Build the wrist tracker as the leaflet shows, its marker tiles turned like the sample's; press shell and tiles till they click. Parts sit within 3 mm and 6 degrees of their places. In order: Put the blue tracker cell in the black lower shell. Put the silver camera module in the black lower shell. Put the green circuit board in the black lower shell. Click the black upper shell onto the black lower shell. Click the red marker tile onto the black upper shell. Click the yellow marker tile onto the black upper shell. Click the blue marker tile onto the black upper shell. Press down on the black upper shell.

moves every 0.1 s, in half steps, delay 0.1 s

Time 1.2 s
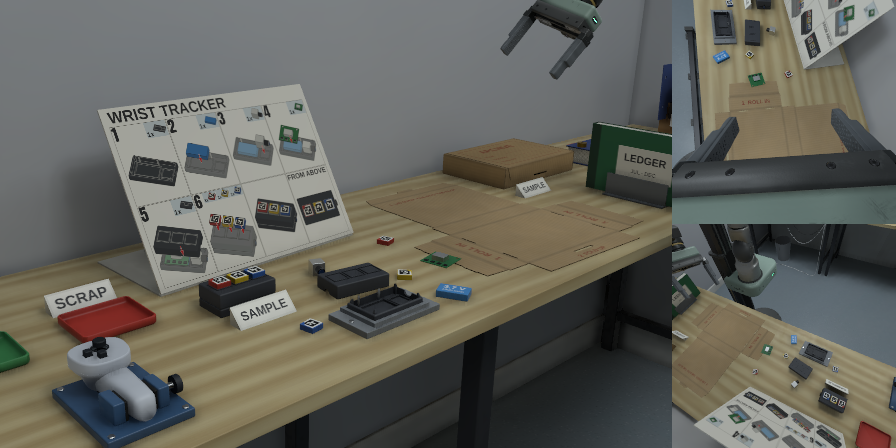C518 R585540604440577481444476579110e683470555

hold
B505500500
B517500500
B532500500
B545500500
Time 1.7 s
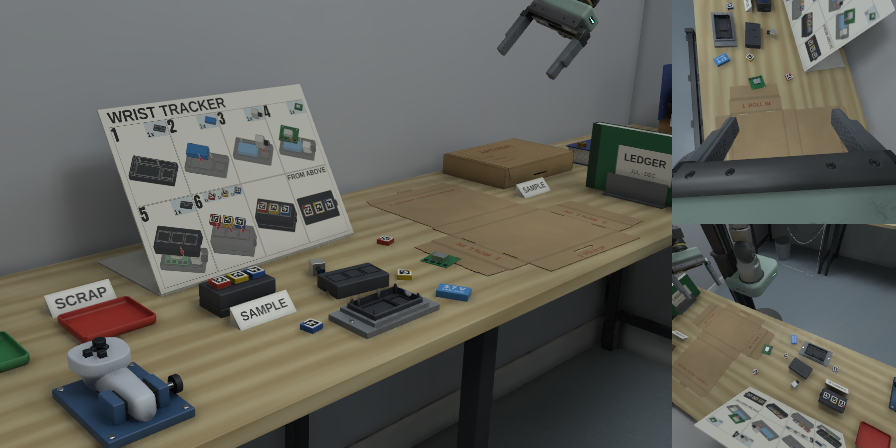C518 R580540599440577481444476579110e678470550

B552500500
B554500501
B549500501
B539500500
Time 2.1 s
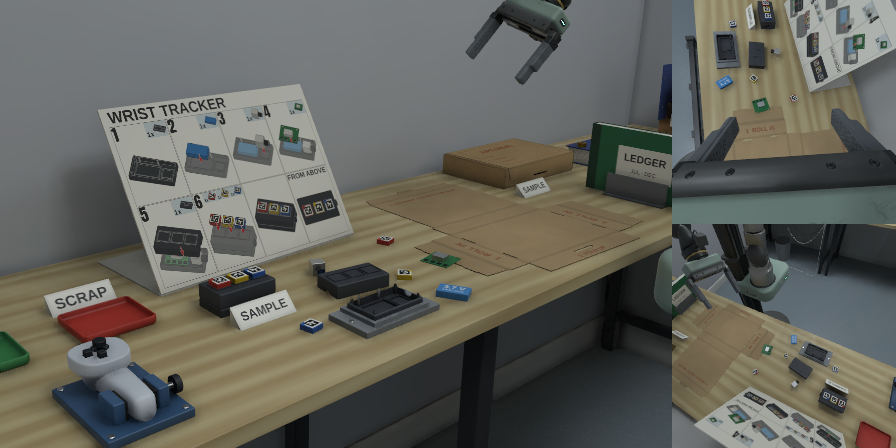C518 R562540583440577481444476579110e661470535

B526500500
B511500500
hold
hold
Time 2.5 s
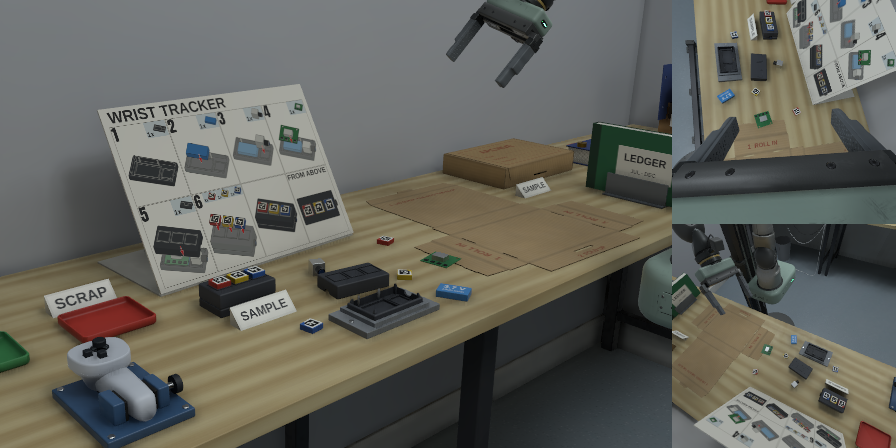C518 R558540579440577481444476579110e656470530

hold
hold
hold
hold
R494504494
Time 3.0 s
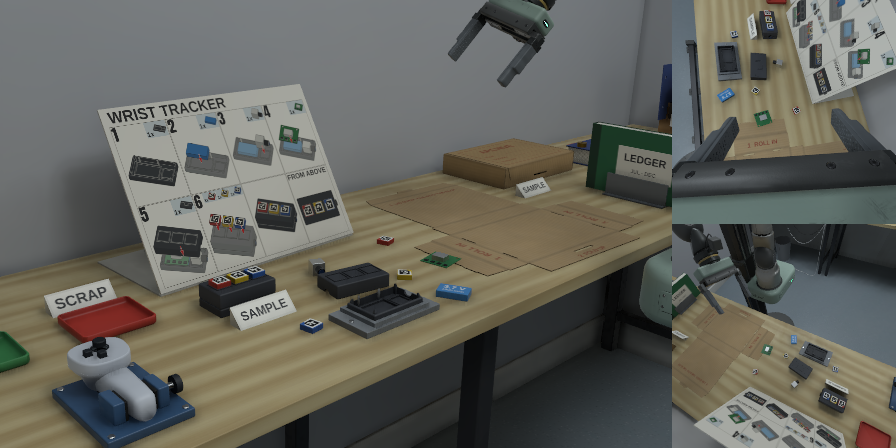C518 R558540579440577481444476579110e656470530

R487512487502498500500
R479520479
R470526472504496500500
R464532460504494500500
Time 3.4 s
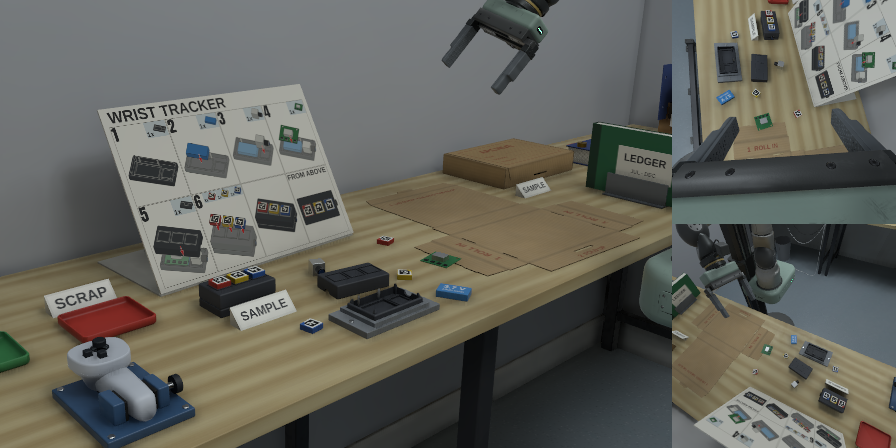C518 R553544575440578481442475578110e654470531

R459540448504494500500e478500499
R457548440506494500500e474500499
R456554432508492500500e474500503
R460556420506490500500e474500505
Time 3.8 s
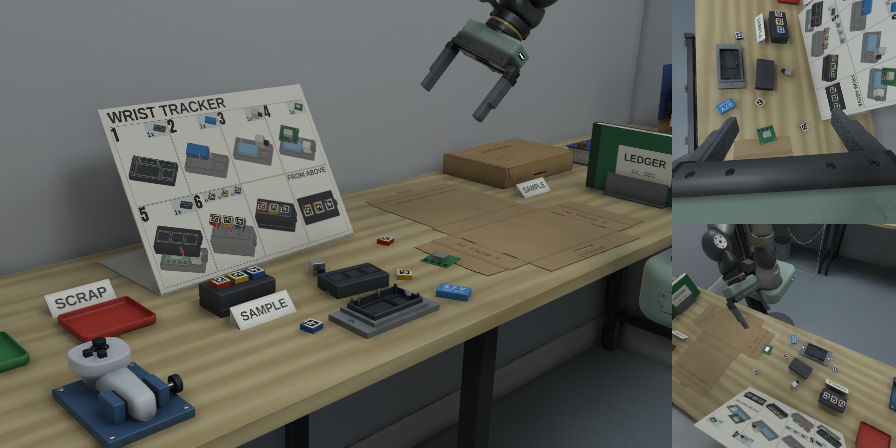C518 R544554562442579481438472573110e649470531

R465562414506490500500e474502505
R471564407508490500500
R481564401508490500500
R490562396506490502500
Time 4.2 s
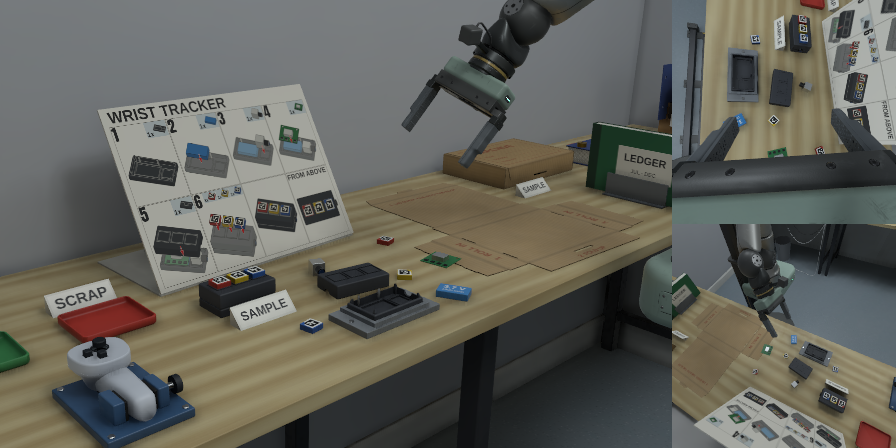C518 R537568541444580481432468566110e643471533

R498560398506490502500
R507554403506494502500e475502513
R509548415500504502500e475504519
R510542427494518504500e473506525
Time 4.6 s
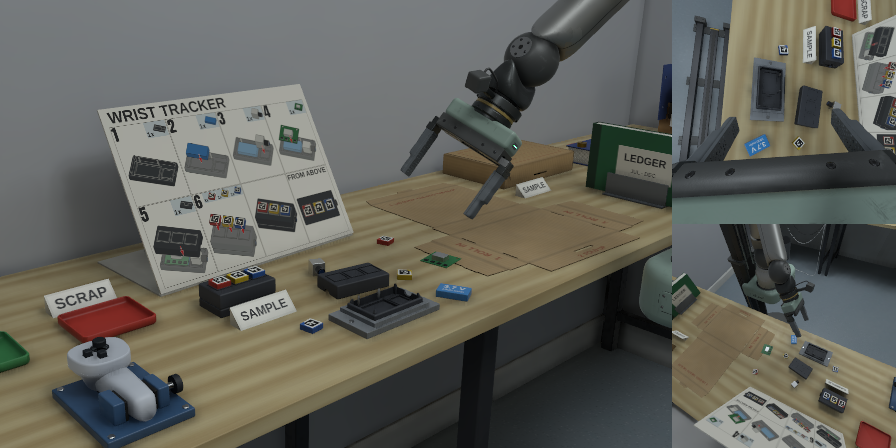C518 R538580521443580482431465564110e637471536

R509532447488532503500e476506529
R507522478480548501500e476506535
R508518502474560499500e478508543
R511512517472568498500e482510545
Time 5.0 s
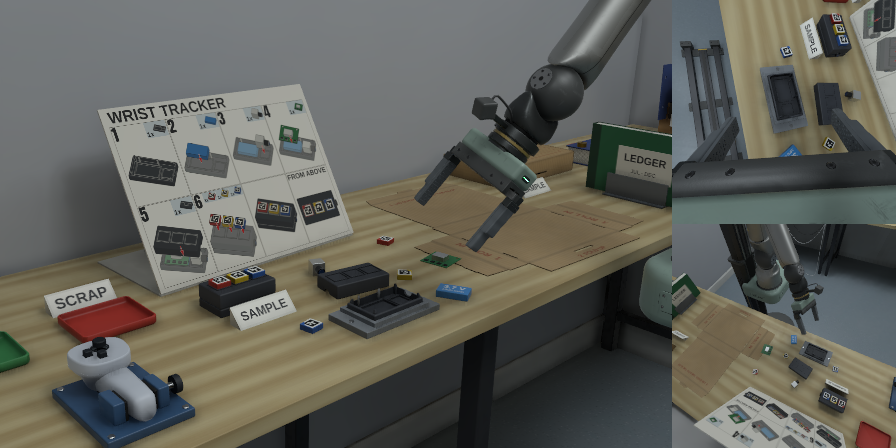C518 R540586515438578492458475587110e632473543

R520510531474572495500e489510547
R526510535478568493500e492510544
R532508534480562493500e496510540
R534506530484554495500e498508536
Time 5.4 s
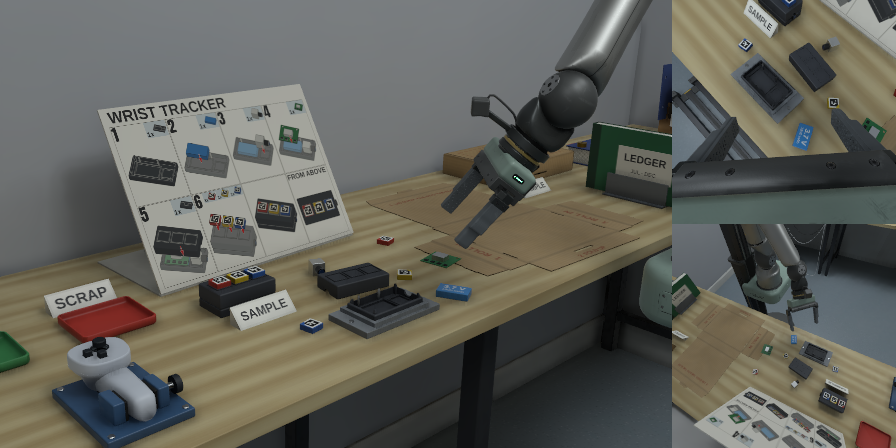C518 R545588522442581510507493600110e630475553

R531504524488544495500e500508532
R527504519492532494500e501506524
R521502513496522496500e501504516
R510500507498512498500e501502510
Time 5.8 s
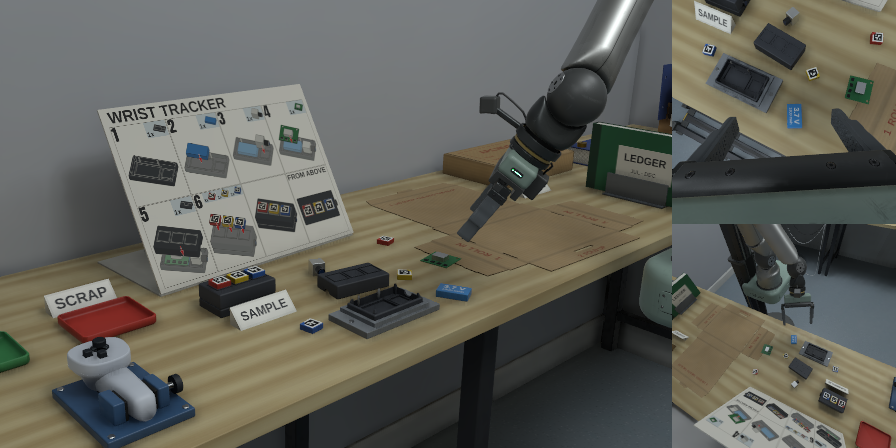C518 R552589526448583519533500594110e631476558

hold
R500500500500502500500
hold
hold
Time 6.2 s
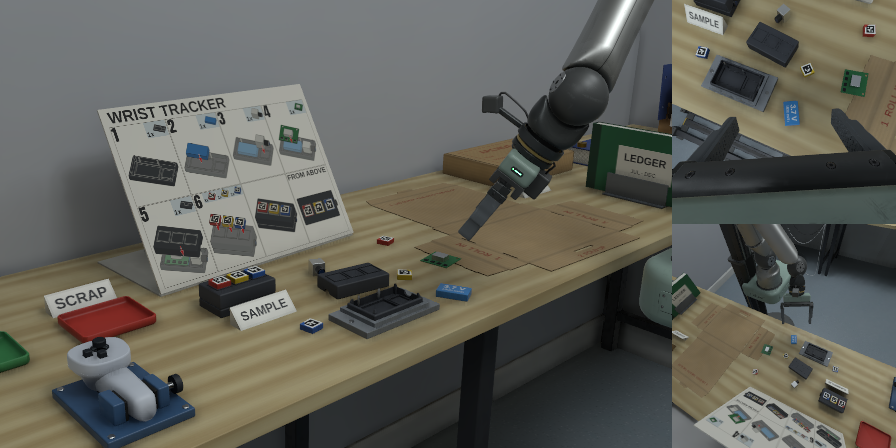C518 R552589527449584520536500593110e631476558

R494530508500498500460e468512510
R491560515500498498460e435528526
R493572516500498498461e422540540
R499566514
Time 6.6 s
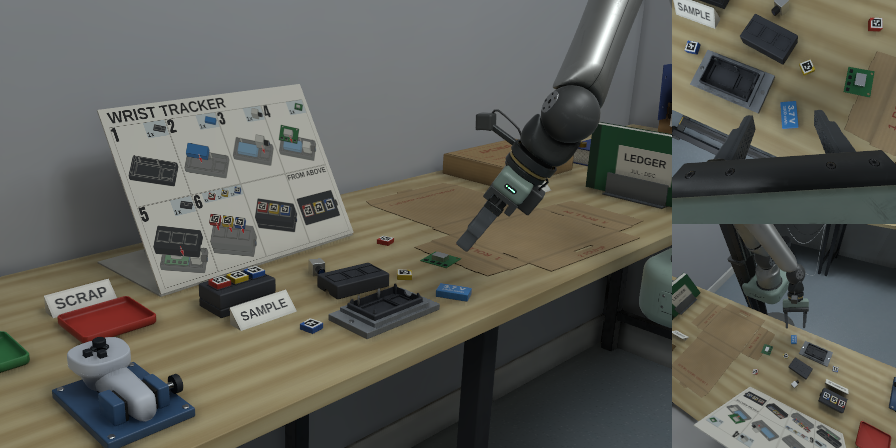C518 R551599529449584519535500594070e619482564

R500540508
hold
hold
R500500500
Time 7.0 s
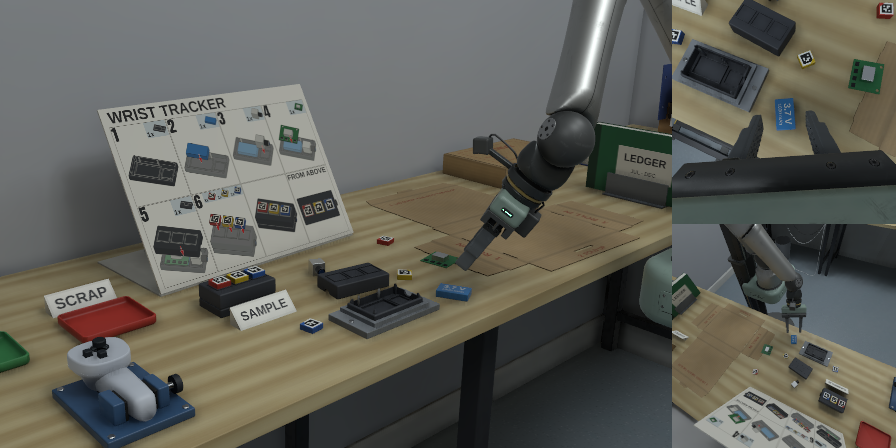C518 R551604530449584519535500594050e614485567

hold
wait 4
R500498502
hold
hold
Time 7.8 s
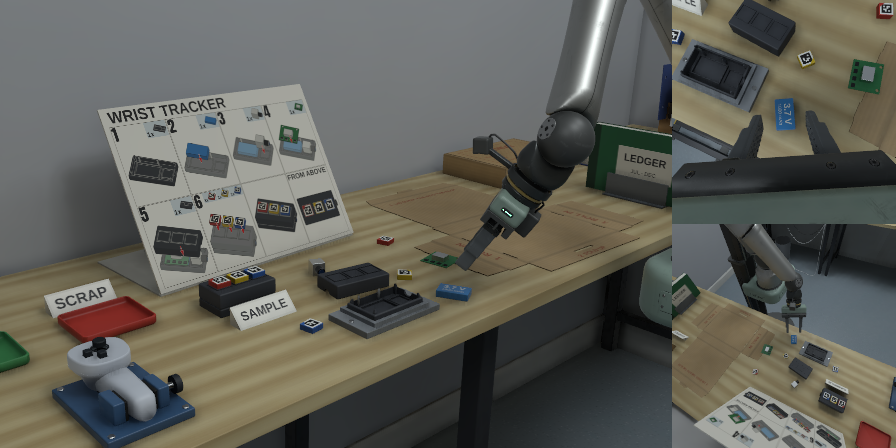C518 R551604531449584519535500594050e614485567

hold
R488530505
R476558509498500500500
R474560507
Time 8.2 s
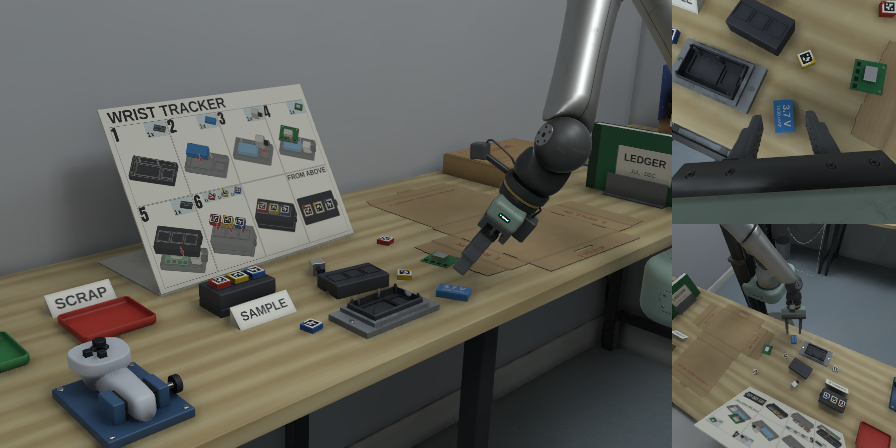C518 R548610532449584518535500594050e607491571

R484542505e453548529
R492522502
R498508502
hold
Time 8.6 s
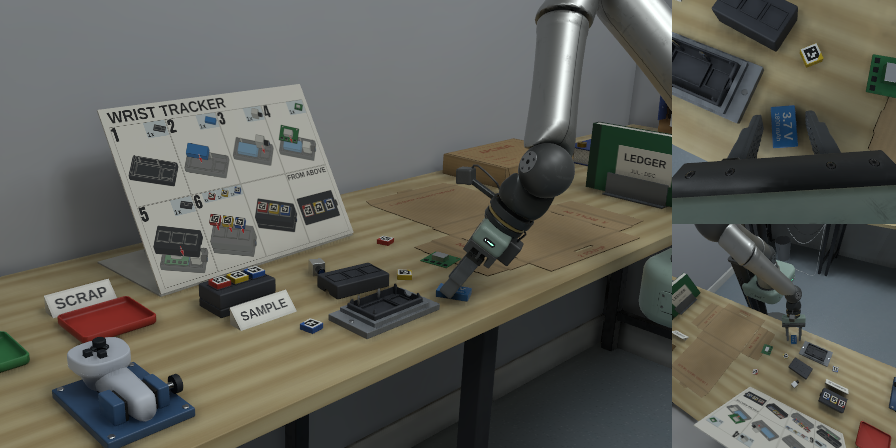C518 R546616532449584518534500594050e600498574

R500500500500500500476
hold
hold
hold
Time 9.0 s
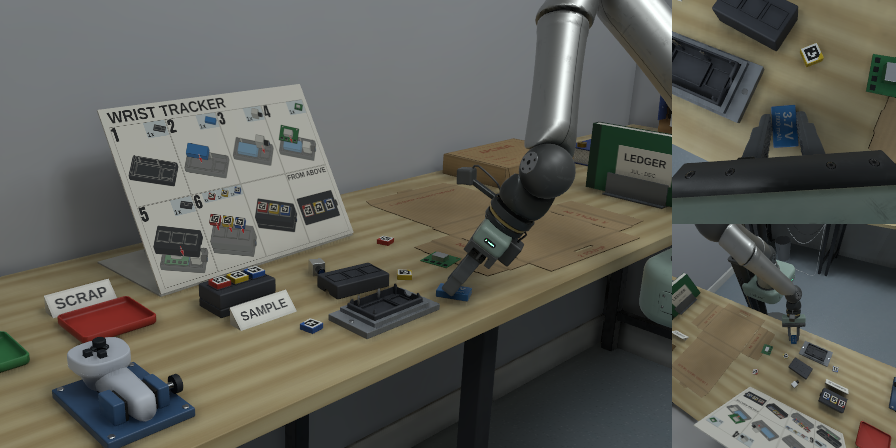C518 R546616532449584518534500594029e600498574

hold
R500498500500500500496
hold
R500500500
hold
R500496500
R500470500
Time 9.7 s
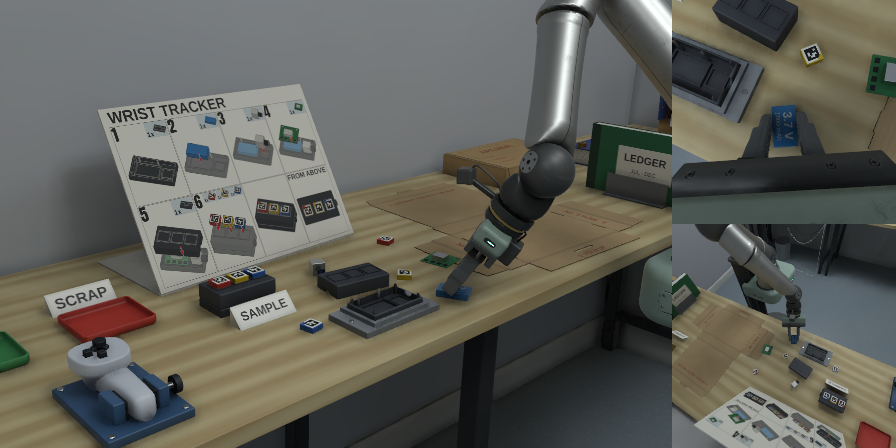C518 R546616532449584518534500594029e601497574

R498444500500498500500
R492442492500488498500
R477454483500476496500e545468484
R460472470498460492500e520492503
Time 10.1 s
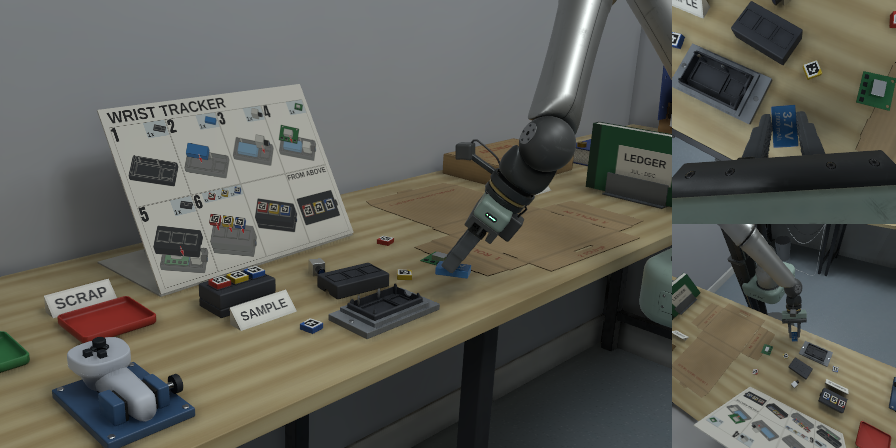C518 R544605530449585514526500597029e612487569

R446486459497444490500e495510516
R435496451498434494500e475526527
R433498450500428502500e464540536
R433498452498430506500e460552544
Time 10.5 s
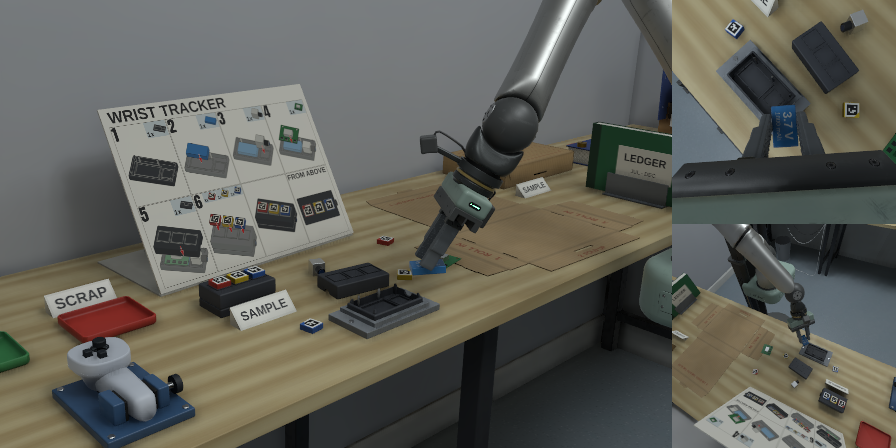C518 R530603520452587489479500598029e608492574

R437500453496432508500e457568558
R446506459496438508500e454586567
R454512464498448506500e453598565
R471528478498466502500e460578538
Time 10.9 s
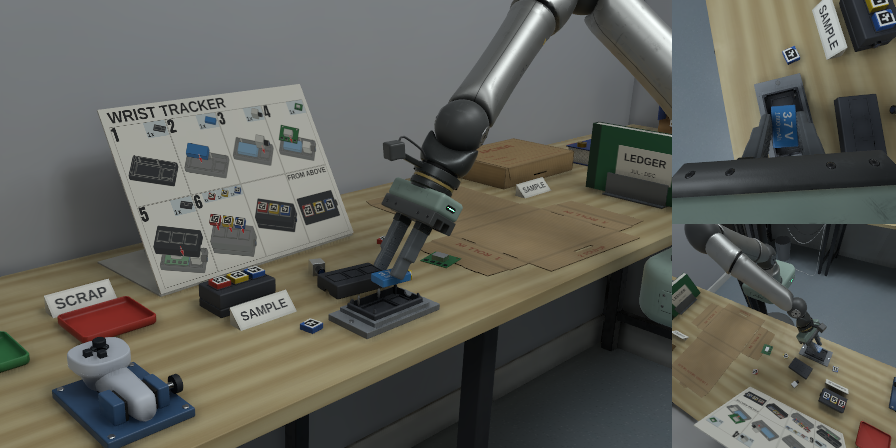C518 R518604511458584466438501578029e597510587

R487542489500484502500e471542512
R498530496500494502500e484516499
R500512500e496504498
Re500500498
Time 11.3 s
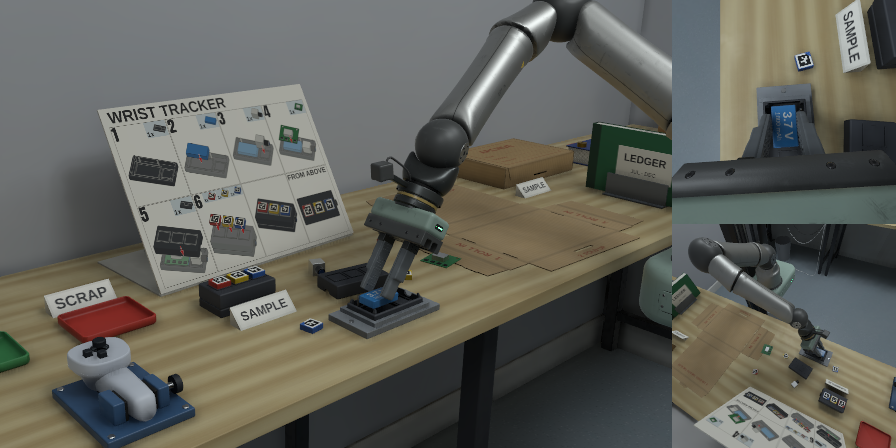C518 R516610510460584463432500573029e593516589

hold
R502500500
R502504500
R500508502
R498508502
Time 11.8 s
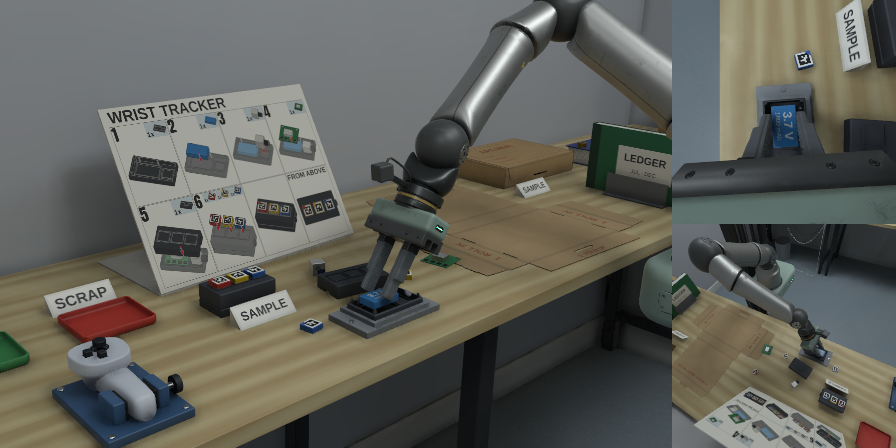C518 R516611510461584463432500573029e593516589

R498506500
R500508498
R500510500
hold
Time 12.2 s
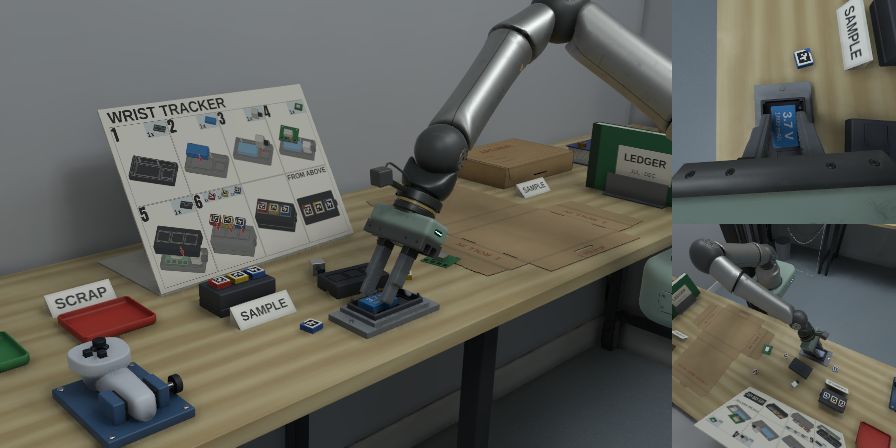C518 R516612510460584463432500573029e592517588

R500502500
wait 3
R502500500
R502498500500500500510
R500496500500500500503
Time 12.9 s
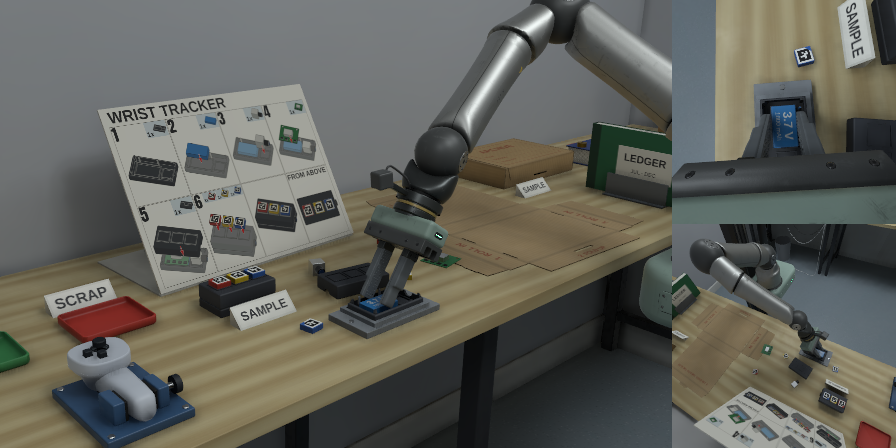C518 R516613510460584463432500573029e592517588

hold
R500500500
hold
hold
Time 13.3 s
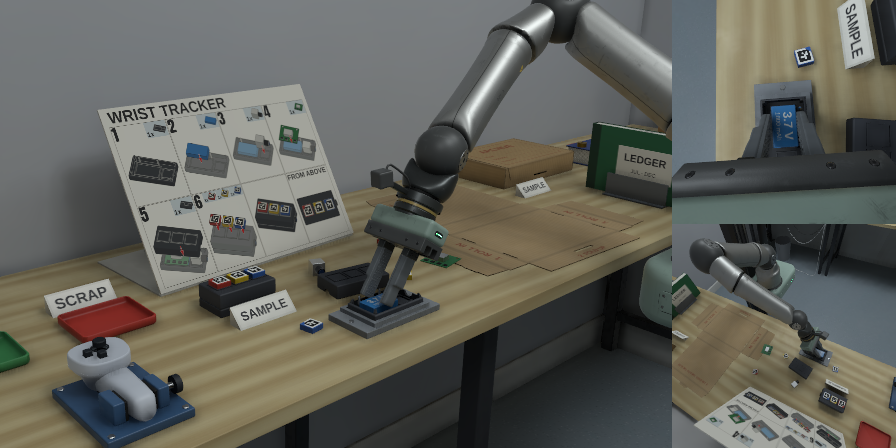C518 R516612510460584463432500573032e593516588

hold
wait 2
R498470502500504500500
R494444506500512500510
R485452521500532502500e524440467
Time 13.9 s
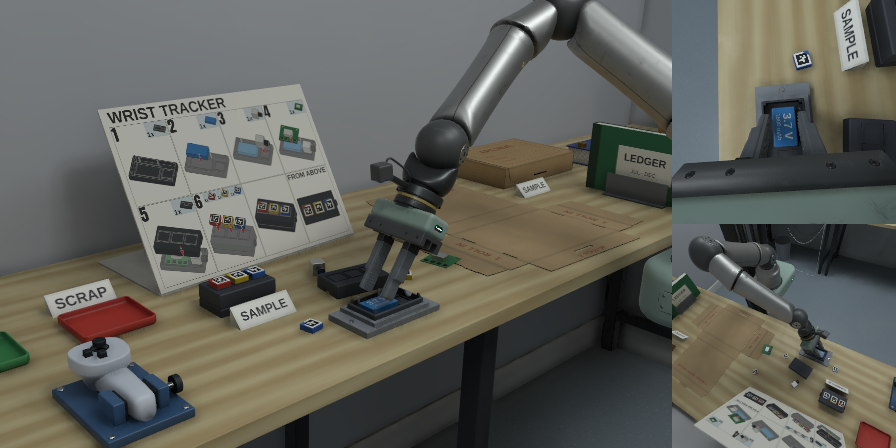C518 R516606510459584465435500576042e595513587

R474476533498554504500e516424433
R472488536496562506500e507442438
R472492538496562506500e496474462
R470496544498566506500e487496477
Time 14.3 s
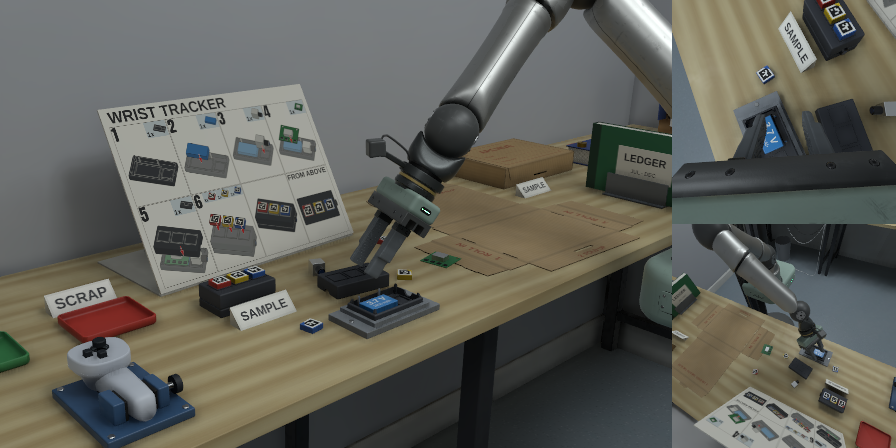C518 R510603518445582484473500596042e597501576

R469496548500574508500e477504475
R471496550500578508500e468508470
R471496552500580508500e462512462
R473496554502580508500e458518458
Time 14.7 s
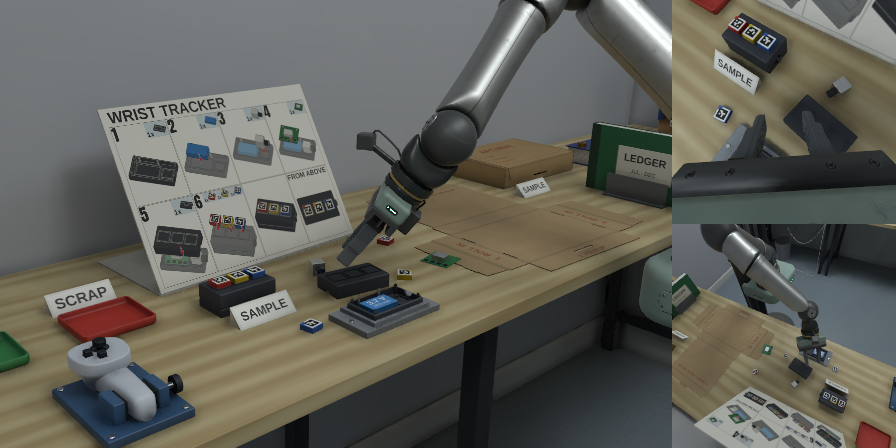C518 R503602529440578518529500596042e591503570

R475498553504580508500e451524455
R479498551504580506500e447530453
R481498549506582504500e447538455
R483504547506574504500e448546459
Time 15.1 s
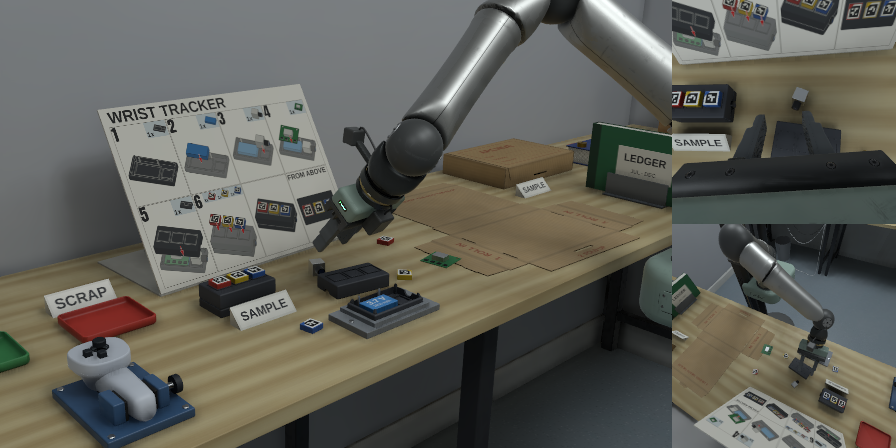C518 R498601541459574552579500562042e580509561

R484516545506560502500e454550470
R490520535504540502500
R495512516502518500500
hold
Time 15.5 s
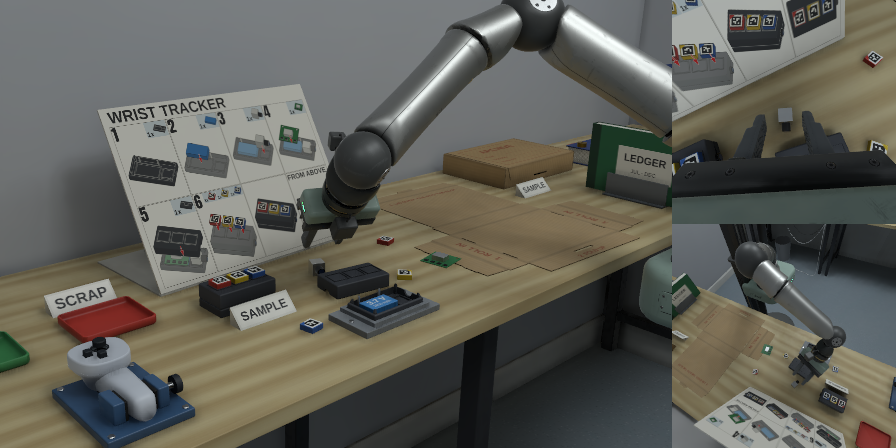C518 R496604548477572565594500534042e573517556

hold
hold
hold
R495530514
R489556527500498500500
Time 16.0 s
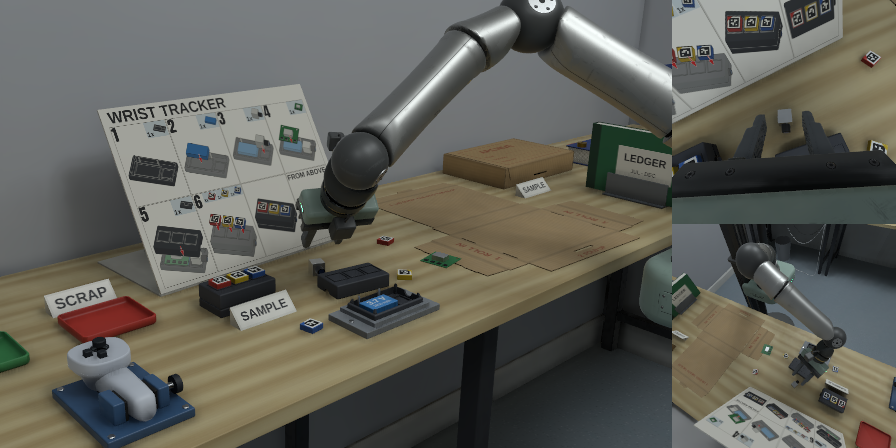C518 R495606549477572565594500534042e572518557

R490556529
R493538520500498502500
R497520512
hold
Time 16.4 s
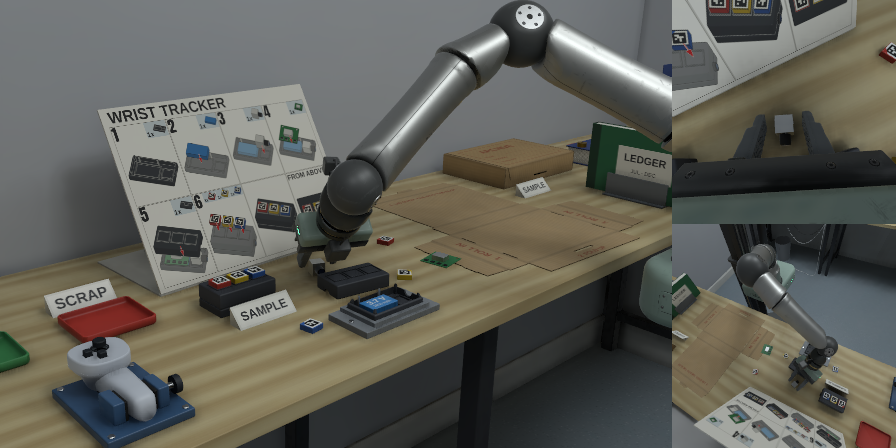C518 R494615554476572565594500535042e570523558

hold
R500500500500500500476
hold
hold
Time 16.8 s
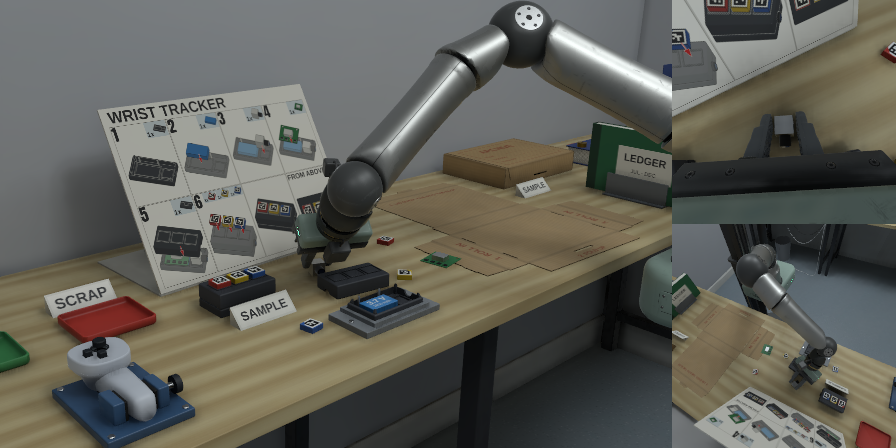C518 R494615554475572565594500535021e570523558

hold
hold
R500500500500500500495
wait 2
R500470498
R502442496500496500500e520466507
R509442489500480500500e531456516
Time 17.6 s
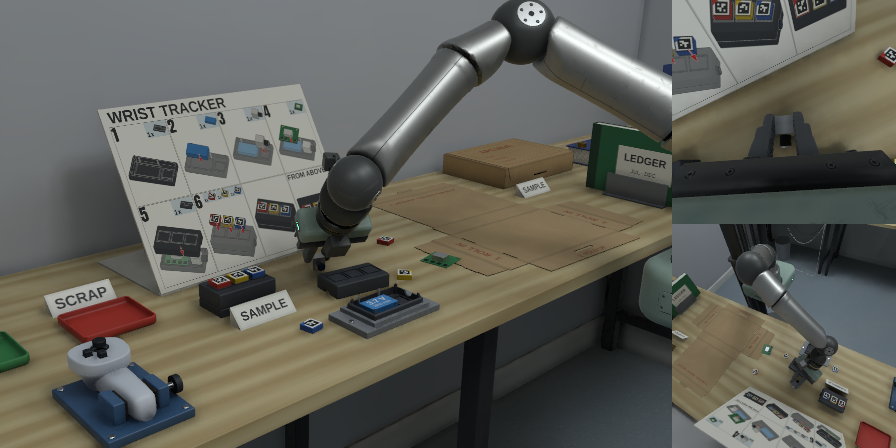C518 R494609553474572565593500536021e572519559

R515462481500464500500
R524480467500446500500
R530494458500432500500
R536500454500424500500e558452537
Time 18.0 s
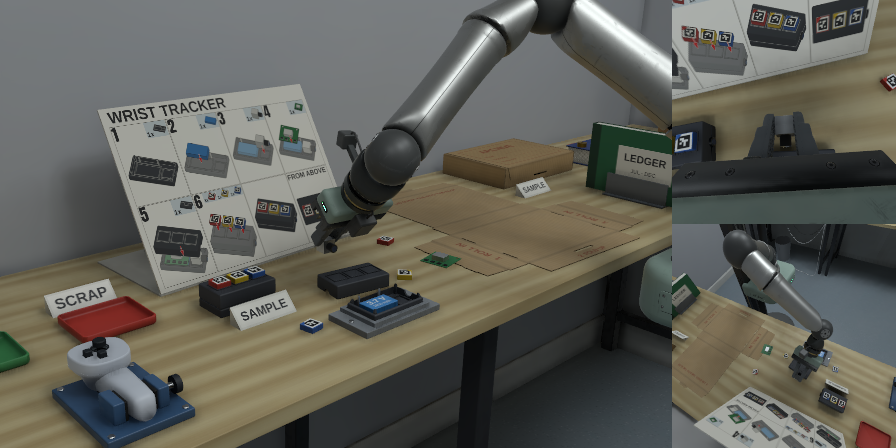C518 R498603547452572550572500569021e583508564

R537500452500424498500e558462543
R537500452498424498500
R539500450498424500500
R541500448500424500500
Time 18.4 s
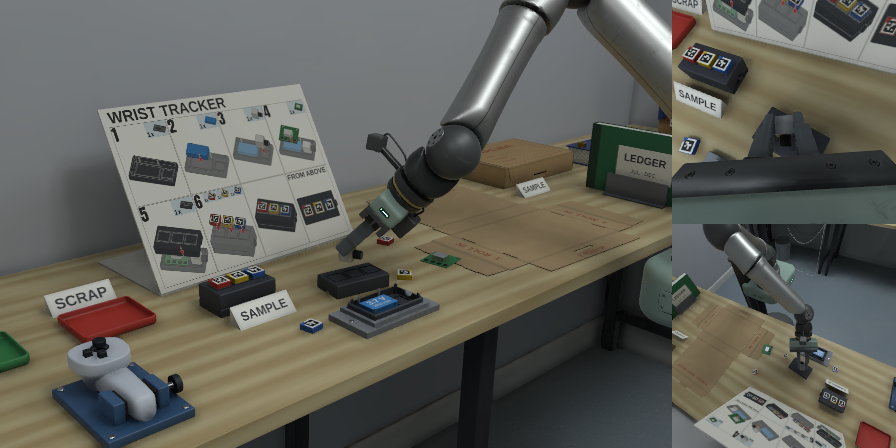C518 R507603536432572516522500597021e595500572

R543502448500424500500
R545500449498424500500
R545500451498424500500
R545502451498424500500
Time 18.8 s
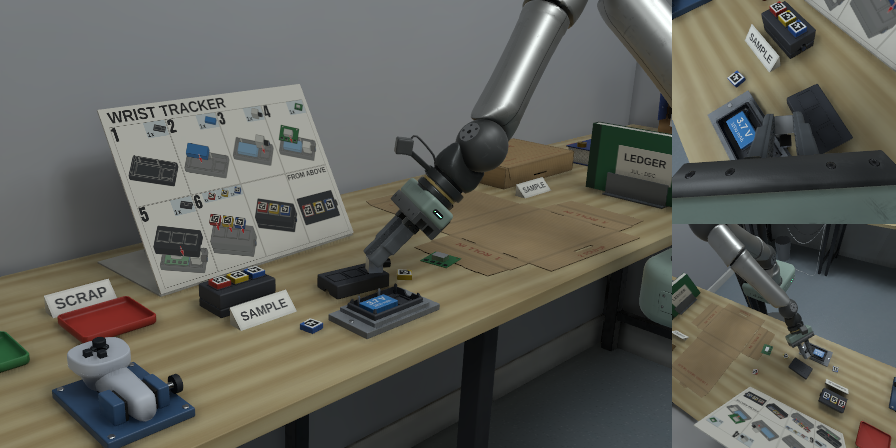C518 R517603524435572476465500594021e605499581

R544506458500430500500
R530520470500452500500
R513534485498476500500
R502526494498492500500
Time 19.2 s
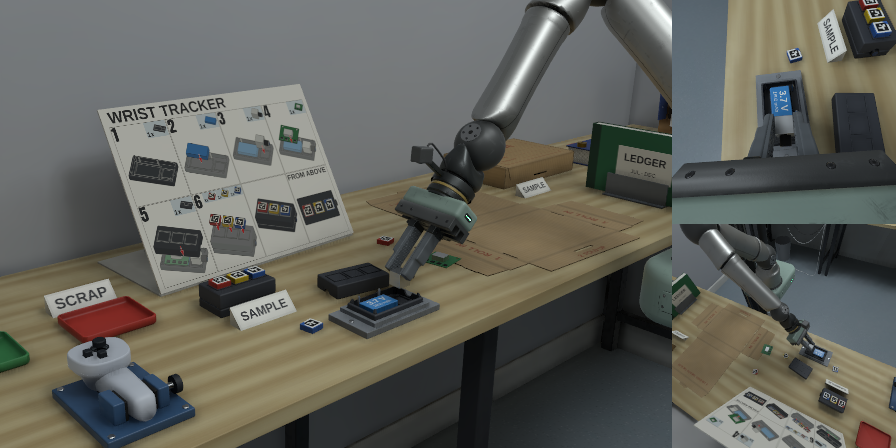C518 R525608517448572454433500575021e605504588

R500508500500498500500
R500500500
hold
hold
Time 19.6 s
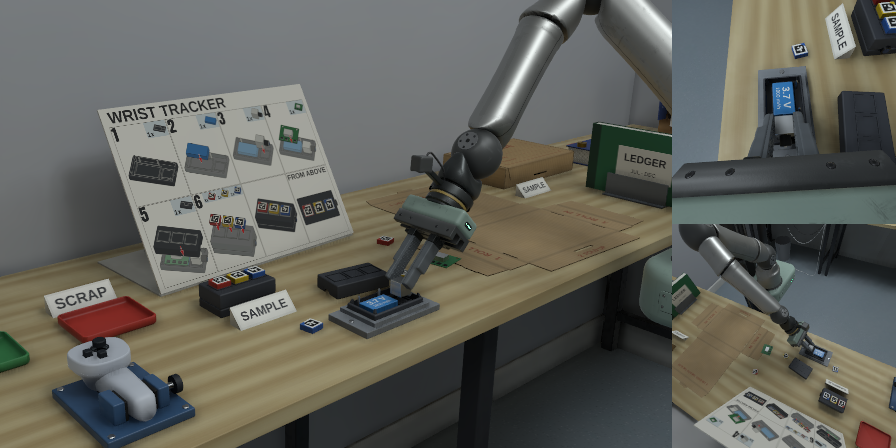C518 R525609517449572453433500574021e605505588

R498504500
R498510500500500498500
R500510500
R500508500
R500508502
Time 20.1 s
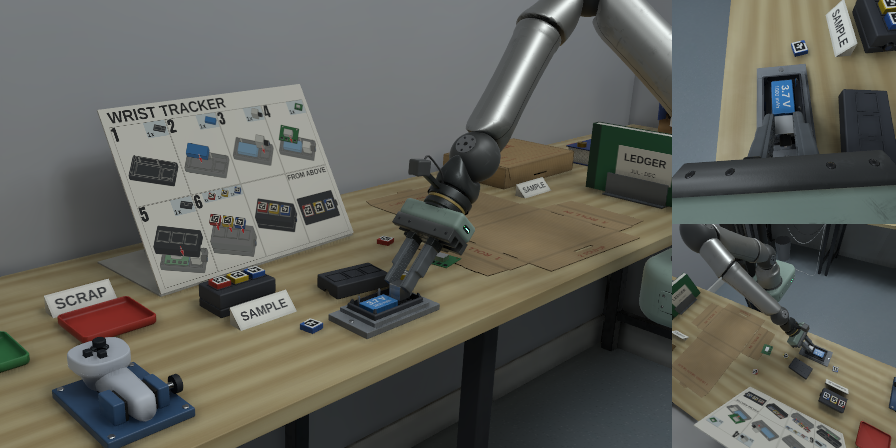C518 R524611517449572453433501574021e603506588

R500510500
R500506500
hold
hold
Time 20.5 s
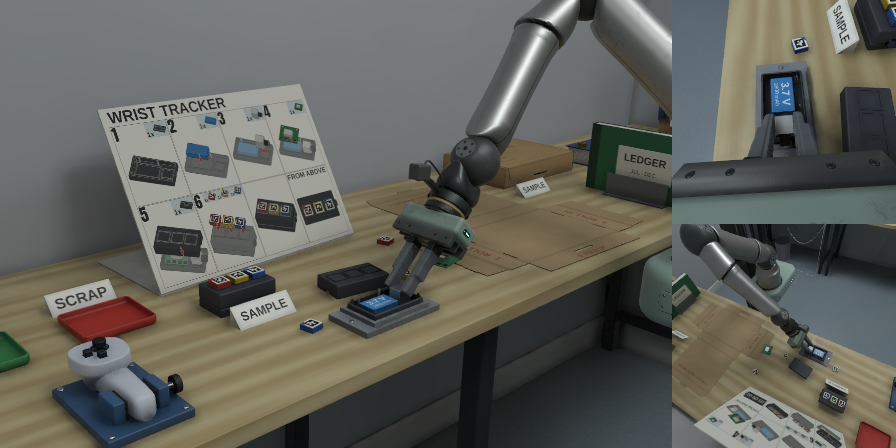C518 R524612517449572453433500574021e603507589

R500502500502500500510
R500502500502500500507
hold
hold
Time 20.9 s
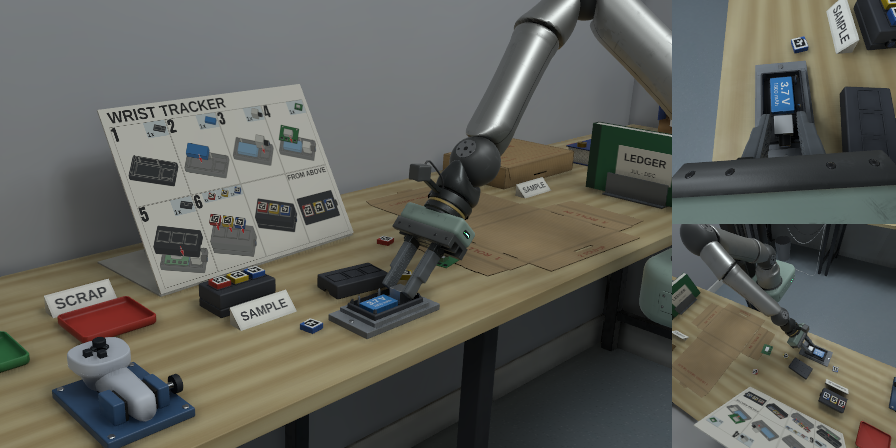C518 R524612517449572454433500574028e603507589

hold
hold
R500472502500502500500
R502448508500508500510
R514454527500524498500
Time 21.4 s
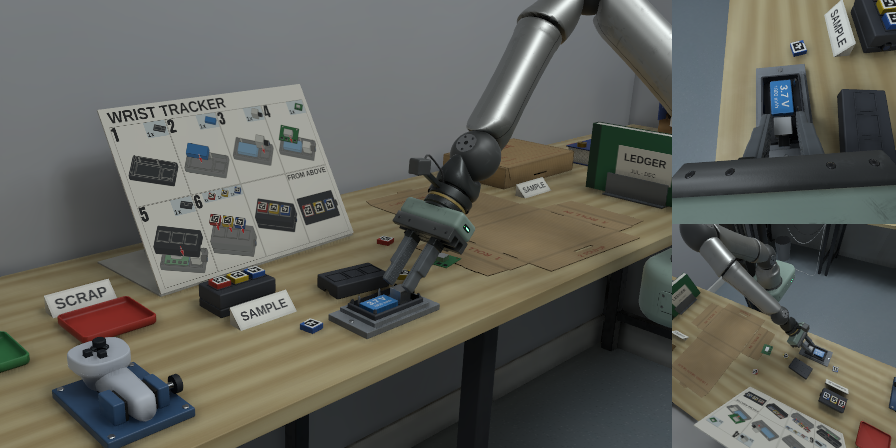C518 R525606518448573455435500576038e606502586

R525474551500540498500
R534486568502556498500
R538494578502566496500
R543498582502568494500
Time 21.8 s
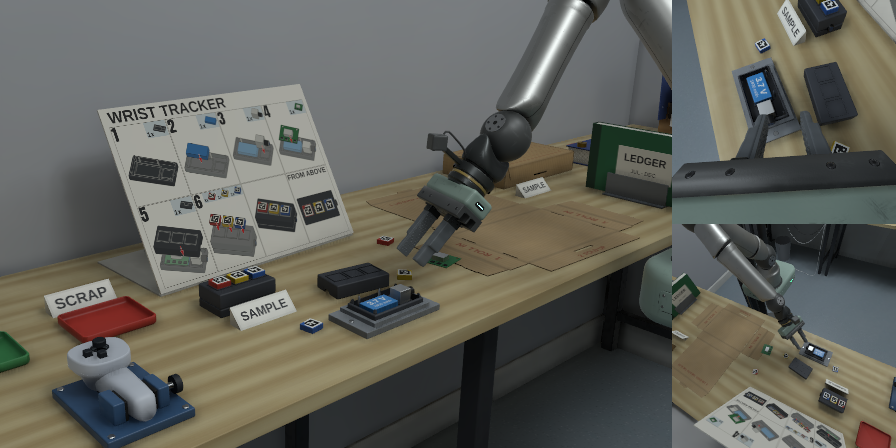C518 R531603532436574479469500595038e617495585

R545500586502568494500
R537500586502570494500
R531500584500570494500
R535498584500570496500e508480471
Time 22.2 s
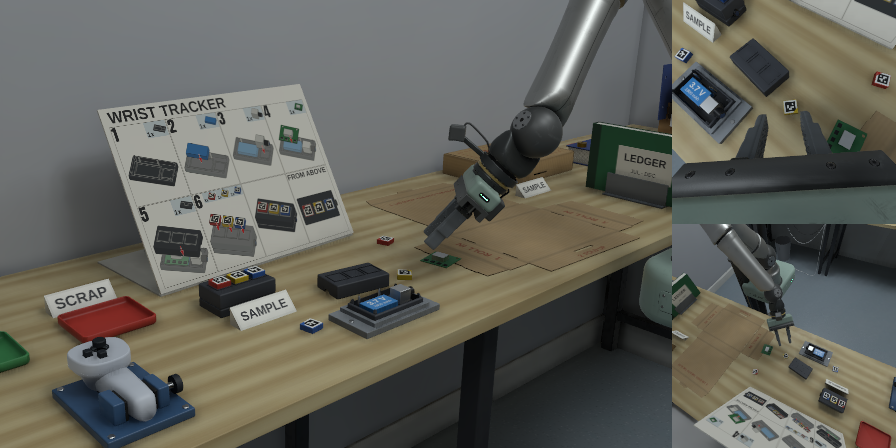C518 R540602551438577513521501598038e623488579

R541500582500568496500e507486480
R542512566500554496500e498496492
R537522548500538496500e490506507
R523516527500520498500
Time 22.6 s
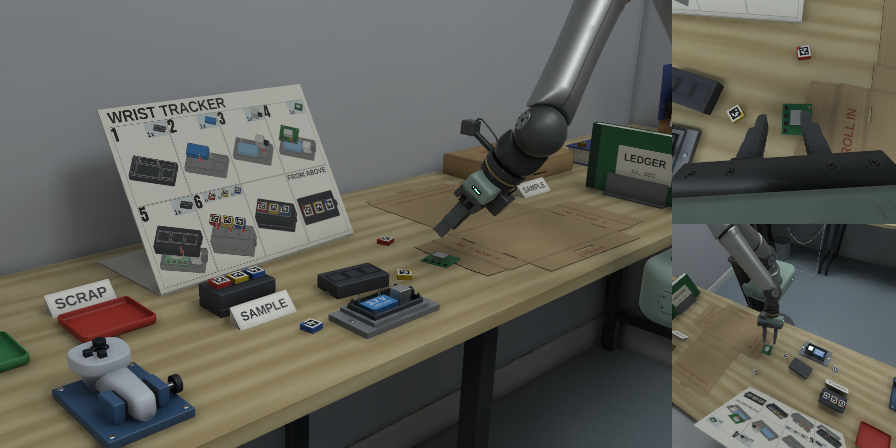C518 R549605566450579536559500581038e623487578

R508506508
hold
hold
hold
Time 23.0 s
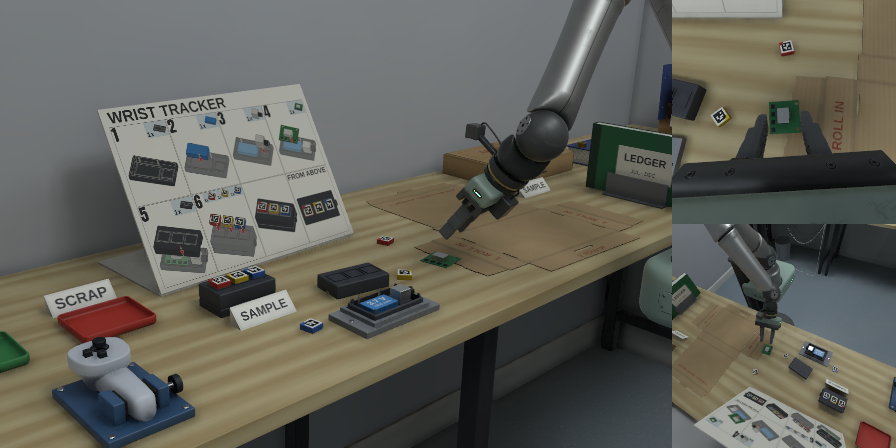C518 R550605567451579537561500579038e623488578

hold
R486528507502504496500
R477554513506504494500
R477556515506502494500
R489538511
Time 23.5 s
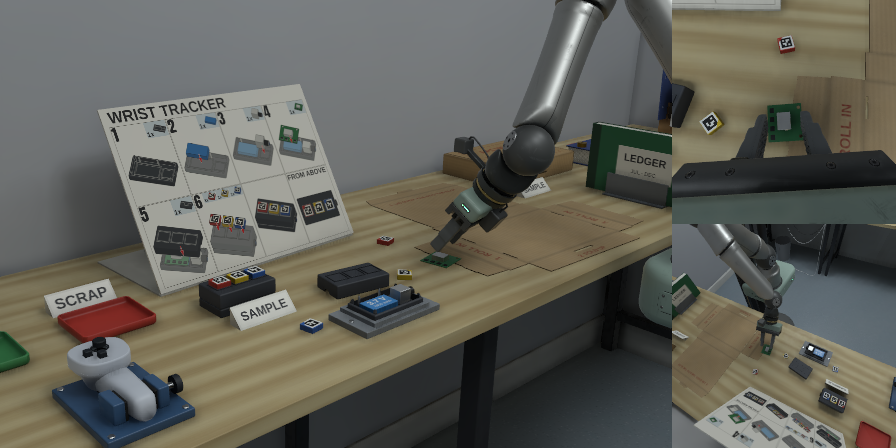C518 R546614569455579541562495578038e613496584

R494522506
hold
hold
R500500500500502500476
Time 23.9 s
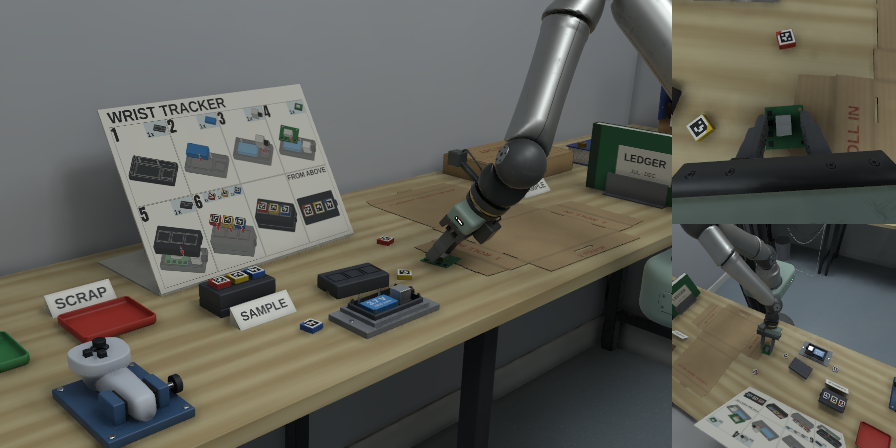C518 R546617569455579541562495578038e610499585

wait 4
R500500500500500500496
hold
hold
R496472494500494500500e521478489
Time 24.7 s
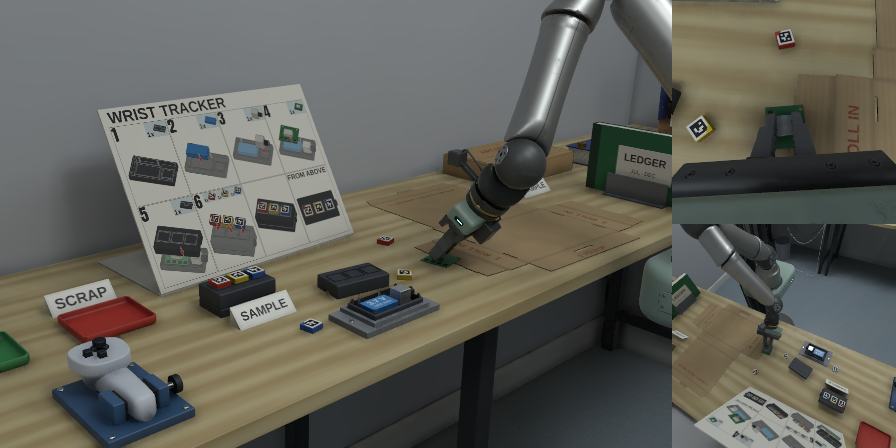C518 R546617569455579541563495578017e610499585

R489448483500486502500e537460474
R473454451502468506500e525470479
R454474422503446510500e504496494
R447484405501434510500e494508506
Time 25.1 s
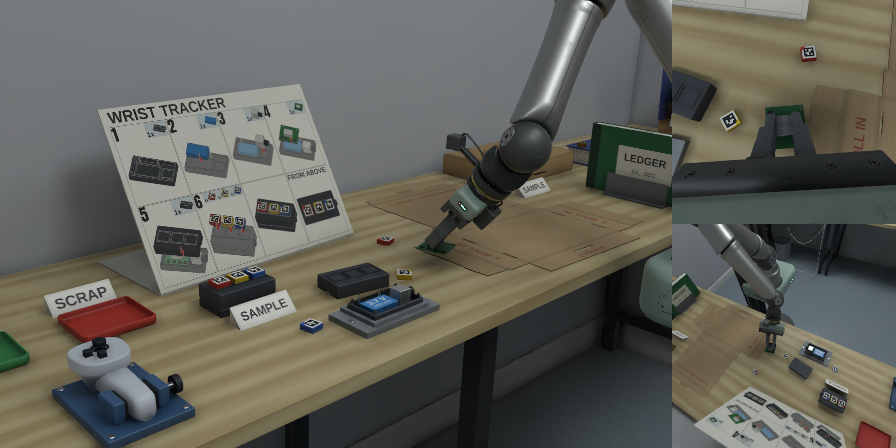C518 R540608560443577530542496590017e615493582

R446488399498432506500e490512509
R446490395498430502500
R450490395498428498500
R452490396498428496500
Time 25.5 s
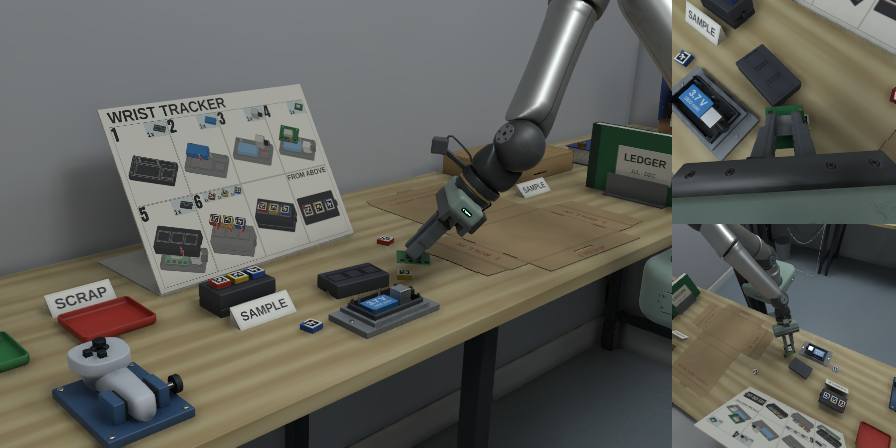C518 R528606537435576497491497600017e611495581

R454492396498430494500
R456494396498430492500
R459494402500434494500
R470508432500452496500
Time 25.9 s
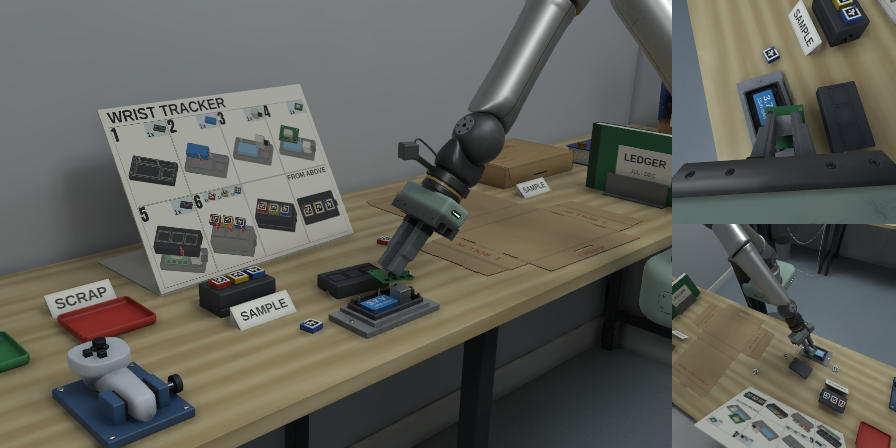C518 R519604515449579465442499582017e602492566

R486524461500472498500
R495520484
hold
R500500500500500500500
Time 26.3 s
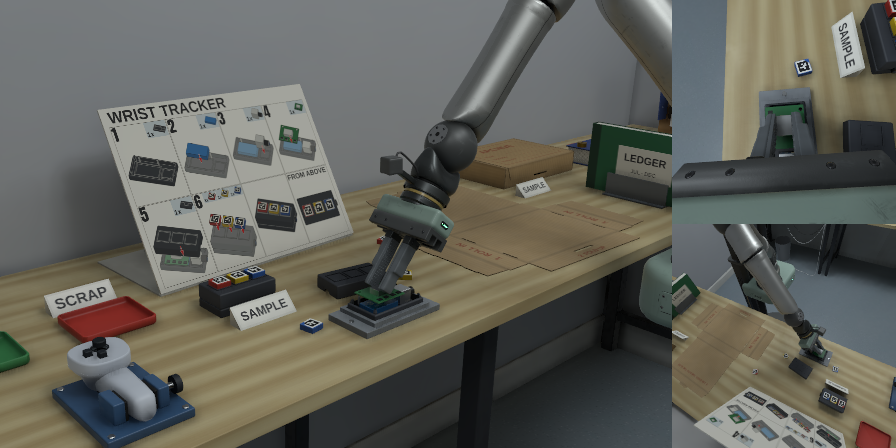C518 R517608509455579459433500574017e597494563

hold
hold
R500504502
R498510502
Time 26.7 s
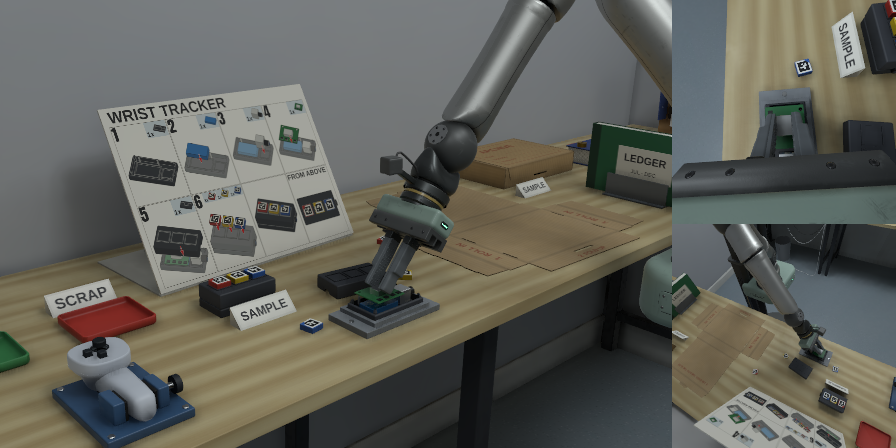C518 R517608510455579459433500574017e596495563

R498510500
R500508500
R500510500
R500512500
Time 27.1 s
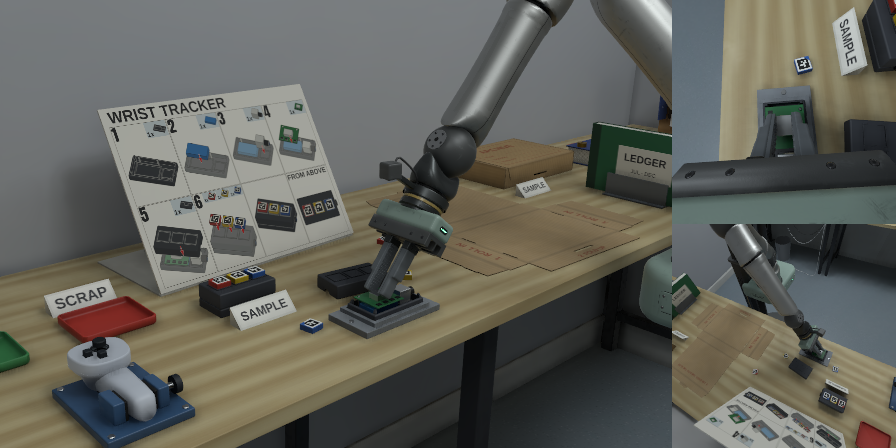C518 R516610510455579459433500574017e595497565

hold
hold
hold
R500502500500498500510
R500502500500498500506
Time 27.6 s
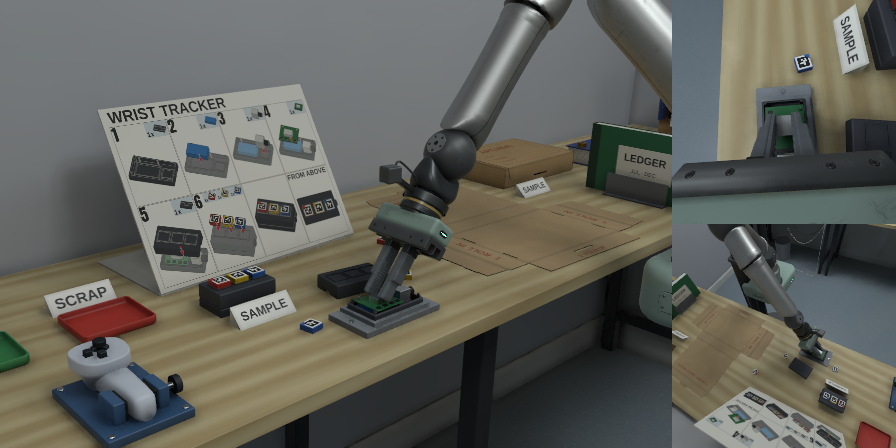C518 R516611510455579459432500574017e594497566

R500502500500500500500
R500500500
hold
hold
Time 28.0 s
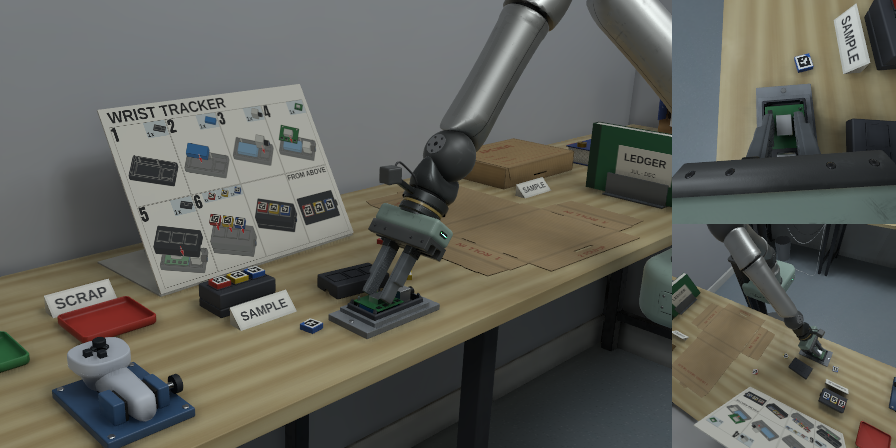C518 R516611510455579458432500574023e594498566

R500472504
R503448516500502500540
R508452544498506502540
R514472573496508502534
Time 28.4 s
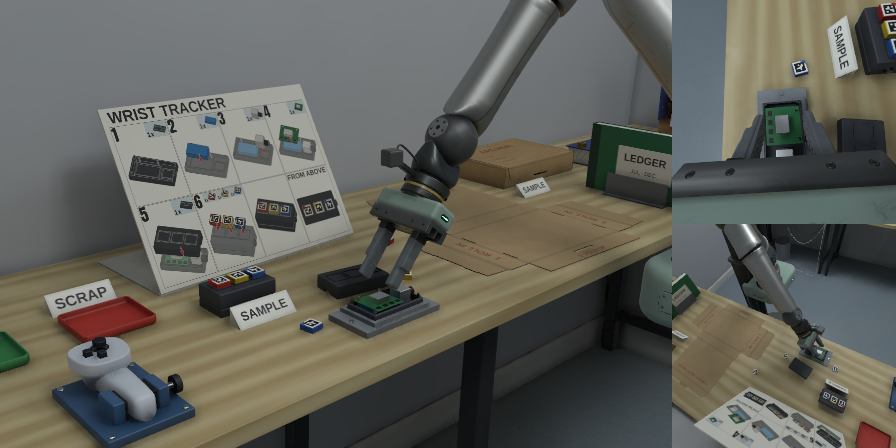C518 R517603514453578459434500575063e601491564

R517482591496510504500
R517484595496510504500
R520488601496510504500
R517490597498510504500
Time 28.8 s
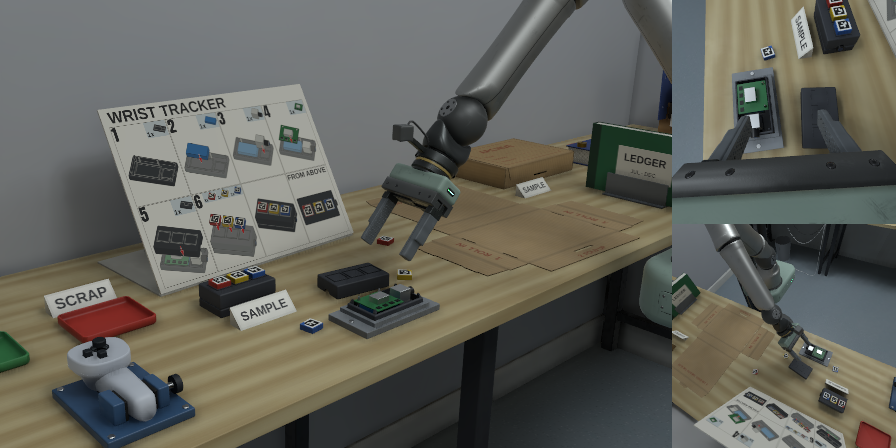C518 R521600535448576460440500580078e613491576

R510502576498508504500
R501514548498506502500
R497514526
hold
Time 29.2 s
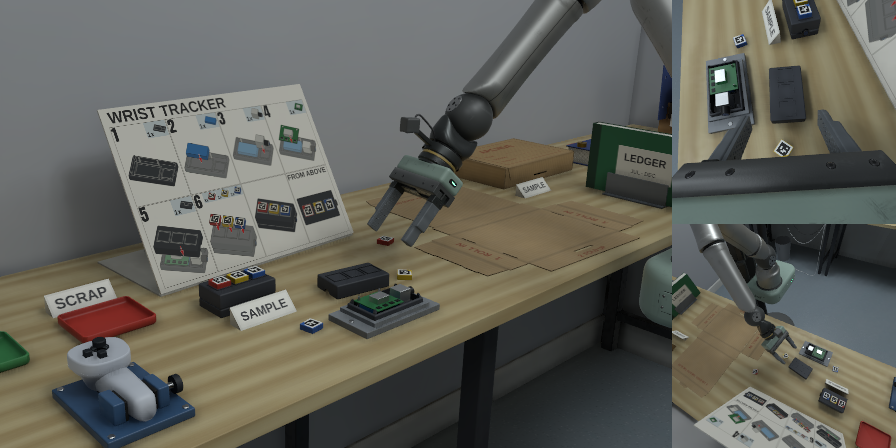C518 R522601547445574462444500583078e617493583

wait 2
R500500500
R494504496
R469518480
R442536463
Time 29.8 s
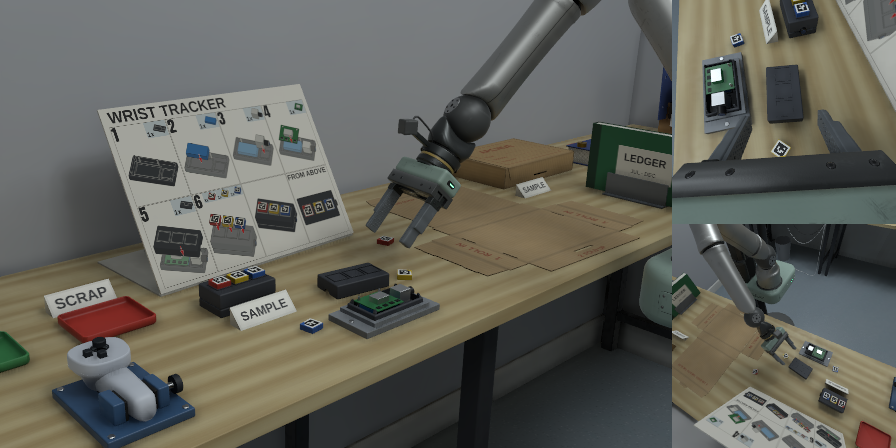C518 R519603546445574462444500583078e613495583

R440550459500502500500
R452554467
R469548480
R481538487
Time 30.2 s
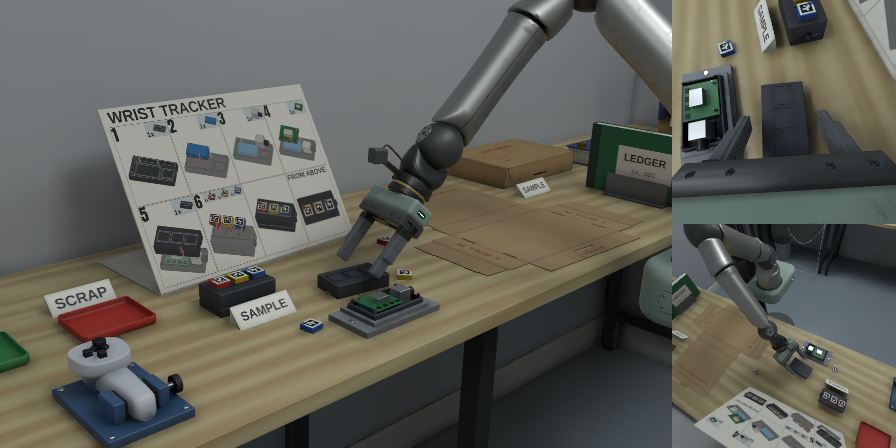C518 R509614538445575462444501583078e600506585

R492520494
hold
R500500500
R500500500500500500471
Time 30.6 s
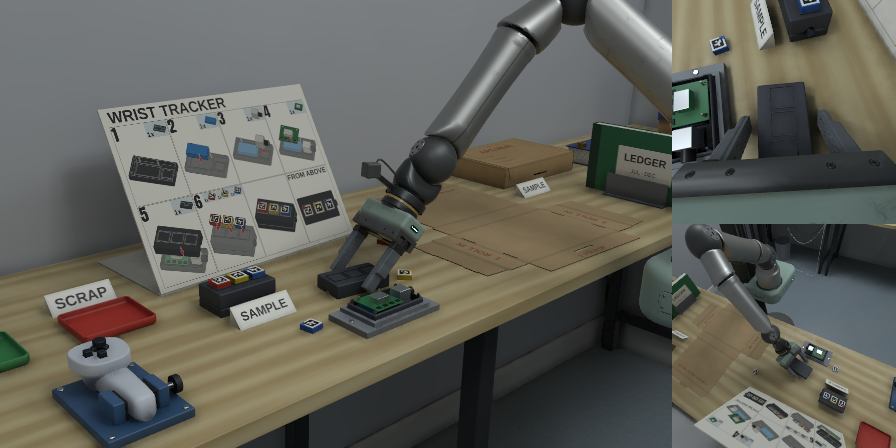C518 R507617538445574463444500583078e598509587

hold
hold
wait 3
R500470498500502500500
R500444498500508500500
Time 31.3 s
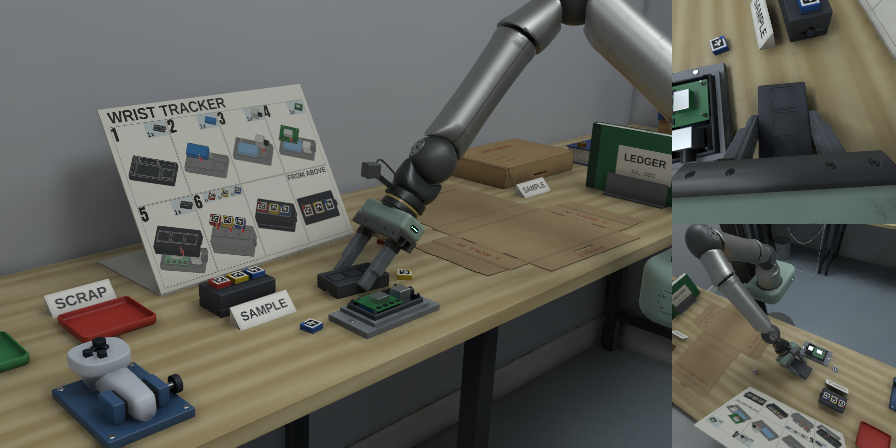C518 R507616538445574463445501583057e599507585

R500450494502528498500
R500472492502550496500e509474477
R501486488502566494500
R503492488502574494500
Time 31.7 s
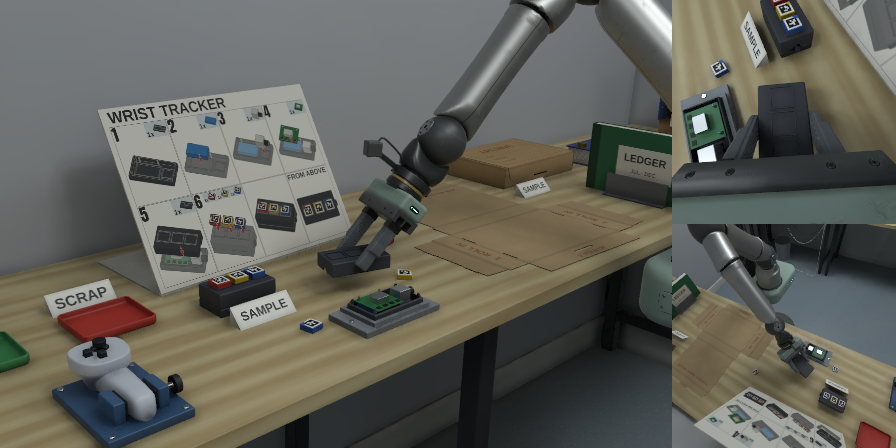C518 R507607536438576479469501595057e601499578

R505498486502576494500
R507498486502576494500
R509496485500578496500
R509496485500578498500
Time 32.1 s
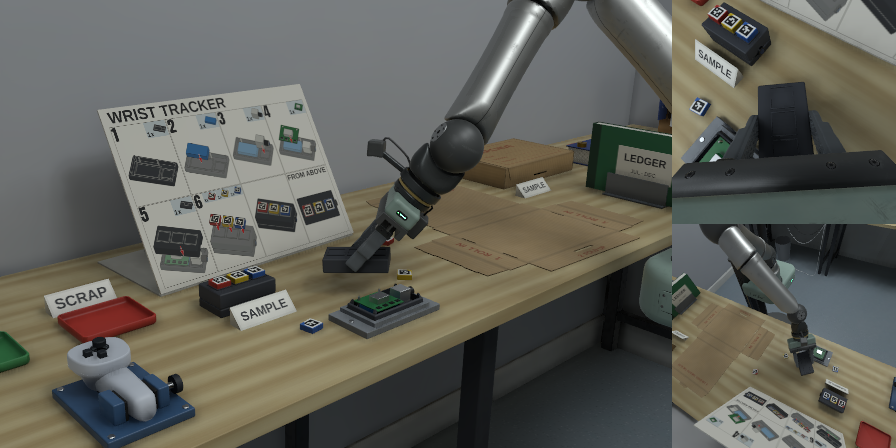C518 R509606533440579516526500596057e593498566

R511496483502578500500e449520441
R513496481502578500500e449528443
R513496483502578502500e451532443
R515496481502578502500e451536443
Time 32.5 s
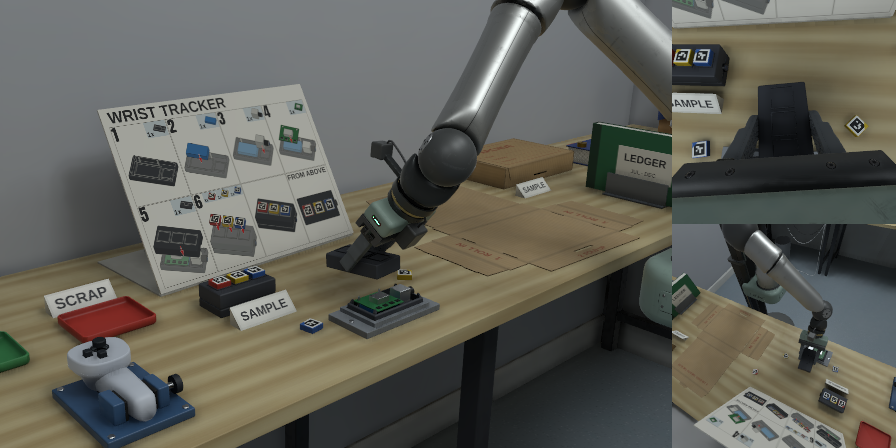C518 R512605530460579547576500565057e582504553

R515496479504576500500e453540446
R517496479504576500500e455544450
R517496477504578500500
R517494475504578500500
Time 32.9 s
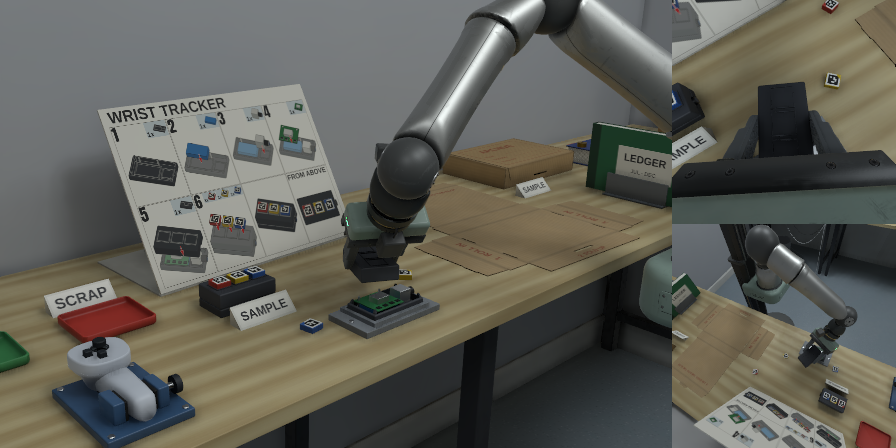C518 R515604525493577563599500511057e572513542

R519496473504576500500
R519496473504576498500e479530445
R516496471504576498500e487522439
R514496467502572500500e487524453
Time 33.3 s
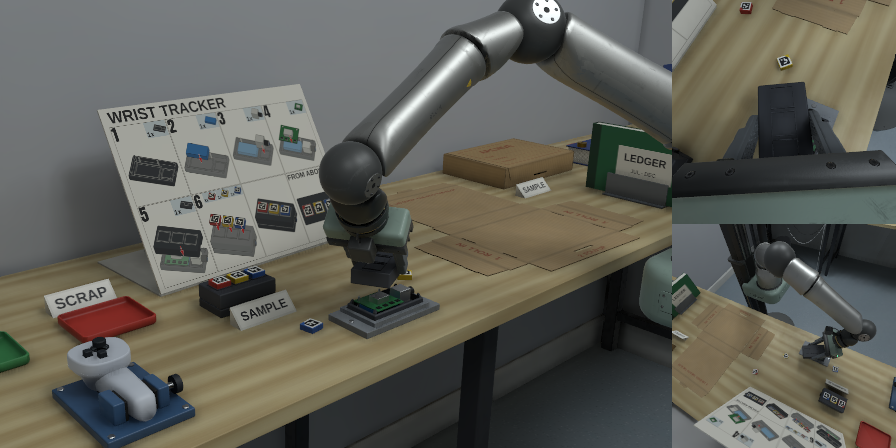C518 R519603519531575559589500454057e567520530

R511514477500552500500e487528479
R507528488500530500500
R504524494500514500500
hold
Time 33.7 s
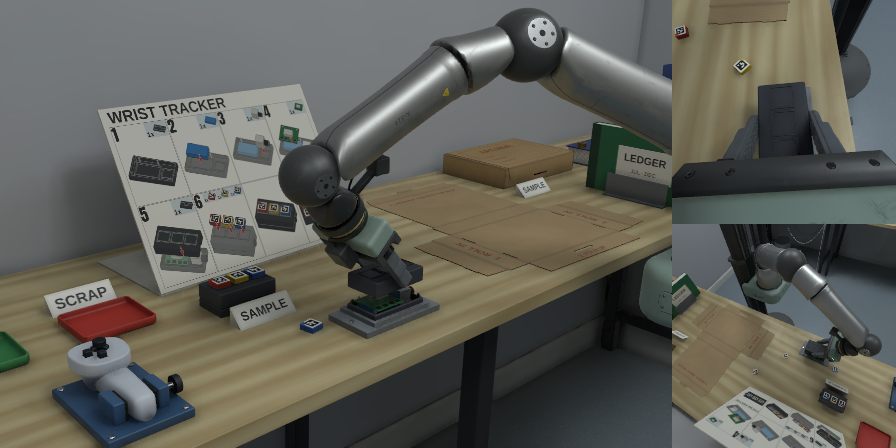C518 R521606515549574545568500427057e565526528

hold
R500506500
R500512500500500498500
R500514500
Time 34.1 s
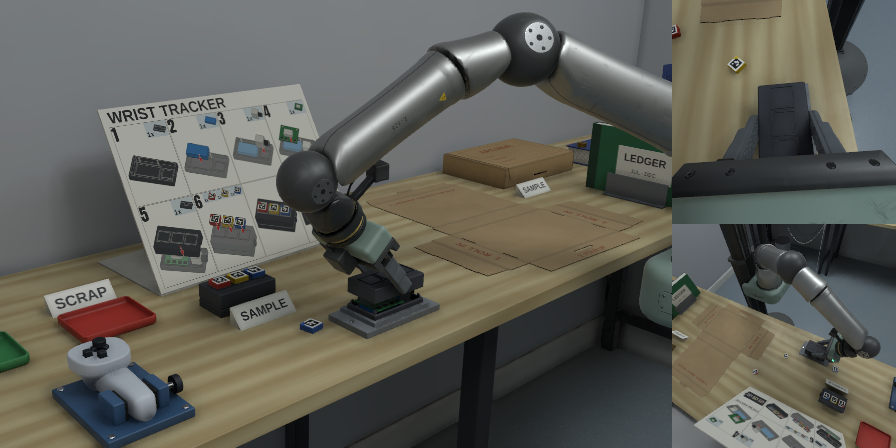C518 R521608514549575545567500426057e564527527

R500514500
R500512500
R500510500
R500506500
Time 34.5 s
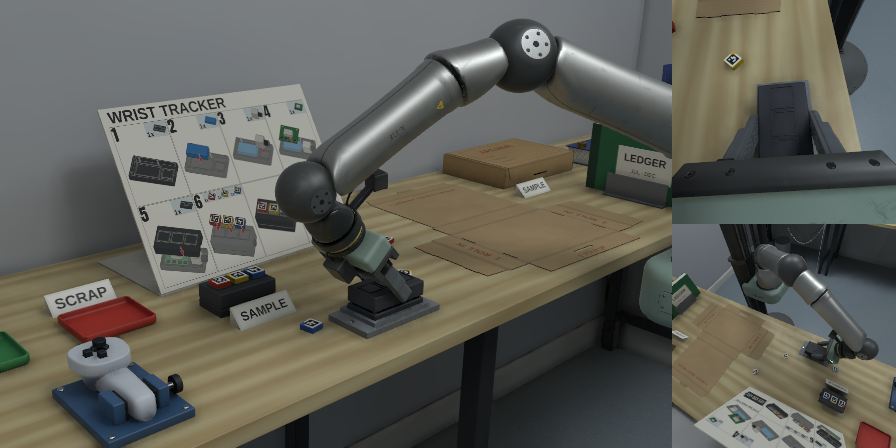C518 R521610514550574545567500426057e564528527

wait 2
R500508502
R502514502
R502518502
R504522504
R504526504
R504530504
hold
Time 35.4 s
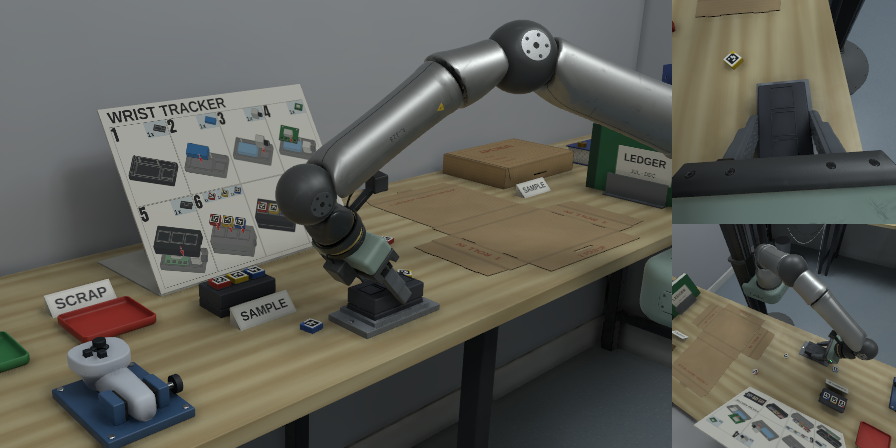C518 R521610514550574545567500426057e564528527

hold
R504520504
R502510502
R500502500
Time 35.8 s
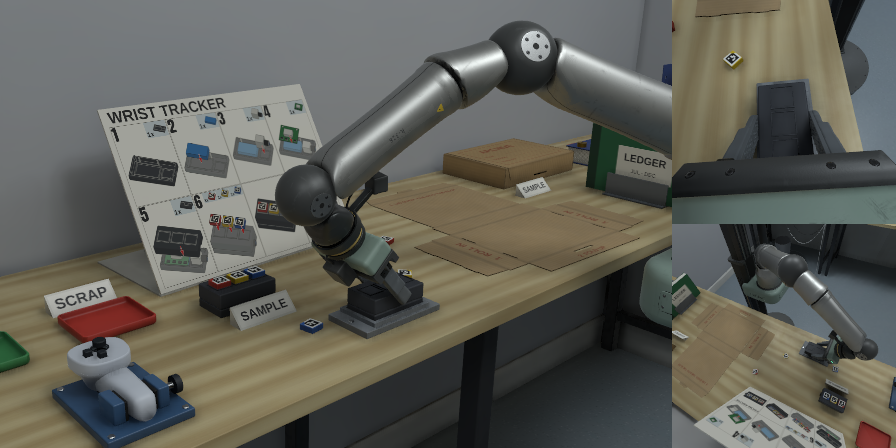C518 R521611514550574545567500426057e564528527

R500498500
hold
R500502500
R500504500
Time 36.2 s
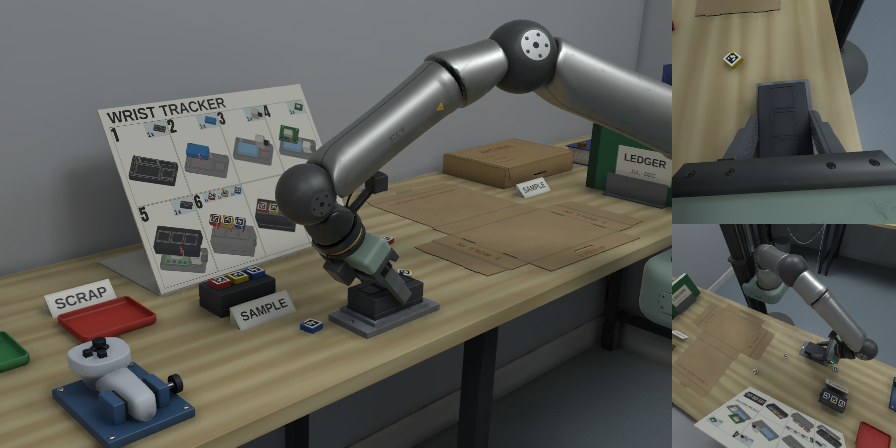C518 R521611514550574545567500426057e564528527

hold
hold
R500504500498500500511
hold
hold
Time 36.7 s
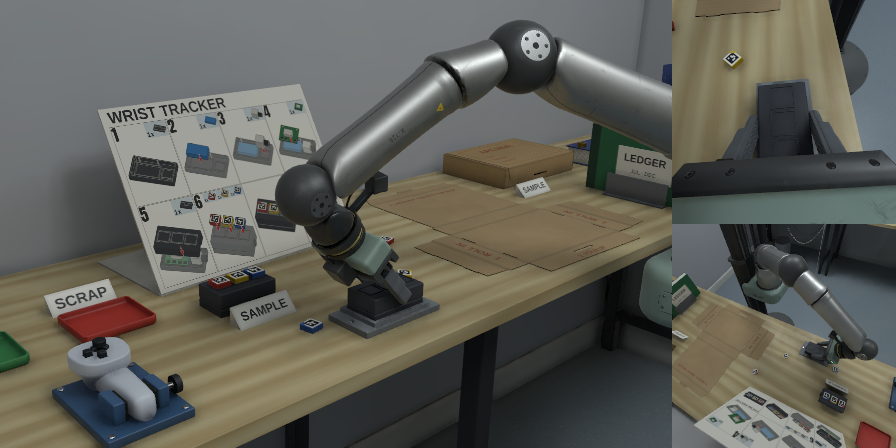C518 R521611514550574545567500426068e564528527

hold
hold
hold
R500470504500498500500
R503442514500492500500
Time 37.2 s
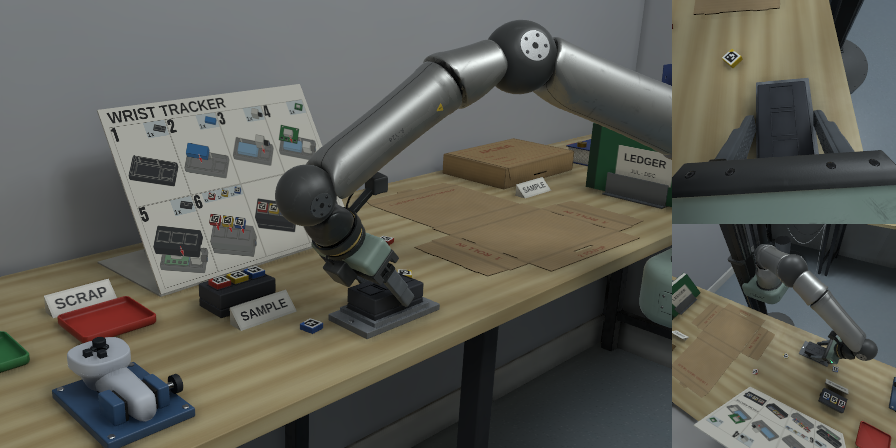C518 R521609515549574545568499426068e564527527

R506448542500472500500
R508472572500450500476
R509488596500434500500e545426550
R510496608500424500500e555424557
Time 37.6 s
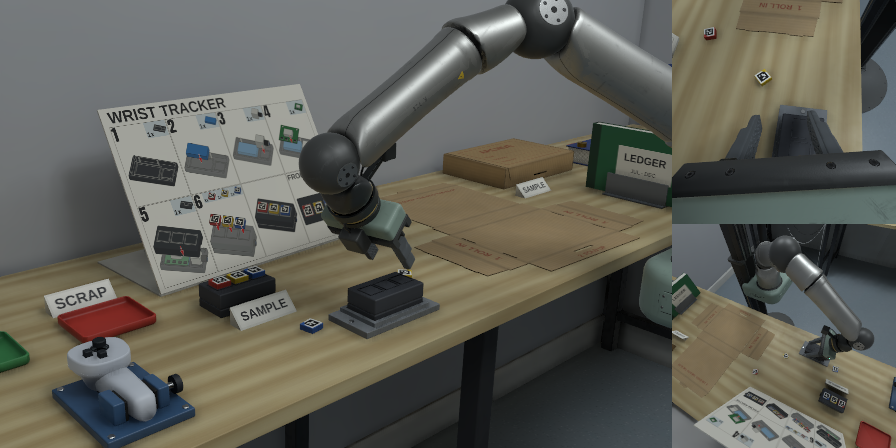C518 R523601529531575559588500453044e572512534

R510500610500422500500e565424557
R510498608500422502500e573424554
R510498606500422502500e579428552
R512500604502422500500e583436550
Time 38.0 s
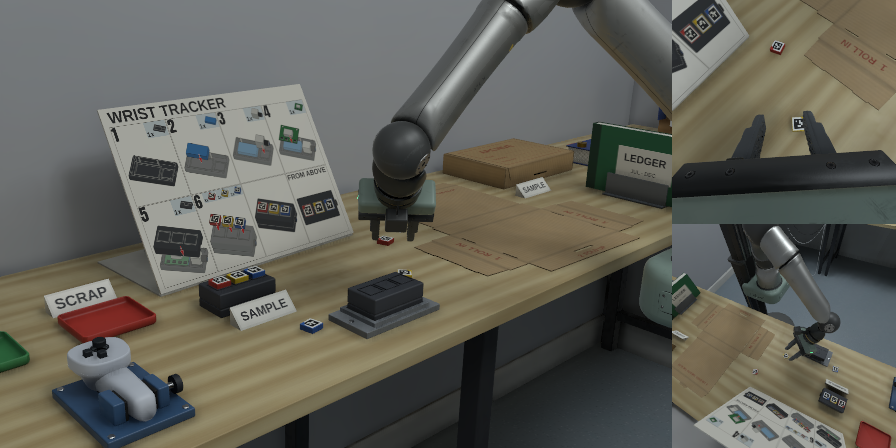C518 R525601553492575566599500512044e588496547

R512500602500422500500e587444547
R511500600500422500500e589450545
R511500592500426500500e580462542
R511502584500430500500e571476546
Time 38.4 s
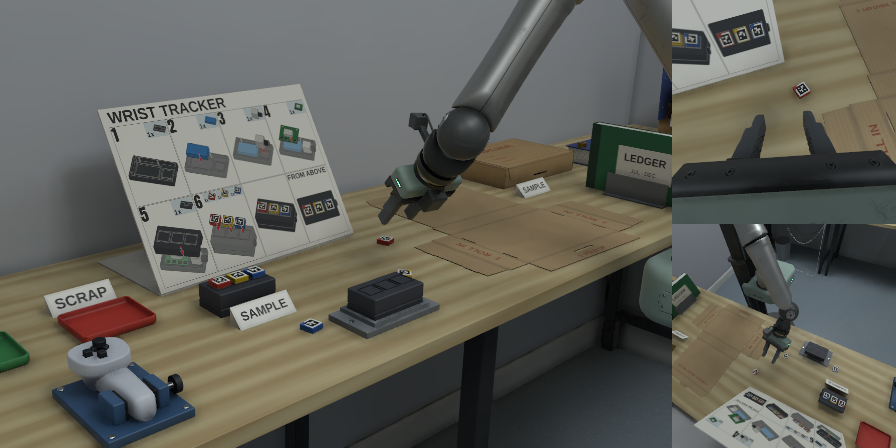C518 R527601575457574551576500565044e606485557

R508514570500442500500
R501530556498456500500
R496528534498474500500
R497510514500490502500
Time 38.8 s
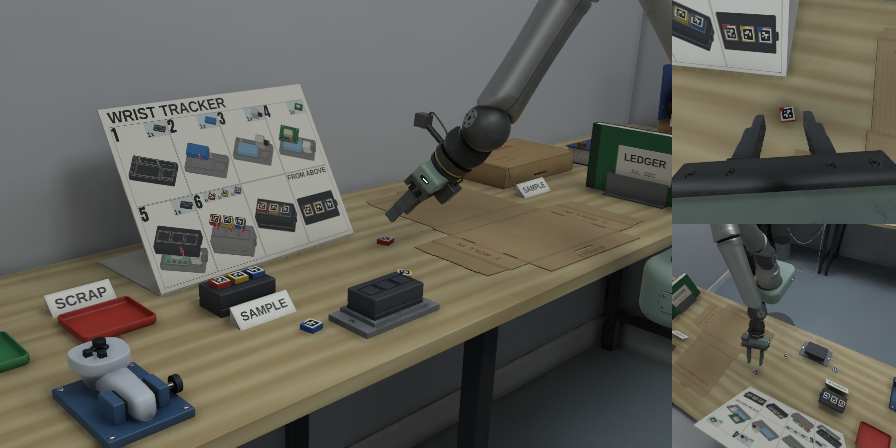C518 R529606588443575533551500586044e613487569

hold
hold
R484530509
R473556514
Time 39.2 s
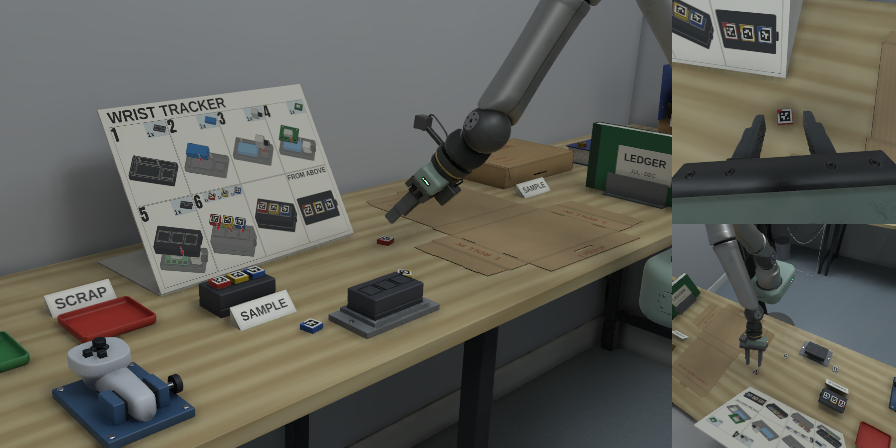C518 R527608588442574533550500587044e611489572

R473558516
R480538509
R488520505
hold
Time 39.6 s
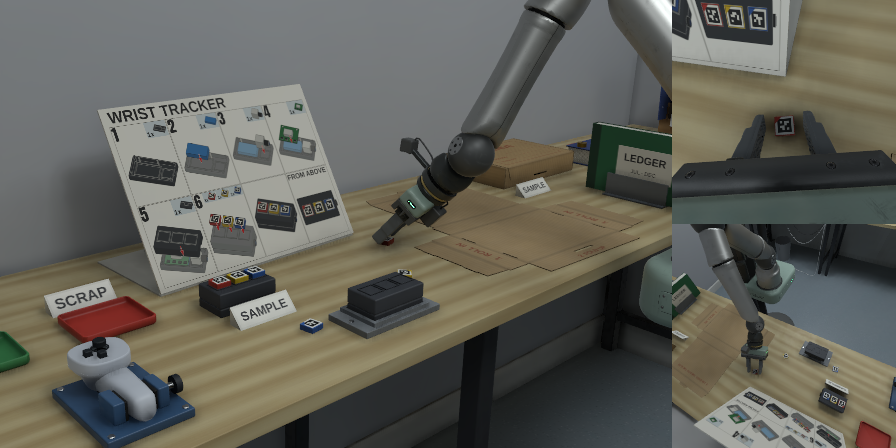C518 R522617591442574533550500587044e605497579

hold
R500500500500500500471
hold
hold
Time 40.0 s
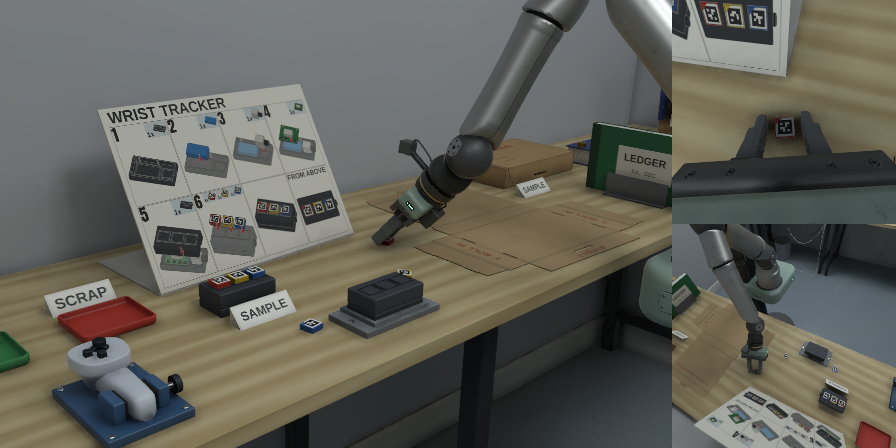C518 R522617591442574533550500587023e605497579

hold
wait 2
R500472494500500500490
R499448482
R495454450500504498500
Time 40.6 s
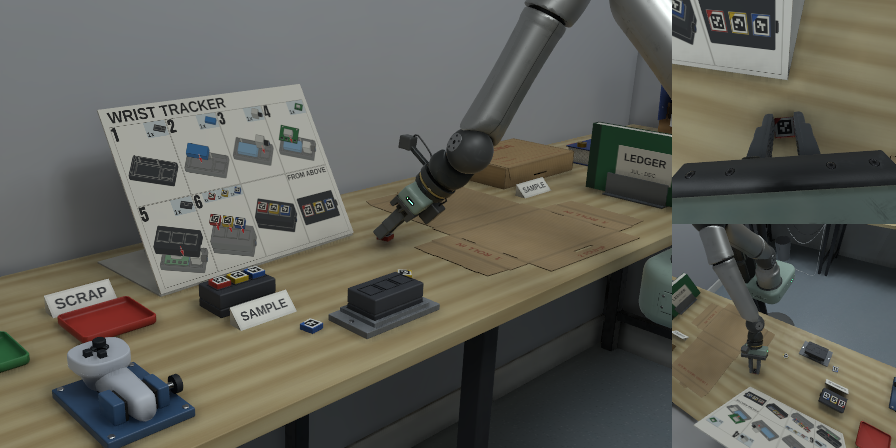C518 R522611589442574533550500587022e607493574

R490474422500510498500
R487484407500512500500
R489486402500512500500
R489488400500510500500e475496449
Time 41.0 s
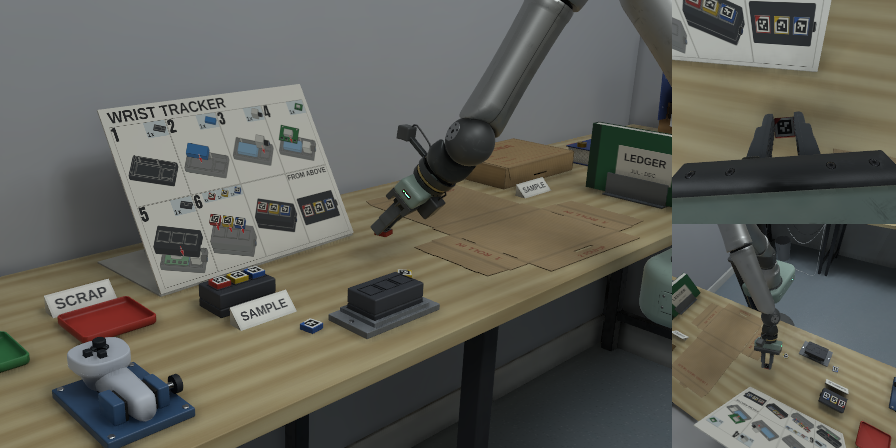C518 R520607570445575537556500583022e603489560

R488488398500510500500e476500455
R489488400500512500500e474504455
R486488399500512500500e473506453
R487486401500510500500e472510455
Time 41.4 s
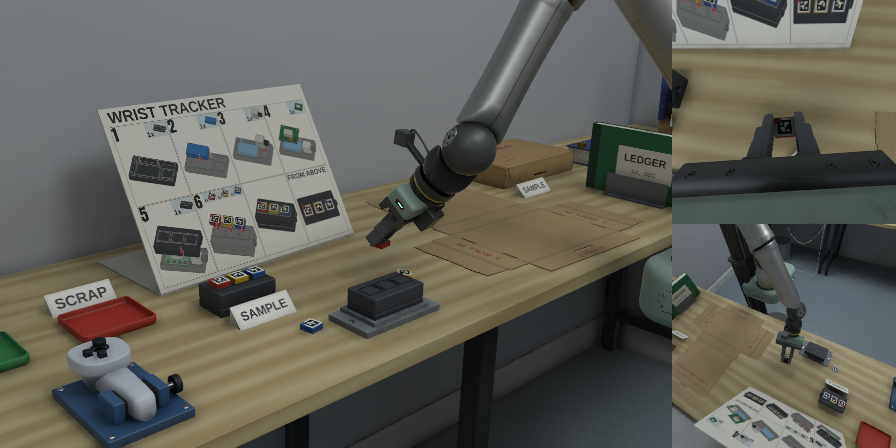C518 R517604548448574542563500577022e597489550

R489486400500510500500e472512457
R488486398500512500500e470516456
R488488398500512500500e467520454
R489488400500510500500e467522454
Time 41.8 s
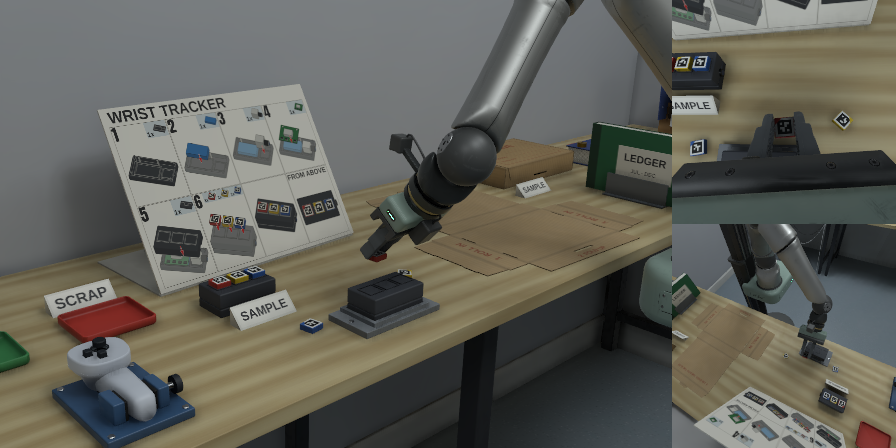C518 R515601525452574547570500572022e591492540

R489492406500510500500e467526454
R490508430500508500500
R494524462
R497520486
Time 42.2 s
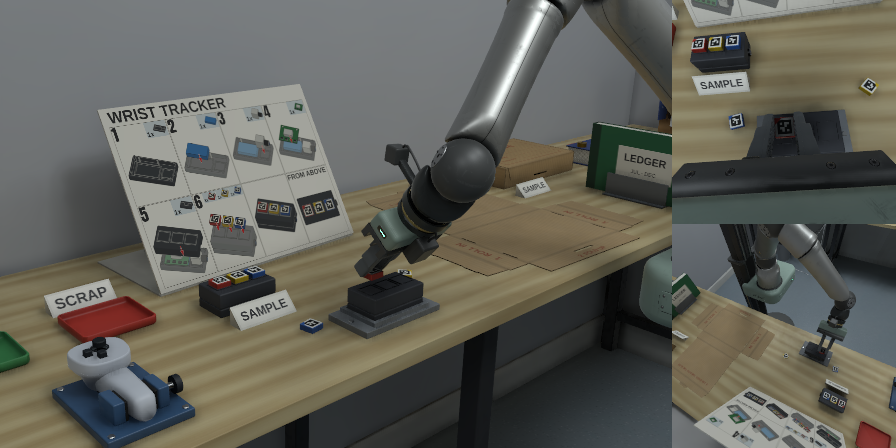C518 R513602510455574549574500568022e584498532

hold
hold
hold
R500504500
R500508500500502500500
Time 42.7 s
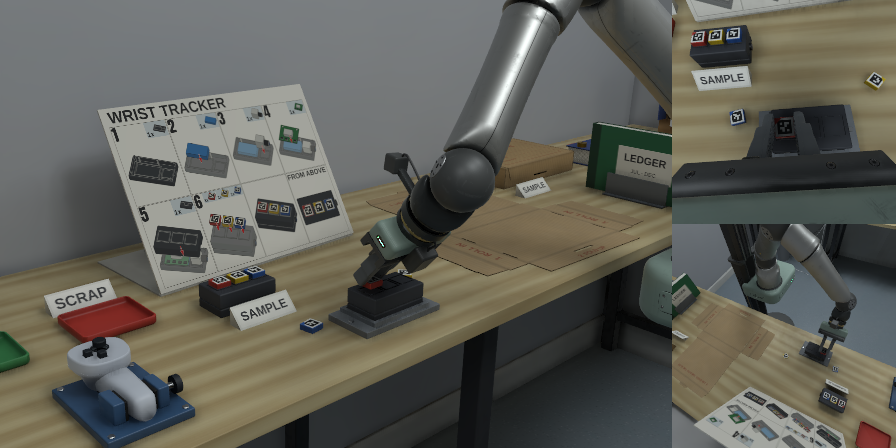C518 R513603510455574549574500568022e583499531

R500510500
R500510500
R500512502
R500514502
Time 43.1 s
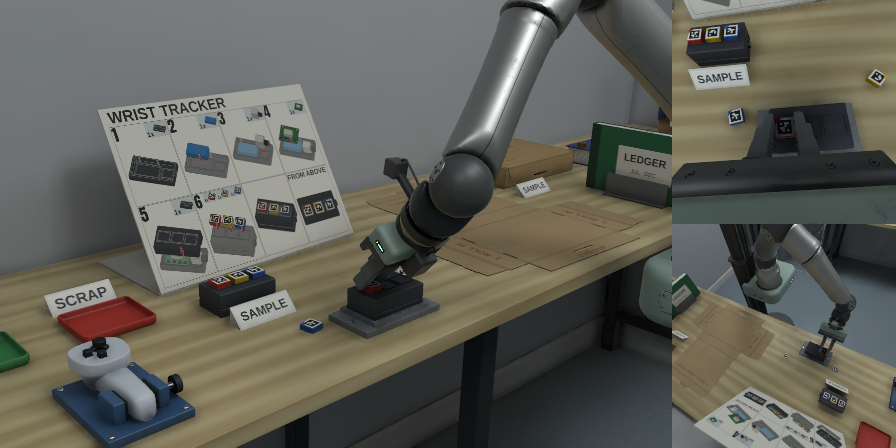C518 R513605510455574550574500567022e582500531

R498520504
R498526504
hold
hold
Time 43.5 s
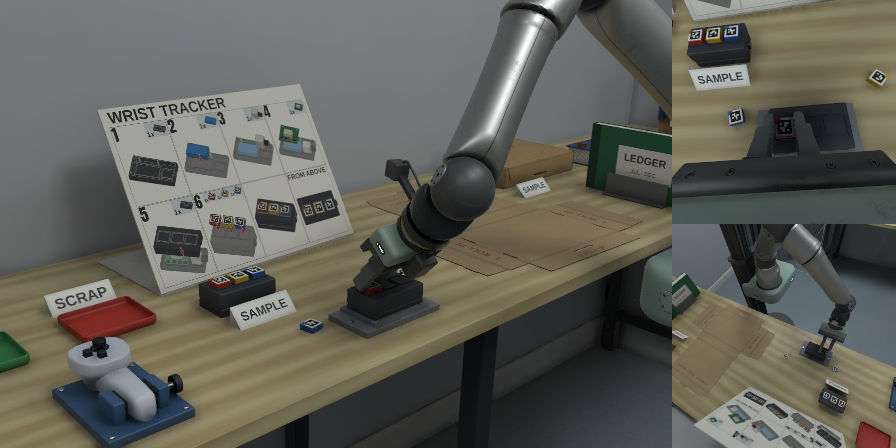C518 R513605509454573550574500567022e582500530

R500516504
R500508502
R500500502
R502494502
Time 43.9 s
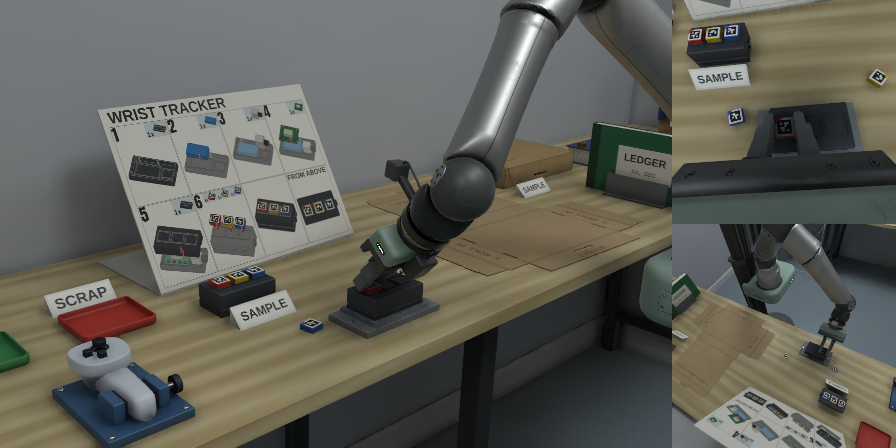C518 R513605510455574550574500567022e582500530

R502494500
hold
R500498500
hold
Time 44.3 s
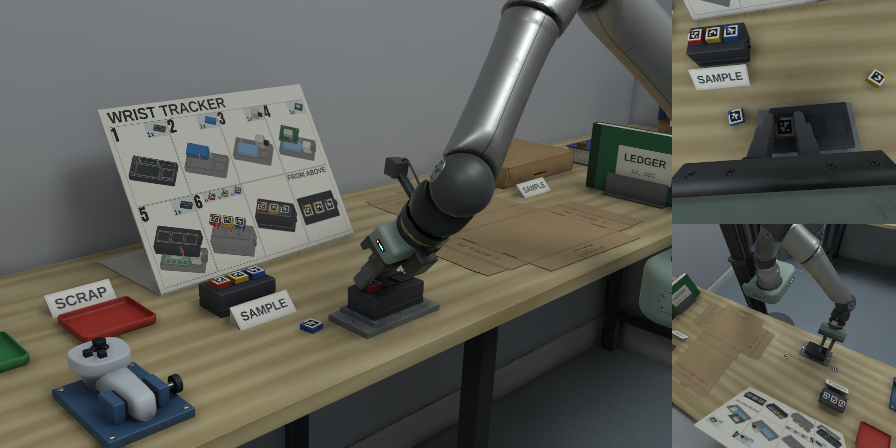C518 R513605510455574549574500567022e583499531

hold
R500504500
R500506500500500500510
R500506500500500500508
hold
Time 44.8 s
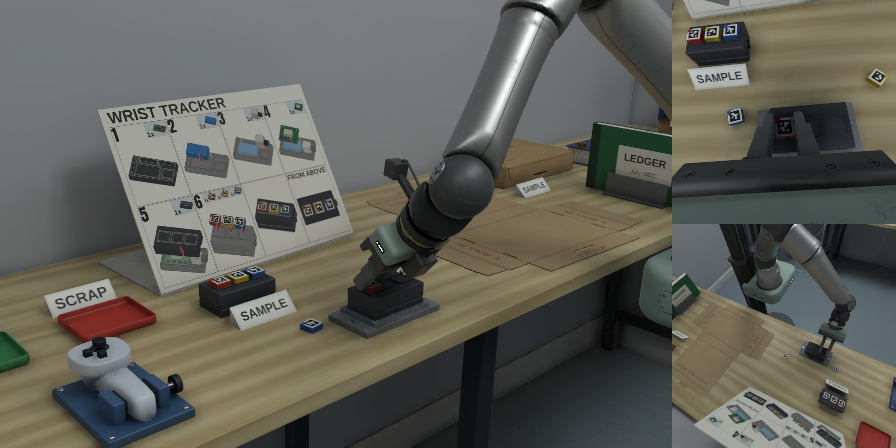C518 R513605510455574549574500567032e582500531

hold
hold
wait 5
R504480506500504500500
R509460518500512498513
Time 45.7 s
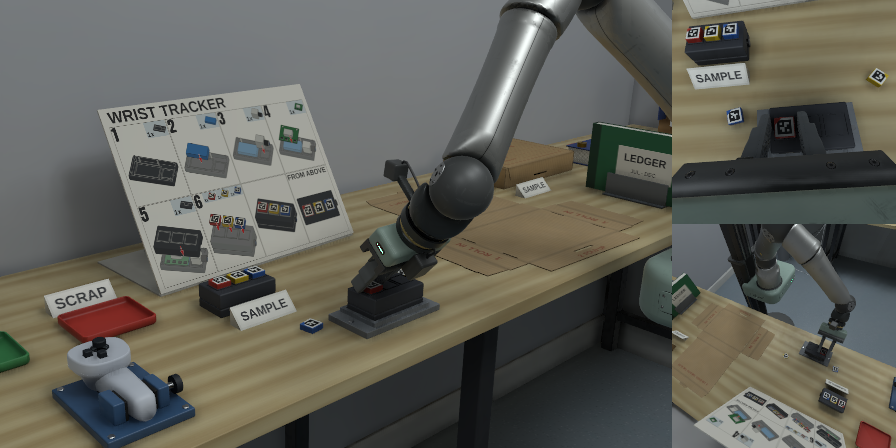C518 R513604510456575550575500566030e583499531

R520468545498528498500e515484521
R532494572494546496500
R539506586494554496500
R543504588494556496500
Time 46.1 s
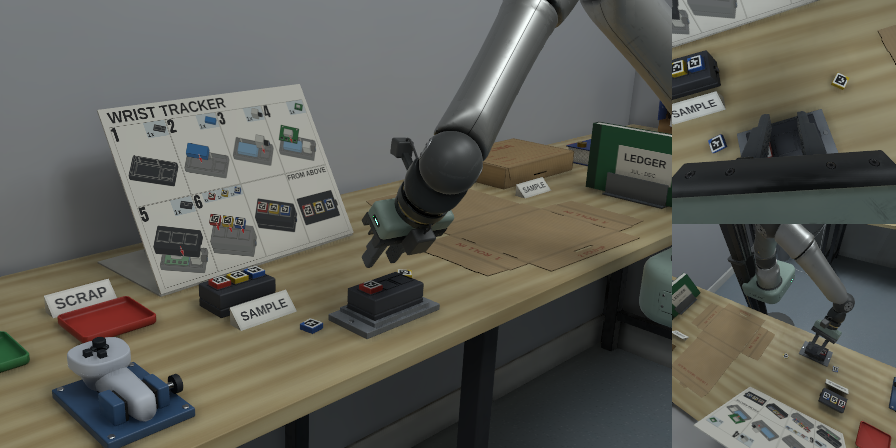C518 R520601524474577558591500541036e586496536

R543506588492558496500
R541508584492556498500e502504540
R532518570496544498500
R523528557498530498500
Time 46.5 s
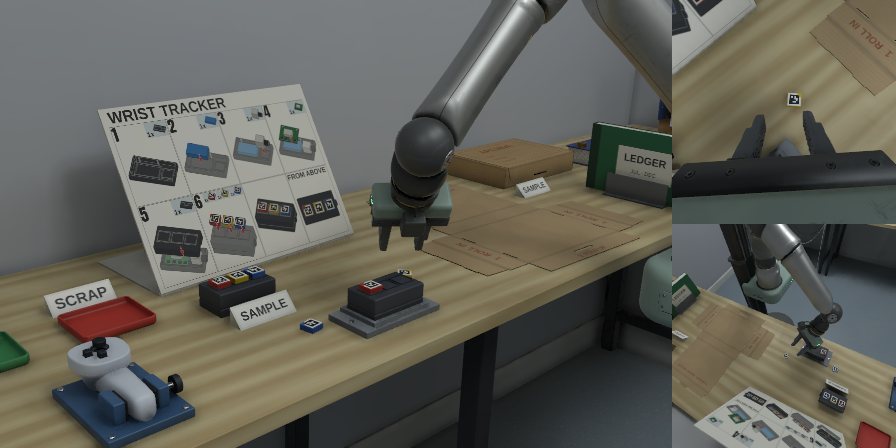C518 R528603542499580559600500502043e587497544

R512520529498516500500
R505506510
hold
hold
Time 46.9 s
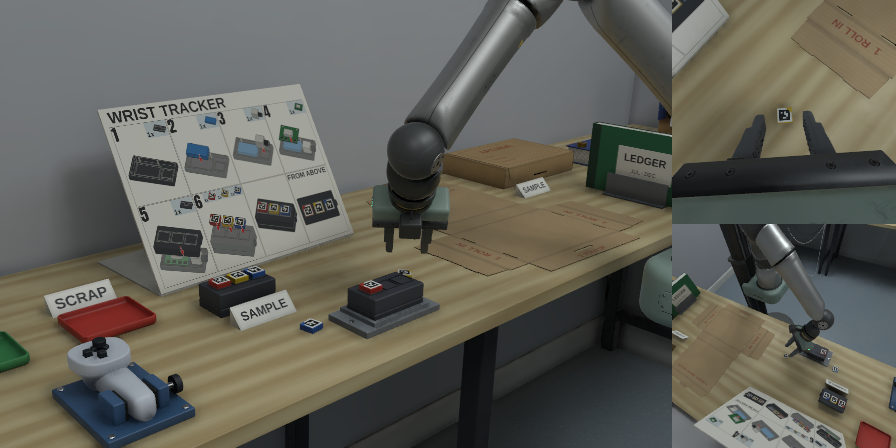C518 R530606546503581559600500495043e586497546

R501530512
R501556524
R499558526
R501540518
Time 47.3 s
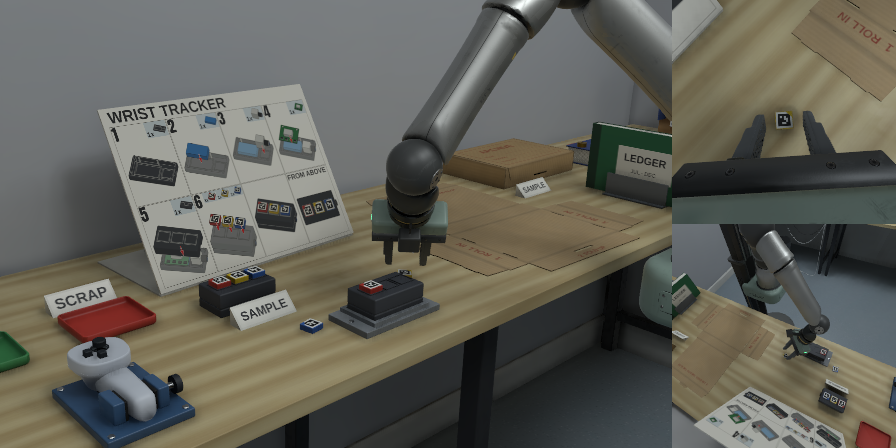C518 R530615550503581559600500495043e582502547

R502522508
hold
R500500500
R498500500500500500472
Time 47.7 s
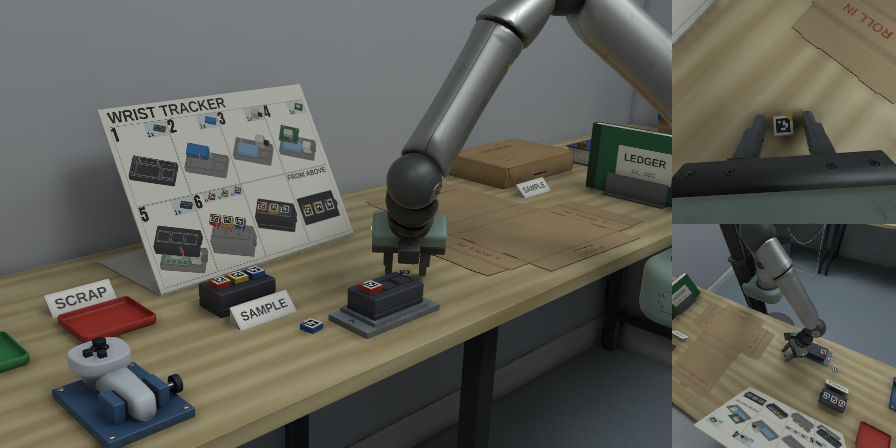C518 R530617551503581559600500495043e581503547

hold
hold
hold
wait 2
R500468500500500500490e516484507
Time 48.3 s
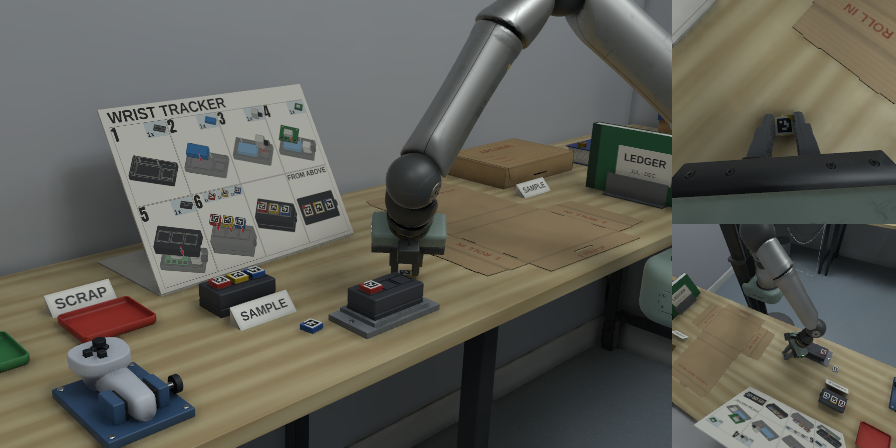C518 R530617551503581559600500495023e581503547

R500440498500496500500
R495442490500480500500
R489460483502460500500
R484474473504442500500
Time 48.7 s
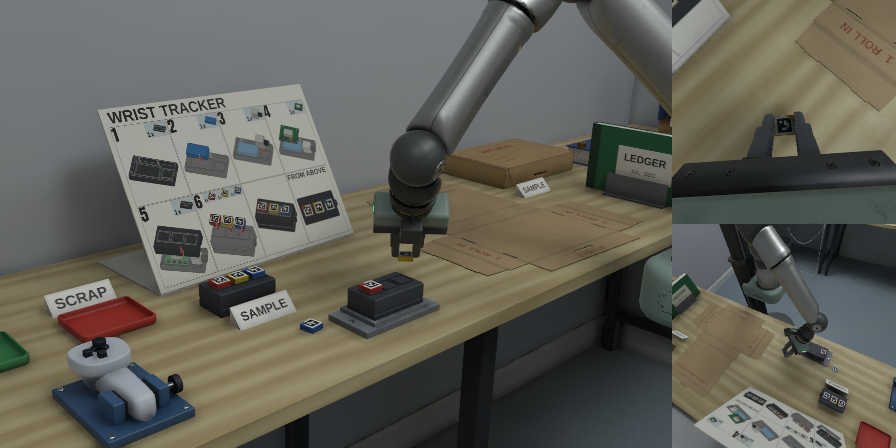C518 R529607549497581559600500506022e589495547

R482486465504428500500e534470494
R480492459504422502500e534472500
R480492457502422504500e536472500
R482490455502424504500e538474502
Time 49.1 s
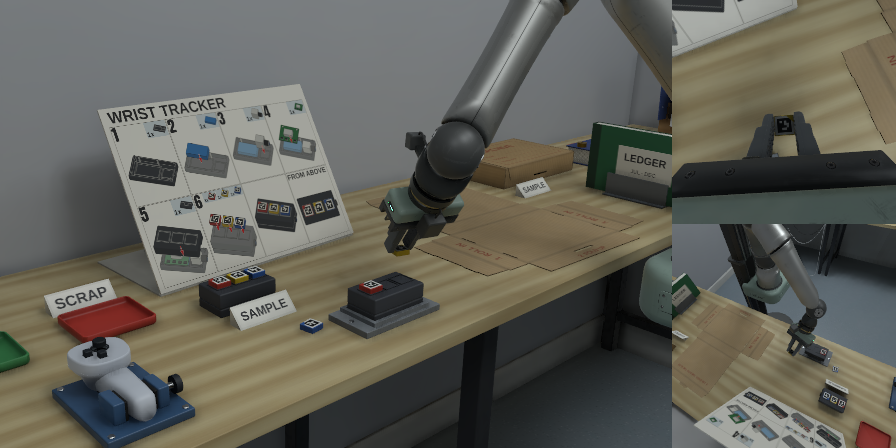C518 R525604542465579551582500557022e596489546

R482492455502422504500e538478508
R484492455500422504500e535480514
R485492455500422502500e531484520
R487492453500422502500e526492531
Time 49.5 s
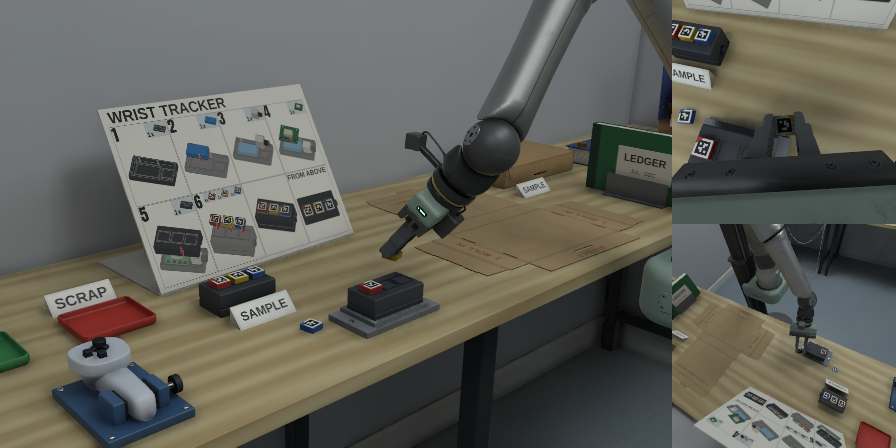C518 R521602532441577523536500593022e604485548

R489492451500422500500e518500541
R491492452500422498500e513504545
R491492452500422496500
R495494452502422492500
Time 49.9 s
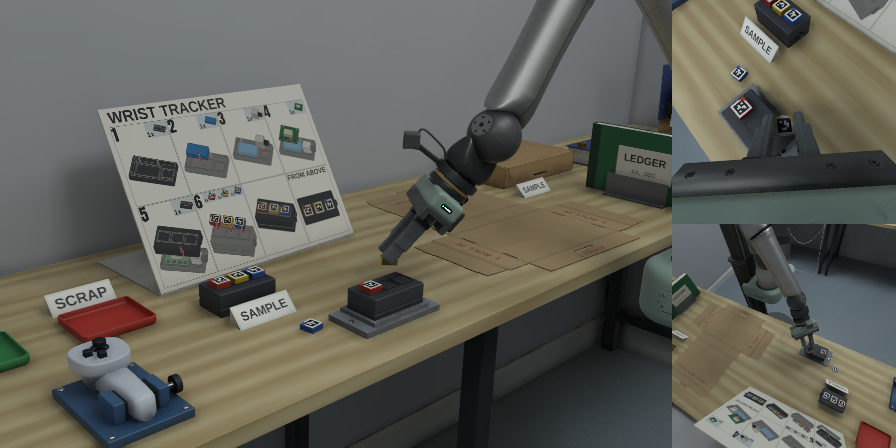C518 R520600521439578486477499597022e606485557

R496496458502426492500
R496512470502446494500
R499528484500470498500
R499522490500486500500
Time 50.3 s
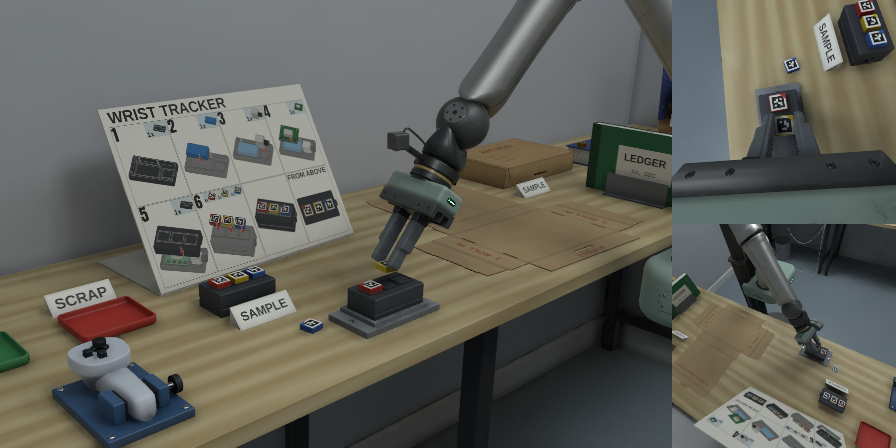C518 R519602513455581462435500576022e602490561

hold
hold
hold
R500504500
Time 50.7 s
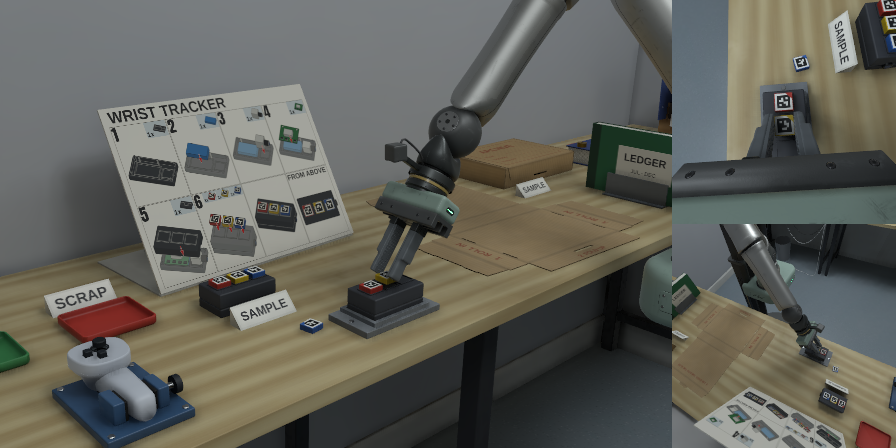C518 R519604512456581461433500574022e601490562

R498506500
R498508500
R500510500
R500512498
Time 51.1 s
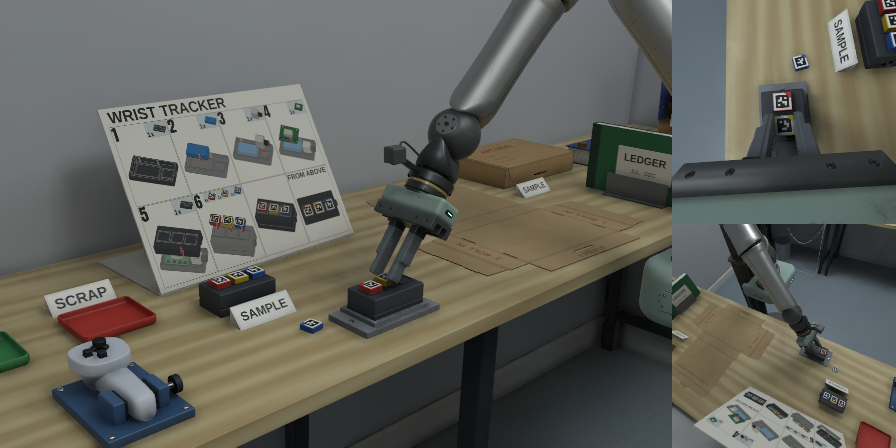C518 R519605512456581461433500574022e600492562

R500516498
R498522498
R498526496
R498526496
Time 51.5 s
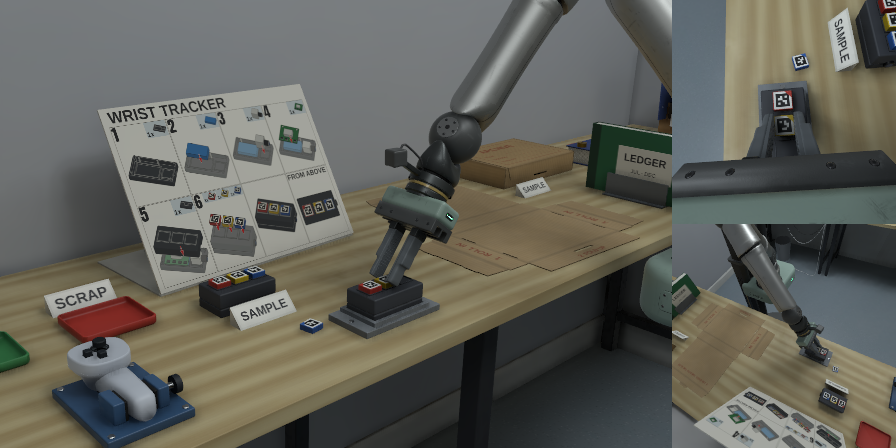C518 R519606512456580460433499574022e599492563

R498524496
R500516498
R500508498
R502500498
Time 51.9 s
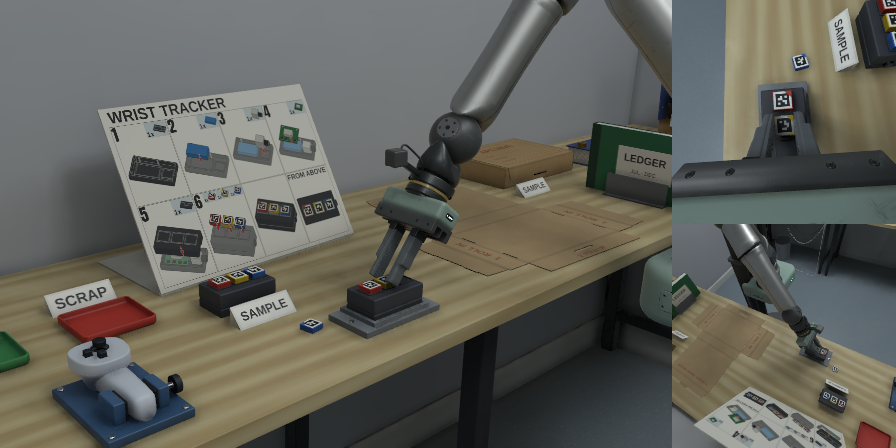C518 R519606512456580460433499574022e600492563

R502494500
hold
hold
hold
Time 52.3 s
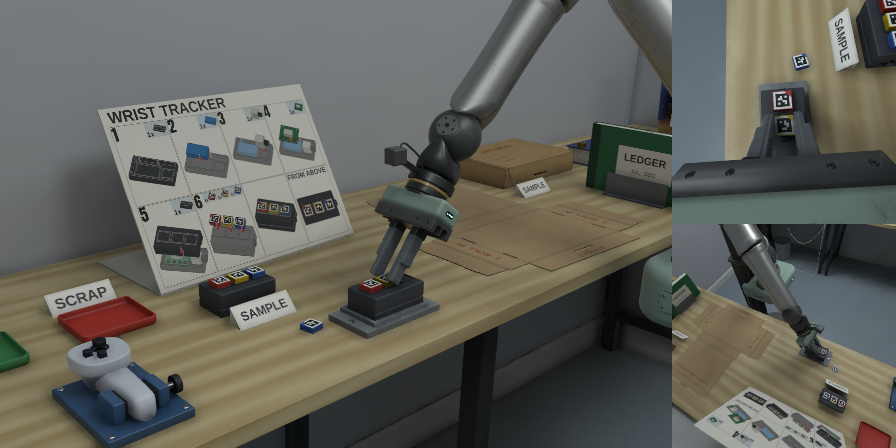C518 R519605512456581461433500574022e600491562

R500498500
hold
R500502500
R500506500500500500510
R500506500500500500508
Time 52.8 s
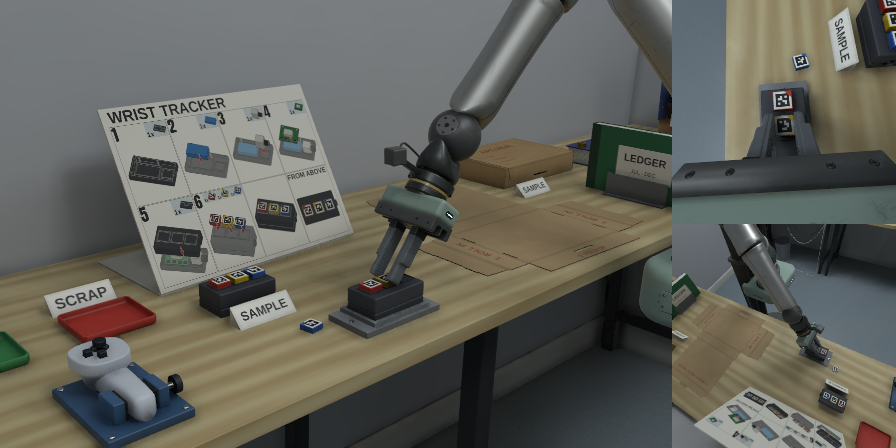C518 R519606512456581461433500574032e600491562

hold
hold
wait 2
R494478496500498498500
R484460493502496496513
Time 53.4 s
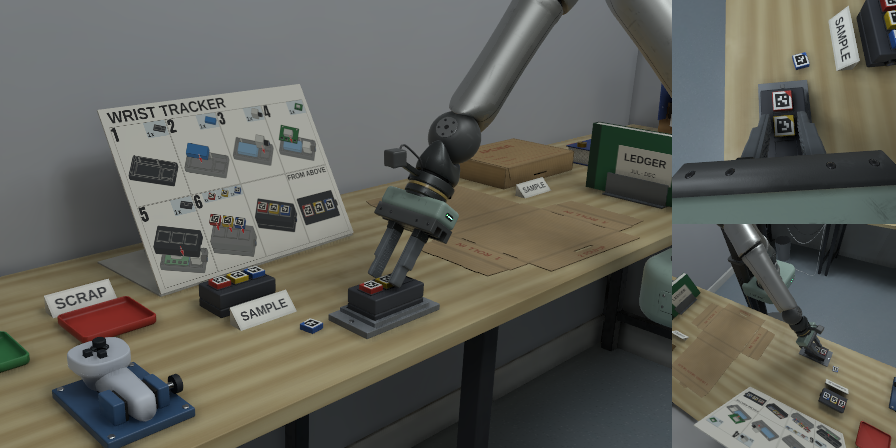C518 R519605512457581460433500574030e600491561

R459472484508490494500
R435494476513486489500
R422504468515482485500e438530425
R422506470515482487500
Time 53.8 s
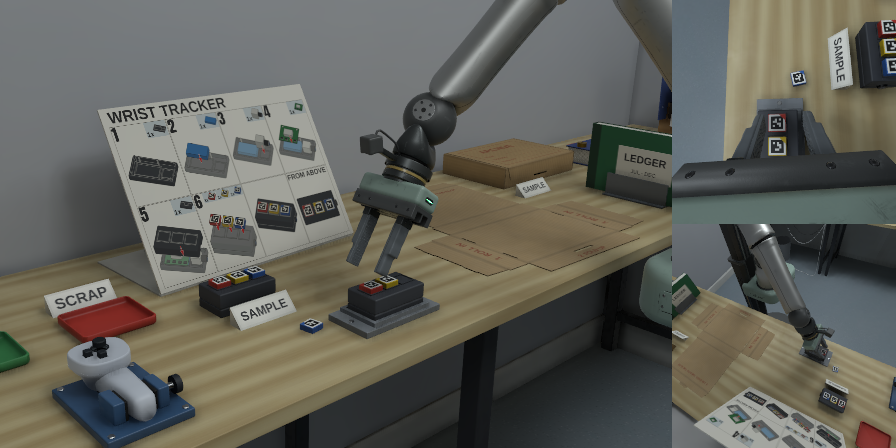C518 R508601508466586463427500568043e593492545

R435520478513486489500
R453528477510490493500
R473520487
R492508496
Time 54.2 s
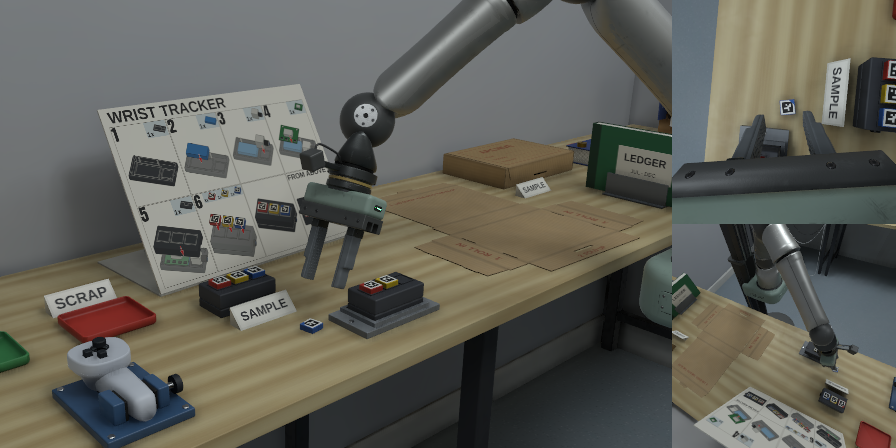C518 R495605502476591467420500560043e582500537

hold
R500500500500500500500
hold
hold
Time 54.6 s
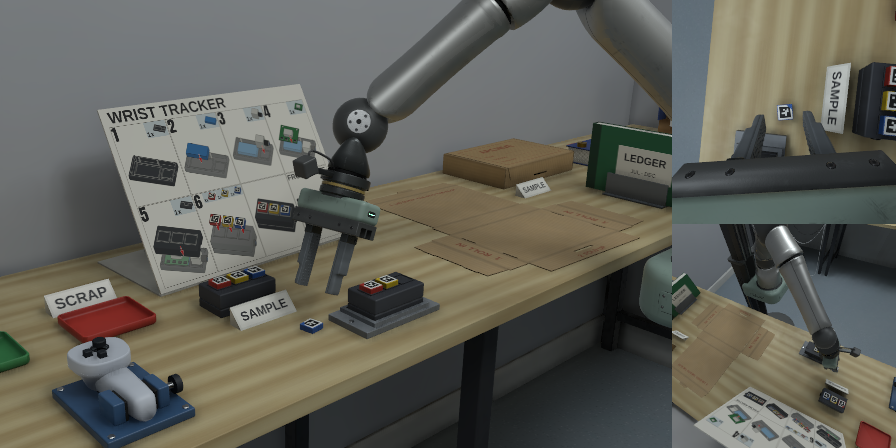C518 R495605502476591467420500560043e582500537

R494530494
R489560487
R489562485
R493542488
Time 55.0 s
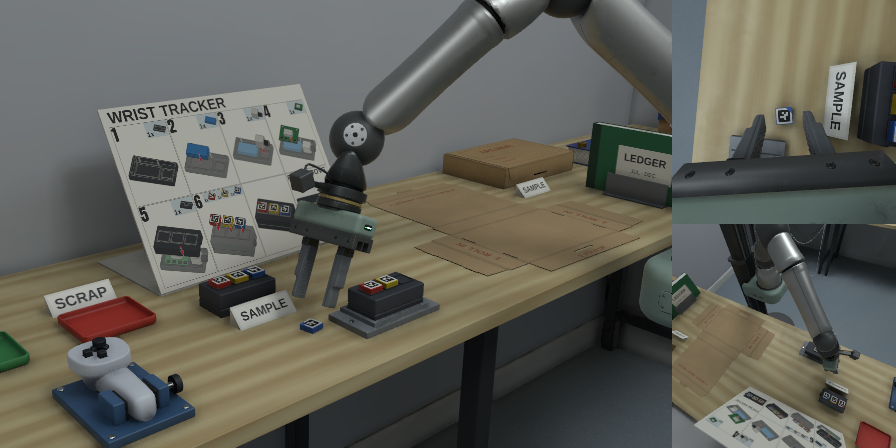C518 R493614500476591467420500560043e577506536

R496522496
hold
hold
R500500500500500500472
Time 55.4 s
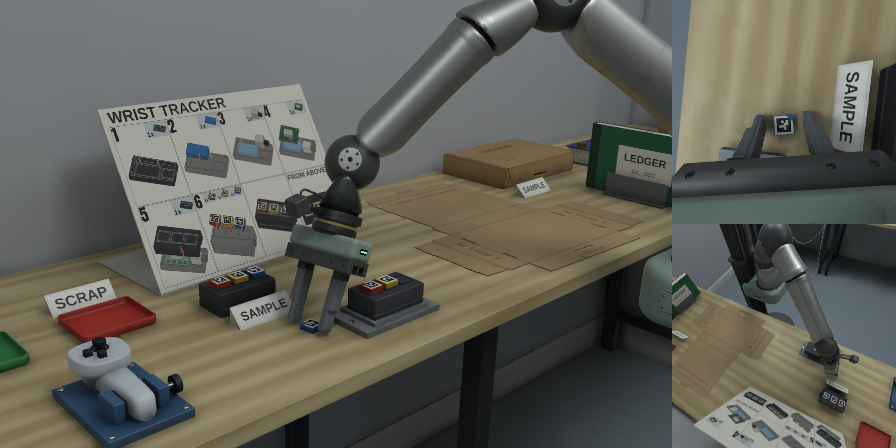C518 R493618500476591467420500560043e576508536

hold
hold
hold
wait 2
R500468500500500500490
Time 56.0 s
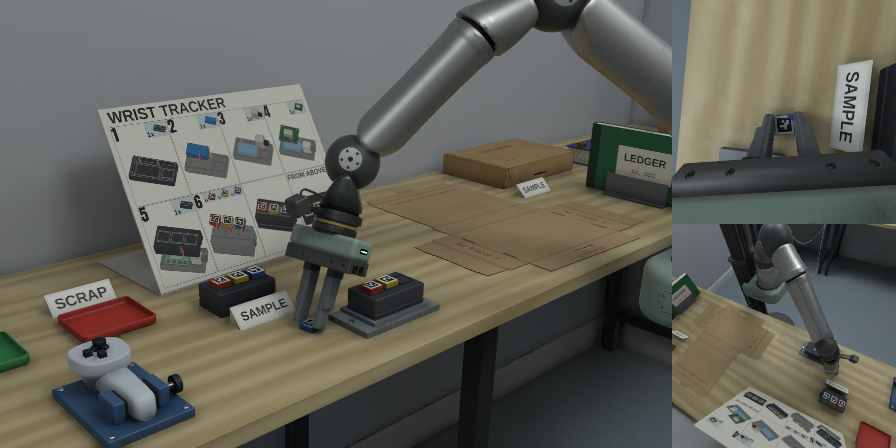C518 R493618500476591467420500560023e576508536

R500436500
R506428504
R517440509500502500500e534462506
R537454520500506500500e543456514
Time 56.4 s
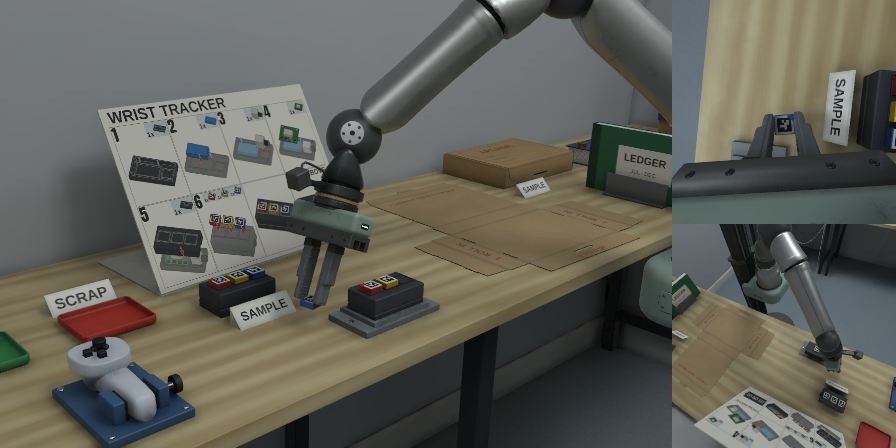C518 R494606500475591467420500560022e582500536

R558470531500510500500e551452515
R574486540500514500500e559450519
R587496549500514498500
R593498551500514498500
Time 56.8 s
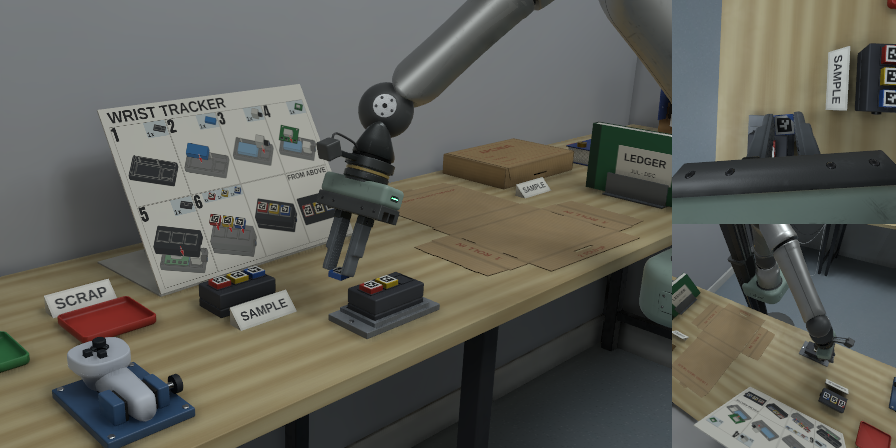C518 R507600508472591470426500567022e595489540

R589502549500514498500
R564516537500510500500
R535530520500506500500
R515524509
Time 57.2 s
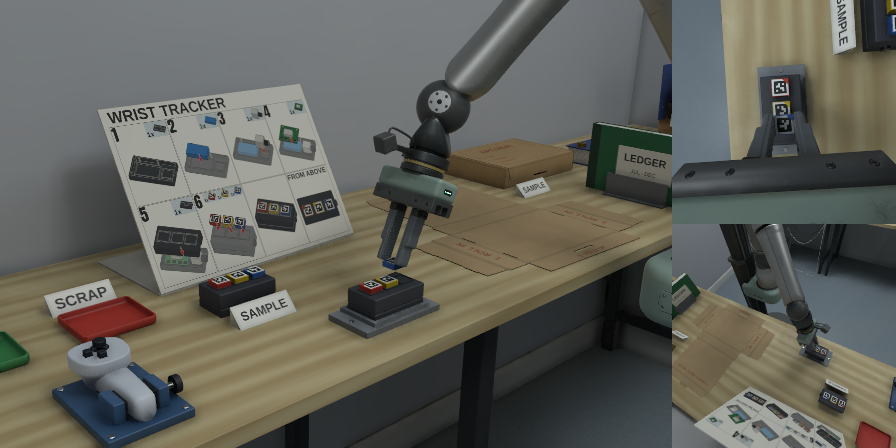C518 R524602517470591472432500573022e604484544

hold
hold
hold
hold
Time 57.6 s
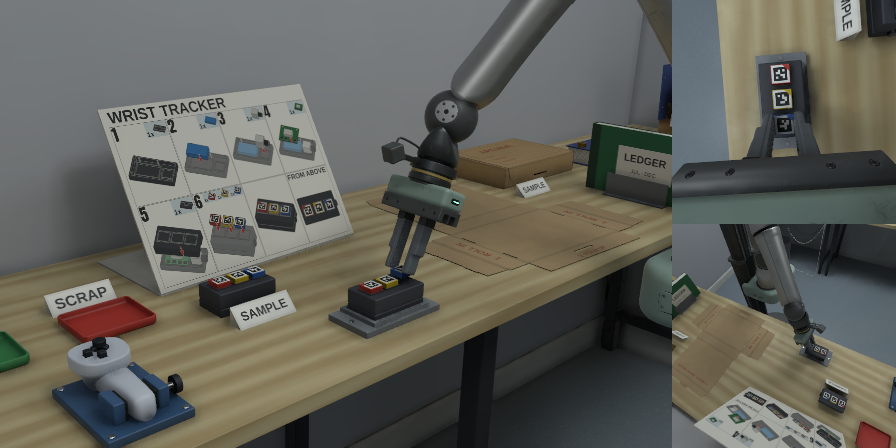C518 R525604518470591472433500574022e603484544

R500504500
R500508498
R500510498
R500510500
R500512500
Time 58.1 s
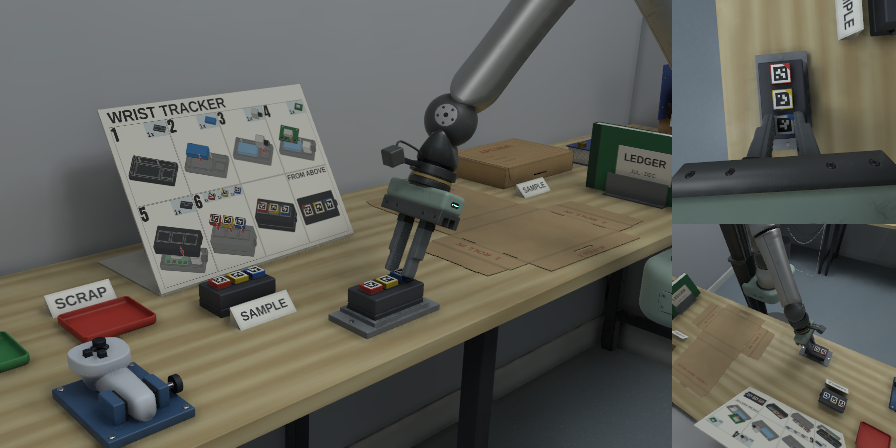C518 R525606517470591472433500574022e602485544

R498518500
R498524498
R498530498502500500500
R498530498
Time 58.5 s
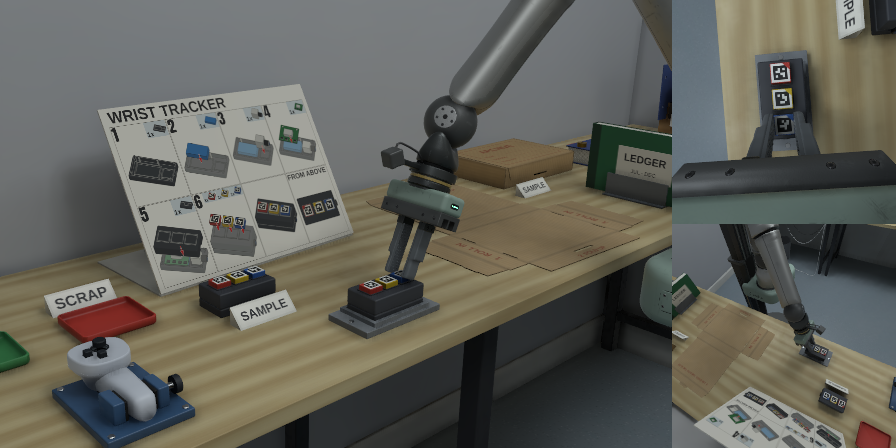C518 R525606517470591472433501574023e601485545

R498528498
R500520498
R500510500
R500502500
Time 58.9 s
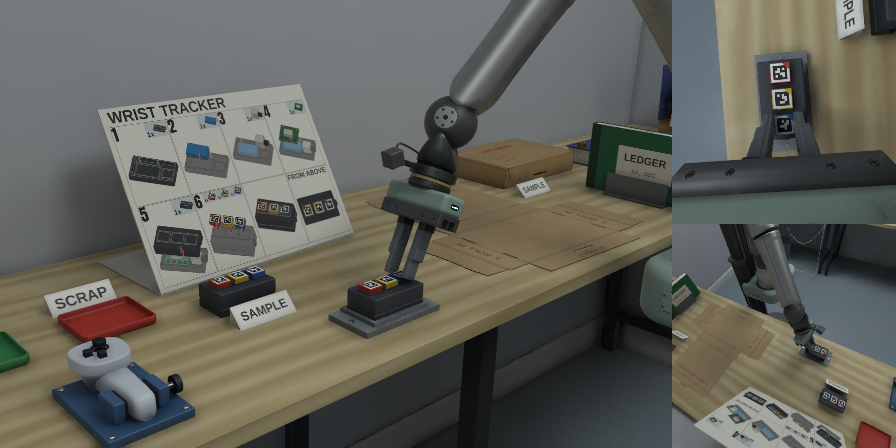C518 R525606517469591472433500574023e602485544

R500496500
R500496500
hold
hold
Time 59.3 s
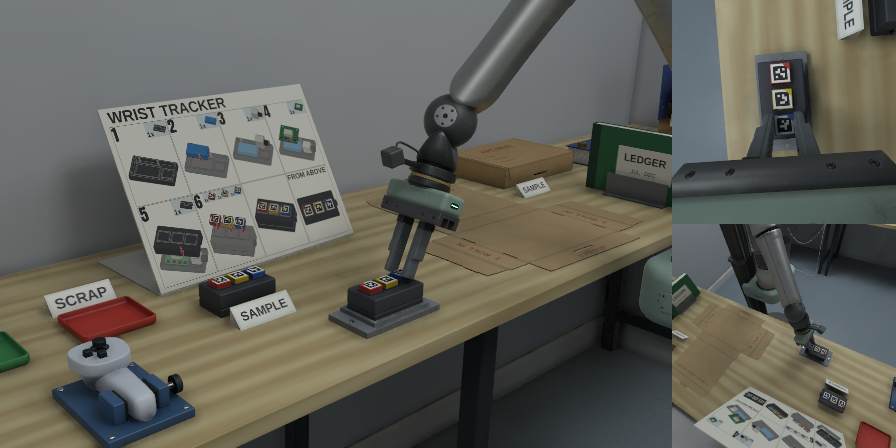C518 R525605517470591473433500574023e602485544

R500498500
R500496500
hold
hold
hold
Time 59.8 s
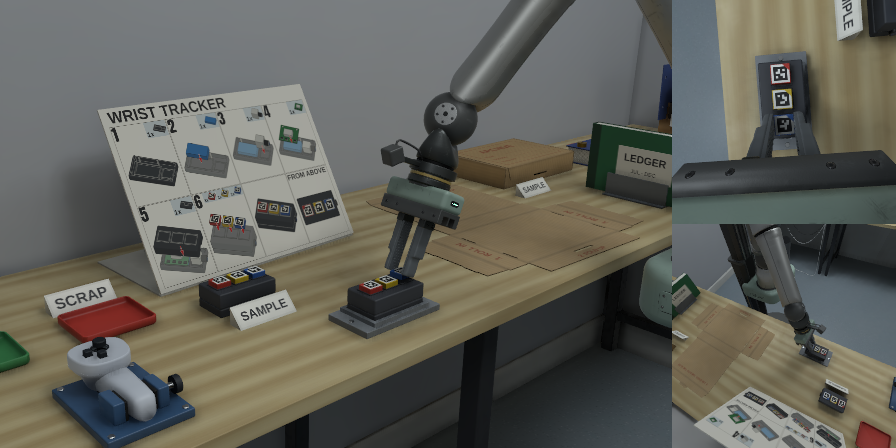C518 R525605517470591473433500574023e603484543

R500502500
R500504500
R500506500
R500508500
R500512500
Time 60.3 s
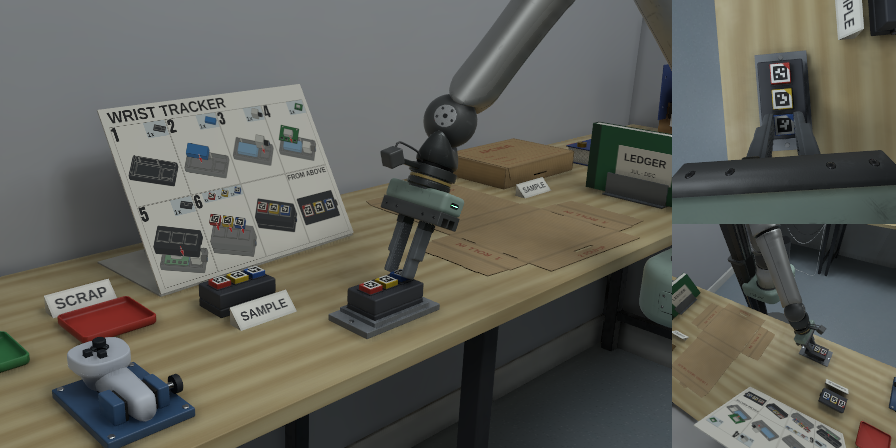C518 R525606517470591473433500574023e602485544

R500516498
R498526498
R498534496
R498534496
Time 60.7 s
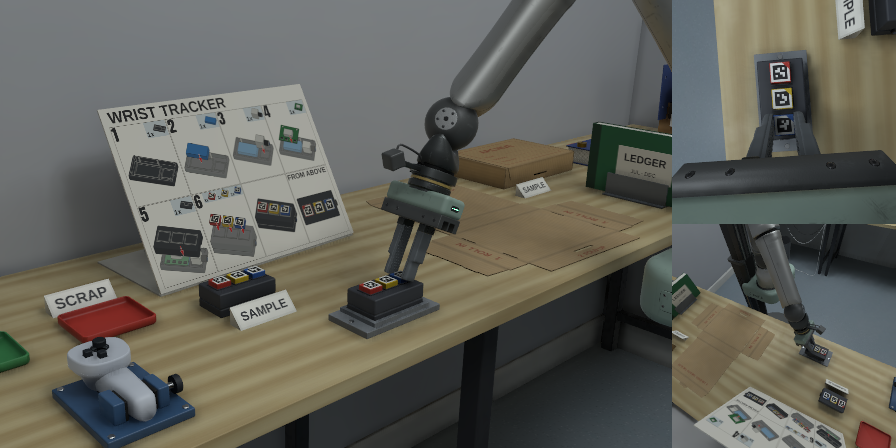C518 R525606517469591472432499574023e601485544

R498532496
R498520498
R500508500
R500500500
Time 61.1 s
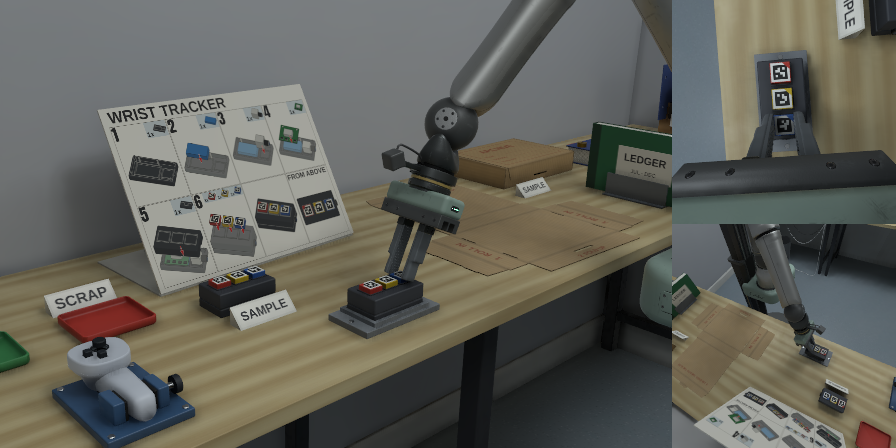C518 R525606517469591472432500574023e602485544

R500494500e504496500
R500492500e504496502
Re502498502
hold
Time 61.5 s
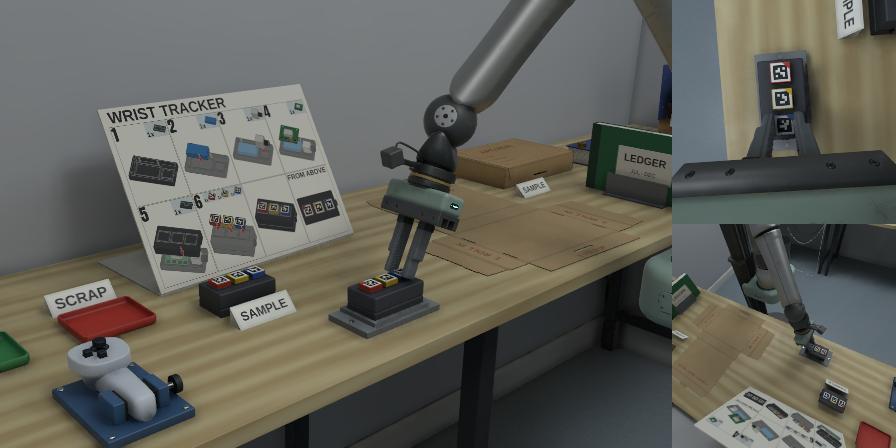C518 R525605517470591473433500574023e602485544

hold
R500506500
R500510500500500500510
R500508500500500500508
hold
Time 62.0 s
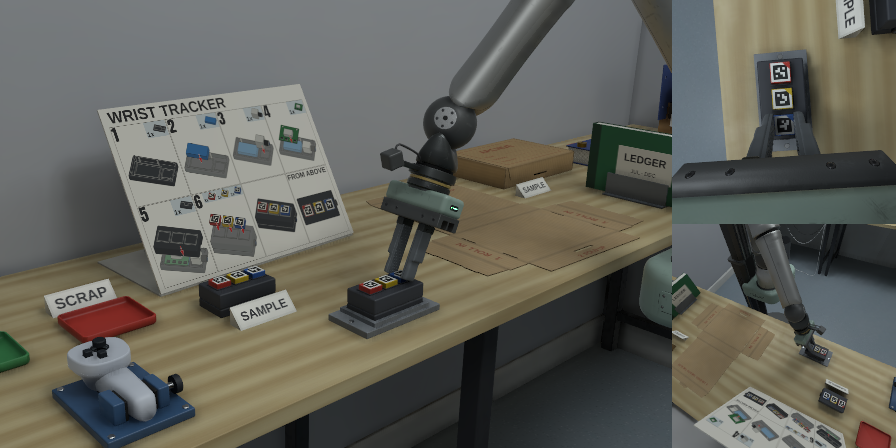C518 R525606517470591473433500574033e601485544

hold
R500496500
R502476500
R504452502
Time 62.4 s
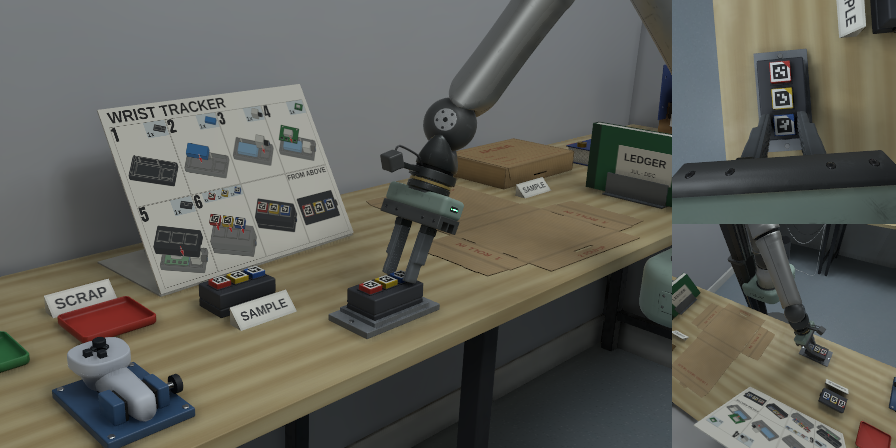C518 R525606517470591473433500574031e603484544

R510434507
R513424513500500500540
R517420517500500500540
R517426515500500500540
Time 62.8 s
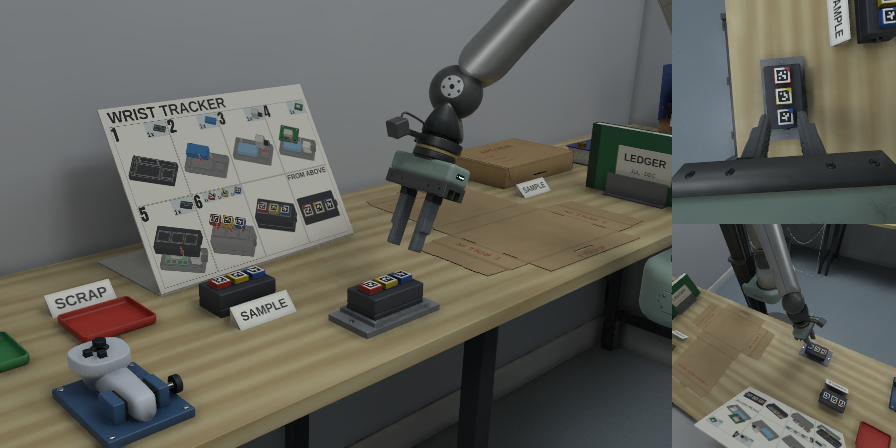C518 R527591519470591473433500574052e615478540

R511454509500500498540
R502486502500500498535
R498500500
hold
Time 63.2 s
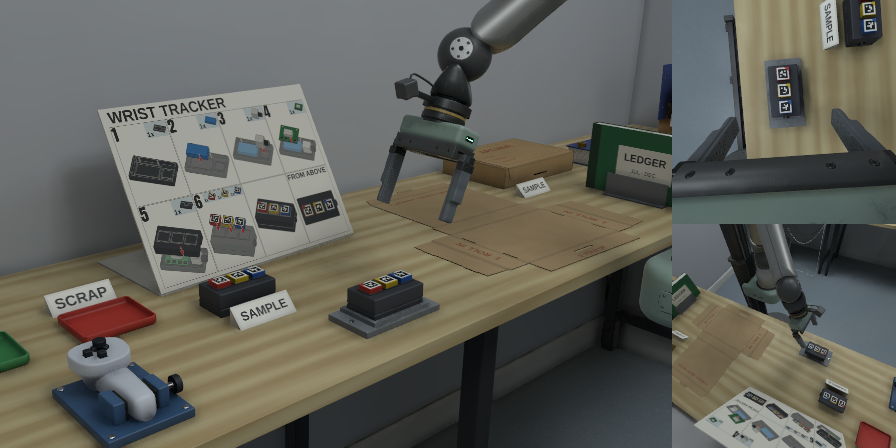C518 R529583521470592473433500574110e620476539

hold
hold
hold
hold
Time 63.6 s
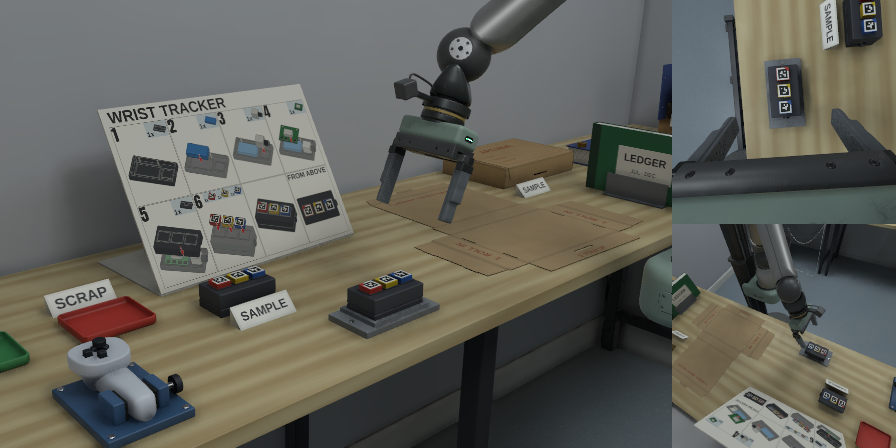C518 R529583521470592473433500574110e620476539

hold
hold
hold
hold
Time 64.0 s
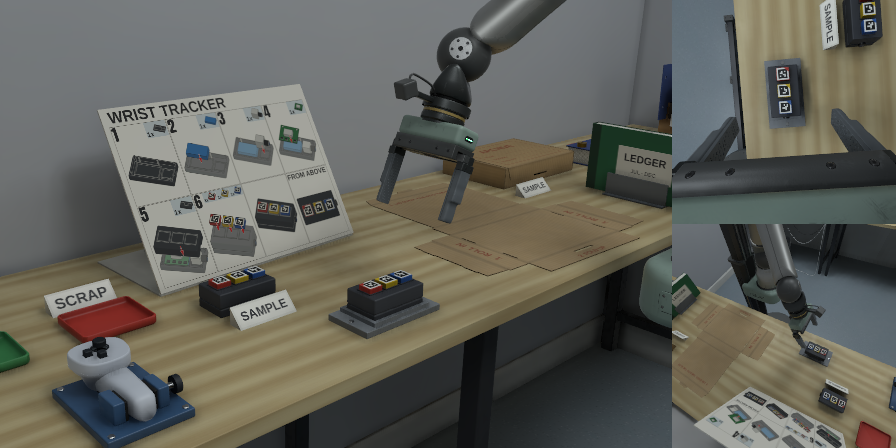C518 R529583521470592473433500574110e620476539

done
